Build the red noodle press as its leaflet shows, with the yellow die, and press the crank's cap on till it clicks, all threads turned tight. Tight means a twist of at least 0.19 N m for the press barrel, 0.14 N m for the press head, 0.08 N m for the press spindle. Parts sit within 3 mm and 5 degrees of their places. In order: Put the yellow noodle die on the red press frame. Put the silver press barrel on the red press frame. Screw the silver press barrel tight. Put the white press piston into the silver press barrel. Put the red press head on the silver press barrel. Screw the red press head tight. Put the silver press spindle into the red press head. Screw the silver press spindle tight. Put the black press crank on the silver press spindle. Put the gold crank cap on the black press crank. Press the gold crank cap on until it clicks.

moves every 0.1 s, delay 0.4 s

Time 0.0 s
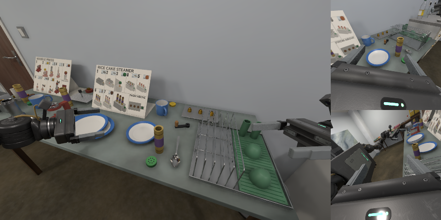C534 R562558303400507500502528596110e646598256 L440576343585520549544523413110e350591262

hold
R500501501499501498500 L500500504
R500502503498503494500 L500500510
R501503506495506488500 L500500521499500501500
R501504509491509482500 L499500533498499501500
R502506512487512477500 L498501536494496503500
R503506513484515475500 L498503530490493506500
R505506513483518475500e499447528 L498503517484490508500
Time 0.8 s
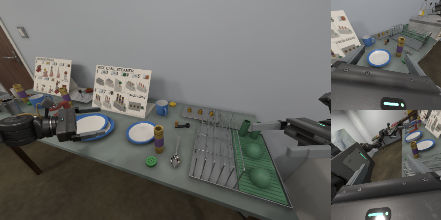C534 R562558304401513503507530595110e647595257 L440576346585520549544523413110e351592264

R505505513483520476500e495444528 L498504502479488509500
R505504513486521478500 L497504492478486509500
R506503512489521480500e495440509 L497504489480485508500e500465515
R505503511492520481500e495436500 L497504489482485507500e499463512
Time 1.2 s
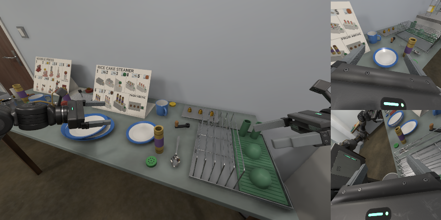C534 R563561309413546515536542584110e651577263 L439577359580531551548516414110e356589277

R506502511494522482500e491436499 L496503488483484507500e501463513
R506502511496524483500e484438501 L496503488483482507500e506463517
R507501512497525483500e479437501 L497503489483481507500e509456516
R507501511497524484500e473439502 L497502489485480508500e508445511
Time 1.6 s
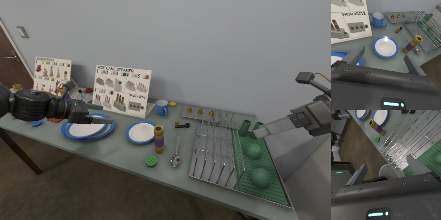C534 R565563315438574525571540558110e649554272 L438579356564555553565498424110e358577285

R507500510498522485500e469443502 L496501487487478508500e510436507
R507500508499521486500e466449503 L495502486488477508500e516433504
R506500507499518488500e467458503 L495502485487475509500e525429505
R505500505500514490500e471468502 L494502484486472510500e535426506
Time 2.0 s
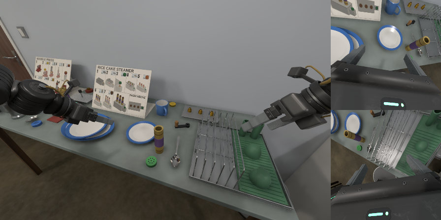C534 R568564320469588537594522527110e643527272 L437581351544573552583489445110e359561291

R504500503500508494500e482481501 L494500487489475509500e534441505
L496499490493482507500e526462504
R500500500500501500500 L497500494496491504500e515481502
L498501498498497501500
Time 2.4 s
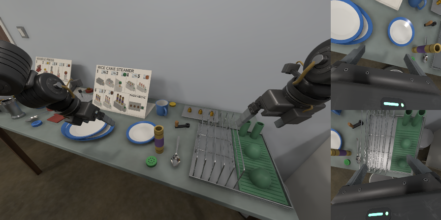C534 R570564323497592539600503499110e629506273 L435581346517586548598493479110e366533294

hold
hold
hold
hold
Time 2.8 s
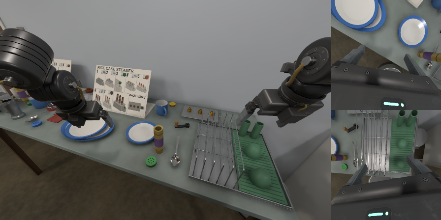C534 R571564324502592540600500494110e624501273 L433581342499591541600500502110e377515295

L501500500
L501500500
L501500500
hold
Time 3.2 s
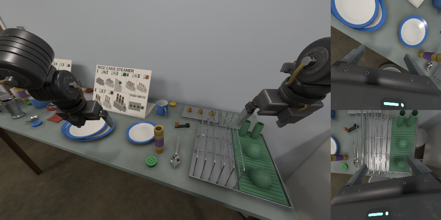C534 R571564324502592540600500494110e624501273 L433582342499591541600500502110e377515295

hold
hold
B500500501
B501500508
B503500520
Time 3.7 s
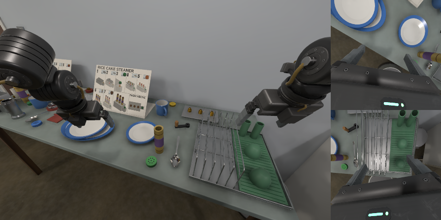C534 R571564324502592540600500494110e625501273 L434582342499591541600500502110e377515296

L499500500 B505500534
R498500501 B507500545
R498500501 L498501500 B508500556
R498500501 B509501564
L499500499 B510501570
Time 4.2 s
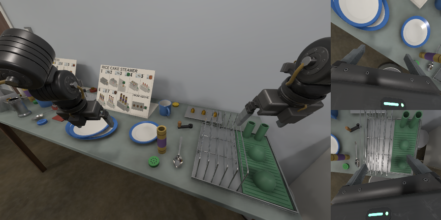C534 R571564324502592540600500494110e625501272 L434581342499591541600500502110e378515297

B511501574
R500500500500499500500 B512501578
R499500500 B511501578
B511501577
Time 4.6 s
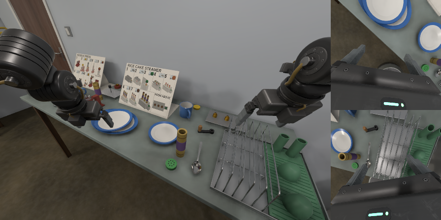C534 R570564324502592540600500494110e626501269 L433582342499591541600500502110e379515298

B511501572
L500499499 B510501567
R501500500 B508501559
B507501550
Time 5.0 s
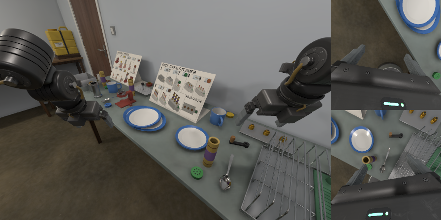C534 R570564324502592539600500495110e626501269 L433582342499591541600500502110e379515298

L501499499 B506500538
B504500526
R502500499500501500500 B502500514
L502500500
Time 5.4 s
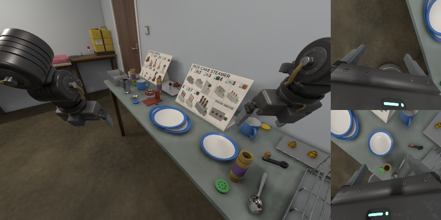C534 R570564324502592539600500495110e626501270 L433582342500591541600500502110e379515297

hold
hold
hold
R501500500500500500460
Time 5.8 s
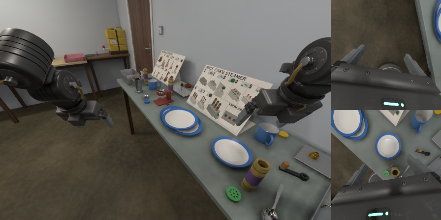C534 R571564324503592539600500494110e625501273 L433582342500591541600500502110e377515295

R505502502500500500460
R512505504500501499460e504500495
R524509508500502498460e508499489
R534512512500502497500e512501484
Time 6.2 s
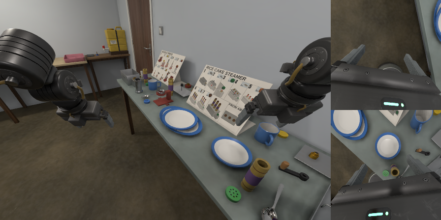C534 R571564324503592539600500494110e624501273 L434582342499591541600500502110e377515296

R542515515501503497500e514503482
R546517516502503497500e514504482
R547517517502503498500e518511486
R547517517503503499500e522520490
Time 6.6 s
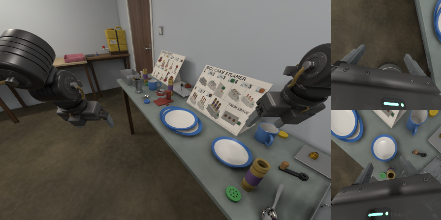C534 R578567326505592539600498492069e627501271 L434582342499591541600500502110e378515296

R547518518504502500500e524526490
R548518518505502500500
R547517518506502501500
R546517518507502501500
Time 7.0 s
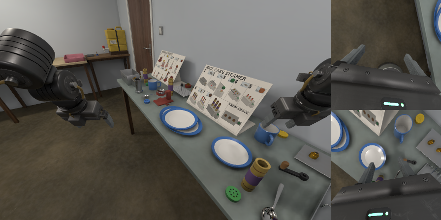C534 R597574333510591541599495488065e633504264 L434582342499591541600500502110e377515296

R546517518507502501500
R546517519506502501500e519535490
R546517518506502500500e515534493
R546518518505502500500e512531495
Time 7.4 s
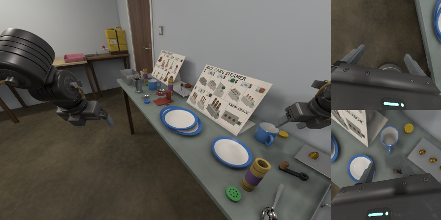C534 R617582341510588547599497485065e643516260 L434582342499591541600500502110e377515296

R543521520504502500500e507525501
R539525523504502500500
R531531526503502499500
R524535528
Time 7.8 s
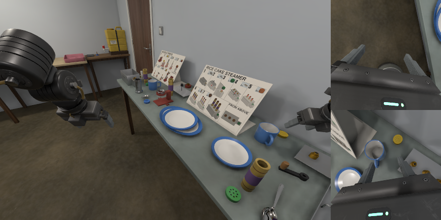C534 R637589348511584553598499482065e651530256 L434582342499591541600500502110e377515296

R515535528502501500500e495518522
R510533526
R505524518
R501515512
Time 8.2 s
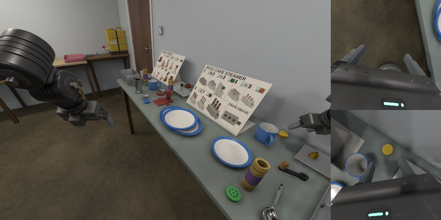C534 R652601358512582556598500479065e652538258 L434582342499591541600500502110e377515296

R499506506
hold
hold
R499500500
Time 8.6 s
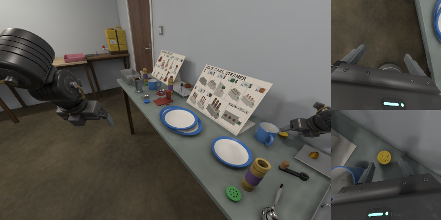C534 R657613367513581557598500478065e650544267 L434581342499591541600500502110e377515295

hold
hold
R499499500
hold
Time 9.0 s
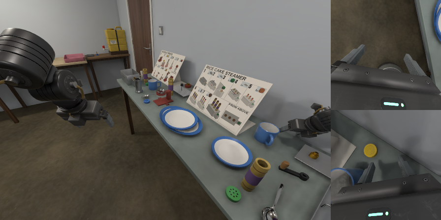C534 R657614368513581557598500478065e649545268 L434581342499591541600500502110e377515296

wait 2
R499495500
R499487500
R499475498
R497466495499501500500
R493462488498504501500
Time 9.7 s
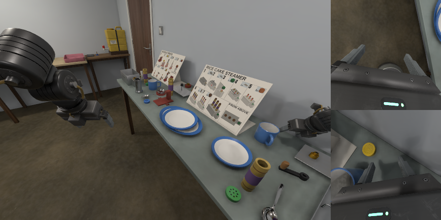C534 R656614368513581557598500478065e649545268 L434581342499591541600500502110e377515296

R488464480496507501500
R483470471494510502500
R479474465493512502500
R478476461493514502500e497478493
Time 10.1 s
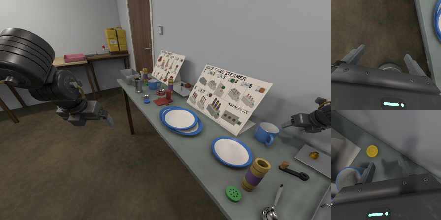C534 R656605367513581557598500478065e649541267 L434581342499591541600500502110e377515295

R478477461493514502500e494471493
R479478464494513502500e492469492
R482481469495511502500e491471492
R487486477497508501500e493478493
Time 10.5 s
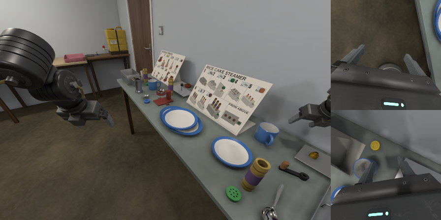C534 R649592356518585549594501465065e649534263 L434581342499591541600500502110e377515295

R492492486498505501500e495486496
R496497493
hold
hold
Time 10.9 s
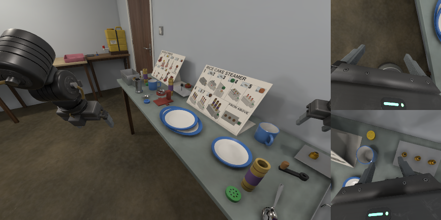C534 R640582341523589539586500449065e647523260 L434582342499591541600500502110e378515296

hold
B504500500
B516500500
B532500500
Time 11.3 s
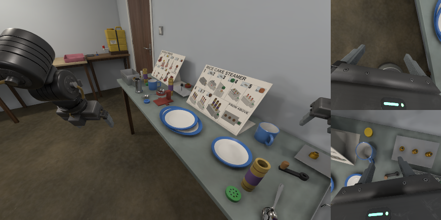C534 R638580338524590537584500445065e645519258 L434581342499591541600500502110e377515295

B545500499
B552500499
B550500499
B541500500
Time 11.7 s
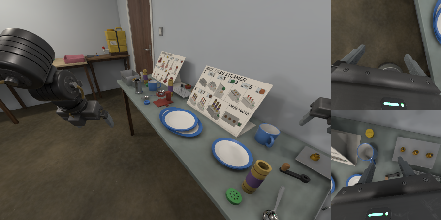C534 R638579338524590537584500445065e645519258 L434581342499591541600500502110e377515296

B527500500
B512500500
hold
hold
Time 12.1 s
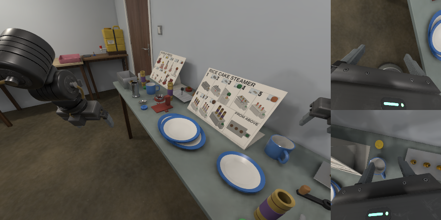C534 R638580337524590536584500445065e645519255 L434582342499592540600500502110e377514292

hold
hold
R500501501
hold
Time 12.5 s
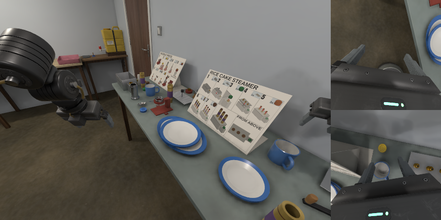C534 R638580338524590536584500445065e645519259 L434581342499591541600500502110e377515296

hold
hold
hold
R500501501500504502500e497495501
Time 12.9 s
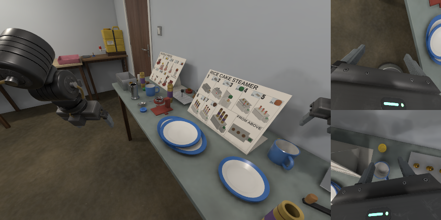C534 R638580338524590536584500445065e645519258 L434582342499591541600500502110e377515295

R501502501500509504500
R501504503500517507500e494493507
R502507505501524511500e494497511
R502509507502530513500e495501512
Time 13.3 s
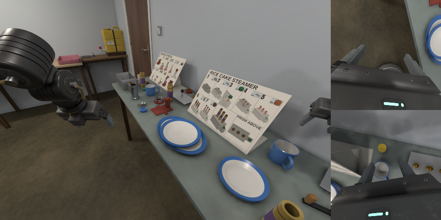C534 R638580338524590536583500445065e646519258 L434582342499591541600500502110e377515295

R503510507503533513500e496504512
R503509507505534513500e498505510
R502509507506535513500e499506508
R502509508506535512500
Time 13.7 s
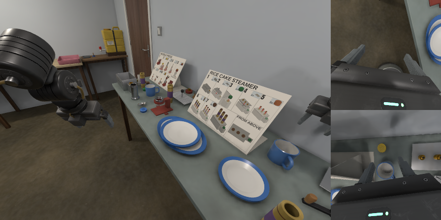C534 R639583339522593531564510424065e643517261 L434582342499591541600500502110e378515296

R503509509506535511500
R503509508506536511500
R503510508506536511500
R503509508505536511500
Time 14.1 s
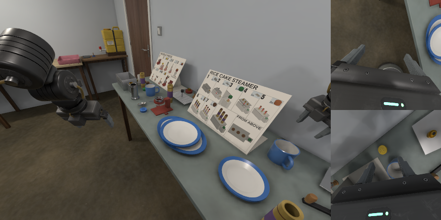C534 R640586342518595527515524404065e642519266 L434581342499591541600500502110e377514296

R503509508505536512500e498505509
R503509508505536511500
R503510508504536511500
R503509508504536510500e494501510
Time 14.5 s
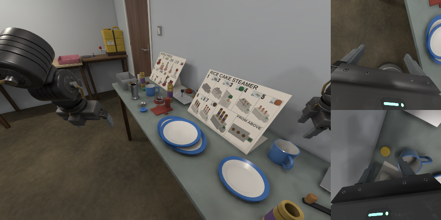C534 R641591346517595526461530413065e642522269 L434581342499591541600500502110e377515295

R503509508503537510500e493499510
R502509508503537511500e495505511
R502511508503537511500e496509511
R503515508504536510500
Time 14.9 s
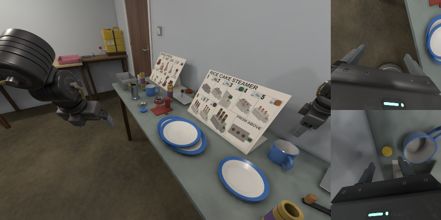C534 R642595350514596523418524448065e641526273 L434582342499591541600500502110e377515296

R503519508504534509500
R502526506504527508500
R501531505503518505500
R501526502502509503500
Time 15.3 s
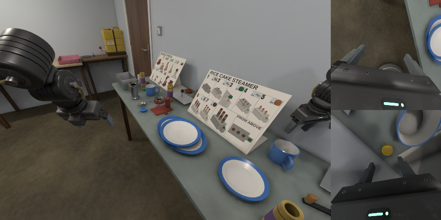C534 R643599353511597521401511501065e638527278 L434581342499591541600500502110e377515296

R500517501501503501500
R500508499
hold
hold
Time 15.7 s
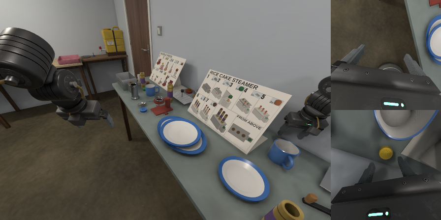C534 R644611356509597522406501535065e639534281 L434581342499591541600500502110e377514295

hold
R500500500
hold
hold
hold
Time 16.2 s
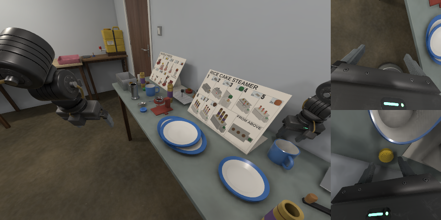C534 R644614356509597522407500536065e640537280 L434581342499591541600500502110e377515295

hold
R500504500
R500509501
R500515502
R501518504
R501516504
R501511503
R500505501501500500500
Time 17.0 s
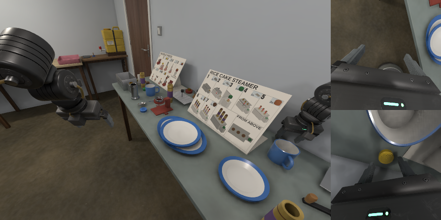C534 R644616356509597522407500536065e640538281 L434581342499591541600500502110e378515296

Re500497500
hold
hold
R500500500500500500460
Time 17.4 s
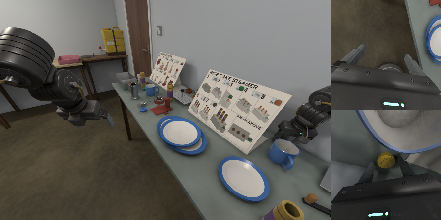C534 R645622357509597522407500536065e640542283 L434581342499591541600500502110e377514295

R500500500500500500460
R500500500500501500460
hold
R500500500500500500460
R500500500500500500490
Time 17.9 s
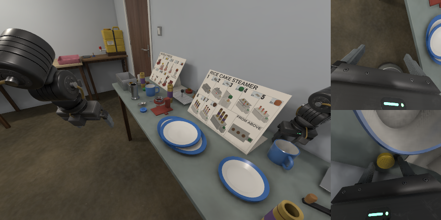C534 R645623357509597523407500536065e640541282 L434582342499591541600500502110e377515296

R500499499500500500490
R500494499500500500490
R500486500
R500473500
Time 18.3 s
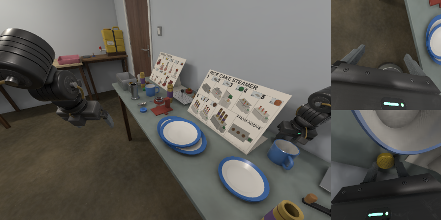C534 R645623357509597523407500537046e640541283 L434582342499591541600500502110e377515296

R500461500
R499452500
R499448499
R500447500e487467500
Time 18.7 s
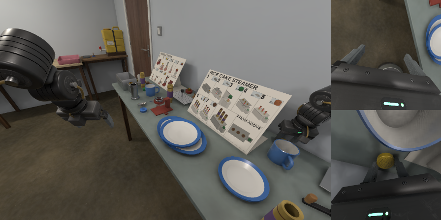C534 R644620357509597523407500537046e640540282 L434582342499591541600500502110e377515295

R500447500e483463501
R499447500e480463501
R499447499e478466502
R497447498500499499500e476466501
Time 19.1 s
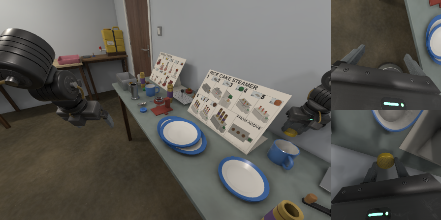C534 R645601357509597523407500537046e638531281 L434582342499591541600500502110e377515296

R493448496e474467500
R486452491500497500500e479469496
R478458486500495500500e486471488
R469473480500493500500e498476476
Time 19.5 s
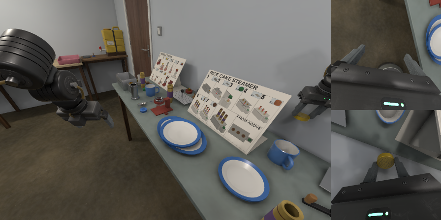C534 R644579357508597523407499537046e630516281 L434582342499591541600500502110e377515296

R461488475499491500500e506481469
R457500474499490500500e511489470
R454507475500490500500e513496476
R451510478500489501500e511500483
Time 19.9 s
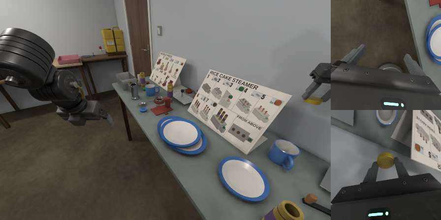C534 R639558354508597523405500532046e622502278 L434582342499591541600500502110e378515295

R450509481500489501500
R449509483499489501500
R448509486499489501500
R447509491500489501500e491496507
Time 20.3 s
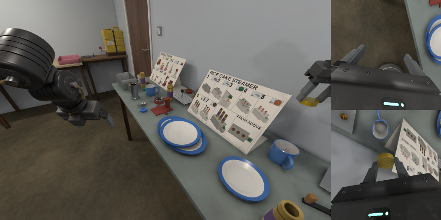C534 R621556343506597524402501519046e625497267 L434581342499591541600500502110e377515296

R446509495500489501500e487494511
R445509498500489501500e483494516
R446509500500489501500
R446509502500489501500
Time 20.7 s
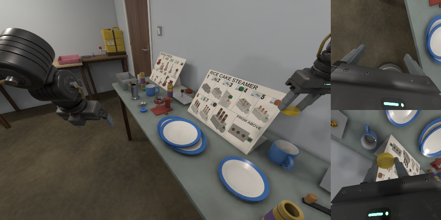C534 R600560336502597524400501504046e626497265 L434581342499591541600500502110e377515296

R446509504499489501500
R450508504499490501500
R455507505500492501500
R468505504501494500500
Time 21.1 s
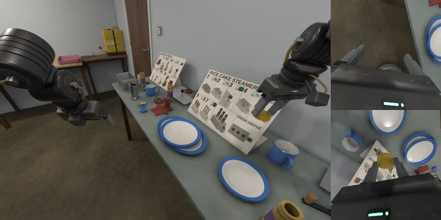C534 R577563335498597524401501488046e619494270 L434582342499591541600500502110e378515296

R481503502500496500500
R492501500500498501500
hold
hold
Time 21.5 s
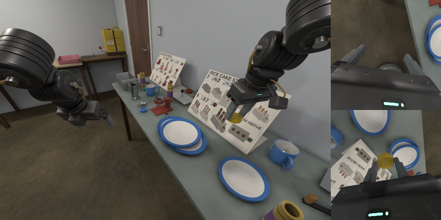C534 R556567336494597523403500474046e608493280 L434582342499591541600500502110e378515295

hold
B500500501
B500500507
B500500519
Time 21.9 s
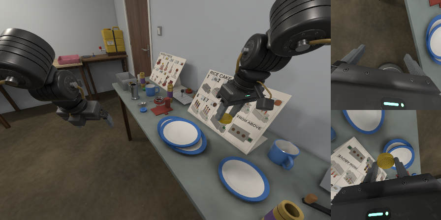C534 R551567337493597523405500470046e605493283 L434582342499591541600500502110e377515296

R499499500 B500500533
L498500499 B500500546
R497499500 L497500499 B500500557
R498500500 B500500567
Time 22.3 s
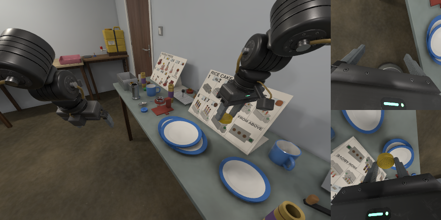C534 R551567337493597523404500470046e605493282 L434582342499591541600500502110e378515296

R499500500 B500500572
B500500575
B500500576
B500500575
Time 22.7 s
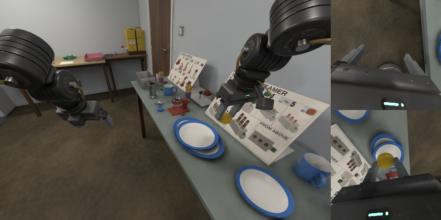C534 R551567337493597523405500470046e607493280 L433582342499591541600500502110e379515298

B500500570
B500500564
B500500554
B500500543
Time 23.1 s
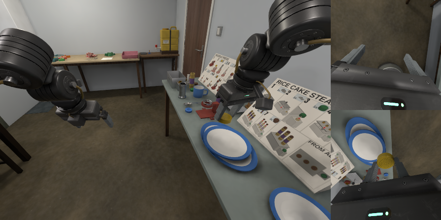C534 R550567337493597523405500470046e607493280 L433582342499591541600500502110e379515298

B500500530
B500500516
R502500499 L502500501 B502500505
B509500500
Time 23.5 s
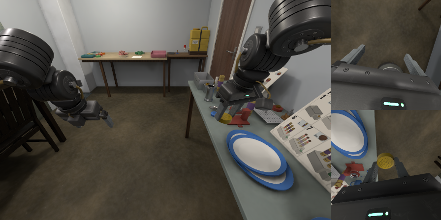C534 R551567337493597523404500470046e606493281 L433582342500591541600500502110e379515297

B519500499
B529500499
R500502504 B538500499
B546500499
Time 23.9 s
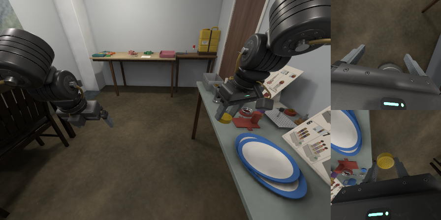C534 R551567337493597523404500470046e605493283 L434581342500591541600500502110e377515295

B553500499
B559500499
B564500499
B568500500
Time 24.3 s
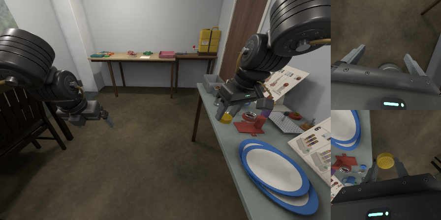C534 R551567337493597523404500470046e605493281 L434582342499591541600500502110e377515293

B570500500
B570500499
B569500499
B566500499
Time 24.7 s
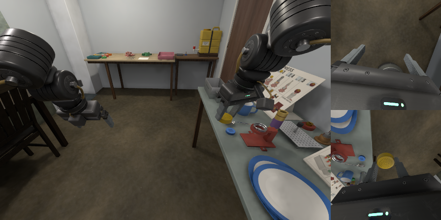C534 R551567337493597523404500470046e605493279 L434582342499591541600500502110e377515292

B563500500
B557500500
B551500500
B543500499
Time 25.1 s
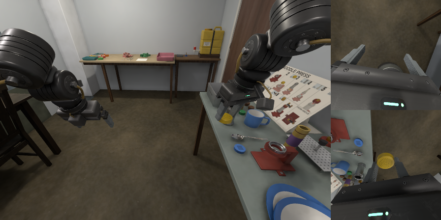C534 R551567337493597523404500470046e605493279 L434582342499591541600500502110e377515292

B536500499
B527500499
B516500500
B506500500
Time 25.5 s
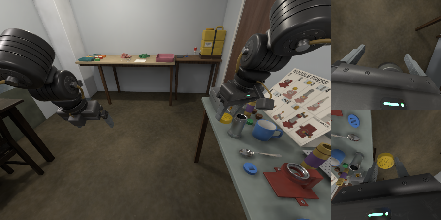C534 R551568337493597523404500470046e605493280 L434582342499591540600500502110e377515292

B503500496
L500498497 B504500487
B508500477
L502501503 B512500467
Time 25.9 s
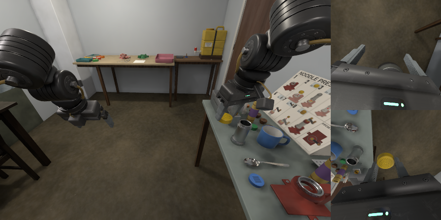C534 R551568337493597523405500470046e605493282 L434582342499592540600500502110e377515294

R502501501 B516499458
B518499450
L502500500 B521499444
B523499438
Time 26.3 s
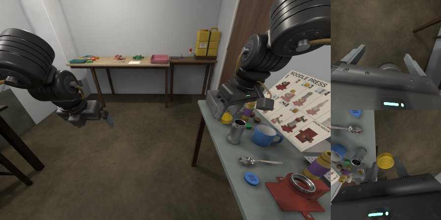C534 R551567337493597523404500470046e605493284 L434581342500591541600500502110e377515294

B526498430
R501501501500501500500 B528498424
B529498423
R502500499 B530498420
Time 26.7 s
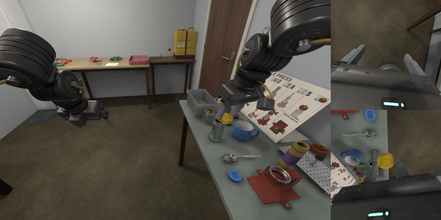C534 R551567337493597523404500470046e604493284 L434581342499591541600500502110e376515292

B530498418
B531497417
B531497417
R501500500 B530497421
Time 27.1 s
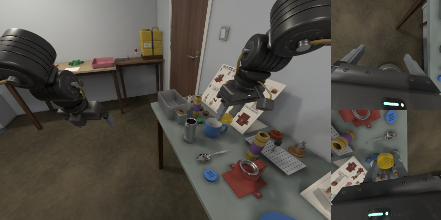C534 R551568337493597523404500471046e603493284 L434582342499591541600500502110e375515291

B529498424
B527498429
B525498432
B523498438
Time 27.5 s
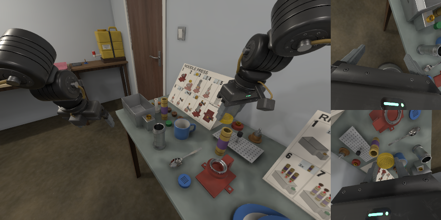C534 R551568337493597523404500471046e603493284 L434582342499591541600500502110e375515290

B520498446
R499499499 B518499453
B515499462
R498499499 L498499498 B512499469
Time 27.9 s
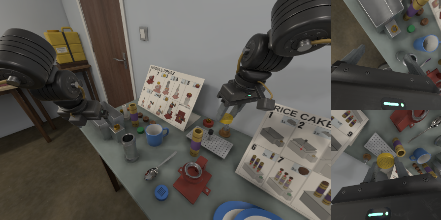C534 R551567337493597523404500471046e604493284 L434582342499591541600500502110e376515292

B508499477
B504499487
R499499499500499500500
hold
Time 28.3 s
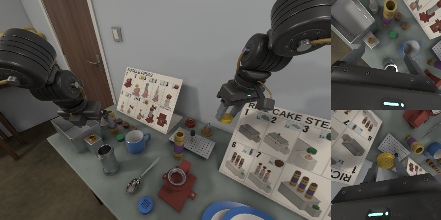C534 R551567337493597523404500471046e604493283 L434582342499591541600500502110e377515294

L499500499
hold
hold
L500500500
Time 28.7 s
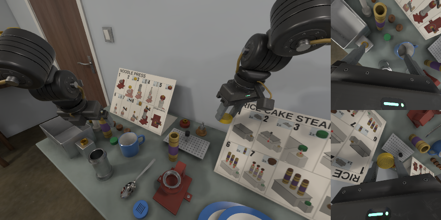C534 R551567337493597523404500470046e605493283 L434581342499591541600500502110e378515296

hold
hold
R496502497500498500500 B500500500
R491505493500495500500
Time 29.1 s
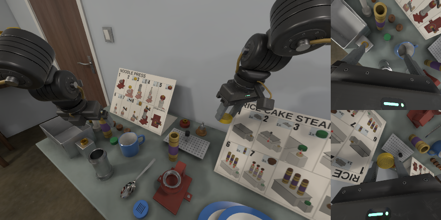C534 R551567337493597523405500470046e605493283 L434582342499591541600500502110e377515295

R481509487500490500500
R472513481500485500500
R466516477500482500500
R463518474500480500500
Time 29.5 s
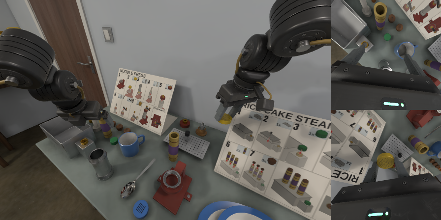C534 R550568336492597523405500468046e605493283 L434582342499591541600500502110e377515296

R462519472499479500500e483501511
R461519472499478501500e480501512
R461519472500478501500
R462519473500479501500
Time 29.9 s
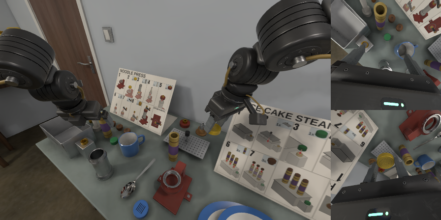C534 R538574328488597521414501448046e602494286 L434582342499591541600500502110e377515296

R462520473500479500500
R462520473500479500500
R467521476499482500500
R474522481499486500500
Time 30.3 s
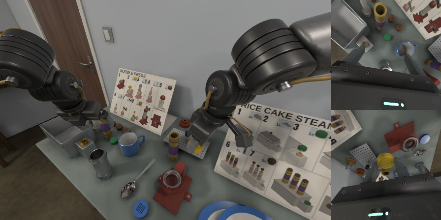C534 R521582316482597516435500424046e594495292 L434582342499591541600500502110e378515296

R485520489500492501500e482509510
R495515495500497501500
R500507499
hold
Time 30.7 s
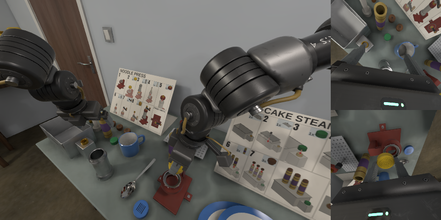C534 R506591305479597510459500409046e580498299 L434582342499591541600500502110e378515296

hold
hold
R501502497
R503505495
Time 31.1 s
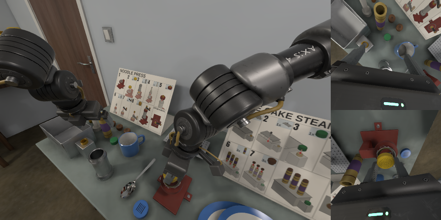C534 R504596303477597509463500407046e575501302 L434582342499591541600500502110e377515296

R502506496
R501506499
R500506500
R500506500
hold
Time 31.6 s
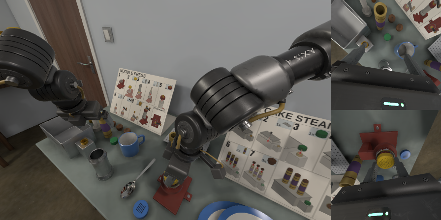C534 R504598302477597509463500407046e575502302 L434582342499591541600500502110e377515296

R500502500
hold
hold
R500501500500500500518
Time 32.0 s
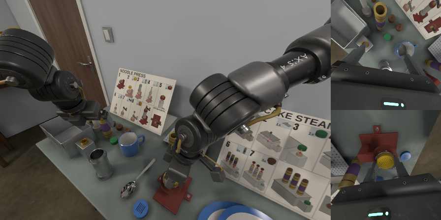C534 R504600302477597509463500407046e574504304 L434582342499591541600500502110e377515296

hold
R500501500
hold
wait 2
R501494500 L502500495498500500462
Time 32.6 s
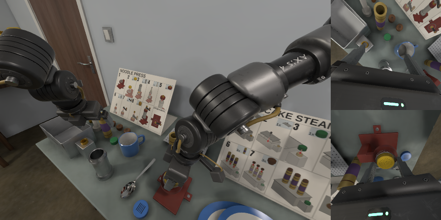C534 R504600302477597509463500407064e574504304 L434582342499591541600500502110e377515296

R502487501501498499500 L504501488494501500500e504491497
R509477505504493496500 L507502478489502501500e506483494
R518469510507488494500 L509502468484503501500e510477492
R528465515511482492500 L511502462480504501500e513475491
R535465519515477490500 L512503461479504500500e514478492
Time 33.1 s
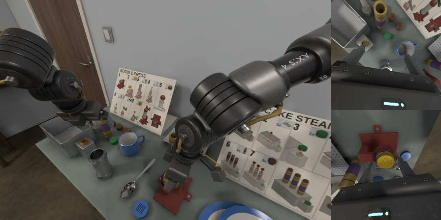C534 R505599302477597509463500407064e575503303 L434582340500592539600500502110e378514295

R538467521516474490500 L510507469483503500500e512486497
R537467522515473490500 L506512479487502500500e507496503
R537468522512473490500 L502514489
R537468522510473489500 L501512496497500500500
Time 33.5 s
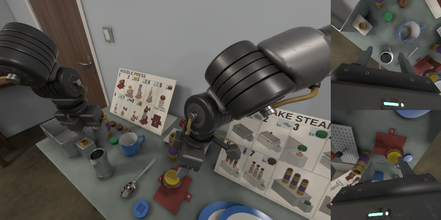C534 R513586307484597517485515402064e580494295 L438583327500599516600501497072e382506293

R538468521508473488500 L500507499499500500500
R538468520506473486500e524494475
R538468519505473485500e517493476
R537468519504473485500e513493479
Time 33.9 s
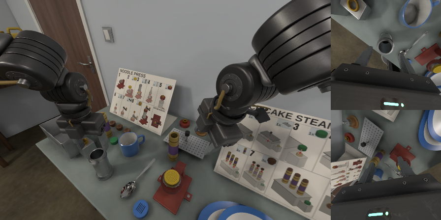C534 R529572316488594531526533409064e594488283 L440588319500600501600500494072e385503293

R537469519502473485500e510494482
R538469520502473485500e505493483
R538469520503474485500
R537468520503474485500
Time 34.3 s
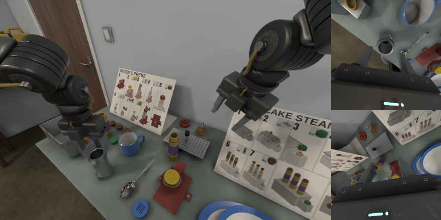C534 R545558325493593535565531431064e605486273 L440589319500600500600500494072e385504294

R534470518503475486500
R531473516503478487500
R523481512503484490500
R513489508503490493500
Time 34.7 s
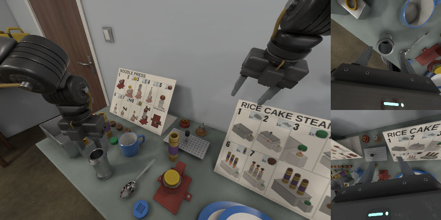C534 R562545333499593537591516462064e608483265 L440589319500600500600500494072e385504294

R506495504
hold
R500500500500500500500
hold
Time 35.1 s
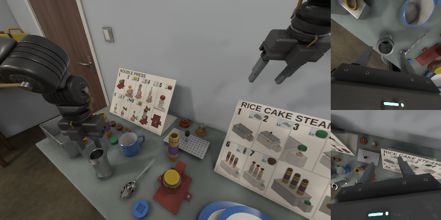C534 R573535339502591540599502490064e608481261 L440589319500600500600500494072e385504294

hold
hold
hold
L499500500
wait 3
L500503500
L499508501
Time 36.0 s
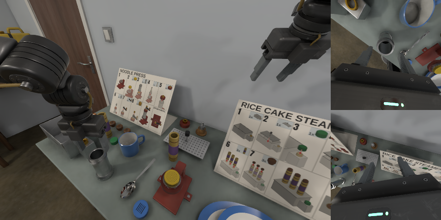C534 R574534340503591541600500492064e608481261 L440589319500600500600500494072e385504294

L499515501
L500520500
L500517500
L500511500
L500505499
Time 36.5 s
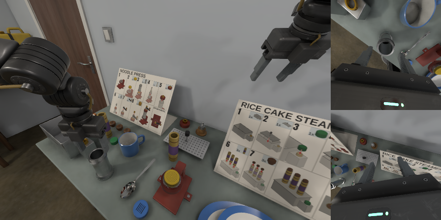C534 R574534340503591541600500492064e608481261 L440590320500600500600500494072e385505295

L500502499
hold
hold
L500500500500500500460
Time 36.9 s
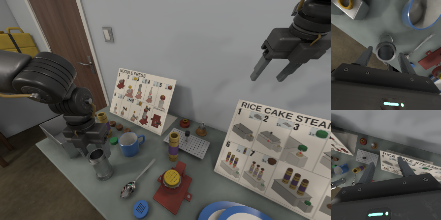C534 R574534340503591541600500492064e608481261 L440597320500600500600500494072e385509298

L500500500500500500460
L500500500500500500460
L500499500500500500460
L500499500500500500490
L500499500500500500490
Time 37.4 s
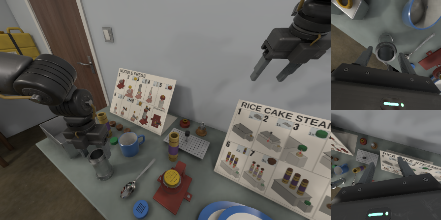C534 R574534340503591541600500492064e608481261 L440598320500600500600500494070e385509298

L500496500500500500490
L500489500
L503477499500497500500
R500499499 L508463498500493500500e506477485
L519456495501484500500e514472486
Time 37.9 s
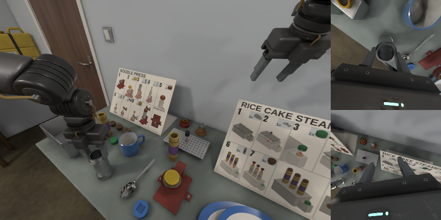C534 R574534340503591541600500492064e608481261 L440598319500600500600500494053e385509298

L532460491501472500500e524473492
L541468488500464500500e531476499
L546476488500460500500e535480503
L547480488500458500500e537483504
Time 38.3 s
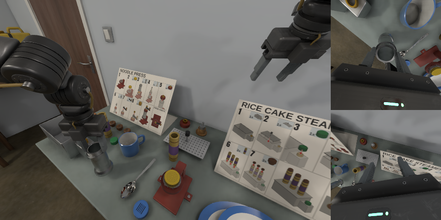C534 R574534340503591541600500492064e608481261 L442587319500600499600500502053e386504294

L547481487500457500500e539485504
L547480486500457500500e539486502
L548480486500457499500e540487501
L548480487500457499500e540489500
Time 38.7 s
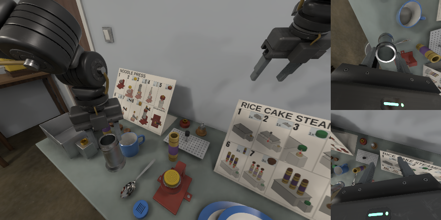C534 R574534340503591541600500492064e608481261 L459574314500600500585500553053e398494293

L548480487500457500500e542490499
L546483487500458500500e542492498
L545486487500459500500e541494497
L538496489500466499500e535501502
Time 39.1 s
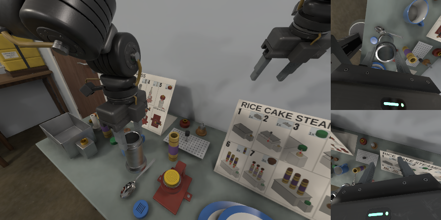C534 R574534340503591541600500492064e607481261 L479566309500600500538500593053e415488294

L528512492500474499500e526508509
L515521496500484500500
L505520499
L501513500
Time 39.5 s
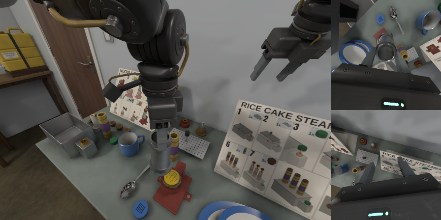C534 R574534340503591541600500492064e607481261 L499560303500600500478500598053e433484294

hold
hold
L499498499
hold
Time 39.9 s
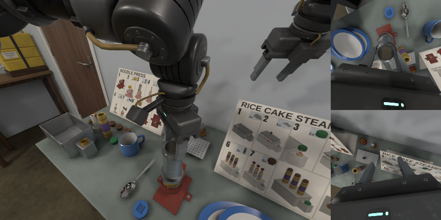C534 R574534340503591541600500492064e608481260 L505568302500600500460500591053e442488298

L499501499
L499504499
L499506499
L500505499
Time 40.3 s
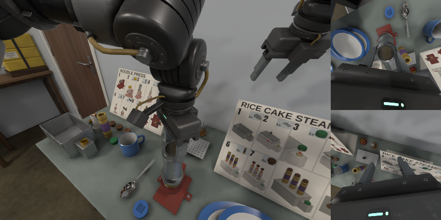C534 R574534340503591541600500492064e608481261 L505569302500600500460500592053e442489299

L500505499
L500506499
L500506500
L500506500
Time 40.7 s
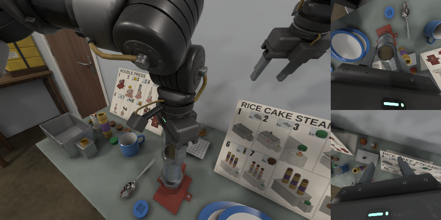C534 R574534340503591541600500492064e608481261 L505571301500600500460500592053e442490300

L499504500
hold
hold
hold
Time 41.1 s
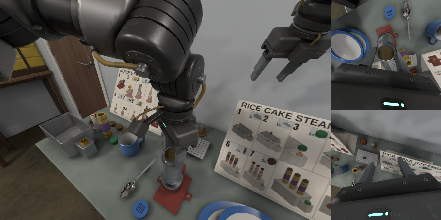C534 R574534340503591541600500492064e608481261 L505574301500600500460500592053e442492302

L499500499500522500500
L499500499500545500500e499495495
L499500499500556500500
L499500499500556500500e499493493
L499500500500556500500
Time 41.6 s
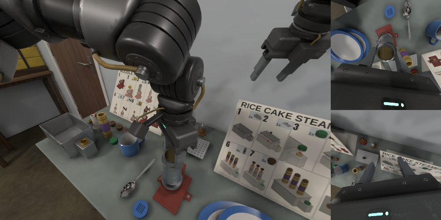C534 R574534340503591541600500492064e607481261 L505575301500600500460500592053e442493302

L499500500500556500500
L499500500500556500500e499494493
L499500500500556500500
L499500500501555499500
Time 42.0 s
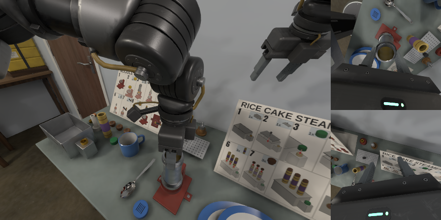C534 R574534340503591541600500492064e607481261 L505575301500600500531500595053e442490300

L499500500501556499500e499493493
L499500500501556499500
L499500500500556499500
L500500500500556499500e500494493
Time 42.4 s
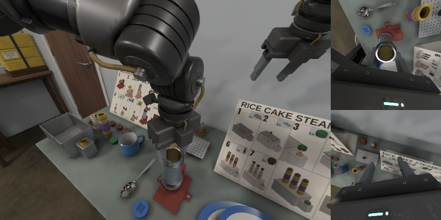C534 R574534340503591541600500492064e607481261 L505575301500600500591500542053e442488297

L500500500500556499500
L500499500500556499500
L500499500500556499500
L500499500500555499500e500494492
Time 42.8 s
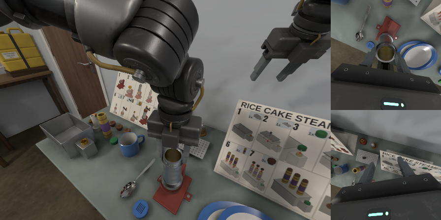C534 R574534340503591541600500492064e607481261 L505575301500600500593500463053e442486295

L500499499500555499500
L500499499500555499500
L500499499500555499500e502495491
L500499499500556499500
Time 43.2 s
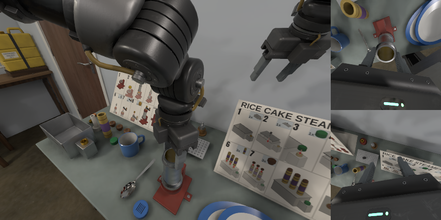C534 R574534340503591541600500492064e608481261 L505575301500600500536500407053e443483292

L500499499500556500500
L500499499500556500500
L500499499500555500500e504494490
L500499499500555499500
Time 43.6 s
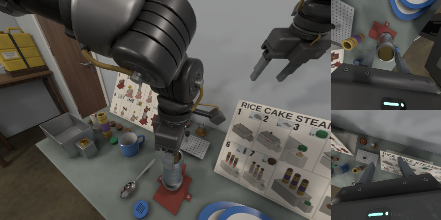C534 R574534340503591541600500492064e608481261 L505575301500600500457500410053e444481288

L499499499501552499500
L499499499501533499500
hold
hold
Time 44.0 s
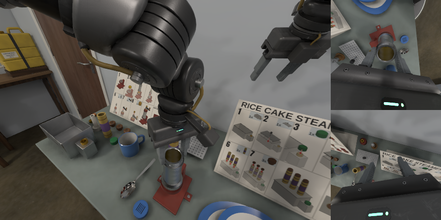C534 R574534340503591541600500492064e608481261 L505575301500600499405500470053e445479285

hold
L499500499500500500512
hold
hold
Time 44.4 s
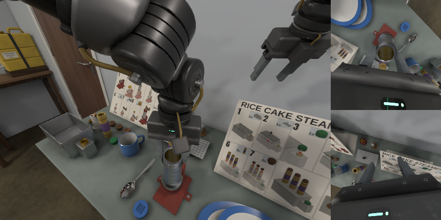C534 R574534340503591541600500492064e607481261 L505575301500600500402500520053e446477282

hold
hold
hold
L500500500500488500500
L500500500500467500500e498502503
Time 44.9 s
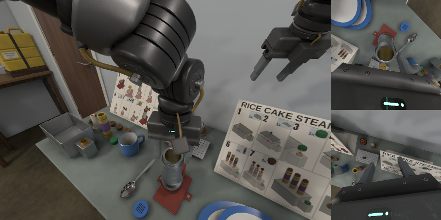C534 R574534340503591541600500492064e608481261 L505575301500600500402500520065e446477283

L500500500500452500500
L500499500500448500500
L500500500500447500500
L500500500500447500500e497504507
L500500500500447500500
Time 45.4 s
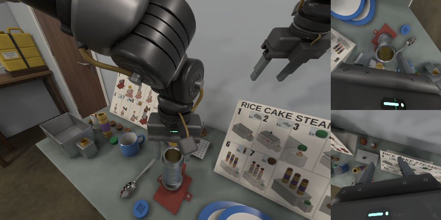C534 R574534340503591541600500492064e607481261 L505575301500600500400500498065e446478283

L500500499500448500500
L500500500500447500500e497504507
L500500500500447500500
L500500500500447500500
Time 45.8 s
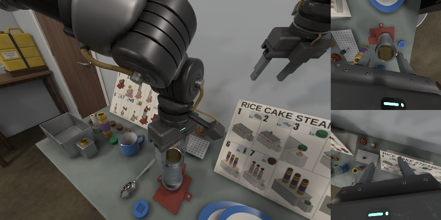C534 R574534340503591541600500492064e608481261 L505575301500600500430500428065e444480287

L500500500500447500500e497505507
L500500500500447500500
L500500500500447500500
L500500500500447500500e498504506
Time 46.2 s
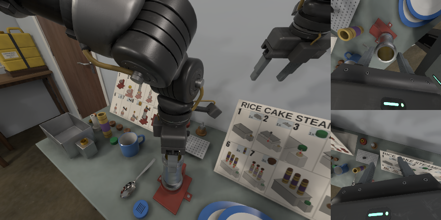C534 R574534340503591541600500492064e608481261 L505575301500600500501500400065e443482290

L500500500499447500500
L500500499499447500500
L499500500500447500500e499504506
L500500500500447500500
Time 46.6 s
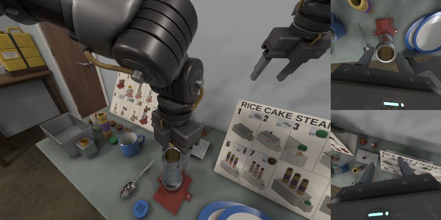C534 R574534340503591541600500492064e608481261 L505575301501600500571500429065e442485293

L500500500500448500500
L500500500500447500500
L500500500499447500500e500504504
L500500500499447500500
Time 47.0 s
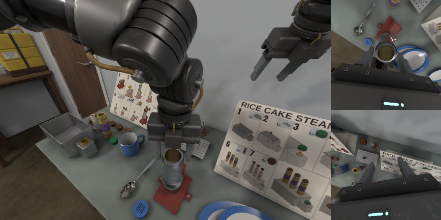C534 R574534340503591541600500492064e608481261 L505575301501600500600499500065e442487296

L499500499500447501500
L499500499500447501500
L500500500500447500500
L500500500499447500500e500505504
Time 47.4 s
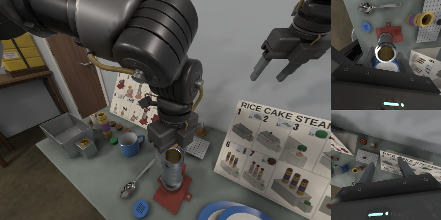C534 R574534340503591541600500492064e608481261 L505575301501600500571499570065e442489299

L500500500499447500500
L500499500500459500477
L500499500500479500500
hold
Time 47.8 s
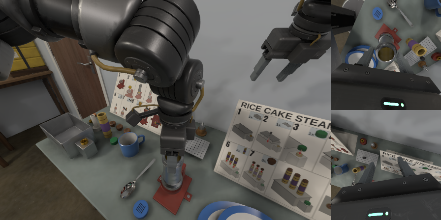C534 R574534340503591541600500492064e608481261 L505575301500600500501500600065e442492302

hold
hold
hold
L500501500500512500500
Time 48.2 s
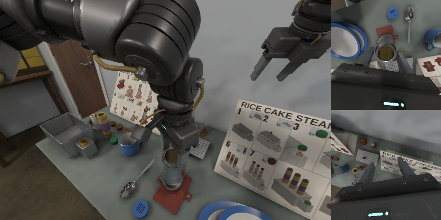C534 R574534340503591541600500492064e608481261 L505575301500600500447500585056e442493303

L500501500500534500500
L500501500500549500500e500493494
L500501500501554500500
L500501500501554499500
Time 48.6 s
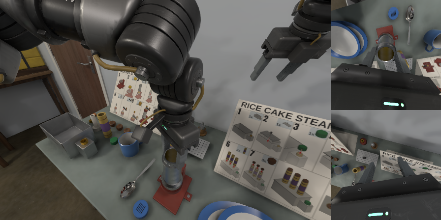C534 R574534340503591541600500492064e608481261 L505575301500600500448500585053e442493303

L500501499501554499500
L500501499501554500500e500493493
L500501499501555500500
L500501499501554500500
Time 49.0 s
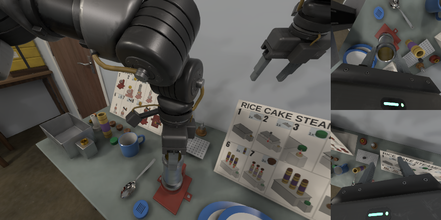C534 R574534340503591541600500492064e608481261 L505575302500600500515500599053e442491301

L500501499501555499500e500494492
L500501499501555499500
L500501499501555499500
L500501499500554499500
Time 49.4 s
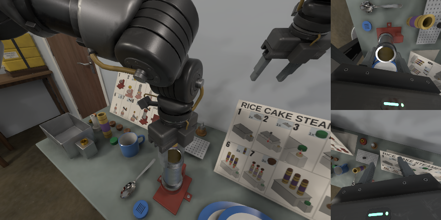C534 R574534340503591541600500492064e608481261 L505575302500600500581500559053e442489299

L499501499500554499500e499494493
L499501499500554499500
L499501499500554499500
L499501499500554499500
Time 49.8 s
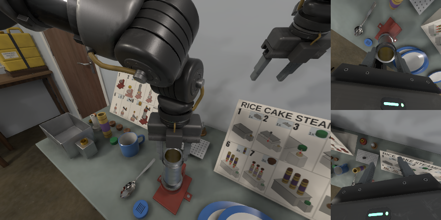C534 R574534340503591541600500492064e607481261 L505575302500600500599500483053e442487296

L499501499500555500500e501494493
L499501499500555500500
L499501499500554500500
L499501499500554500500e502494492
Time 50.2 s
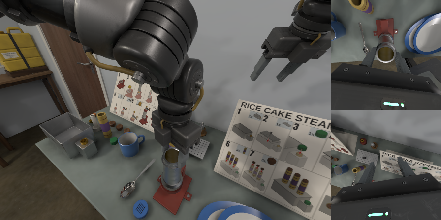C534 R574534340503591541600500492064e607481261 L505575302500600500557500418053e443484293

L498501499500554500500
L498501500500554500500
L499501500500555500500
L499501500501554500500e504494490
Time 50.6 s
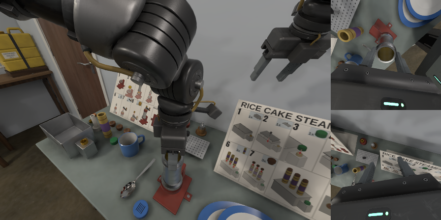C534 R574534340503591541600500492064e607481261 L505576301501600500481500402053e443482290

L499501500501554500500
L499501500501554500500
L499501500501554500500e503495491
L499501500500542499500
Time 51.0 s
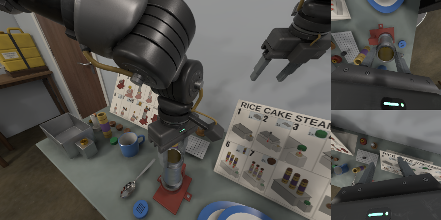C534 R574534340503591541600500492064e608481261 L505576301500600499416500446053e444480288

L499500500500522499500
hold
hold
hold
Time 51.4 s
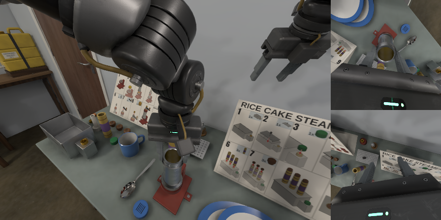C534 R574534340503591541600500492064e608481261 L505576301500600500402500520053e446478283

L500500500500499500512
hold
hold
hold
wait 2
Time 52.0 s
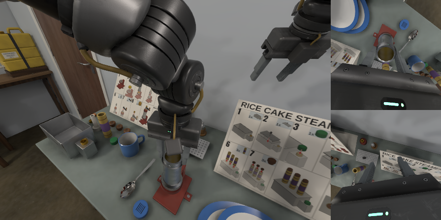C534 R574534340503591541600500492064e607481261 L505576301500600500405500531053e446477282

L500500500500488499500
L500500500500467500500
L499500500500452500500e498503506
L500500500500447500500
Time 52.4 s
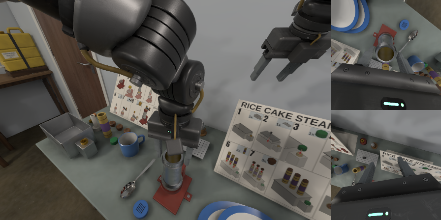C534 R574534340503591541600500492064e608481261 L505576301500600500405500530065e447478283

L500500500500446500500
L500500500499446500500e497505507
L500500500499446500500
L500500500500446500500
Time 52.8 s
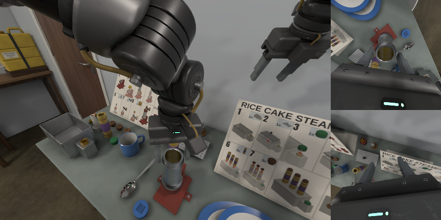C534 R574534340503591541600500492064e608481261 L505576301500600500402500480065e446479284

L500500500500445500500
L500500500500446500500e498505507
L500500500500446500500
L500500500500447500500
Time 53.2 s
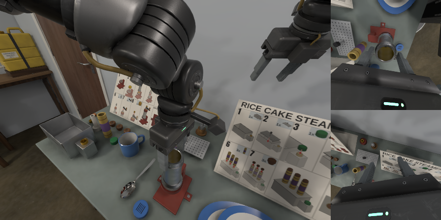C534 R574534340503591541600500492064e608481261 L505576301500600499446499416065e444481288

L500500499500446500500e499505506
L500500500500446500500
L500500500499445500500
L500500500499446500500e499505506
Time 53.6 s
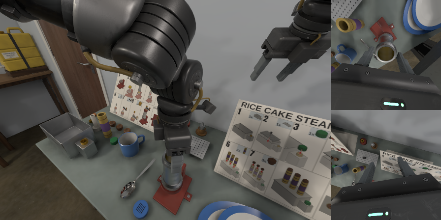C534 R574534340503591541600500492064e608481261 L505576301501600500522499403065e443483291

L500500500500446501500
L499500500500446501500
L500500499500446500500
L500500500500445500500e499504506
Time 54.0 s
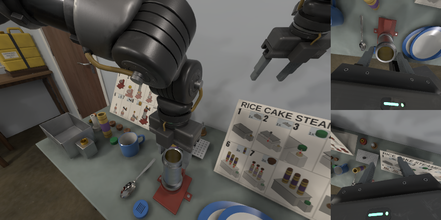C534 R574534340503591541600500492064e607481261 L505576301501600500585499448065e442485295

L499500500500446500500
L500500500499446500500
L500500500499446500500e500505505
L500500500500446500500
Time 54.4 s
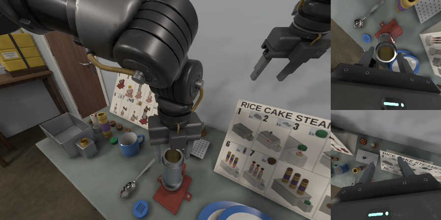C534 R574534340503591541600500492064e607481261 L505576301501600500597499525065e442488297

L499500500500446500500
L500500499499446500500
L500500500499446500500e501505505
L500500500500446501500
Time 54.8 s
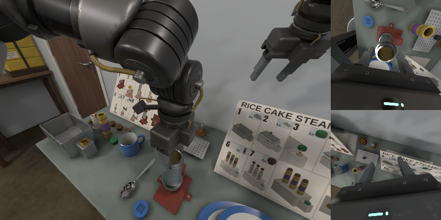C534 R574534340503591541600500492064e608481261 L505576301501600500550500587065e442490300

L500500500500457501477
L500500500500479500500
L500500500
hold
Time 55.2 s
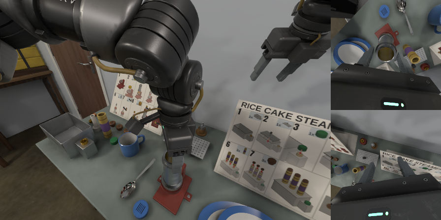C534 R574534340503591541600500492064e608481261 L505576301500600500473500596065e442493302

hold
hold
L500500500500512500500
L500500500500533500500
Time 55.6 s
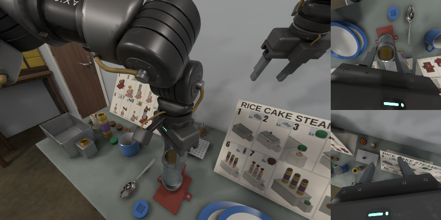C534 R574534340503591541600500492064e608481261 L505576301500600500447500585053e442494303

L500500500500548500500e499494494
L500500500500554500500
L500500499500554500500
L500500499500554500500e499493494
L500500499500554499500
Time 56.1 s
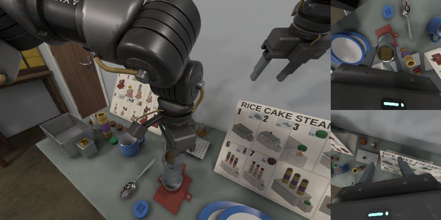C534 R574534340503591541600500492064e608481261 L505576301500600500476500597053e442493303

L500500499500554499500
L500500499501554500500e499494493
L500500499501554499500
L500500499501554499500e499494493
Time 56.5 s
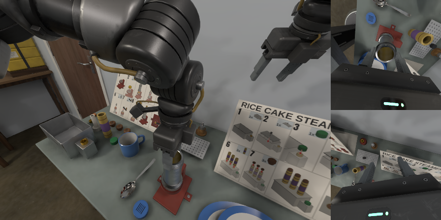C534 R574534340503591541600500492064e608481261 L505576301500600500552500585053e442491300

L500500499500554499500
L500500499500554499500
L499500499500555499500e499494493
L499500499500554499500
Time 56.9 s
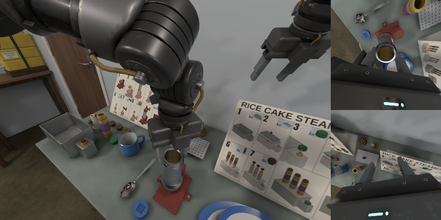C534 R574534340503591541600500492064e607481261 L505576301500600500598500522053e442488298

L499500499500554499500
L499500499500555499500
L499500499500555499500e500494492
L499500499500555500500
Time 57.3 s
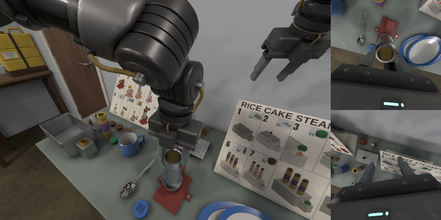C534 R574534340503591541600500492064e607481261 L505576301500600500584500446053e443486295

L499500499500553500500
L499500499500554500500
L499500499500555500500e503494491
L499500499500554500500
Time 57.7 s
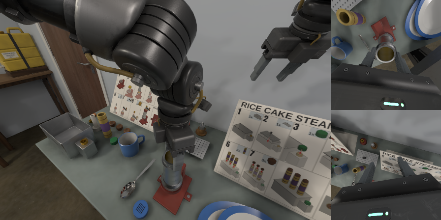C534 R574534340503591541600500492064e607481261 L505576301501600500519500402053e443483292

L499500500500554500500
L499500500500554500500
L499500500501554500500e504494490
L499500500501554500500
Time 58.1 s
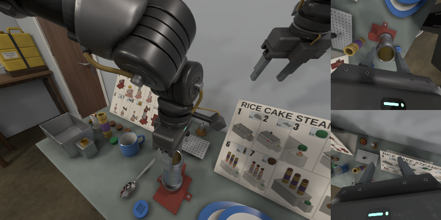C534 R574534340503591541600500492064e607481261 L505576301501600499443500418053e444481289

L499500500501554499500
L499500500500542499500
L499500500500521500500
hold
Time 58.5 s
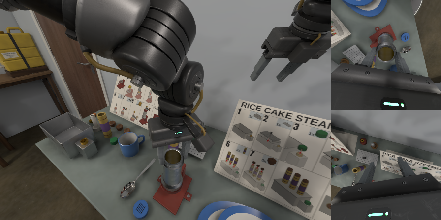C534 R574534340503591541600500492064e607481261 L505576301500600499401500483053e445479286

hold
L499500500500500500511
hold
hold
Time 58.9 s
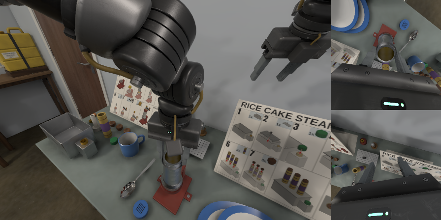C534 R574534340503591541600500492064e607481261 L505576301500600500405500531053e446478283

hold
L500500500500496499500e500499498
L501500500500477500500
L500499500500458500500
L500500500500448500500
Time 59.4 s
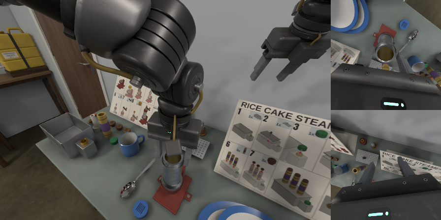C534 R574534340503591541600500492064e608481261 L505576301500600500405500531064e446478284

L500500500500446500500
L500500500500445500500e498504507
L501500499500446500500
L500500499500446500500
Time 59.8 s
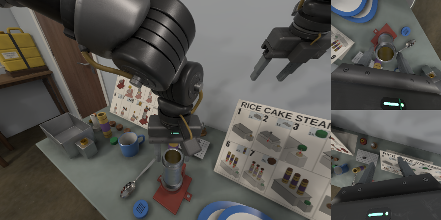C534 R574534340503591541600500492064e607481261 L505576301500600500400500490064e446479284

L500500500499446500500e497505507
L499500500499446500500
L500500500500446500500
L500500500500445500500
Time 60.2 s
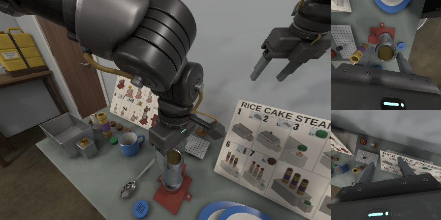C534 R574534340503591541600500492064e608481261 L505577301500600500438500422064e445481288

L500500500500446500500e498504506
L500500500500446500500
L500500499500446500500
L500500500500445500500
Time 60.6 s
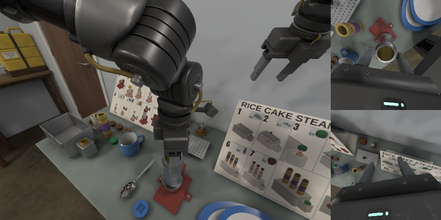C534 R574534340503591541600500492064e608481261 L505576301501600499512499401064e443483291

L500500500500446500500e500504505
L500500500499446500500
L500500500499446500500
L500500500500446500500e500505505
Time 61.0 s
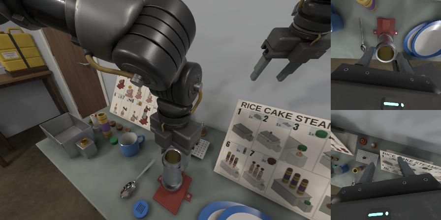C534 R574534340503591541600500492064e608481261 L505577301501600500580499440064e442485295

L499500500500445501500
L500499499499445501500
L500500499499446500500e500505505
L500500500500446500500
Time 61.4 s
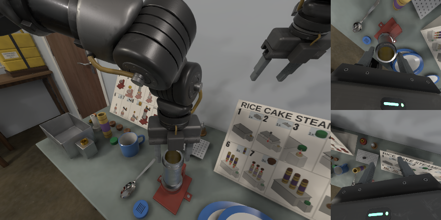C534 R574534340503591541600500492064e608481261 L505577301501600500599499515064e442488298

L499500500500446500500
L500500500500446500500
L500500500500446500500e501505505
L500500500499446500500
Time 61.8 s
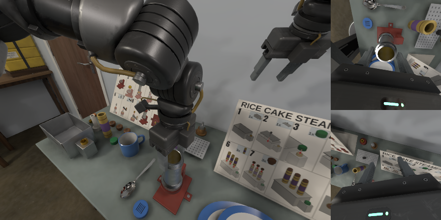C534 R574534340503591541600500492064e607481261 L505576301500600500558500581064e442490300

L500500500499450500477
L500500500500469500500
L500500500500488500500
hold
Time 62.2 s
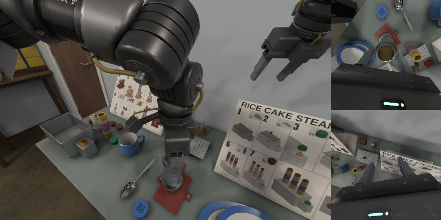C534 R574534340503591541600500492064e608481261 L505576301500600500482500598064e442492302

L500500500500504500500e500496497
L500500500500523500500
L500500500500543500500
L500500500500553500500
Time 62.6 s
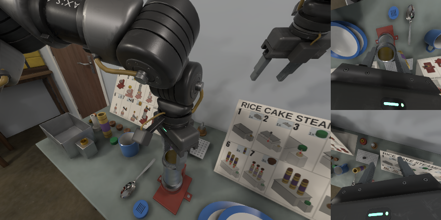C534 R574534340503591541600500492064e608481261 L505576301500600500446500584053e442494304

L500500500501555500500e500493493
L500500499501555500500
L500500499501555500500
L500500499501555500500e500494493
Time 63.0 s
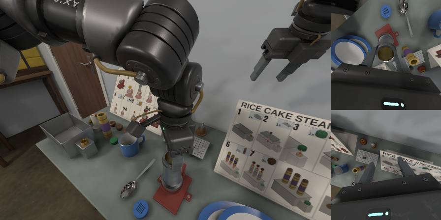C534 R574534340503591541600500492064e608481261 L505577301500600500485500599053e442493303

L500500499501555499500
L500500499501555499500e499493493
L500500499501555499500
L500500499501555499500
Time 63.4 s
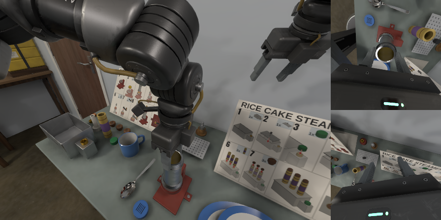C534 R574534340503591541600500492064e608481261 L505577301500600500561500579053e442491300

L500500499500555499500e498494493
L500500499500555499500
L499500499500555499500
L500500499500557499500
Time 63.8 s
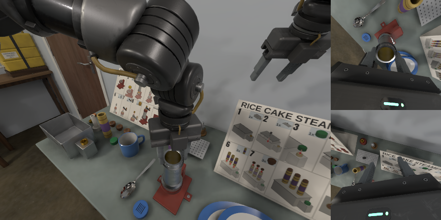C534 R574534340503591541600500492064e607481261 L505577302500600500599500511053e443488297

L500500499500553499500e500494493
L500500500500535499500
hold
hold
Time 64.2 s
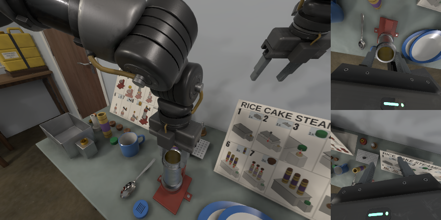C534 R574534340503591541600500492064e607481261 L505577301500600500578500437053e443486295

hold
L500499500500502499519
hold
L500499500499502500500
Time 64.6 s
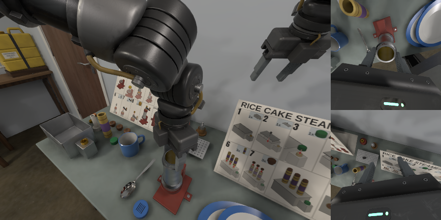C534 R574534340503591541600500492064e608481261 L505577301500600500548500412053e443484293

hold
L500501500500501500500
hold
L500500499
hold
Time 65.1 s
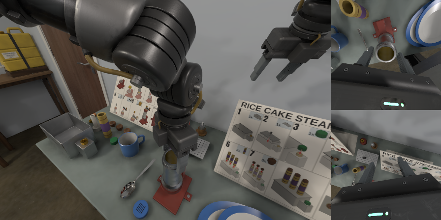C534 R574534340503591541600500492064e608481261 L505577301501600500547499412072e443484293

hold
hold
L500493500
L498485501
L492476507502497498500
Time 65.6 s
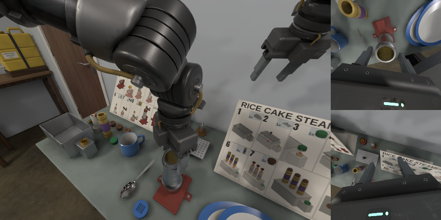C534 R574534340503591541600500492064e608481261 L505577301501600500546499411072e443484293

L484472514504494496500
L474479522507490494500
L467489529509487492500
L463498532511486492500
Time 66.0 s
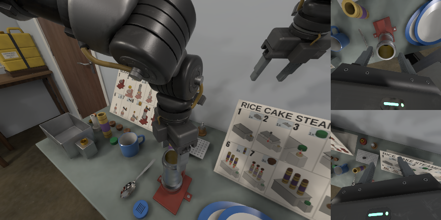C534 R574534340503591541600500492064e607481261 L504573302501600500546500411072e442483291

L462503534511485493500e459505496
L461506534511485494500e462507496
L459507535510484495500e464509498
L457507536509484496500e466511500
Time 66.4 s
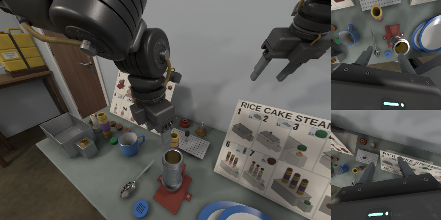C534 R574534340503591541600500492064e608481261 L493565312510599512560503420072e427481288

L456507536508484496466e469512501
L455508536506483497500
L455508535504483498500
L455508534503484499500
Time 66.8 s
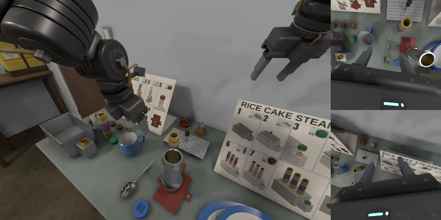C534 R574534340503591541600500492064e607481261 L476567327514595529577508437072e410484287

L455508534502484499500
L454508535501483499500
L455508535501484498500e481522508
L455508534502484498500
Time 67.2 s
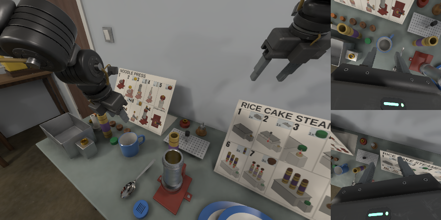C534 R574534340503591541600500492064e608481261 L457571342510592539590509457043e398490288

L454509534502484498500
L455508534502484498500
L456508534502484497500
L457511534503484497500e488524511
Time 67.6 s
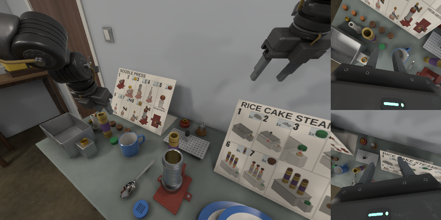C534 R574534340503591541600500492064e608481261 L437574356502591542598507480038e389498291

L459517532503485498500e490525512
L465526527502488498500
L474531521502491499500e492528512
L488526511e493524509
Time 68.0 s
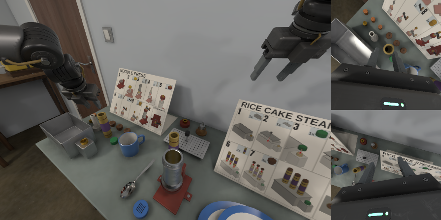C534 R574534340503591541600500492064e607481261 L418578371496590544600503504038e383506294

L497519504501498500500
L501508501
L501502500
L501500499
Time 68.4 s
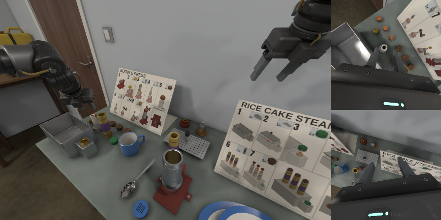C534 R574534340503591541600500492064e608481261 L404590381490589545598500520038e379517299

hold
L500500500
L500503501
L499508503
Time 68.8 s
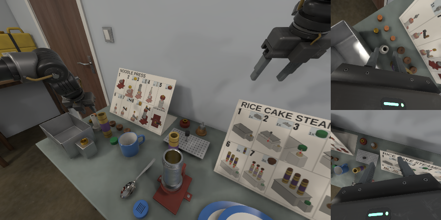C534 R574534340503591541600500492064e607481261 L404593382490589545598500521038e378521300

L498513506e498512505
L498516509e497517506
L498515508
L499510505
L500504502
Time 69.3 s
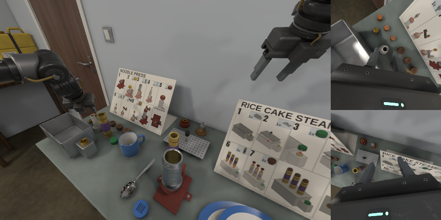C534 R574534340503591541600500492064e607481261 L404595382490589545598500521038e378522301

hold
hold
hold
L500500500500501499462
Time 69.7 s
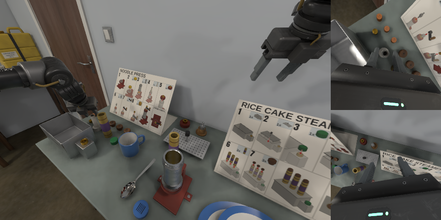C534 R574534340503591541600500492064e608481261 L403601385490589545598500521038e378527303

hold
hold
hold
hold
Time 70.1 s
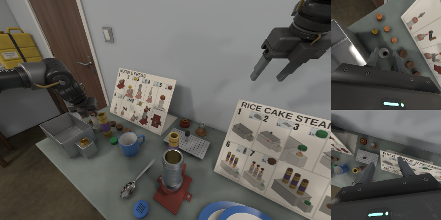C534 R574534340503591541600500492064e608481261 L403601385490589545598500521038e378528303

hold
L500499500
L500493500
L500485500
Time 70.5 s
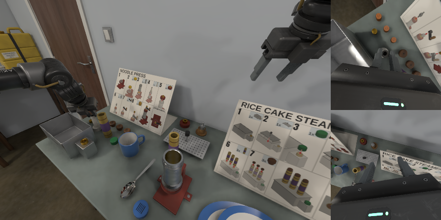C534 R574534340503591541600500492064e608481261 L403601385491589545598499520021e378528303

L500472500
L500460499
L500451500
L501447500
L502445499e514470492
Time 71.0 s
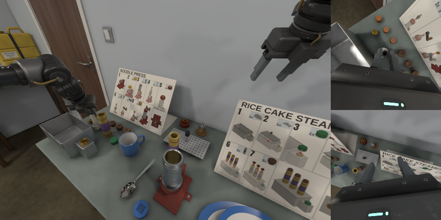C534 R574534340503591541600500492064e608481261 L403597385491589545598499520021e378526303

L504447497e517465489
L509447493500502501500e518465487
L515450487500504501500e517467485
L524458480500505500500e513470481
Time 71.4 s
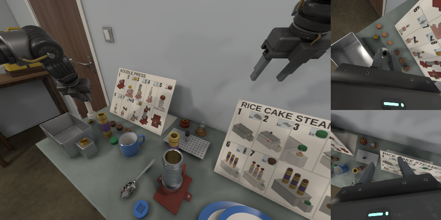C534 R574534340503591541600500492064e608481261 L403576385492589546598499520021e381517300

L531467475500507500500e508475481
L537479470500509500500e503480481
L541489467500510500500e501482480
L542495466500510500500e500487483
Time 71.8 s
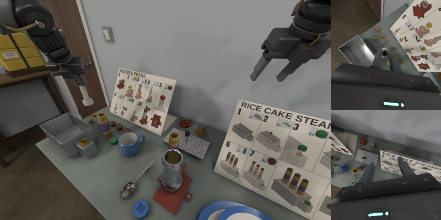C534 R574534340503591541600500492064e608481261 L408554381493589546599500516021e388503295

L543497465500510500500e500491488
L543498465499510499500e502492491
L543498465499510499500e504491492
L543498466500511500500e506491493
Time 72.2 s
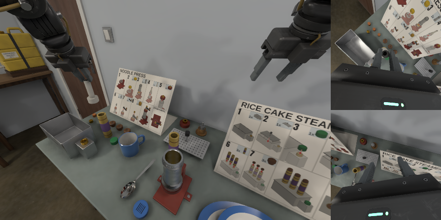C534 R574534340503591541600500492064e608481261 L424546368498588547600500504021e390493287

L544497465500511500500e509491494
L544498465499510499500e511491495
L543497465499510499500
L543497465500510500500
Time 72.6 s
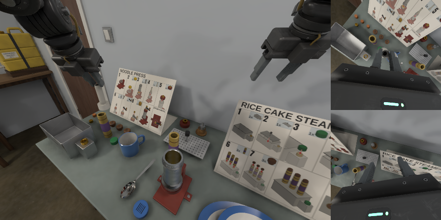C534 R574534340503591541600500492064e608481261 L442545353505588547599500489021e391489282

L544498465500511500500
L544498465499511499500
L544497465499510499500
L543497465500510500500
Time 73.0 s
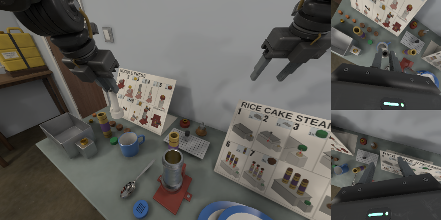C534 R574534340503591541600500492064e608481261 L460544338512588545597500474021e396485279

L543497465500511500500
L543498465500510500500
L542499465500510499500
L540503467499510499500
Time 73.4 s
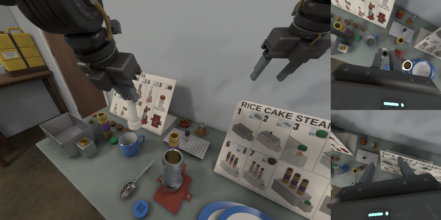C534 R574534340503591541600500492064e608481261 L479543324519588543592500460021e404481278

L534507472499508499500
L522510482500505500500
L510510492500503500500
L503507498
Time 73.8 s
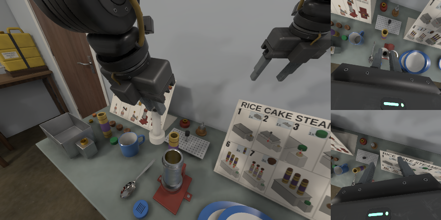C534 R574534340503591541600500492064e607481261 L497542309525588540585500447021e415476277

hold
hold
hold
L501503499
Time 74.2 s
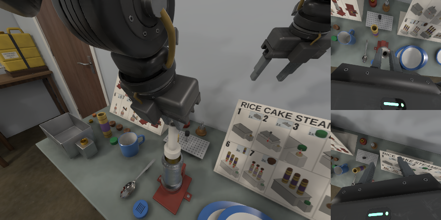C534 R574534340503591541600500492064e607481261 L505547302528588538581500441021e423475278

L501506500
L500507500
L500507500e501500500
L500507500
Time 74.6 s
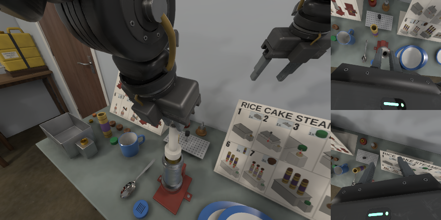C534 R574534340503591541600500492064e607481261 L505547302528588538581500441021e423476279

L500507500
L500509500
L499511500
L500517500
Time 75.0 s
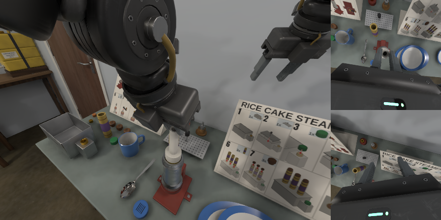C534 R574534340503591541600500492064e608481261 L506550302528588538581500441021e424476280

L500522500
L500524500
L500524499
L500525499
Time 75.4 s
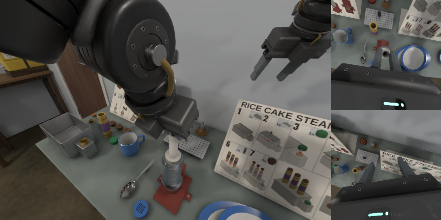C534 R574534340503591541600500492064e607481261 L505554302528588538581500441021e425477281

L500524500e511505510
L500518500
L500512500
L499506500
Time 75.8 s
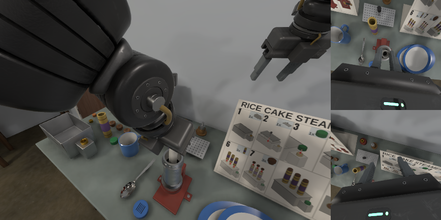C534 R574534340503591541600500492064e607481261 L506565302528588538581500441021e429479287

hold
hold
hold
L500500500500500500517
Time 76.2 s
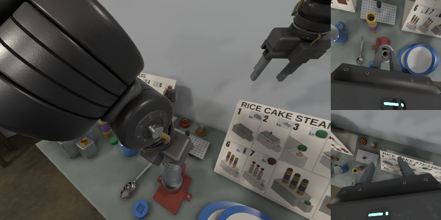C534 R574534340503591541600500492064e608481261 L506572302528588538581500441021e433482290

hold
hold
hold
hold
hold
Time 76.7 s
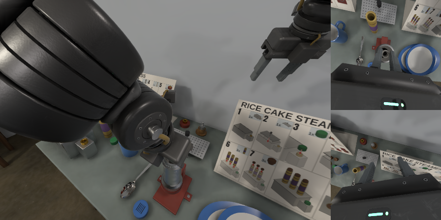C534 R574534340503591541600500492064e608481261 L505572302528588538581500441023e433482291

R500500506500500500514 L500494500
R501500514 L497487502500499500500
R500502526 L486484509498496500500
R498505537e483503523 L473484518497494500500
R493513543501499500500e481506529 L462490525496492501500
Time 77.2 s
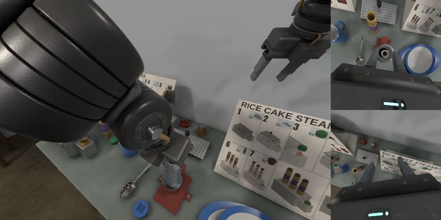C534 R574534340503591541600500492064e608481261 L505572302528588538581500441038e433482291

R487521544502498500500 L456495529495489501500
R480530536502498501500 L455499531496488501500
R476535527503498501500 L456499531497488501500e464511499
R473539521503498501500 L455499530499488501500e467510496
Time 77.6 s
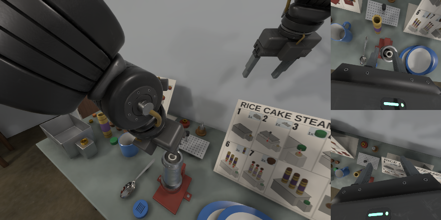C534 R574535350503591541600500492078e602482268 L500566306526589537584499445038e424482289

R471539518503498501500 L455499530501488501500e471510496
R471540517503498500500 L455499531501488501500e474510497
R471541518504498500500 L455499532501488501500e476511496
R472541518504498500500 L455499532501488502500e478511496
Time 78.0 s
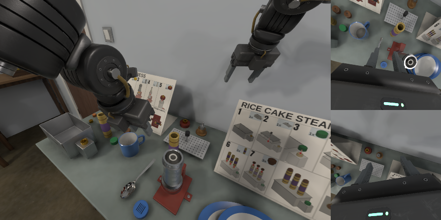C534 R567547365501590543600501495078e597487281 L481565319519592535591496460038e407487290

R472540518504498499500 L455499531501488502500e480511497
R472539518504498499500 L458498529502489501500e483509498
R472539518503498500500 L463499525502490501500e488504495
R472540518503498500500 L473499519501493501500e494498492
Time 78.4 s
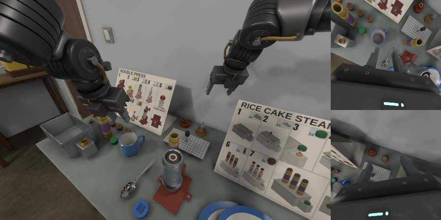C534 R554564373500588547600501498078e593495292 L462565332512592538597498476038e395492288

R473540517503498500500 L484499512501495500500e498497494
R475542516503498500500 L493499505
R478543514503498500500
R484542510e491536518
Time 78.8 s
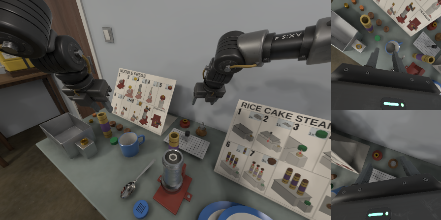C534 R542581381499586551600500500078e584504302 L444565344504591541600499492038e388495287

R490539506502499500500
R496530503
R499518500
R500508499
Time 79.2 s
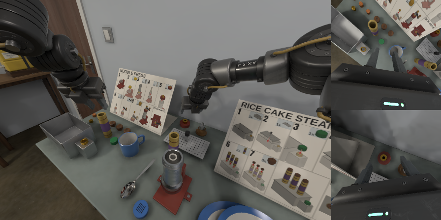C534 R532599388498584555600500503078e574517312 L439564347502591541600499497038e387495285

hold
hold
hold
R500504502
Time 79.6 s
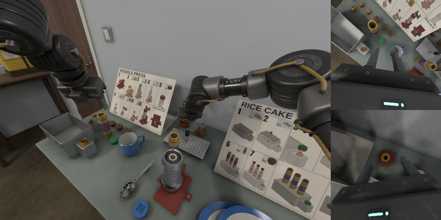C534 R529612390498583556600500504078e573527316 L439564347502591541600499497038e387495285

R500509505
R500516510e499517505
R500518513e499524507
R500517511
R500512508
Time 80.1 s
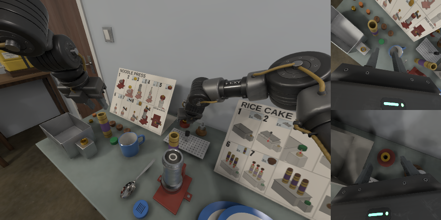C534 R529613390498583556600500504078e573528316 L439564347502591542600499497038e387495285

R500505503
hold
hold
hold
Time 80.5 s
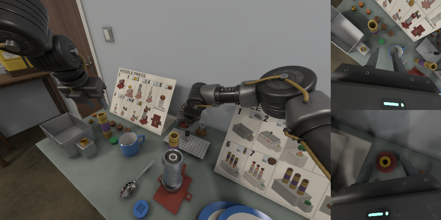C534 R529621394498583556600500504078e572536319 L439564347502591541600499497038e387495285

R500500500500500500460
R500500500500500500460
R500500500500500500460
R500500500500500500460
R500500500500500500460
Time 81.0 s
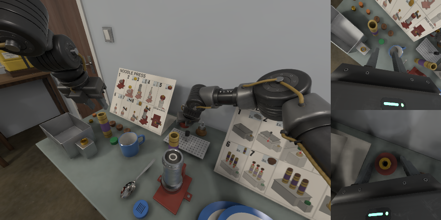C534 R529622395498583556600500504078e571538319 L439564347502591542600499497038e387495285

R500500500500500500490
R500499500500500500490
R500493500500500500490
R500485499
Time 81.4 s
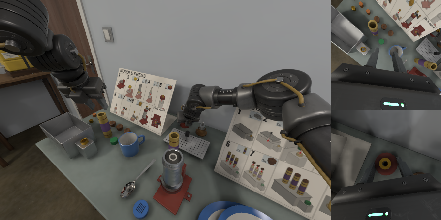C534 R529622395498583556600500504059e571538319 L439564347502591542600499497038e387495285

R499472495
R497462489500499500500 L500499499
R494458479500498500500
R492460468500497500500
R491466460500496500500
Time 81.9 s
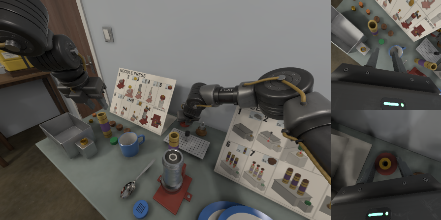C534 R529619395498583556600500504059e572536318 L439564347502591541600499497038e387495285

R489470456499496500500e509469485
R489473454499496500500e505469484
R488474453499496500500
R488475453500496499500
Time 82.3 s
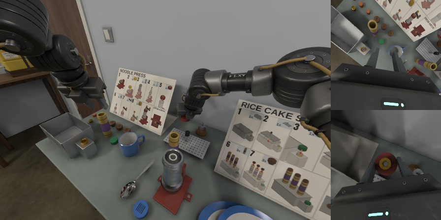C534 R527603387496583556600500507059e576524314 L439564347502591541600499497038e387495285

R488475454500496500500
R488475453499496500500
R488475453499496500500
R488475453500496500500e495472478
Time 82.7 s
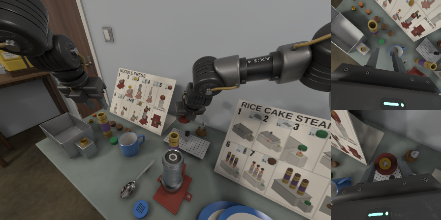C534 R522591368493583555599500513059e579511308 L439564347502591541600499497038e387495285

R488475453500496500500e494471476
R488475453499496499500e494472475
R488475454499496499500e494474474
R488475453499496500500e495475472
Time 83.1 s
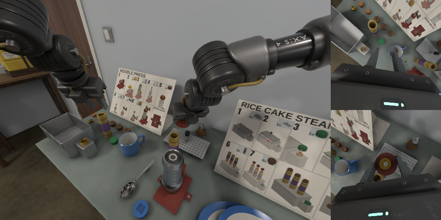C534 R517580348489583555598500519059e579500300 L439564347502591541600499497038e387495285

R488475452500496500500e495475471
R488480453500496500500e493477471
R488487455499496500500e492481474
R490501464499496500500e489489485
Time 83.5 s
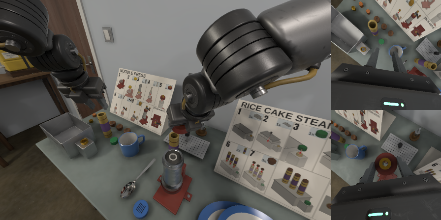C534 R512570329487583554597500524059e577489290 L439564347502591541600499497038e387495285

R493513476e486496496
R496518488e486501504
R499516496e490503506
R500509499
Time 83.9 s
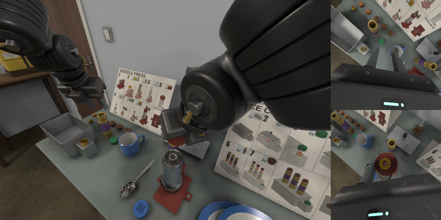C534 R507561309483583554595500530059e574479278 L439564347502591542600499497038e387495285

hold
hold
hold
R499503501
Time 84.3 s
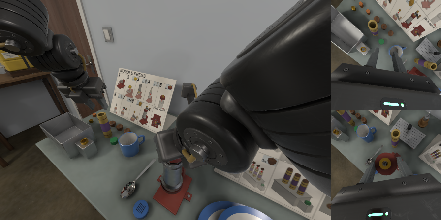C534 R505567302482583553595500532059e568478278 L439564347502591541600499497038e387495285

R499507501
R499508500
R500506500
R500505500
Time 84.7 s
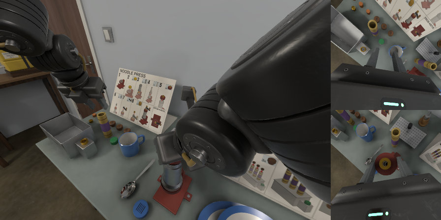C534 R505568302482583553595500532059e568479278 L439564347502591542600499497038e387495285

R501505500
R500504500
hold
hold
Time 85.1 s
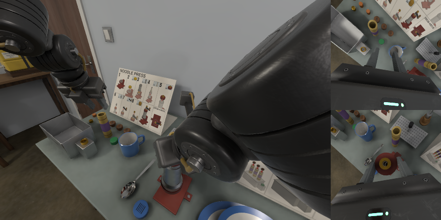C534 R504571303482583553595500532059e566480280 L439564347502591542600499497038e387495285

R500503500500499500511
hold
hold
R500500500
R500499499499500499500
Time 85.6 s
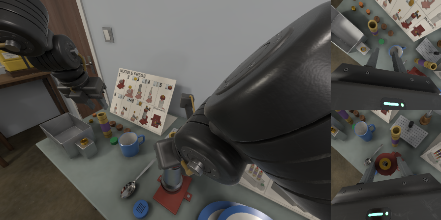C534 R504572303482583553595500532059e565480281 L439564347502591542600499497038e387495285

R500499499493500498500
R500499499488500496500
R501500501485500495500
R500501501485500495500
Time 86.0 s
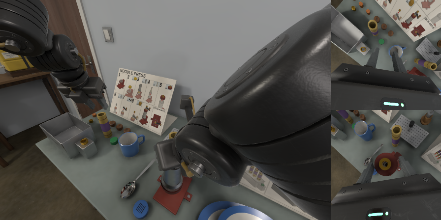C534 R504573303482583553595500533070e565481281 L439564347502591541600499497038e387495285

R500501499485500495500
R500501498485500495500
R500501498485501495500
R500502498485500495500e495505507
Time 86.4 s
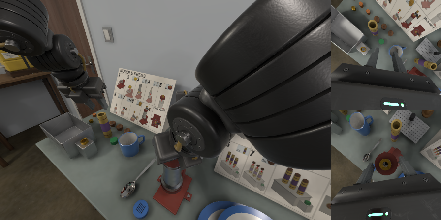C534 R505573303486591540595500533070e569483284 L439564347502591542600499497038e387495285

R500502498485500495500
R501501498486500495500
R501500499491500497500
hold
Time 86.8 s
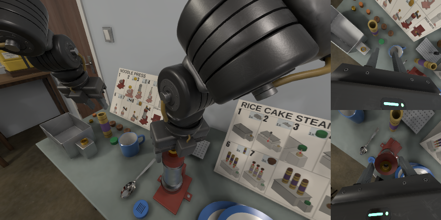C534 R505573302493598519595500532070e569487289 L439564347502591542600499497038e387495285

hold
hold
hold
R500500500500477499500
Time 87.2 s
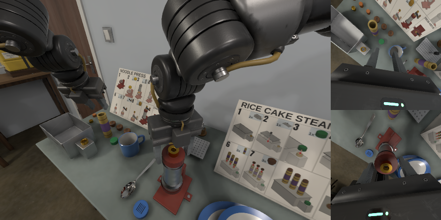C534 R505574302500600500595500532070e567489291 L439565347502591542600499497038e387495285

R500500500500454499500
R500500500500445500500
R501500500499445500500e499494492
R501500500499443500500
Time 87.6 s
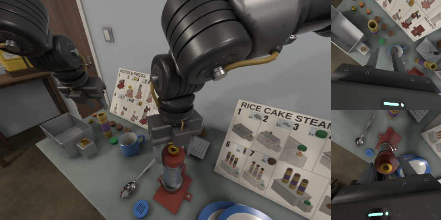C534 R505574302500600500595500532070e567489292 L439564347502591542600499497038e387495285

R500500500500444500500
R500500500500443500500
R500500500499443500500e497493492
R500500500499444500500
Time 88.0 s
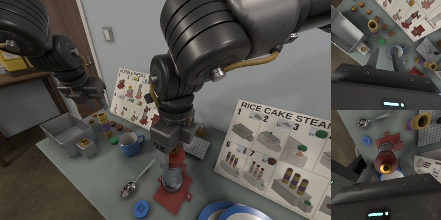C534 R505574302500600500548500588070e566487289 L439564347502591542600499497038e387495285

R500500500500444500500
R501500500500444500500
R501500500499444500500e497493491
R500500499499444500500
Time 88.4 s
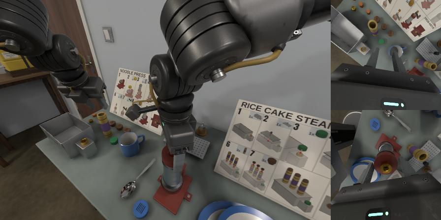C534 R505574302501600500468500595070e565484286 L439564347502591542600499497038e387495285

R500499500500447500477
R500500500500467500500
R500500500500487500500
hold
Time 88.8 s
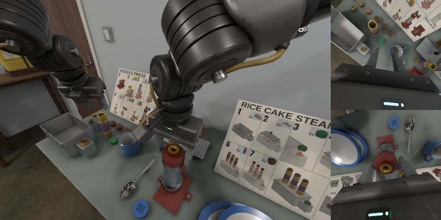C534 R505574302501600500409501541070e564482283 L439564347502591542600499497038e387495285

R500500500500504500500
R500500500500523500500
R500500500500543500500
R500500500500553500500e501504506
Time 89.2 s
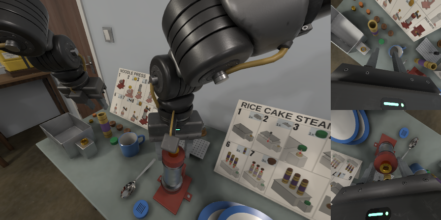C534 R505574302501600500400501491060e563480281 L439564347502591542600499497038e387495285

R500500500501554500500
R500500500501554500500
R500500500501554500500
R500500500501554500500
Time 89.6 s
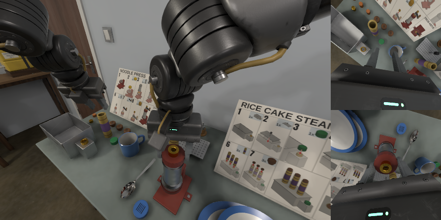C534 R505574302501600500403501522059e564482282 L439564347502591542600499497038e387495285

R500500500501554500500
R500500500501554500500e503505505
R500500500501554500500
R500500500501554500500
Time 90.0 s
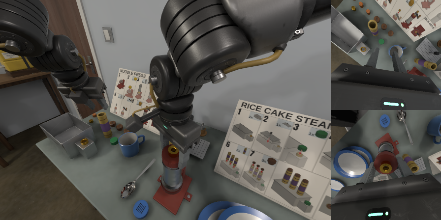C534 R505574302501600500447501585059e565484285 L439565347502591542600499497038e387495285

R500500500502554500500
R500500500502555500500e501503504
R500500500502555500500
R500500500501554499500
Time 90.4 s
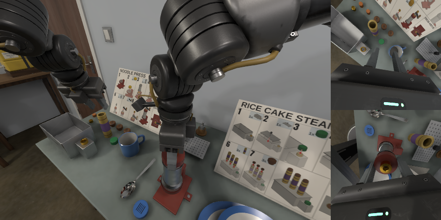C534 R505574302501600499524501597059e566486288 L439564347502591542600499497038e387495285

R500500500501554499500
R500500500501554499500
R500500500501554499500e497503503
R500500500500554499500
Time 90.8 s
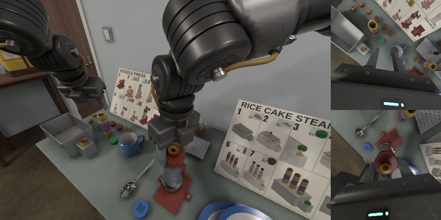C534 R505574302499600499587501550059e567489291 L439564347502591542600499497038e387495285

R500500500500554499500
R500500500500554499500e497504504
R500500500500554499500e497501501
R500500500500555500500e497495495
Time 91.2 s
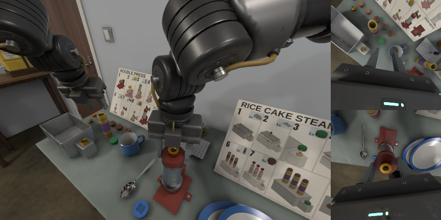C534 R505574302499600500596501473059e567492294 L439564347502591542600499497038e387495285

R500500500500554500500
R500500500500554500500
R500500500500554500500e498504503
R500500500501554500500e498496496
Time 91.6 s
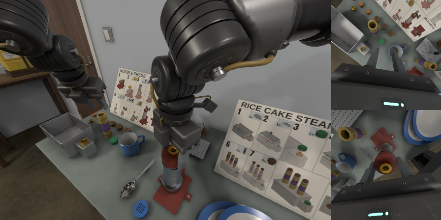C534 R505574302500600501548501412059e567493296 L439564347502591542600499497038e387495285

R500500500501550500500e498494495
R500500500500532500500
R500500500500512500500
hold
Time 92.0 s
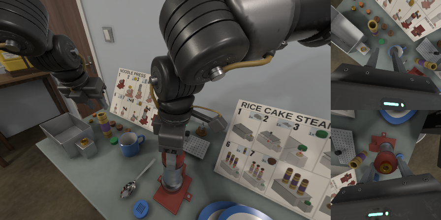C534 R505574302500600500471500404059e567493296 L439564347502591541600499497038e387495285

hold
R500500500501500500510
hold
hold
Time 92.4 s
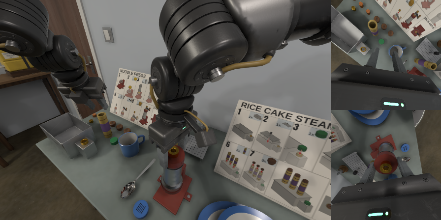C534 R505575302500600500430500429059e567493295 L439565347502591542600499497038e387495285

R500500500500500499500
R500500500500497499500
R500500500500478500500
R500500500499458500500
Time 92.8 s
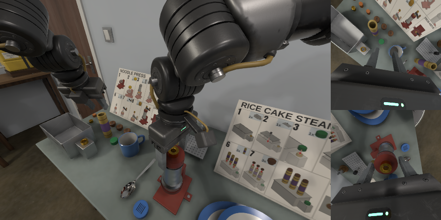C534 R505575302500600501430501429069e567493295 L439565347502591542600499497038e387495285

R500499500499448500500e500494493
R500500500500446500500
R500500499500446500500
R500500500500445500500e500493493
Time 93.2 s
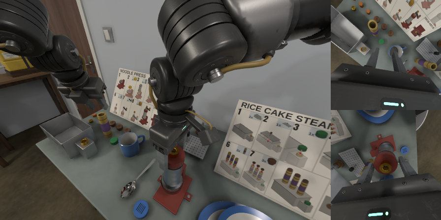C534 R505575302501600501446501416069e566492295 L439565347502591542600499497038e387495285

R501500500499445500500
R500500500499446500500
R500500500500447500500
R500500500500447500500e499493492
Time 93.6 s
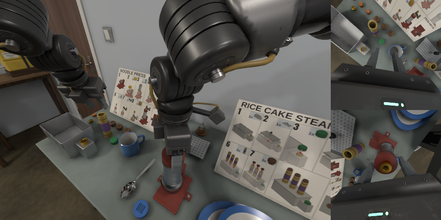C534 R505574302500600501522501403069e566490292 L439564347502591542600499497038e387495285

R500500499500446500500
R500499499500446500500
R501499500499446500500
R501500500499446500500e498493492
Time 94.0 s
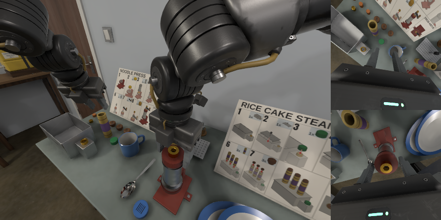C534 R505575302500600500585500448069e566488290 L439564347502591542600499497038e387495285

R500500500500446500500
R500500500500445500500
R500500500500446500500
R500500500500446500500e497494492
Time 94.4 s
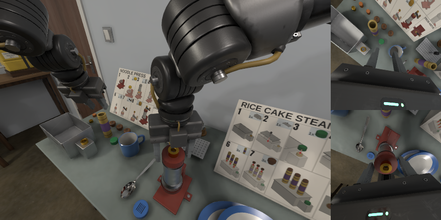C534 R505574302500600499597500524069e566485287 L439564347502591542600499497038e387495285

R500500500499446500500
R500499500499446500500
R500499500500447500500e496494491
R500500500500446500500
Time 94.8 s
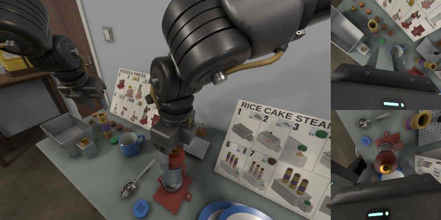C534 R505575302500600500550500586069e564483284 L439564347502591542600499497038e387495285

R500500499499446500500
R501500500499446500500
R500500500500446500500e495494490
R500500500500446500500
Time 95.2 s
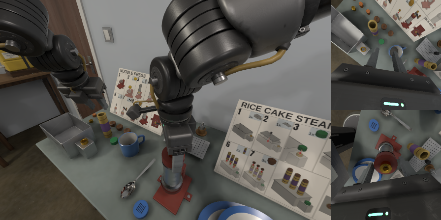C534 R505574302501600500474500596069e563480281 L439564347502591542600499497038e387495285

R500500500500446500500
R500500500499450500477e495495492
R500500500499468500500
R500500500500489500500
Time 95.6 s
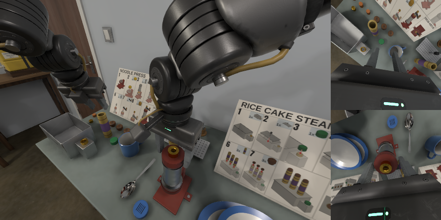C534 R505574302501600500412501548069e561478277 L439564347502591541600499497038e387495285

hold
hold
R500499500500500500500
R500499500500504500500
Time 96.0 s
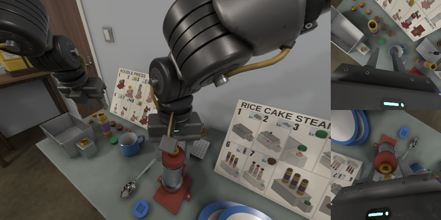C534 R505575302501600500400501492060e559477274 L439564347502591542600499497038e387495285

R500500500501522500500
R500500500501542500500
R500500500500552500500
R500500500500554500500
R500500500501554500500e504504506
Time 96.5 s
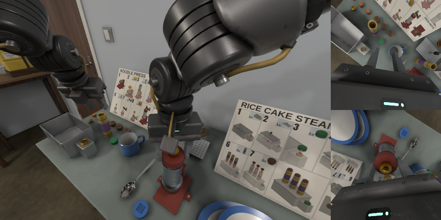C534 R505575302501600500400501494060e559476274 L439565347502591542600499497038e387495285

R500500500501554500500
R500500500501554500500
R500500500501554500500e504504507
R500500500501554500500
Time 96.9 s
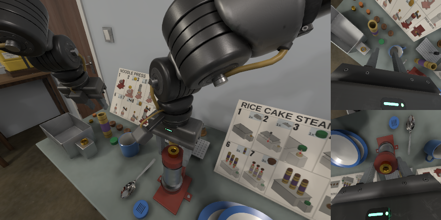C534 R505575302501600500419501559060e561479278 L439564347502591542600499497038e387495285

R500500500501554500500
R500500500502554500500e504504505
R500500500502554500500
R500500500502554500500
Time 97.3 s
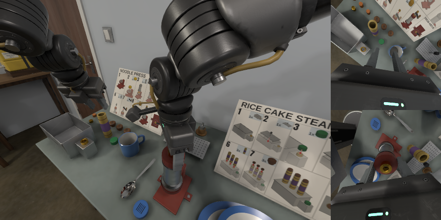C534 R505575302501600499486501599060e563481281 L439564347502591542600499497038e387495285

R500500500501554499500
R500500500501554499500e499503504
R500500500501555499500
R500500500501555499500
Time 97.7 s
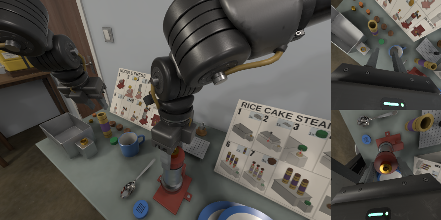C534 R505575302500600499561501579060e565483285 L439564347502591542600499497038e387495285

R500500500501554499500
R500500500500554499500e498503503
R500500500500554499500
R500500500500554499500
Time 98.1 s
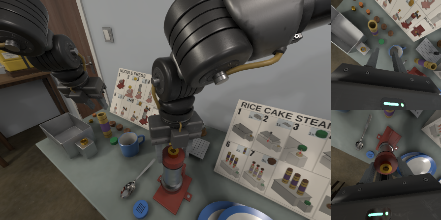C534 R505575302499600500599501512060e566486288 L439564347502591542600499497038e387495285

R500500500500554499500
R500500500500554500500e498504505
R500500500500554500500
R500500500500554500500
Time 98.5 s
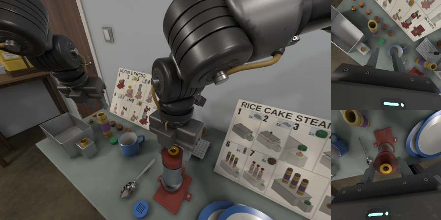C534 R505575302499600501577501437060e567488290 L439564347502591542600499497038e387495285

R500500500500554500500
R500500500501554500500e499504504
R500500500501550500500
R500500500501532500500
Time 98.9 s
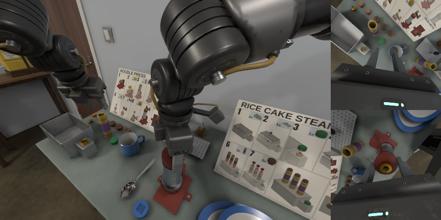C534 R505575302500600501509501400060e566490293 L439564347502591542600499497038e387495285

hold
hold
hold
R500499500500500500510
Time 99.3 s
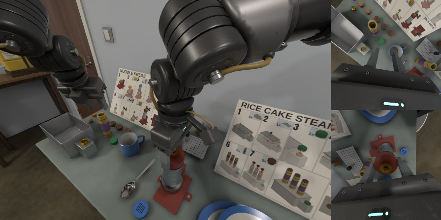C534 R505575302501600500437500422060e566493295 L439564347502591542600499497038e387495285

hold
hold
hold
R500500500500488500500
R500500500500467500500e499495495
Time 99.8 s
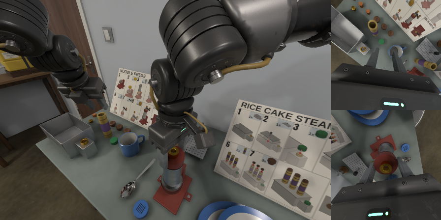C534 R505575302500600500429500430060e567493296 L439564347502591542600499497038e387495285

R500500500500452500500
R500500500500446500500
R500500499500446500500e499494494
R500500500500446500500
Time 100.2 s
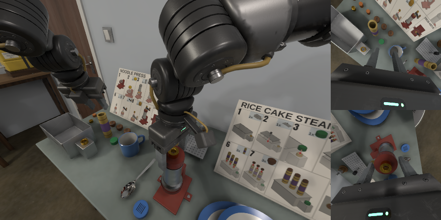C534 R505575302501600500433500425070e567493295 L439564347502591542600499497038e387495285

R500500500500446500500
R500500500499446500500e499494493
R501500500500446499500
R500499500500446500500
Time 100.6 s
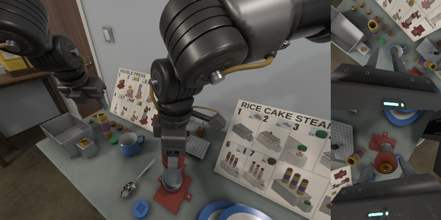C534 R505575302500600501502501400070e566490293 L439564347502591542600499497038e387495285

R500500499500446500500
R500500500500446500500e499494493
R500500500500446500500
R500499500499446500500
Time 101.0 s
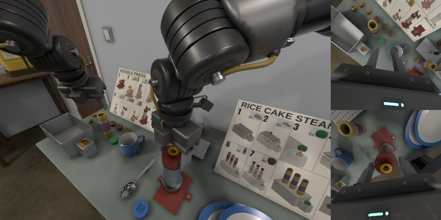C534 R505575302500600500573500432070e566488290 L439564347502591541600499497038e387495285

R500500500499446500500e498494493
R501500500500445500500
R500500499500445500500
R500500500500446500500
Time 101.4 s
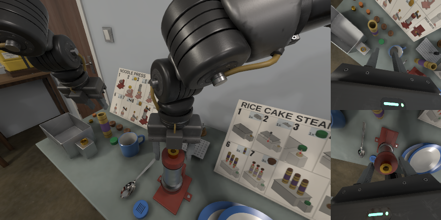C534 R505575302500600500600500505070e565486288 L439564347502591542600499497038e387495285

R500500500499446500500e496494491
R500500500499446500500
R500499500500446500500
R500499500500445500500
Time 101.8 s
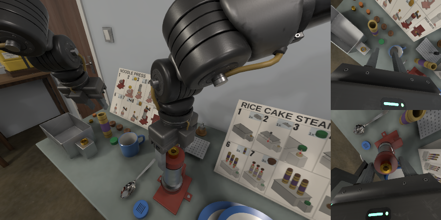C534 R505575302500600500567500575070e564483285 L439564347502591542600499497038e387495285

R501500500500445500500
R500500500499446500500e495494491
R500500500499446500500
R500500500500446500500
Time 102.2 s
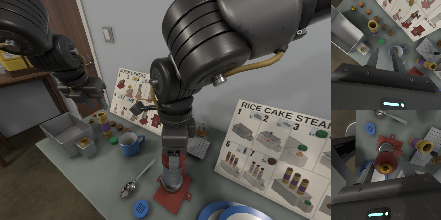C534 R505575302500600500494500600070e563481282 L439564347502591542600499497038e387495285

R500500500500445500500
R501500500500445500500e494495491
R500500500499458500477
R500499499500479500500
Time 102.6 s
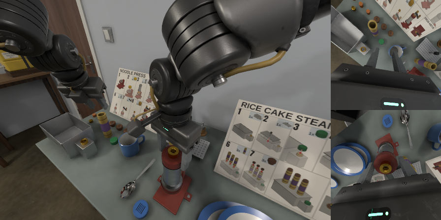C534 R505575302501600500424501565070e561479278 L439564347502591542600499497038e387495285

hold
R500500500
hold
hold
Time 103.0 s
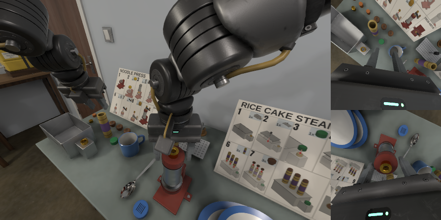C534 R505575302501600500400501497070e560477275 L439564347502591542600499497038e387495285

R500500500500512500500
R500500500500533500500
R500500500500548500500
R500500500500553500500e503504507
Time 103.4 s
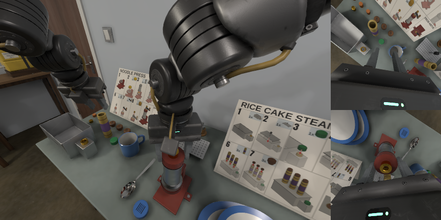C534 R505575302501600501400501491059e559477275 L439564347502591542600499497038e387495285

R500500500500555500500
R500500500501554500500
R500500500501554500500
R500500500501554500500e504505507
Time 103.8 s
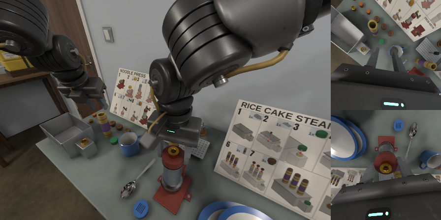C534 R505575302501600500409501541059e561478277 L439564347502591542600499497038e387495285

R500500500501554500500
R500500500501555500500e503504506
R500500500501554500500
R500500500502554500500
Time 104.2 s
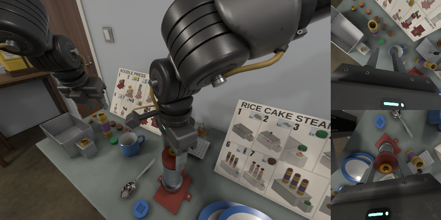C534 R505575302501600499466501594059e562480280 L439564347502591542600499497038e387495285

R500500500502554500500e502504505
R500501500501555500500
R500501500501555499500
R500500500501554499500
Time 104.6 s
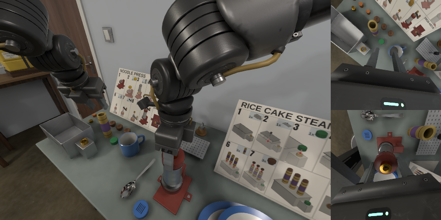C534 R505575302500600499544501590059e564483284 L439564347502591542600499497038e387495285

R500500500501554499500e499504504
R500500500501554499500
R500500500500554499500
R500500500500554499500e499504505
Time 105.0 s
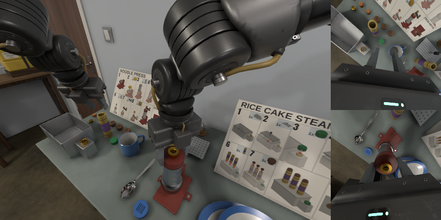C534 R505575302499600500595501531059e566485287 L439564347502591542600499497038e387495285

R500500500500555500500
R500500500500554500500
R500500500500554500500e499504505
R500500500500554500500
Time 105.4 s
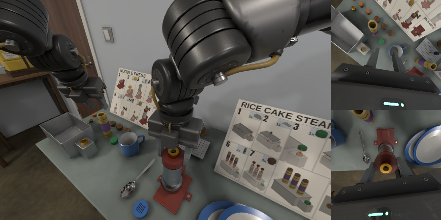C534 R505575302500600500589501454059e566487290 L439564347502591542600499497038e387495285

R500500500501555500500
R500500500501555500500e499505504
R500500500501554500500
R500500500501554500500
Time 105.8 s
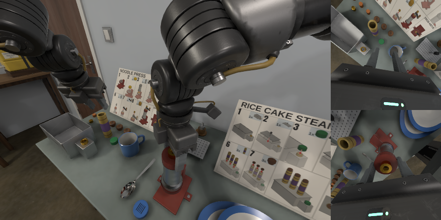C534 R505576302500600500529500404059e566490292 L439564347502591542600499497038e387495285

R500500500501542500500
R500500500501522500500
hold
hold
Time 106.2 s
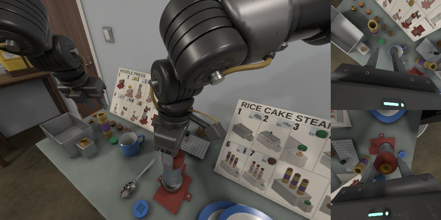C534 R505576302500600500452500412059e567492294 L439564347502591542600499497038e387495285

R500500500501500499511
hold
hold
hold
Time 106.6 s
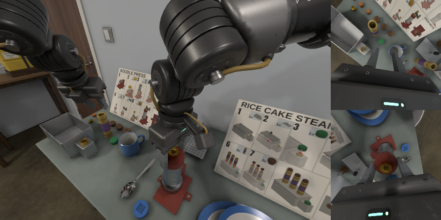C534 R505576302500600500429500430059e567494296 L439564347502591542600499497038e387495285

R500500500500496500500e499496497
R500500500500477500500e499495495
R500500500500457500500
R500500500500448500500
R500500500499446500500e500494494
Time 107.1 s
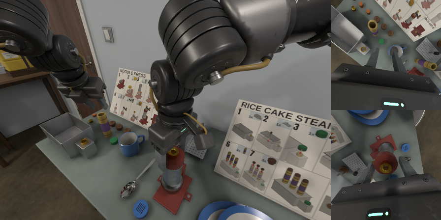C534 R505576302501600501429501430070e566493296 L439564347502591542600499497038e387495285

R500500500499446499500
R500499500500446500500
R500499499500446500500
R501500500500446500500e499493493
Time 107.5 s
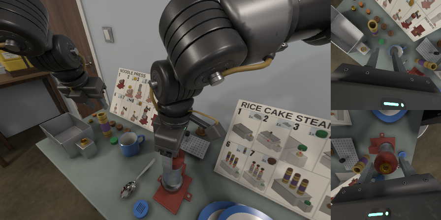C534 R505576302500600501473501404070e566492294 L439564347502591542600499497038e387495285

R500500500500446500500
R500500500499446500500
R500500500499446500500
R500500500500446500500e498493492
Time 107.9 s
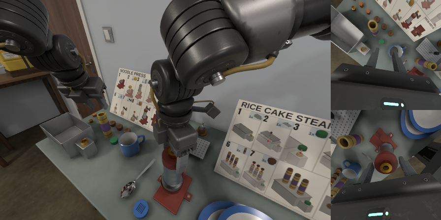C534 R505576302500600501550500413070e566489292 L439564347502591542600499497038e387495285

R500500500500446500500
R500499499500446500500
R500499500500446500500
R500500500499446500500e497494492
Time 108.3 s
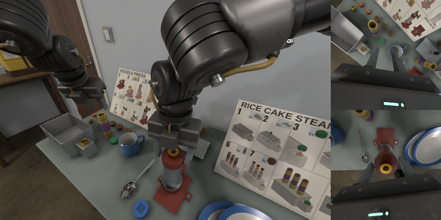C534 R505576302500600500597500476070e566487290 L439564347502591542600499497038e387495285

R500500500499446500500
R500500500500446500500
R500500500500446500500
R501500500499446500500e496494491
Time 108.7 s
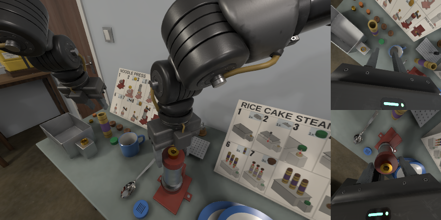C534 R505576302500600500585500553070e565485287 L439564347502591542600499497038e387495285

R500500500499446500500
R500500500500445500500
R500500499500446500500
R501499500499446500500e496494491
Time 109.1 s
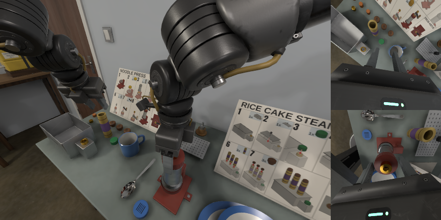C534 R505576302501600500522500598070e563483284 L439564347502591542600499497038e387495285

R501499500499446500500
R500500500500446500500
R500500500500446500500
R500500500499449500477
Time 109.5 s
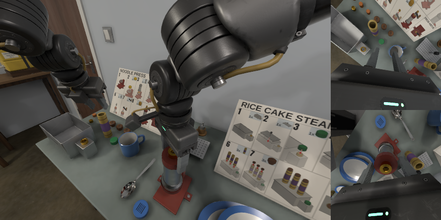C534 R505576302501600500445500584070e562480280 L439564347502591542600499497038e387495285

R500500500499468500500e496496494
R500500500500488500500
hold
R500500500500504500500
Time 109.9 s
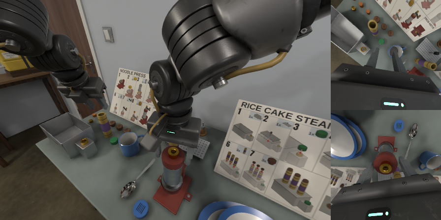C534 R505576302501600500402501519070e560478277 L439564347502591542600499497038e387495285

R500500499501521500500
R500500499501540500500
R500500499500549500500
R500500499500550500500
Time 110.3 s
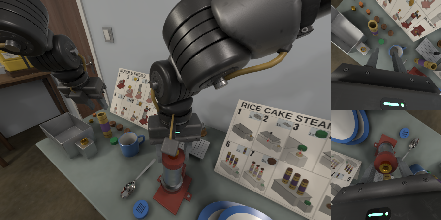C534 R505576302501600500400501490059e559477275 L439564347502591542600499497038e387495285

R500500499500551500500e503504506
R500500499501551500500
R500500500501550500500
R500500500501550500500
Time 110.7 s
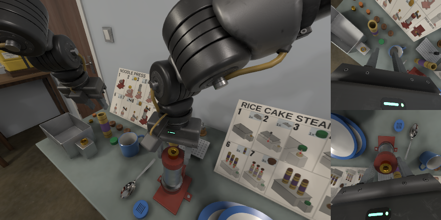C534 R505576302501600500407501537059e561478278 L439564347502591541600499497038e387495285

R499500500501551500500
R499500500501551500500e502504505
R499500500501550500500
R499500500501550500500
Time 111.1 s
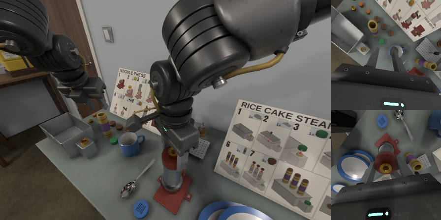C534 R505576302501600499457501590059e562480281 L439564347502591542600499497038e387495285

R499500500501550500500
R499500500501551500500e501503504
R500500499500554500500
R501500499500550499500
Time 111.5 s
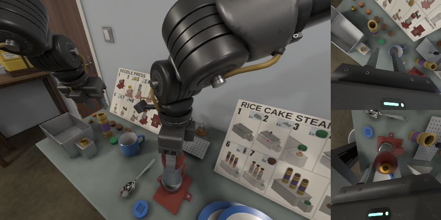C534 R505576302500600499529501596059e564483284 L439564347502591542600499497038e387495285

R500500499500532500500
R500500500500514500500
hold
hold
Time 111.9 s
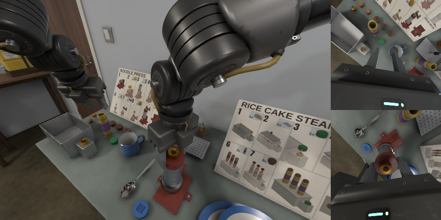C534 R505576302500600500585500553060e565485286 L439564347502591541600499497038e387495285

R500500500500504500519
hold
hold
hold
hold
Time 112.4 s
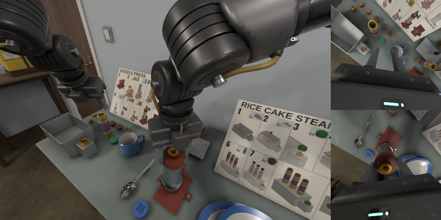C534 R505576302500600500596500529059e565486288 L439564347502591542600499497038e387495285

hold
R500493500
R500485500
R501473502501500500500
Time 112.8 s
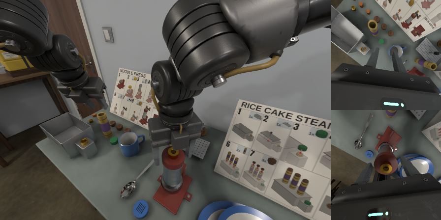C534 R505576302500600500596500527078e565486288 L439564347502591542600499497038e387495285

R503466505503499500500
R508472515507497502500
R513485526511495503500e515491486
R518500535514493504500e519497494
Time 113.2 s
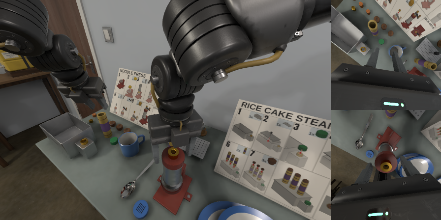C534 R505573302500600500597500526078e566484286 L439564347502591541600499497038e387495285

R520510540516492505500
R522517544516492505500
R523519546516492504466
R525521547513492502500
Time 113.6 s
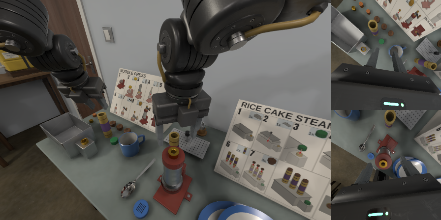C534 R508562308497600509595500530078e570480279 L439564347502591542600499497038e387495285

R525522545510492499500e519518516
R526523546507492497500e513518517
R526522545505493495500
R526522543500493494500
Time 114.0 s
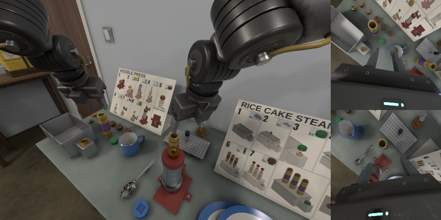C534 R517568326488594531591498541075e581484283 L439564347502591542600499497038e387495285

R526524542496492494500
R526524542491492494500
R526523540488492494500e489529526
R525522536485492494500e481533529
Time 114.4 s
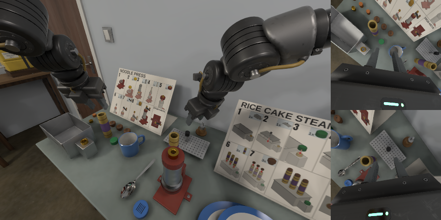C534 R528578346488591539586490550044e587492290 L439564347502591542600499497038e387495285

R523522532484493494500e470537532
R520524529484493494500e459540531
R517525525486494495500e451540526
R510521516492496496500e462532518
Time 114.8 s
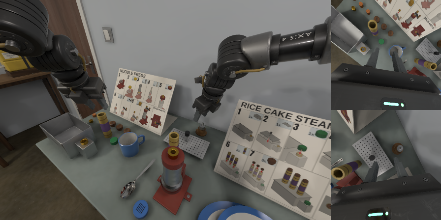C534 R539587363492596527578489561044e586502300 L439564347502591542600499497038e387495285

R504515508497498498500
R502508502
hold
hold
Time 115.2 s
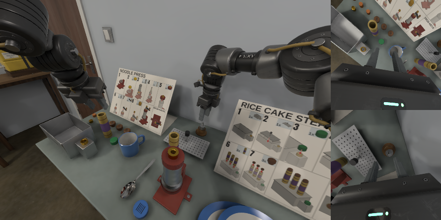C534 R548598376498600503571499570044e570519313 L439564347502591542600499497038e387495285

R499499500
R499500500
R499506500500500499500
R499514501
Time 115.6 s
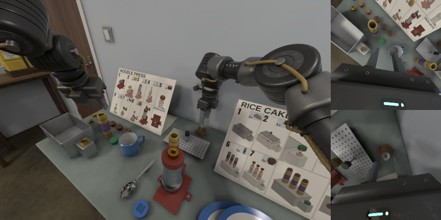C534 R550602378500600500570500572044e565524315 L439564347502591542600499497038e387495285

R499523501
R500528501
R500525500
R501518500e506515504
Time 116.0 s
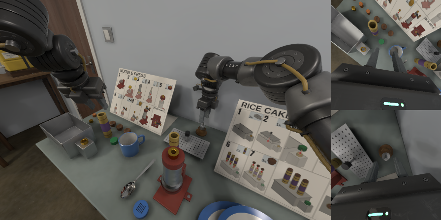C534 R549603378500600500570500572044e565525316 L439564347502591542600499497038e387495285

R500509500e503511503
hold
hold
hold
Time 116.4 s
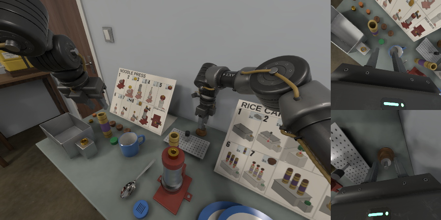C534 R549613378501600500570500572044e566531317 L439564347502591541600499497038e387495285

R501499500500500500460
R501500500500500500460
R500500500500500500460
hold
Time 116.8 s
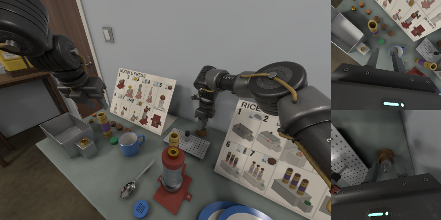C534 R549616378501600500570500572044e567533318 L439564347502591542600499497038e387495285

hold
hold
R500496500
R500490500
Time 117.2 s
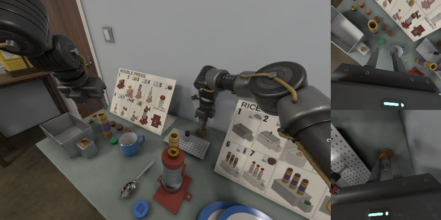C534 R549616378501600500570500572027e567533318 L439564347502591542600499497038e387495285

R499479498500499500500
R498468496501497500500
R493461488500491500500
R487460476500482500500
R482464467500475500500
R479468463499471500500
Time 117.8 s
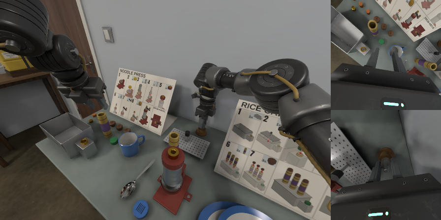C534 R549612378501600500569500572027e566531317 L439564347502591541600499497038e387495285

R478471461499470500500
R478472461499470500500
R478473461499470500500
R478473462499470500500
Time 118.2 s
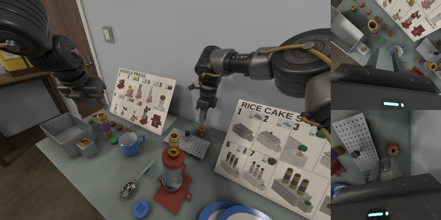C534 R544596369501600501550499586027e570516311 L439564347502591541600499497038e387495285

R477473461499470500500
R477473461499470500500
R478473461499469500500
R478472462499469500500
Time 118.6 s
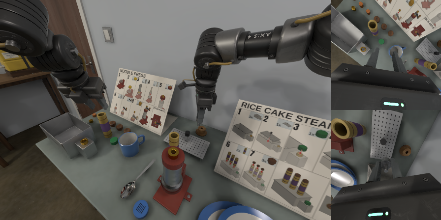C534 R535584353501600501508499600027e573503303 L439564347502591541600499497038e387495285

R478472462499470500500
R477473462499470500500
R477474461499470500500
R477473461499470500500
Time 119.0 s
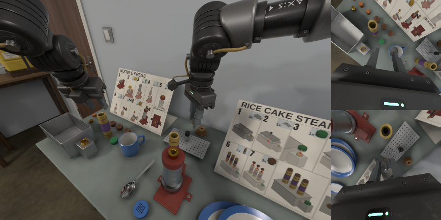C534 R525572337501600501464500593027e572492294 L439564347502591541600499497038e387495285

R478475462499470500500
R478479463499470500500
R481491468499475500500
R486506475499481500500
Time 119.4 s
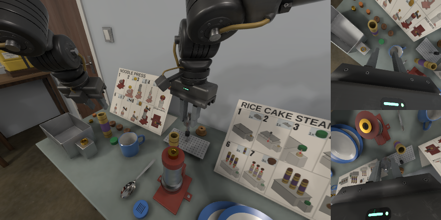C534 R516561321501600501427500569027e569483284 L439564347502591541600499497038e387495285

R491516485499487501500
R496517494
R500512499500499500500
R500506500
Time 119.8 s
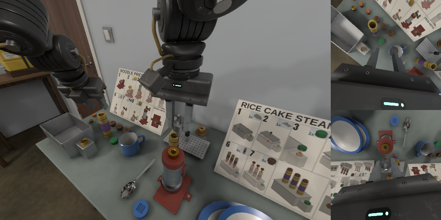C534 R507553305501600501406501533027e566476275 L439564347502591542600499497038e387495285

R499501499500500500500
hold
hold
R502501502
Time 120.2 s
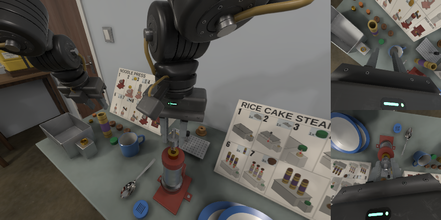C534 R505559301501600500402501522027e566478277 L439564347502591541600499497038e387495285

R502503502
R501505501
R500506501
R500507500
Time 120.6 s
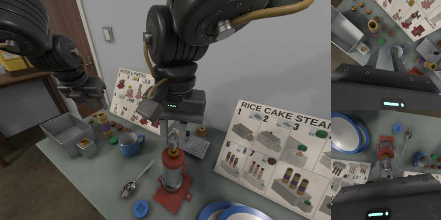C534 R504559301501600500402501522027e565478278 L439564347502591542600499497038e387495285

R501507500
R501508500
R500507500
hold
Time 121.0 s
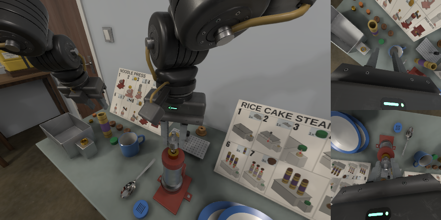C534 R505561302501600500402501522027e566479279 L439564347502591542600499497038e387495285

hold
hold
R500503500500522500500e500502502
R500503500500545500500
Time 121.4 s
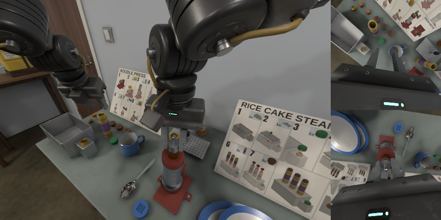C534 R505564302500600500403500522027e566481281 L439564347502591542600499497038e387495285

R500503500500556500500
R500502500500556500500
R500502500500555500500
R500502500500556500500
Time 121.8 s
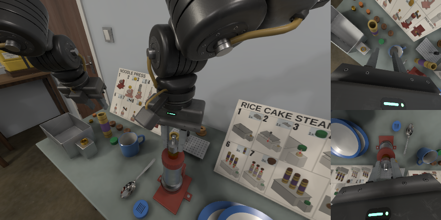C534 R505564302500600500409500542027e566481281 L439564347502591542600499497038e387495285

R500502500500557499500
R500502500500556499500e500506507
R501502499500556500500
R500502499500556500500
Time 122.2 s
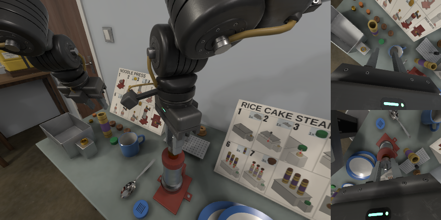C534 R505564302500600499468501595027e567484285 L439564347502591542600499497038e387495285

R500501499500556500500e500502503
R500501499500556500500e500498498
R500501499500556500500
R500501499500556500500e500503503
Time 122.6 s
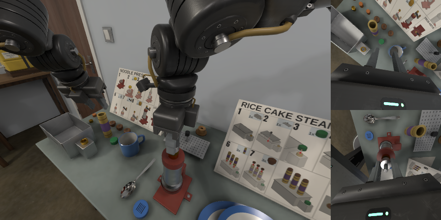C534 R505564302500600499547501588027e568486288 L439564347502591542600499497038e387495285

R500501499500556500500e500498499
R500501499500556500500
R499501499500556500500e500503504
R499500499500555500500e499499498
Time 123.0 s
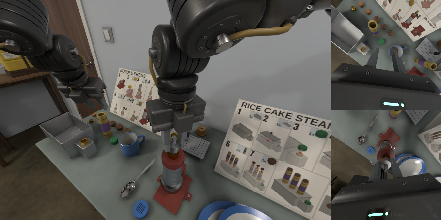C534 R505564302499600500597501526027e568487289 L439564347502591542600499497038e387495285

R499500499500556500500e499498497
R499500499500556500500
R499500499500555500500e499500500
R499500500500555500500e499497497
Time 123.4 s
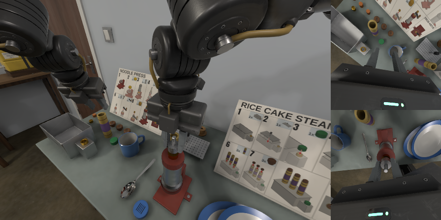C534 R505565302499600500585501447027e568488290 L439565347502591541600499497038e387495285

R499500500500556500500
R499500500500556500500e499499499
R499499500500555500500e499496495
R499499500500551500500
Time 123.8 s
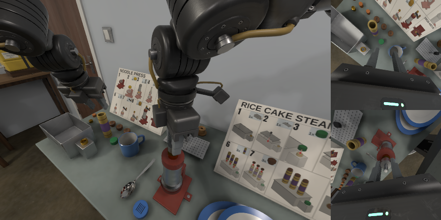C534 R505565302499600501520501402027e568487289 L439564347502591541600499497038e387495285

R499499500500532500500
R499499500500513500500
hold
hold
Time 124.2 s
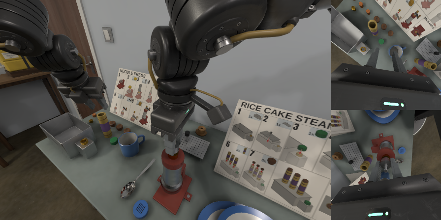C534 R505565302500600501443501418027e567486289 L439564347502591542600499497038e387495285

R499499500500500500511
hold
hold
hold
R500500500500496500500
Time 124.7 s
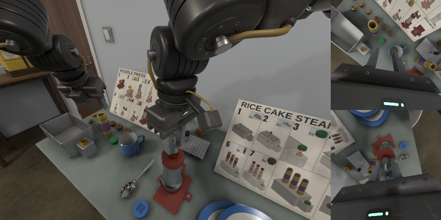C534 R505565302500600501427501431027e567487290 L439564347502591542600499497038e387495285

R501500500500478500500e501496496
R501500500500458500500
R500500500500448500500
R500500500500446500500e500494492
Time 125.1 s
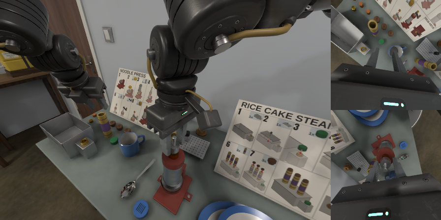C534 R505565302500600501428501431038e567487289 L439564347502591542600499497038e387495285

R500500500500446500500
R500500500500446500500
R500500500500446500500e500494492
R500500500500447500500
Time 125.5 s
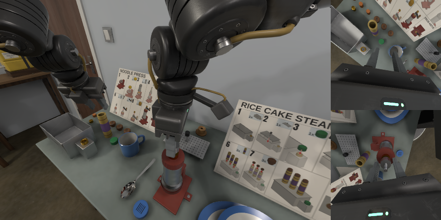C534 R505565302500600501479500402038e567486288 L439564347502591542600499497038e387495285

R500500499500446500500
R500500499500446500500e499493491
R501500500500446500500
R501499500500446500500
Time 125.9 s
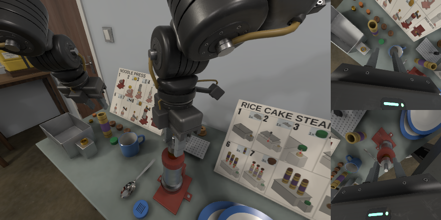C534 R505565302499600500555501417038e567483284 L439564347502591542600499497038e387495285

R500500500500446500500
R500500500500446500500e496493490
R500500500500447500500
R500499499499446500500
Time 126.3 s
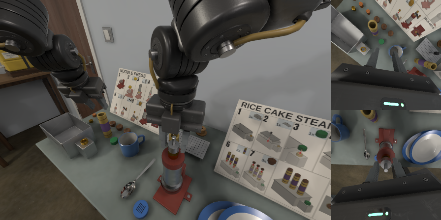C534 R505565302499600500598501481038e567481281 L439564347502591542600499497038e387495285

R500499500499446500500e496494490
R500500500500446500500
R500500500500446500500
R501500500500446500500
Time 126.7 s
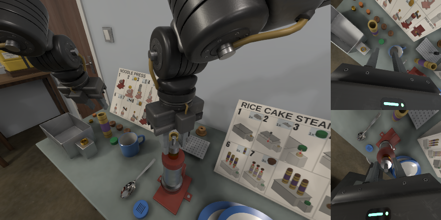C534 R505565302500600499583501556038e565478277 L439564347502591542600499497038e387495285

R501500500500446501500e496494489
R500500500500447501500
R500499500500447500500
R500500500500446500500e498500498
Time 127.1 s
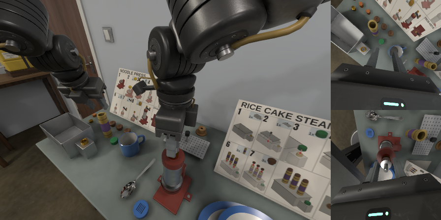C534 R505565302501600499517501598038e563476273 L439564347502591542600499497038e387495285

R500500500500446500500
R500500500499447500500e501501502
R501500500500446500500
R500500500500449500477
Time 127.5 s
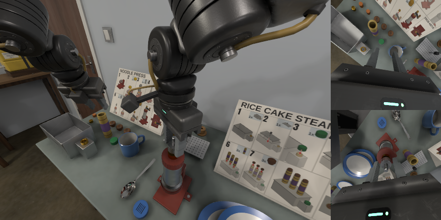C534 R505565302501600500442500582038e561474269 L439564347502591542600499497038e387495285

R500500500500468500500
R500499500500488500500
R500500500
R500500500500504500500
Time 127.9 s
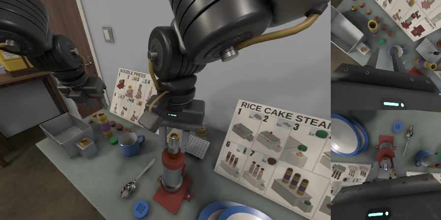C534 R505565302500600501401500517038e561474269 L439564347502591542600499497038e387495285

R500500500500523500500
R500500500500542500500
R500500500500552500500
R500500500500554500500
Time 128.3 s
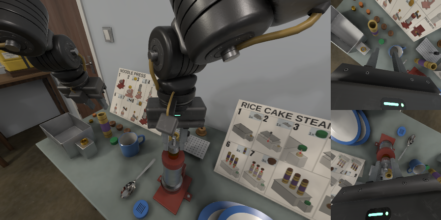C534 R505565302500600501400500498027e561473268 L439564347502591542600499497038e387495285

R500500500500554500500
R500500500500555500500
R500500500500554500500e503505508
R500500499500554500500
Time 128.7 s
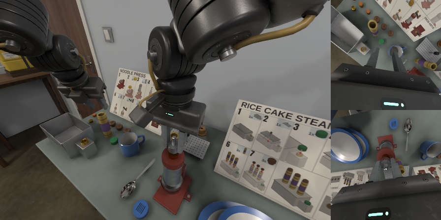C534 R505565302501600500417500556027e562474271 L439564347502591542600499497038e387495285

R500500499500554500500
R500500500500554500500
R500500500500554500500
R500500500500554500500e502505508
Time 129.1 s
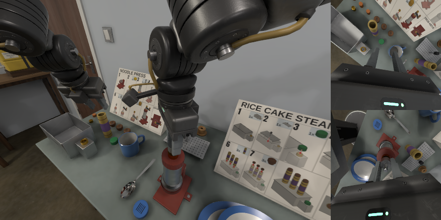C534 R505565302500600499482501598027e564477275 L439564347502591542600499497038e387495285

R500500500500554500500
R500500500500554500500
R500500500500554500500
R500500500500555500500e501505507
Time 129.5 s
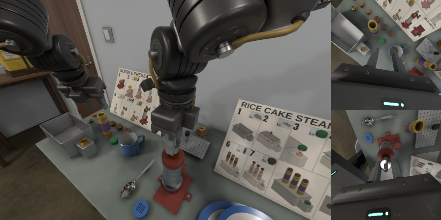C534 R505565302500600499558501582027e566480280 L439564347502591542600499497038e387495285

R500500500500555500500
R500500500500554500500
R500500500500554500500
R500500500500554500500e499505505
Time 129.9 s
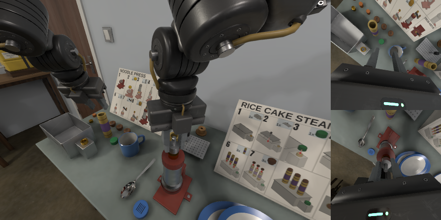C534 R505565302499600499599501516027e567483284 L439564347502591542600499497038e387495285

R500500500500554500500
R500500500500554500500
R500500500500554500500
R500500500500554500500e498502503
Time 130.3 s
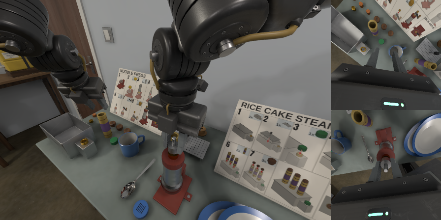C534 R505565302499600500580501440027e568485287 L439565347502591542600499497038e387495285

R500500500500554500500e498496496
R500500500500554500500
R500500500500555500500e498502502
R500500500500550500500
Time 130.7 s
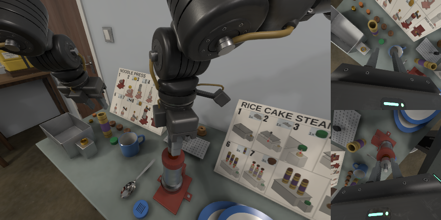C534 R505565302499600501513501401027e568488290 L439564347502591542600499497038e387495285

R500500500500532500500
R500500500500512500500
R500500500500502500500
hold
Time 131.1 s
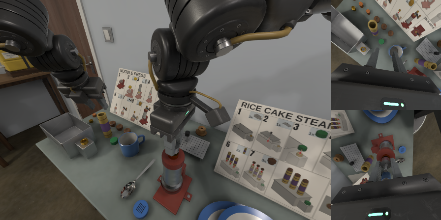C534 R505565302500600501439501421027e568488290 L439564347502591542600499497038e387495285

R500500500500500500511
hold
hold
hold
R500500500500496500500
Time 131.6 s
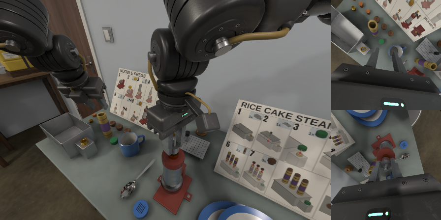C534 R505566302500600501425500434027e568489291 L439564347502591542600499497038e387495285

R500499500500478500500
R500499500500458500500
R500500499500448500500e500493492
R500500499500446500500
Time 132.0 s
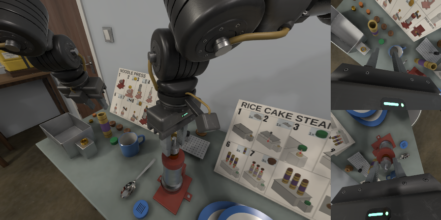C534 R505566302500600501425500434038e568489291 L439564347502591542600499497038e387495285

R500500499500446500500
R500500500500447500500
R500500500500446500500e499493492
R500500500500446500500
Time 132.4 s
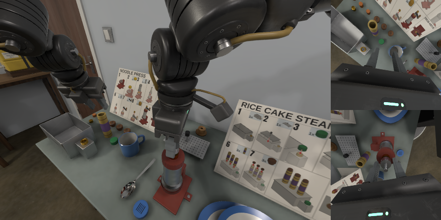C534 R505565302499600501477501403038e568487289 L439564347502591542600499497038e387495285

R500500500500446500500
R501500500500446500500
R500499500500446500500e498493490
R501500500500446500500
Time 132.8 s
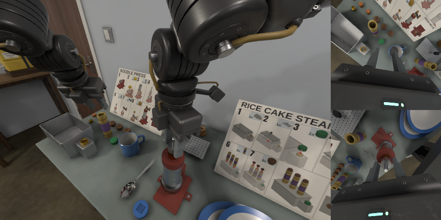C534 R505566302499600500553501415038e568485286 L439564347502591542600499497038e387495285

R500500499500446500500
R500500499500446500500e497493491
R500499500500446500500
R500500500500446500500
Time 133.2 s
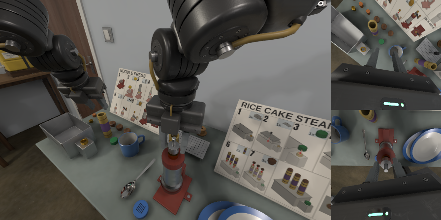C534 R505565302499600499598501478038e567482283 L439564347502591541600499497038e387495285

R500500500500445500500
R501500500500445500500e496494489
R501499500499446500500
R500499500499446500500
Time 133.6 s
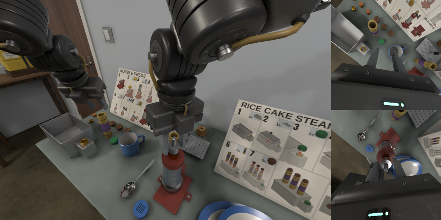C534 R505565302500600499584500554038e566480280 L439564347502591542600499497038e387495285

R499500500500446501500e496493490
R500501500500446501500
R501500500500446500500
R500500500500445500500
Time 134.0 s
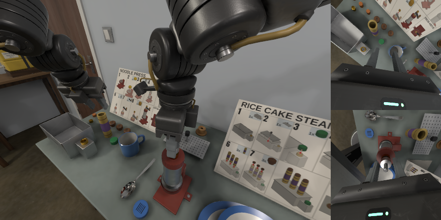C534 R505565302501600499519501598038e564477276 L439564347502591542600499497038e387495285

R500500500500445500500
R500499500500446500500e499499496
R501499500500447500500
R501500500499450500477
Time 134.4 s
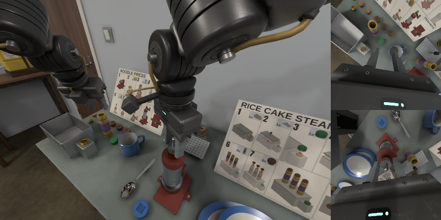C534 R505566302501600500443501582038e562475272 L439565347502591542600499497038e387495285

R500500500500468500500
R499500500500488500500
hold
hold
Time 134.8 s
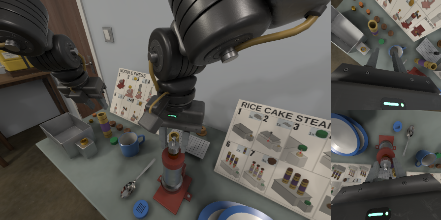C534 R505565302500600501402500518038e561474269 L439564347502591542600499497038e387495285

hold
R500500500500503500500
R500500500500522500500
R500500500500542500500
R500500500500552500500
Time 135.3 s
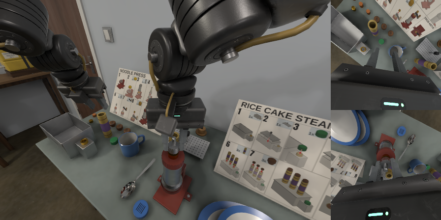C534 R505565302500600501400500499027e561473268 L439564347502591542600499497038e387495285

R500500499500554500500e503504509
R500500499500554500500
R500500499500554500500
R500500499500554500500
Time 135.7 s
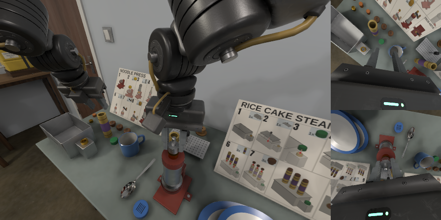C534 R505565302501600500404500530027e562474270 L439564347502591542600499497038e387495285

R500500500500554500500e503506509
R500500500500554500500
R500500499500554500500
R500500500500554500500
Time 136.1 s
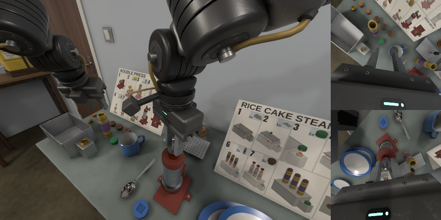C534 R505566302501600500454500589027e564476274 L439564347502591542600499497038e387495285

R500500500500555500500e502505508
R499500500500555500500
R499500500500554500500
R500500500500554500500
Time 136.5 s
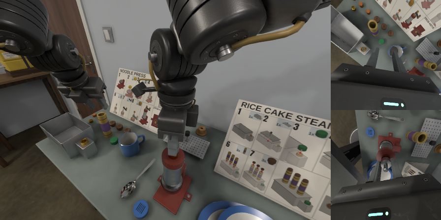C534 R505566302500600499531501595027e565479279 L439564347502591542600499497038e387495285

R500500500500554500500e502505506
R500500500500554500500
R500500500500554500500
R500500500500554500500
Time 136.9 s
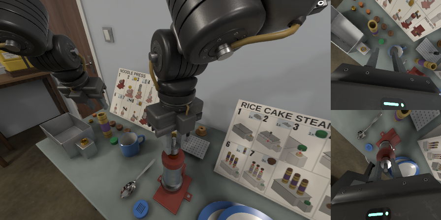C534 R505566302499600499590501544027e567482283 L439564347502591542600499497038e387495285

R500500500500554500500e499505506
R500500500500555500500
R500500500500555500500
R500500500500555500500
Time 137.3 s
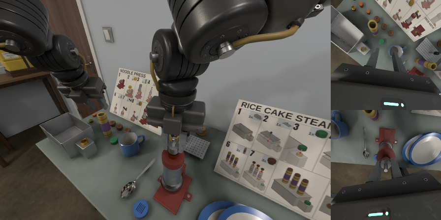C534 R505566302499600500594501466027e568484286 L439564347502591542600499497038e387495285

R500500500500554500500e498504505
R500500500500553500500e498498498
R500500500500554500500e498496496
R500500500500555500500
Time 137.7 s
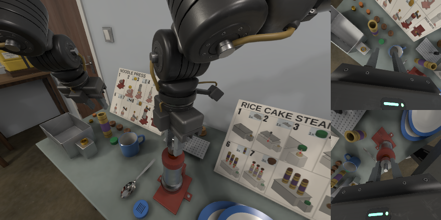C534 R505566302499600500541501409027e568487289 L439564347502591542600499497038e387495285

R500500500500551500500
R500500500500531500500
R500500500500512500500
hold
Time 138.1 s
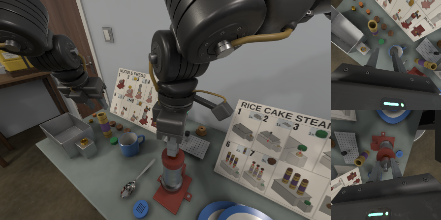C534 R505566302499600501464501407027e568487290 L439564347502591542600499497038e387495285

hold
R500500500500499500511
hold
hold
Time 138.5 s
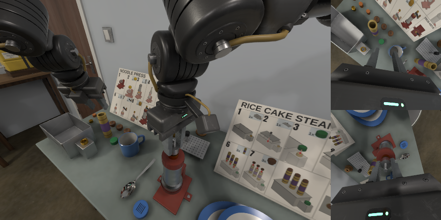C534 R505566302500600501424500435027e568489291 L439564347502591542600499497038e387495285

hold
R500500499500497500500
R500500499500478500500e499495494
R500500500500458500500
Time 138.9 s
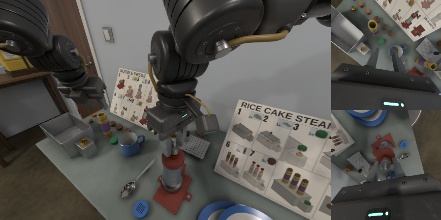C534 R505566302500600501425500434038e568489291 L439564347502591542600499497038e387495285

R500500500500448500500
R500500500500446500500
R501500500500445500500e500493492
R500499500500445500500
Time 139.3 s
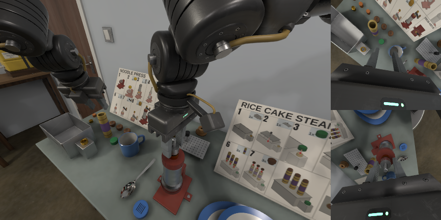C534 R505566302500600501440500420038e568488290 L439564347502591541600499497038e387495285

R500499499500446500500
R500500499500446500500e499494492
R500500500500446500500
R500500500500446500500
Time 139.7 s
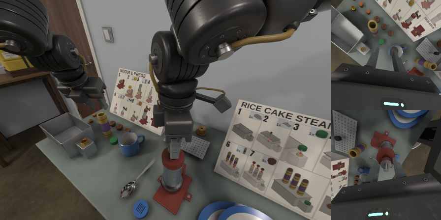C534 R505566302499600500516501401038e568486288 L439564347502591542600499497038e387495285

R500500500500445500500
R500500500500445500500e497493491
R500500500500446500500
R500499500500446500500
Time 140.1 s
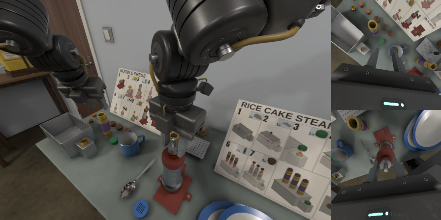C534 R505566302499600500581501442038e567483284 L439564347502591542600499497038e387495285

R500500500500446500500e497494491
R500500500500445500500
R501500499500446500500
R501499500499445500500e497494490
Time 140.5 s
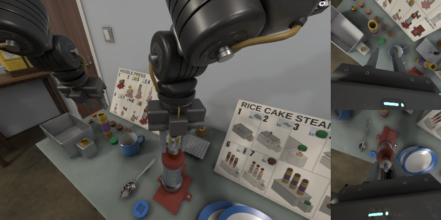C534 R505566302500600499598501518038e566481281 L439564347502591542600499497038e387495285

R500499500499446500500
R500500500500446500500
R500500500500446501500e496494489
R500500500500445501500
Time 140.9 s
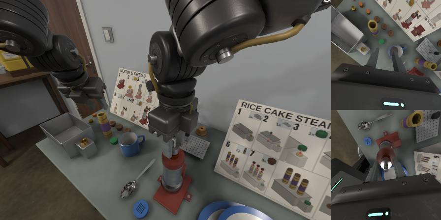C534 R505566302500600499555500583038e565478278 L439564347502591542600499497038e387495285

R501500500500446500500
R501500500500446500500
R500500500500446500500
R500500500500446500500e498499498
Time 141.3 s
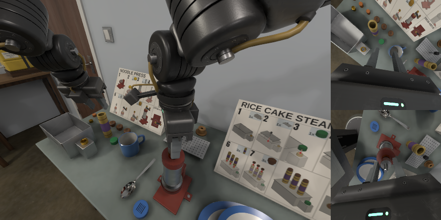C534 R505566302500600499478501598038e563476273 L439564347502591542600499497038e387495285

R500500500500446500500
R500500500499450500477
R500500500500468500500
hold
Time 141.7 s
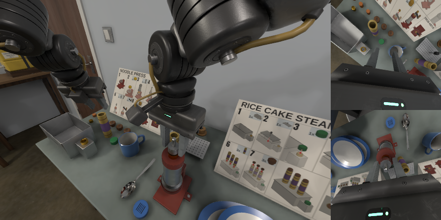C534 R505566302501600500415500553038e561474269 L439564347502591542600499497038e387495285

hold
R500500500500504500500
R500500499500522500500
R500500499500542500500
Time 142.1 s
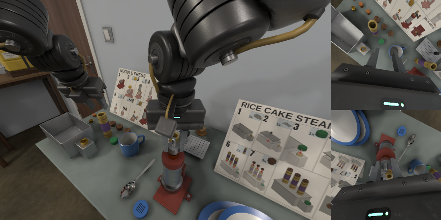C534 R505566302500600501400500497027e560473268 L439564347502591542600499497038e387495285

R500500499500552500500
R500500499500554500500e503504508
R500500499500555500500
R500500499500554500500
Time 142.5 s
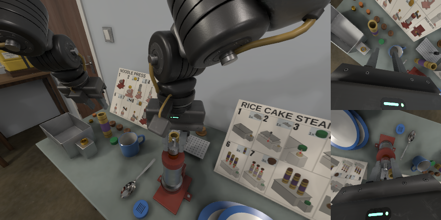C534 R505566302501600500402500518027e561473269 L439564347502591542600499497038e387495285

R500500499500554500500
R500500499500554500500
R499500499500554500500e502505508
R499500500500554500500
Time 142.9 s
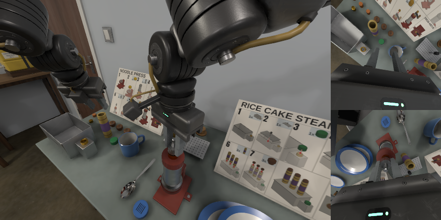C534 R505566302500600500445501583027e563475273 L439564347502591542600499497038e387495285

R499500500500554500500
R499500500500555500500
R499500500500554500500e503505508
R499500500500554500500
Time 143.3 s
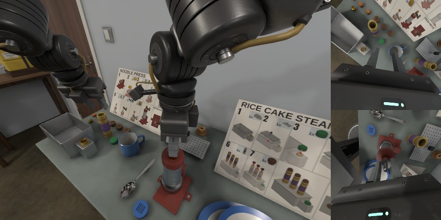C534 R505566302500600499520501598027e565478277 L439564347502591542600499497038e387495285

R499500500500554500500
R499500500500555500500
R500500500500555500500e501505506
R500500500500554500500
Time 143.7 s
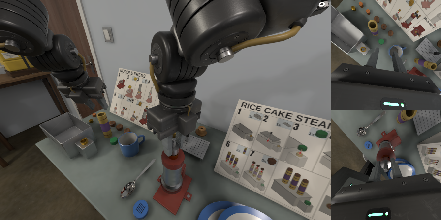C534 R505567302499600499584501554027e566481281 L439564347502591542600499497038e387495285

R500500500500554500500
R500500500500554500500
R500500500500553500500e499504506
R500500500500555500500
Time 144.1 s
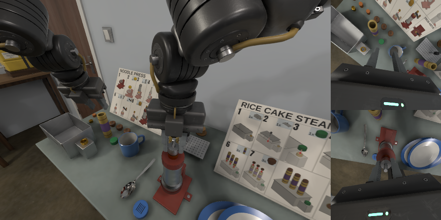C534 R505567302499600500597501477027e568483285 L439564347502591542600499497038e387495285

R500500500500554500500
R500500500500554500500
R500500500500554500500e498505504
R500500500500554500500e498502501
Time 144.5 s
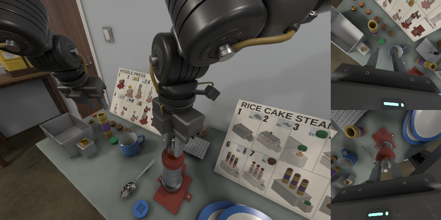C534 R505567302499600500551501414027e568486288 L439564347502591542600499497038e387495285

R500500500500554500500e498497496
R500500500500550500500
R500500500500532500500
R500499500500512500500
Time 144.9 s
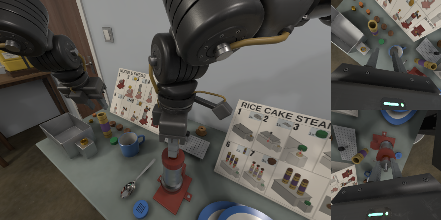C534 R505567302499600501474501403027e568488291 L439564347502591541600499497038e387495285

hold
hold
hold
hold
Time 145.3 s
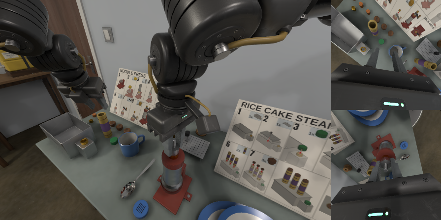C534 R505567302500600501426500433027e567488291 L439564347502591542600499497038e387495285

hold
hold
hold
R500498499500500500511
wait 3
R500500500
hold
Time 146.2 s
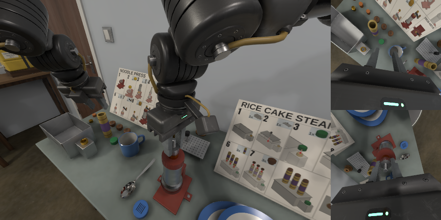C534 R505567302500600501425501434027e567488291 L439564347502591541600499497038e387495285

R500501500500488500500
R500500500500467500500e500495494
R501500500500452500500
R500500499500447500500
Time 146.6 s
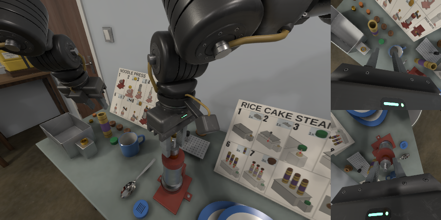C534 R505566302500600501425501433038e567488291 L439564347502591542600499497038e387495285

R500500500500446500500e500493493
R500499500500445500500
R500500500500445500500
R500500499500446500500e499495492
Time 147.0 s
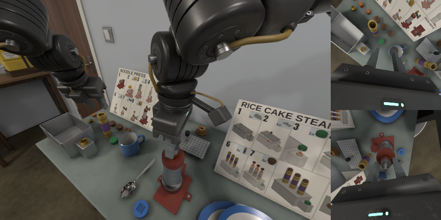C534 R505566302500600501467501406038e568487289 L439564347502591542600499497038e387495285

R500500500500446500500
R500499500500446500500
R500499500500446500500e498493492
R500500500500446500500
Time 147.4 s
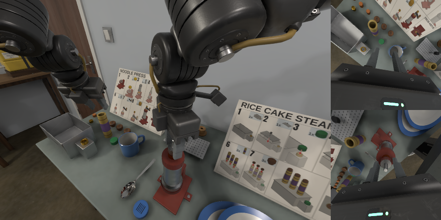C534 R505567302499600500545501411038e568485286 L439564347502591542600499497038e387495285

R501500499500446500500
R501500500500446500500e497494491
R500500500500446500500
R500500500500446500500
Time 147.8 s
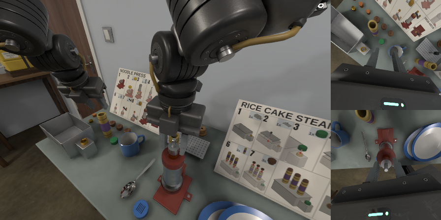C534 R505566302499600500595501470038e567482283 L439564347502591542600499497038e387495285

R500500500500446500500e496494490
R500500500500446500500
R500499499500446500500
R500500499499446500500e495494490
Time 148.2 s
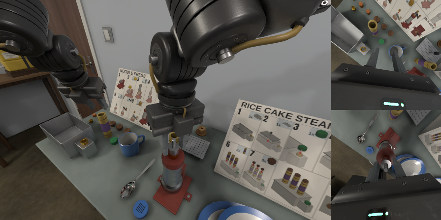C534 R505567302500600499588501547038e566479279 L439564347502591542600499497038e387495285

R501500500499445500500
R500500501500446500500
R500500500500445500500
R501500500500445500500e495494489
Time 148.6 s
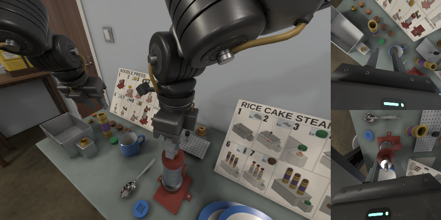C534 R505566301500600499528501596038e564477275 L439564347502591542600499497038e387495285

R500499500500446500500e499497495
R500500500500446500500
R500500500499446500500
R501500500499447500500
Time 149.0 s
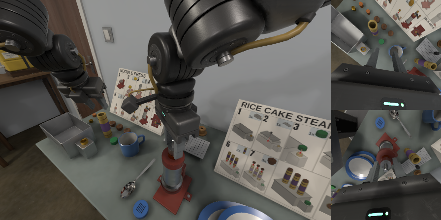C534 R505567302501600500450501587038e561475271 L439564347502591542600499497038e387495285

R500500500500458500477
R500500500500478500500
hold
hold
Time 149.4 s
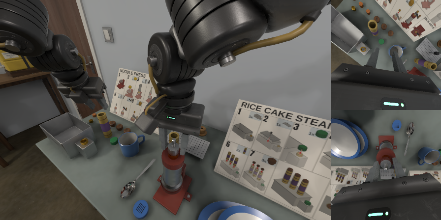C534 R505566302501600500403501525038e560474269 L439564347502591541600499497038e387495285

R500500500500512500500
R500500500500533500500
R500500500500549500500
R500500500500553500500e505504509
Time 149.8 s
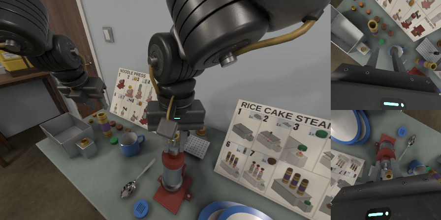C534 R505567302501600501400501496027e560473268 L439564347502591542600499497038e387495285

R500500500500553500500
R500500500500554500500
R500500500500554500500
R500500500501554500500e504504507
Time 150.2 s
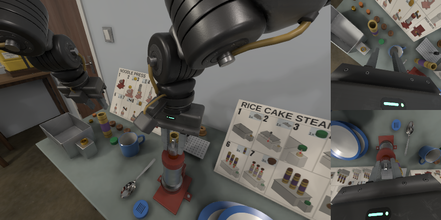C534 R505567302501600500411501546027e561474270 L439564347502591542600499497038e387495285

R500500500501553500500
R500500500500553500500
R500500500500553500500
R500499500501553500500e503504507
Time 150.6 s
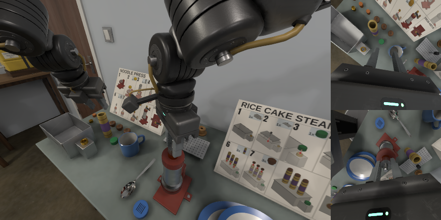C534 R505567302501600499470501595027e563477275 L439564347502591542600499497038e387495285

R500499500500553500500
R500499500500555500500
R500499500500554499500e502505506
R500499500500554500500
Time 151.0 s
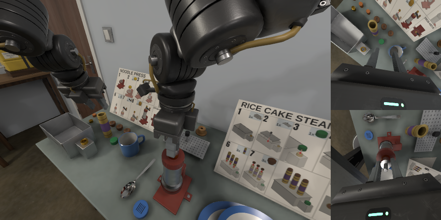C534 R505567302500600499546501589027e565479279 L439564347502591542600499497038e387495285

R500499500501554500500
R500499500500554499500
R500499500500554500500e500504506
R500500500500555500500
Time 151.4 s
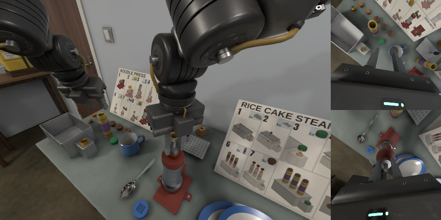C534 R505567302499600499596501529027e567481282 L439564347502591542600499497038e387495285

R499500499500543500500
R500500500500522500500
R500500500500507500500
hold
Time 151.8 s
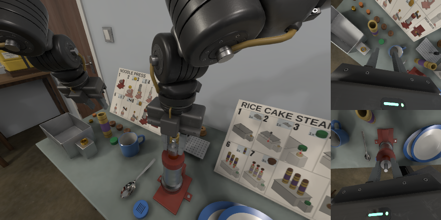C534 R505567302499600500589501454027e567484285 L439564347502591542600499497038e387495285

hold
hold
hold
R500501500
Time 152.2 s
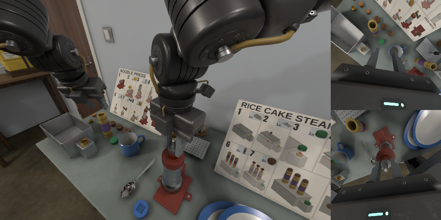C534 R505567302499600500572501430027e568485287 L439564347502591542600499497038e387495285

hold
hold
R500501500500501500517
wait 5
R500500500500500500471
hold
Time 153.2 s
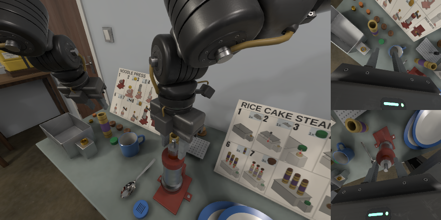C534 R505567302499600500571500430044e568485287 L439564347502591542600499497038e387495285

hold
hold
hold
hold
R500500500500511500500
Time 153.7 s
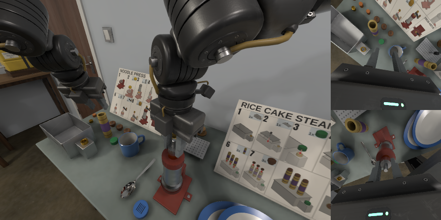C534 R505567302499600500571500430027e568485287 L439564347502591542600499497038e387495285

R500500500500532500500
R500500500500548500500e501504504
R501500500500553500500
R501500500501542500500
R500500500500521500500
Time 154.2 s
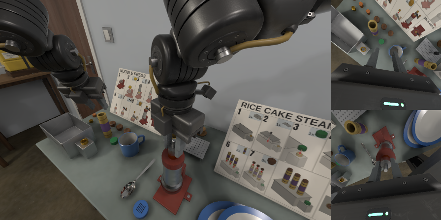C534 R505567302499600500563500422027e568485287 L439564347502591542600499497038e387495285

R500500500500507500500
hold
hold
R500500500500500500517
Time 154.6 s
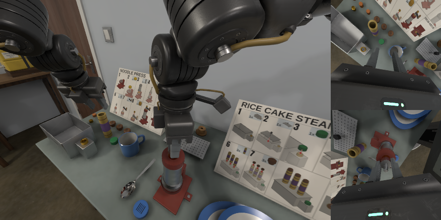C534 R505567302499600501505501400027e568487289 L439564347502591542600499497038e387495285

hold
hold
hold
hold
hold
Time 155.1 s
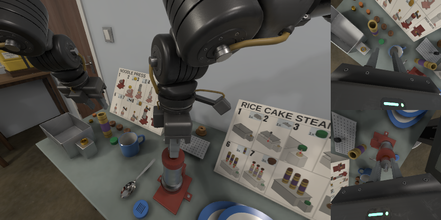C534 R505567302499600500503500400027e568488290 L439564347502591542600499497038e387495285

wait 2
R500494499
R500486499
R500474500
R501465500501499500500
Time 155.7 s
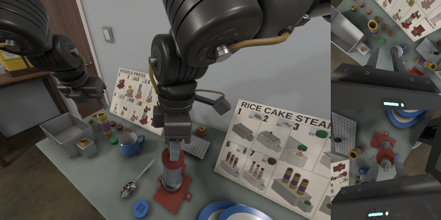C534 R505567302499600500503500400044e568488290 L439564347502591542600499497038e387495285

R501464502502494500500e498480474
R502469505503488500500
R504482508505479500500
R505496512507472500500
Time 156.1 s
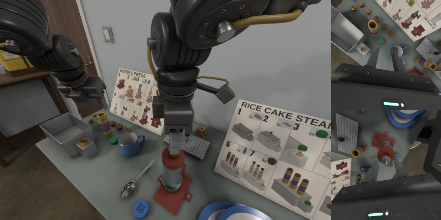C534 R505559302499600500503500400044e568485286 L439564347502591542600499497038e387495285

R506506515508466500500
R507511516509463499500
R506514515509463499500e514502501
R506514514508463498500e513502501
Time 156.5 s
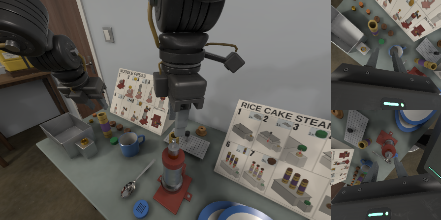C534 R506549304498600506526506404044e568478277 L439564347502591542600499497038e387495285

R506513514509463496500e511503502
R506513515509463495500e510503503
R506514515509463494500e508503503
R506514514509465494500e508503503
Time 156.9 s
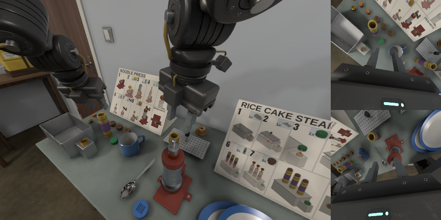C534 R508554311493598517571516432044e573478277 L439564347502591542600499497038e387495285

R507513514510465493500
R507512514511466493500
R505512513511468494500
R504510512510472495500
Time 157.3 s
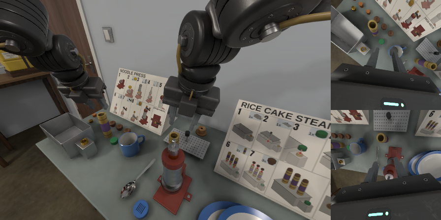C534 R511560317490596525597515481044e577480278 L439564347502591542600499497038e387495285

R503507508508479496500
R502504505505488498500
R501502502502494499500
R500500501501498500500
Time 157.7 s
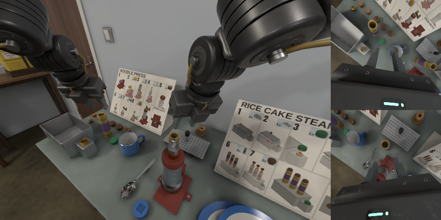C534 R514565323484593533595505530044e581482280 L439564347502591542600499497038e387495285

hold
hold
hold
B500500494
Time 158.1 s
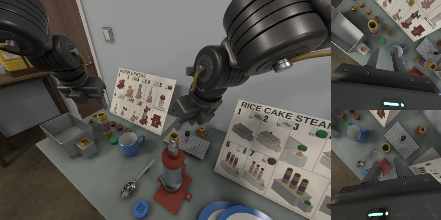C534 R514567325481591536589500546044e584484282 L439564347502591542600499497038e387495285

B500500483
B500500469
R502500500 L502500501 B500500457
B500500446
R502500499 L502499500 B500500438
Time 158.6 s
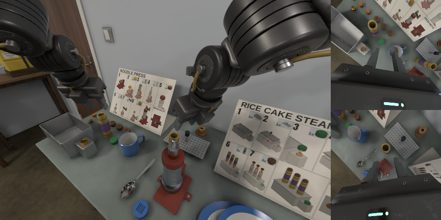C534 R514567325481591537589500546044e584484282 L439564347502591542600499497038e387495285

R501500499 B500500430
L501499500 B500500426
R501500500500501500500 L501500500 B500500422
B500500421
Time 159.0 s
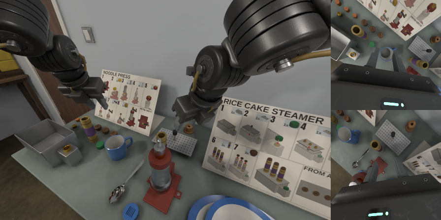C534 R514567325481591537589500546044e584483282 L439565348502591542600499497038e387495285

L501500500500501501500 B500500423
B500500427
L500500499500500500500 B500500432
L499500499 B500500439
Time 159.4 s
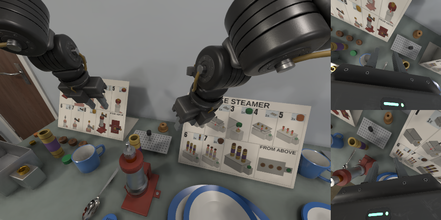C534 R515567325481591537589500545044e584484282 L440564348502591541600499497038e387495285

B500500449
B500500459
L499499499 B500500471
R498500500 L498499499 B500500484
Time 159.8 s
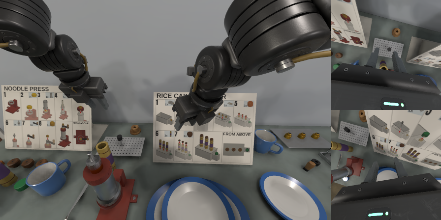C534 R515567325481591537589500545044e584483282 L440564348502591541600500496038e387494286

R498500500500499500500 L498500499
hold
hold
hold
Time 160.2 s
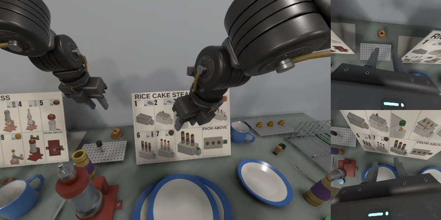C534 R515567325481591537589500545044e584483282 L440564347502591541600500496038e387494285

hold
R506502501500502500500
R514504503500505500500
R528509506500509501500
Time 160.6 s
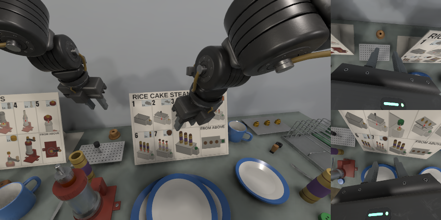C534 R514567325481591537589500546044e585484282 L439564347502591541600500496038e387495285

R540513508499512501500
R548515510499514501500e529509498
R553516511499516501500e530510496
R554516511500517500500
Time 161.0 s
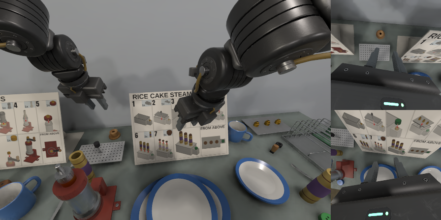C534 R517568326482591537590500543044e586484282 L439564347502591541600500496038e387495285

R552516511500517500500
R553517511500517501500
R553517511500516501500e531516495
R554517511500516501500e529516493
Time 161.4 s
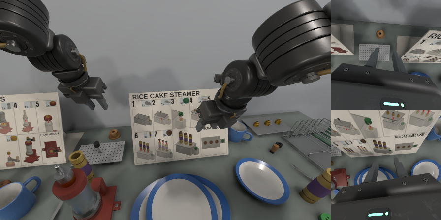C534 R536574330488591539597502524044e598488281 L439564347502591541600500496038e387495285

R553516511501517501500e528518494
R553516511501517501500e532527497
R552516511501517500500e530528497
R553517511501517500500e524523495
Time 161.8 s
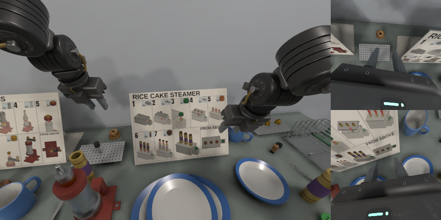C534 R559581334497591541600504500044e612495280 L439564347502591541600500496038e387495285

R553516511501517499500
R553516510501517498500
R554516510501517498500
R553517511501517497500
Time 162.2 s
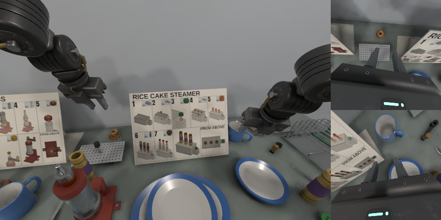C534 R581588339505591541597505475044e625505278 L439564347502591541600500496038e387495285

R553518511501517497500
R551520511501516497500
R548523512500514497500e507522507
R540527513500511497500e505524510
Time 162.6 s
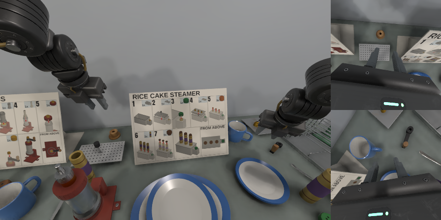C534 R604595344517590539588505452044e633514276 L439564347502591541600500496038e387495285

R533529513500508498500e506528510
R520524511501504499500e504523508
R509516507e502514505
R502507503
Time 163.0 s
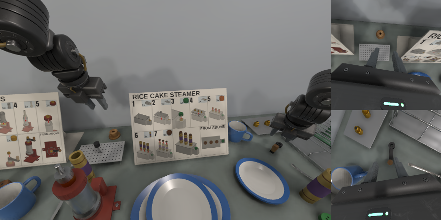C534 R626604348529590534574501433044e637522277 L439564347502591541600500496038e387495285

hold
hold
hold
R501504501
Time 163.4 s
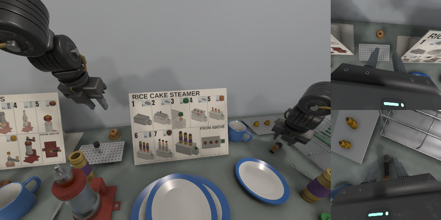C534 R636615352533589532569500427044e638531280 L439564347502591541600500496038e387495285

R502508502500500499500
R504513504e500511505
R505516505e502517505
R505515504e502514503
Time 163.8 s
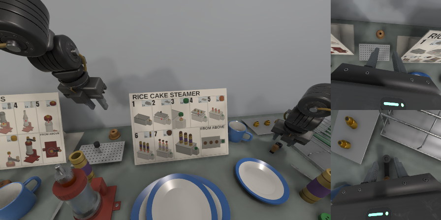C534 R636615353533589532569500428044e639532280 L439565347502591541600500496038e387495285

R504510503500500500500e500508503
R502504501
hold
hold
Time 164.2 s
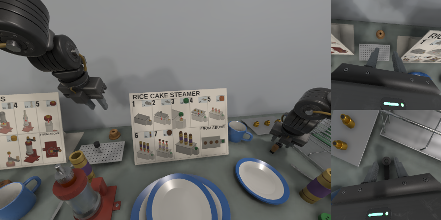C534 R638620354534589532569500428044e639536282 L439565347502591541600500496038e387495285

hold
R500500500500500500460
R500500500500500500460
R499500500500500500460
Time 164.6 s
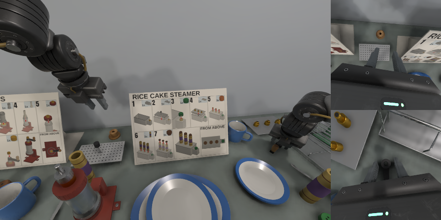C534 R639623355534589532569500428044e639538282 L439564347502591541600500496038e387495285

hold
R500499500
R500493500
R499486500
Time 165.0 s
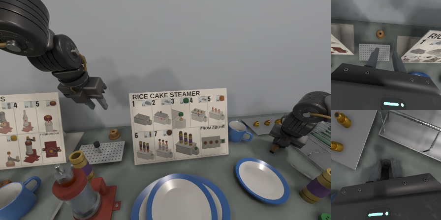C534 R639623355534589532569500427025e639538282 L439564347502591541600500496038e387495285

R491476497500498500500
R481467493500496500500
R471464489499494500500
R463465487499492500500
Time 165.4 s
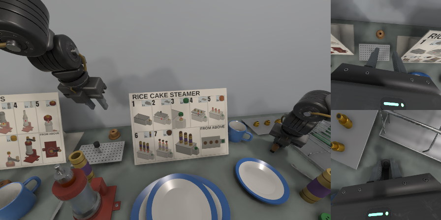C534 R639621355534589532569500428024e639538282 L439564347502591541600500496038e387495285

R458468486500491500500e490472497
R456470485500491500500e487467497
R456471484499491500500e485468498
R456471484499490500500e482465497
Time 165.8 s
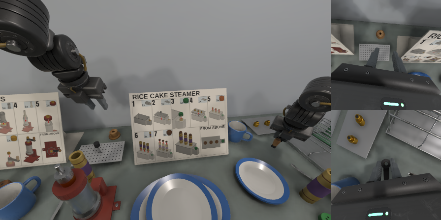C534 R630608352531589534574500432024e639531280 L439564347502591541600500496038e387495285

R456471484499490500500e481466496
R456470484499490500500e480468496
R456471484499491501500e477466493
R456471485499491501500e475466492
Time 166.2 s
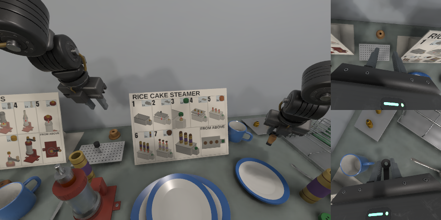C534 R612595345527588538582499443024e634519279 L439564347502591541600500496038e387495285

R456471484500490500500e476470492
R456471484500490500500e478474493
R456472485499491501500e478476493
R456472485499491501500
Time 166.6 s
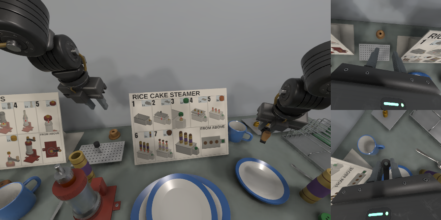C534 R593582339521589541589499455024e625505276 L439564347502591541600500496038e387495285

R456471485500490500500
R456471485500490500500
R459473485499491500500
R464476487499492501500e479483489
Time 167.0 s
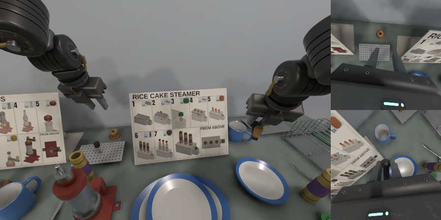C534 R574570332515589544595500468024e615493273 L439564347502591541600500496038e387495285

R474483491500494501500
R485490494500497500500
R493495497500498500500
hold
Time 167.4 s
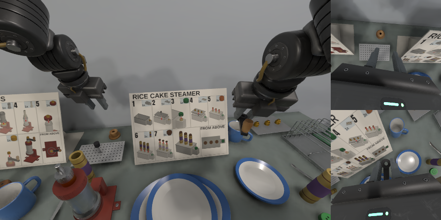C534 R556558326509589545598499482024e605484270 L439564347502591541600500496038e387495285

hold
hold
hold
B500500506
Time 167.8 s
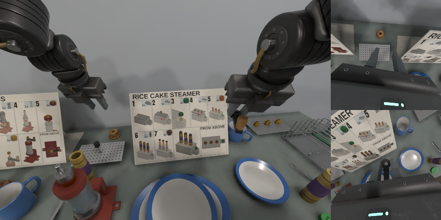C534 R550554324507589545599499486024e600480267 L439564347502591541600500496038e387495285

B500500517
B500500531
R498500500 L498500499 B500500543
L497500499 B500500554
R498499500 B500500562
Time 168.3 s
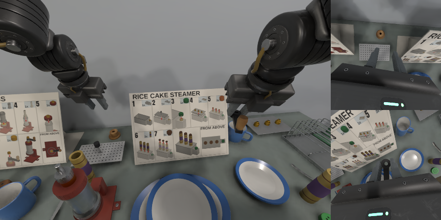C534 R550554324507589546599500486024e601480267 L439564347502591541600500496038e387495285

R499499500 B500500570
B500500575
R499500500 L499500499 B500500578
R499500500 B500500578
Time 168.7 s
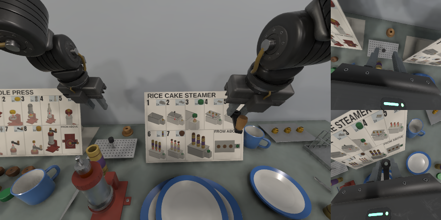C534 R550554324507589545599500486024e600480267 L439564347502591541600500496038e387495285

B500500578
B500500574
B500500569
B500500561
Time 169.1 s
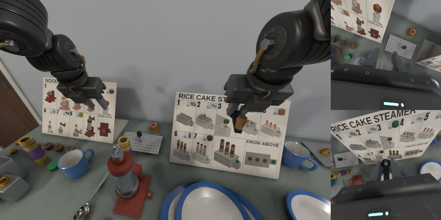C534 R550554324507589545599499486024e600480267 L439564347502591541600500496038e387495285

L501500500 B500500552
B500500542
R502500499 L502499500 B500500530
L502499501 B500500517
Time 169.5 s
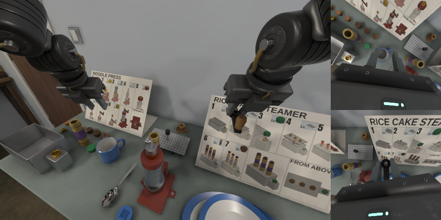C534 R550554324507589545599499486024e600480267 L439564347502591541600500496038e386495285

hold
L502500500
R501500500
hold
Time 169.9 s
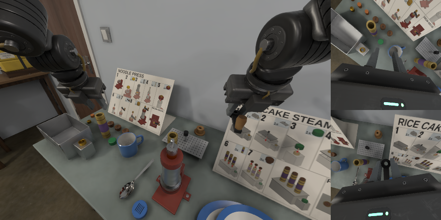C534 R550554324507589545599499486024e601480267 L439564347502591541600500496038e387495285

hold
R495499498500496500500
R488498495500491500500
R478497490500482500500
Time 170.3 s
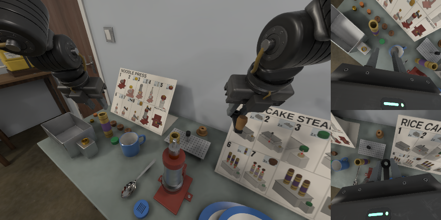C534 R550554324507589546599500486024e600480267 L439564347502591541600500496038e387495285

R468496486500474500500
R460495482500467500500
R456494480499464500500e504503502
R454493478499462501500e502503504
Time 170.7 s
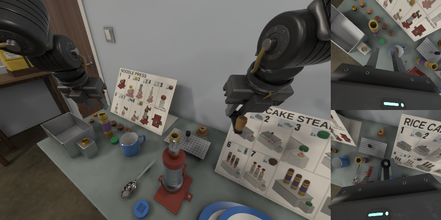C534 R548554323504589546600499492024e601480267 L439564347502591541600500496038e387495285

R453493477499462501500e500504508
R454493477500462501500e496505513
R456495477500462501500e492506516
R462500481499467501500e490506517
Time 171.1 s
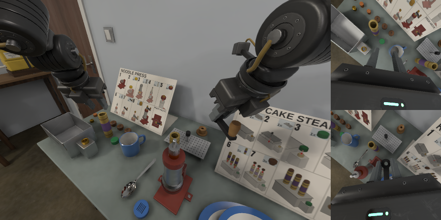C534 R532552316484589543593499536024e602481267 L439564347502591541600500496038e387495285

R471506485499475500500e489506517
R483510490500485500500
R493510495500494501500
R499507499
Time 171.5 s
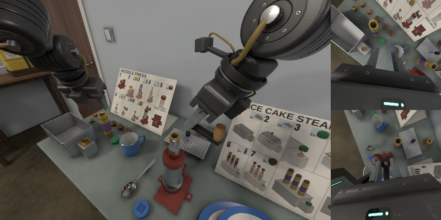C534 R513549306464589529560499580024e600483272 L439564347502591541600500496038e387495285

hold
R500500500
hold
hold
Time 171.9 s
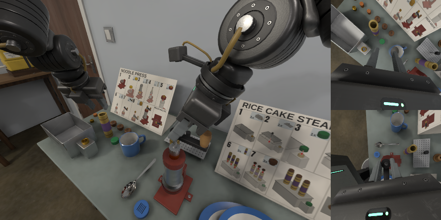C534 R505553302458589518539499592024e597485277 L440564347502591541600500496038e387495285

hold
R501503500500499499500
R500506500500498499500
R500506500
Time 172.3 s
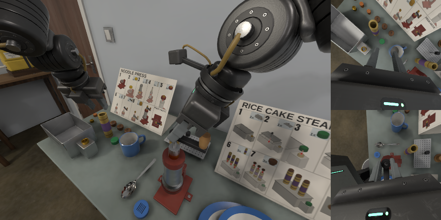C534 R505553302457589518539500592024e597485278 L439564347502591541600500496038e387495285

R500506500
R500506500
R500508500
R500509500
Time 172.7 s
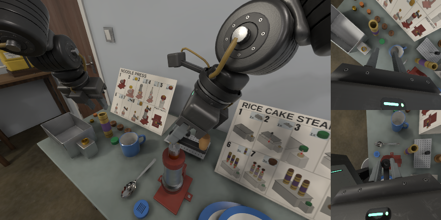C534 R505555302458589518537499593024e597486279 L439564347502591541600500496038e387495285

R500510500
R500510500
R500509499
R500505499
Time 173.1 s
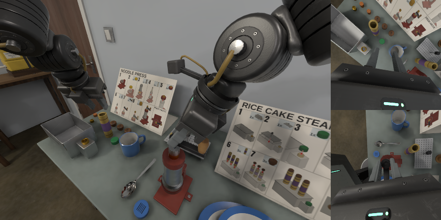C534 R505558302458589518537499593024e597487280 L439564347502591541600500496038e387495285

hold
R500501500
hold
R500501500500500500518
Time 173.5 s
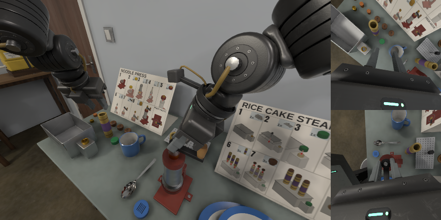C534 R505562302458589518537499593024e596488282 L439564347502591541600500496038e387495285

hold
hold
hold
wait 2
R501493500 L497502504500498500500
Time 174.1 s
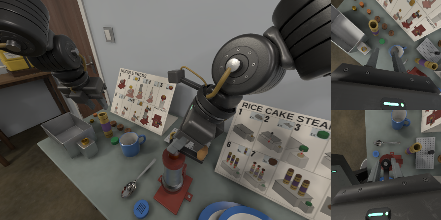C534 R505562302457589518537499593037e596488283 L439564347502591541600500496038e387495285

R502484501 L492506509500495499500
R506472504500504499500e505489481 L485511517500491498500
R514464508501508497500e505484473 L478515525500487497500
R528467516503516494500e505483470 L473519530501484496500
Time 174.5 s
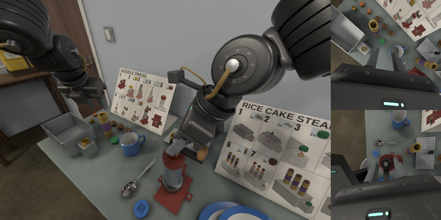C534 R505562302458589518537499593042e596488283 L439564347502591541600500496038e387495285

R541475523503523492500e504484471 L471520533501483496500
R549483527502527492500e503488476 L471521534501482496500
R552488529502528493500e503491481 L471521534502482496500
R553491529501528496500e506496486 L470521534502482497500
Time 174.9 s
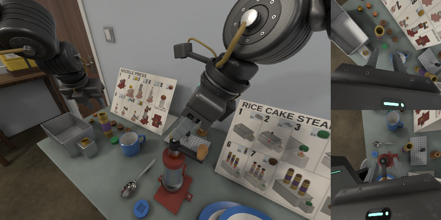C534 R509549304462590522545497589042e598484275 L432569356499591541599496512038e386498289

R553491528500528499500e509499490 L469521535501481499500
R552491528499527501500e511502494 L470521534500481501500
R552491528500527503500e512504496 L470522533499481503500
R552491528500527504500e512505497 L469524532498481505500
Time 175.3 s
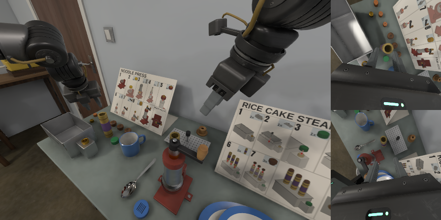C534 R530543316482592536574489566042e600479265 L419578370493591542592490537038e385506295

R551491527501526504500e510504499 L470528530497482506500
R548491526501525504500e508504500 L472534527497487505500
R543492524501522504500e505504502 L475540524498491504500e518540526
R531494518501516503500 L479542519499495502500
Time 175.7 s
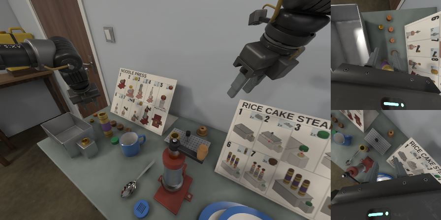C534 R551538327494592539594493532042e605480262 L406588384481591537579492561038e391512304

R519496511501511501500 L483541515500497501500e505538515
R509498504 L489530510e502527509
R503500501 L494518505e501517506
L497507502
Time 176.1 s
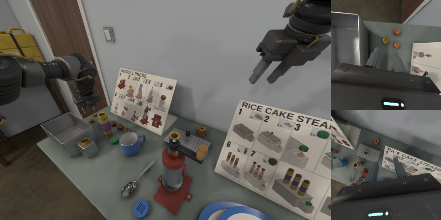C534 R570535338501591540600500499042e608482262 L395603395469591528567500574038e401525316

L500502501
hold
hold
L498504500
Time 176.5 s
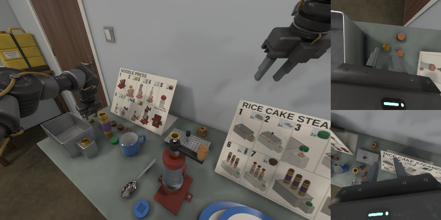C534 R574534340503591541600500492042e609482262 L390614399468591528566500575038e403537321

L496508502
L495514504e501516504
L494517505
L494516504
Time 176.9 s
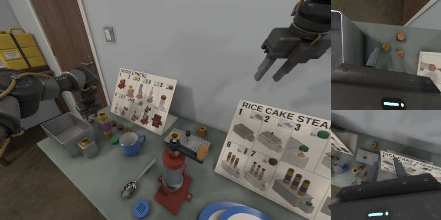C534 R574534340503591541600500492042e609482263 L390615399468591528566500575038e403538321

L496510503500500500500
L498505501
hold
L500500500
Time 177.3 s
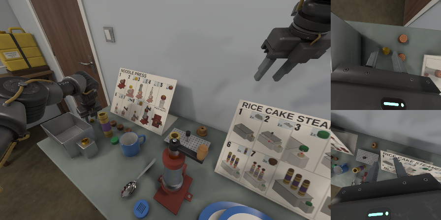C534 R574534340503591541600500492042e609482262 L388621401468591528566500575038e403543322

hold
L500500500500500500462
hold
hold
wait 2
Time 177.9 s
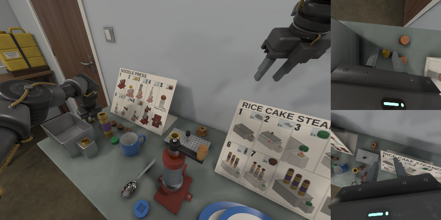C534 R574534340503591541600500492042e609482263 L387623402468591528566500575038e404546323

hold
L500499500
L500493500
L500485500
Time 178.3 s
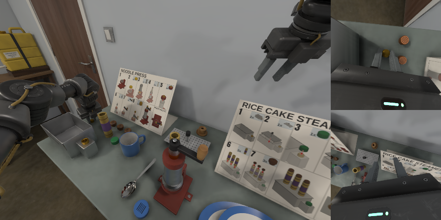C534 R574534340503591541600500492042e609482263 L387623402468591528566500575021e404546323

L501472500
L501460499
L503451497499501500500
L506448495499502500500
L512448491500504500500
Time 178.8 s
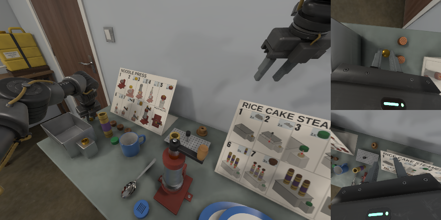C534 R574534340503591541600500492042e609482262 L387619401468591528566500575021e404544323

L517452485500507500500
L524458479500510500500
L530466474500513500500e483463476
L536474471500515500500e484465474
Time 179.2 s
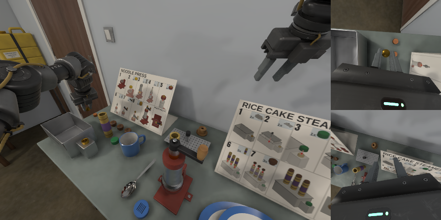C534 R574534340503591541600500492042e609482263 L389598400469591528567500574021e406533321

L540481467499516500500e487468475
L542486466499516499500e488475477
L542488465499516499500e490481480
L542488466499517499500e492484483
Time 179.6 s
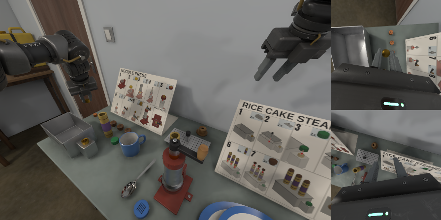C534 R574534340503591541600500492042e609482263 L400581391473590534578500562021e400518312

L542487466499517500500e498478481
L543488465499517500500e501478482
L543488465499517499500e501483485
L543488466499517499500e501486487
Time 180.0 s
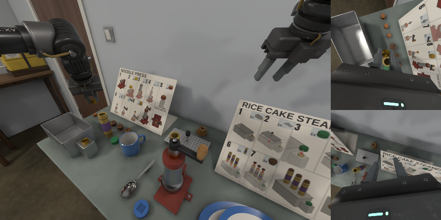C534 R574534340503591541600500492042e609482263 L418575377482590539591500542021e395506302

L542488465499517499500
L542488465499517499500
L543487464499517500500
L543487465500517500500
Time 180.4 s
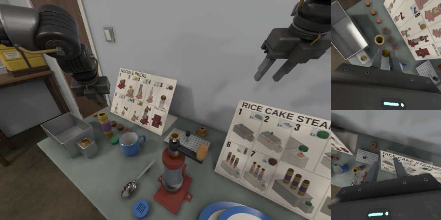C534 R574534340503591541600500492042e608482263 L435569362492591542598500518021e394498295

L544488464500517499500e512486490
L543488465499517499500e512487492
L543487464499517500500e513490496
L543487464499517500500e515491497
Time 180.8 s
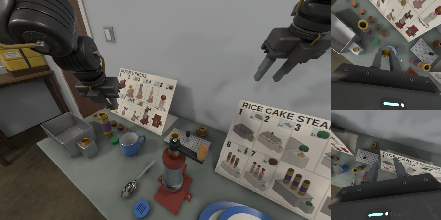C534 R574534340503591541600500492042e609482263 L453564347502591542600501493021e396493291

L542488465499517499500e516490495
L543487464499517499500e517488494
L542487464499517499500e520488494
L542488464500517500500
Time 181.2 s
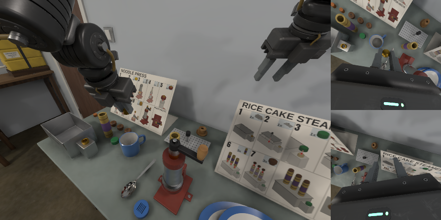C534 R574534340503591541600500492042e609482263 L471558332513590541595501469021e402487288

L542489464500517500500
L540493466499516500500
L535498470499514499500
L523504480499510499500
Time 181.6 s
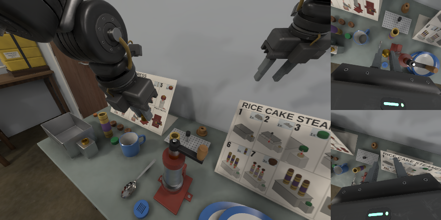C534 R574534340503591541600500492042e609482263 L488553317522591536585500447021e410482285

L510508490
L503507497500502499500
hold
L500500500500500500500
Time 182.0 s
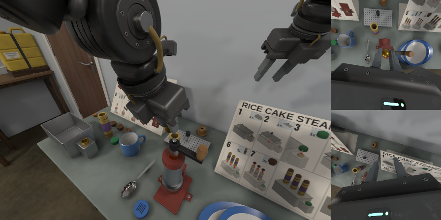C534 R574535340503591541600500492042e608482263 L504551304529591530571500430021e419479284

hold
L500500500
L500503499
L500507499
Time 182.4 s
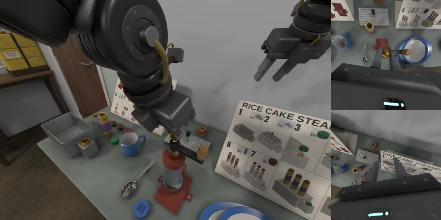C534 R574534340503591541600500492042e609482263 L506553302531591529569499428021e422480285

L500508499
L500507499e502500500
L500507500
L500507500
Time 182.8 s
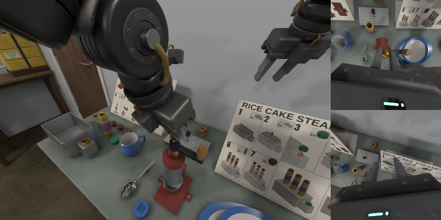C534 R574534340503591541600500492042e609482263 L506554302531591529569500428021e422480285

L500505500
hold
hold
L500500500500500500515
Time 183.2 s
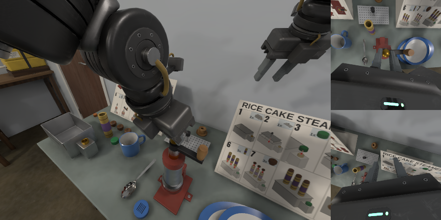C534 R574534340503591541600500492042e609482263 L506557302531591529569500428021e423480286

hold
hold
hold
hold
L500495500
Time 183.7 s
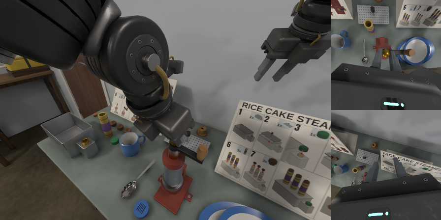C534 R574534340503591541600500492042e609482263 L506558302531591529569500428021e423480287

L500491500
L501489501
L503490503
L503493503
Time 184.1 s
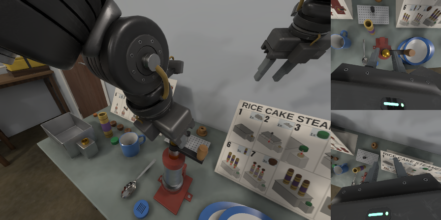C534 R574534340503591541600500492042e609482263 L506558302531591529569500428036e423480287

L502496501
hold
hold
L499500500500500500464
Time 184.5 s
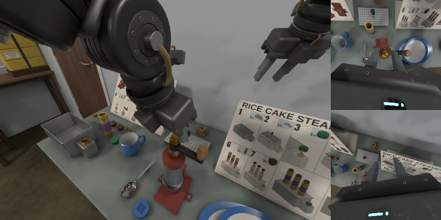C534 R574534340503591541600500492042e609482263 L506554303531591529569499428036e423480285

hold
hold
hold
hold
hold
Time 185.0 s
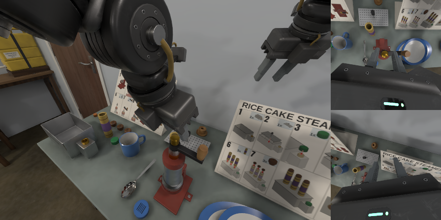C534 R574534340503591541600500492042e609482263 L507553303531591529569500428036e423479285

hold
L500503500
L500506500
L500508500
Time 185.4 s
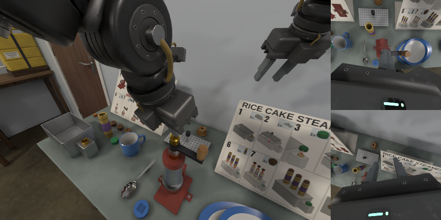C534 R574534340503591541600500492042e609482263 L507553303531591529569500428000e423479285

L500507500
L500509500
L500511500
L501513500
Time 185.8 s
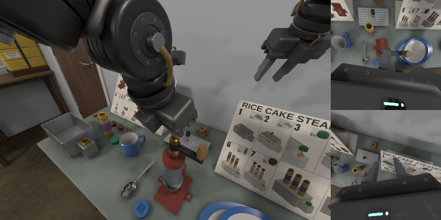C534 R574534340503591541600500492042e609482263 L507555303531591529569500428000e423480286

L501515501
L501516501
L501518501
hold
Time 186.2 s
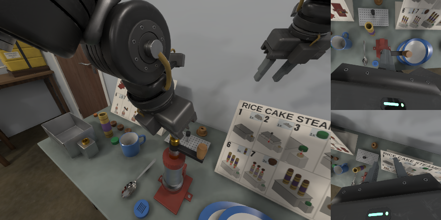C534 R574534340503591541600500492042e609482263 L507555303532590530570500428000e423480287

L501517501
L501513501
R501500502 L501507501
L501502501
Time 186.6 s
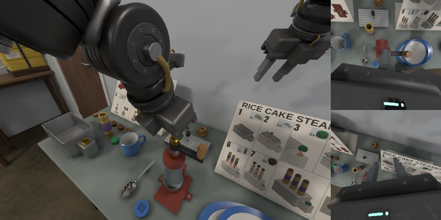C534 R574534340503591541600500492042e609482263 L507555303532589531570500428000e423480287

L501497500e501497496
L501494500
L500493500500500500536
hold
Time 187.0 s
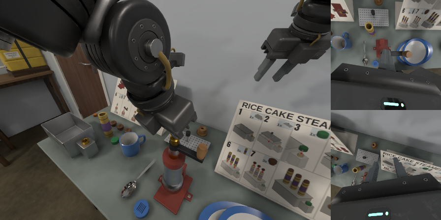C534 R574534340503591541600500492042e609482263 L507555303531590530570500428000e423480286

hold
hold
hold
hold
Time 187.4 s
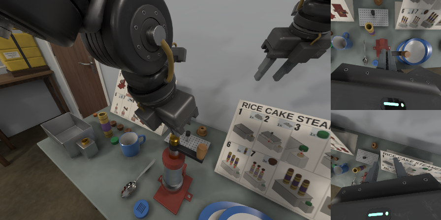C534 R574534340503591541600500492042e608482263 L507553303531591529569500428010e423479285

L500501499
L499506499
L498511498
L499513499
L500511500
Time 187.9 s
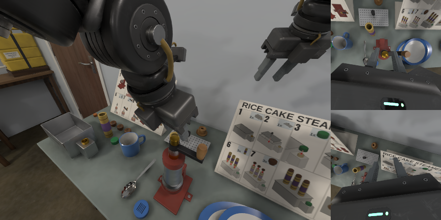C534 R574534340503591541600500492042e609482263 L507553303531591529569500428036e423479285

L500506500
hold
hold
L500500500500500500497
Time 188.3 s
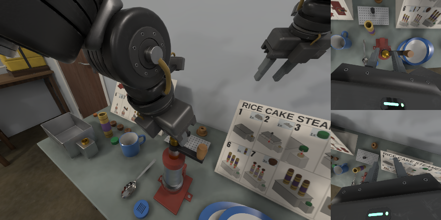C534 R574534340503591541600500492042e609482263 L506557302531591529569500428036e423480286

L500500500500500500496
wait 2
L500500500500500500497
hold
L500500500500500500497
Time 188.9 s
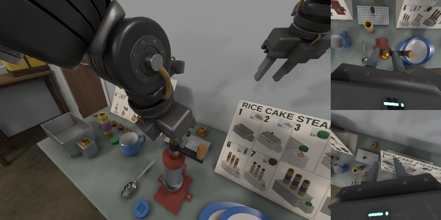C534 R574534340503591541600500492042e609482263 L506558302531591529569500428035e424481287

hold
L500500500500500500497
hold
L499500500500500500497
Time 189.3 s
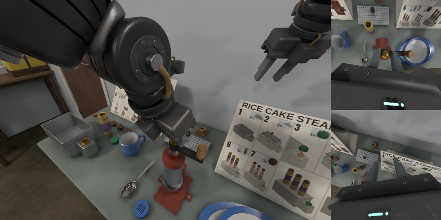C534 R574534340503591541600500492042e609482263 L506558302531591529569500428029e424481287

hold
hold
L499499500
L500498500
L500497500
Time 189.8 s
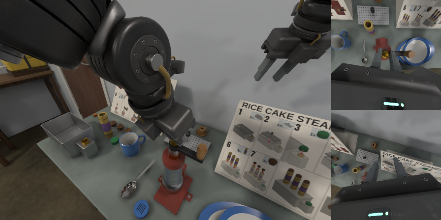C534 R574534340503591541600500492042e608482263 L506558302531591529569500428022e424481287

L499496500
L499496500500500500496
L500497500500500500509
hold
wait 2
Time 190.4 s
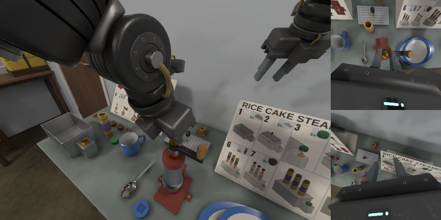C534 R574534340503591541600500492042e608482263 L506558302531591529569500428022e424480287

hold
L499499500500500500514
hold
hold
hold
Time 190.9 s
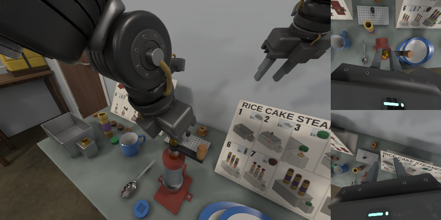C534 R574534340503591541600500492042e609482263 L506557302530591529569500428022e424480287

L500498499
L500492499
L496485502500499500500
L490478506500496500500
L480477513499493501500
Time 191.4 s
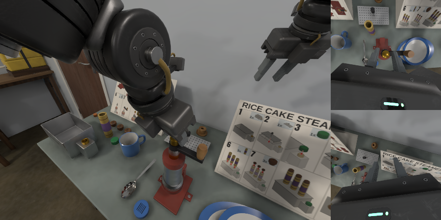C534 R574534340503591541600500492042e609482263 L506557303531591529569500428036e423480287

L469481520499489502500e479497487
L461485526499486501500e476499488
L458486527499485501500e476501490
L459487526499486501500e479502491
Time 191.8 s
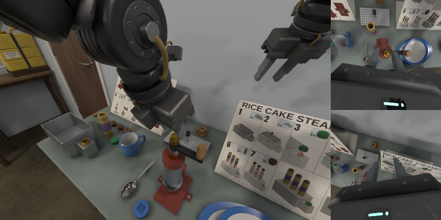C534 R574534340503591541600500492042e608482263 L504551304530591530571500430036e420479284

L464489523500487501500
L472491518500490501500
L481494512500493501500
L490497507500496501500
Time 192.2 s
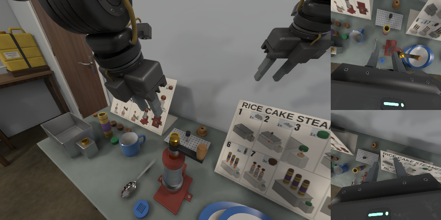C534 R574534340503591541600500492042e609482263 L489544314523592533583499444036e411479280

L496498503
hold
hold
hold
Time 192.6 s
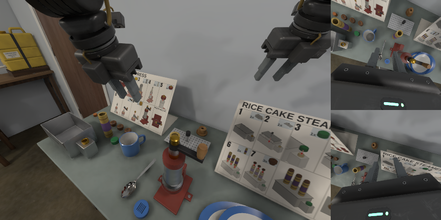C534 R574534340503591541600500492042e609482263 L477540321517592535590500457036e405479277

hold
hold
hold
hold
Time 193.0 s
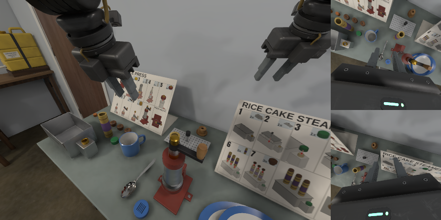C534 R574534340503591541600500492042e608482263 L476539322516592535591500458036e405479277

hold
hold
hold
hold
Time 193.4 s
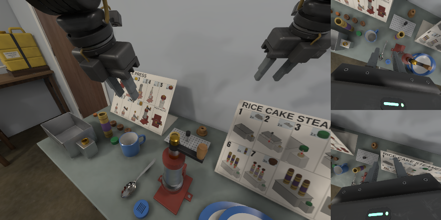C534 R574534340503591541600500492042e608482263 L476539322516592535591500458036e405479277

hold
hold
hold
hold
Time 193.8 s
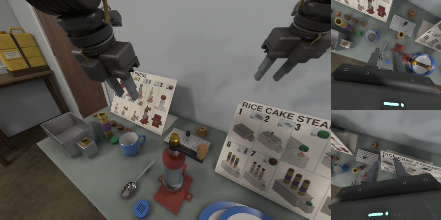C534 R574534340503591541600500492042e608482263 L476539322516592535591500458036e405479277

done
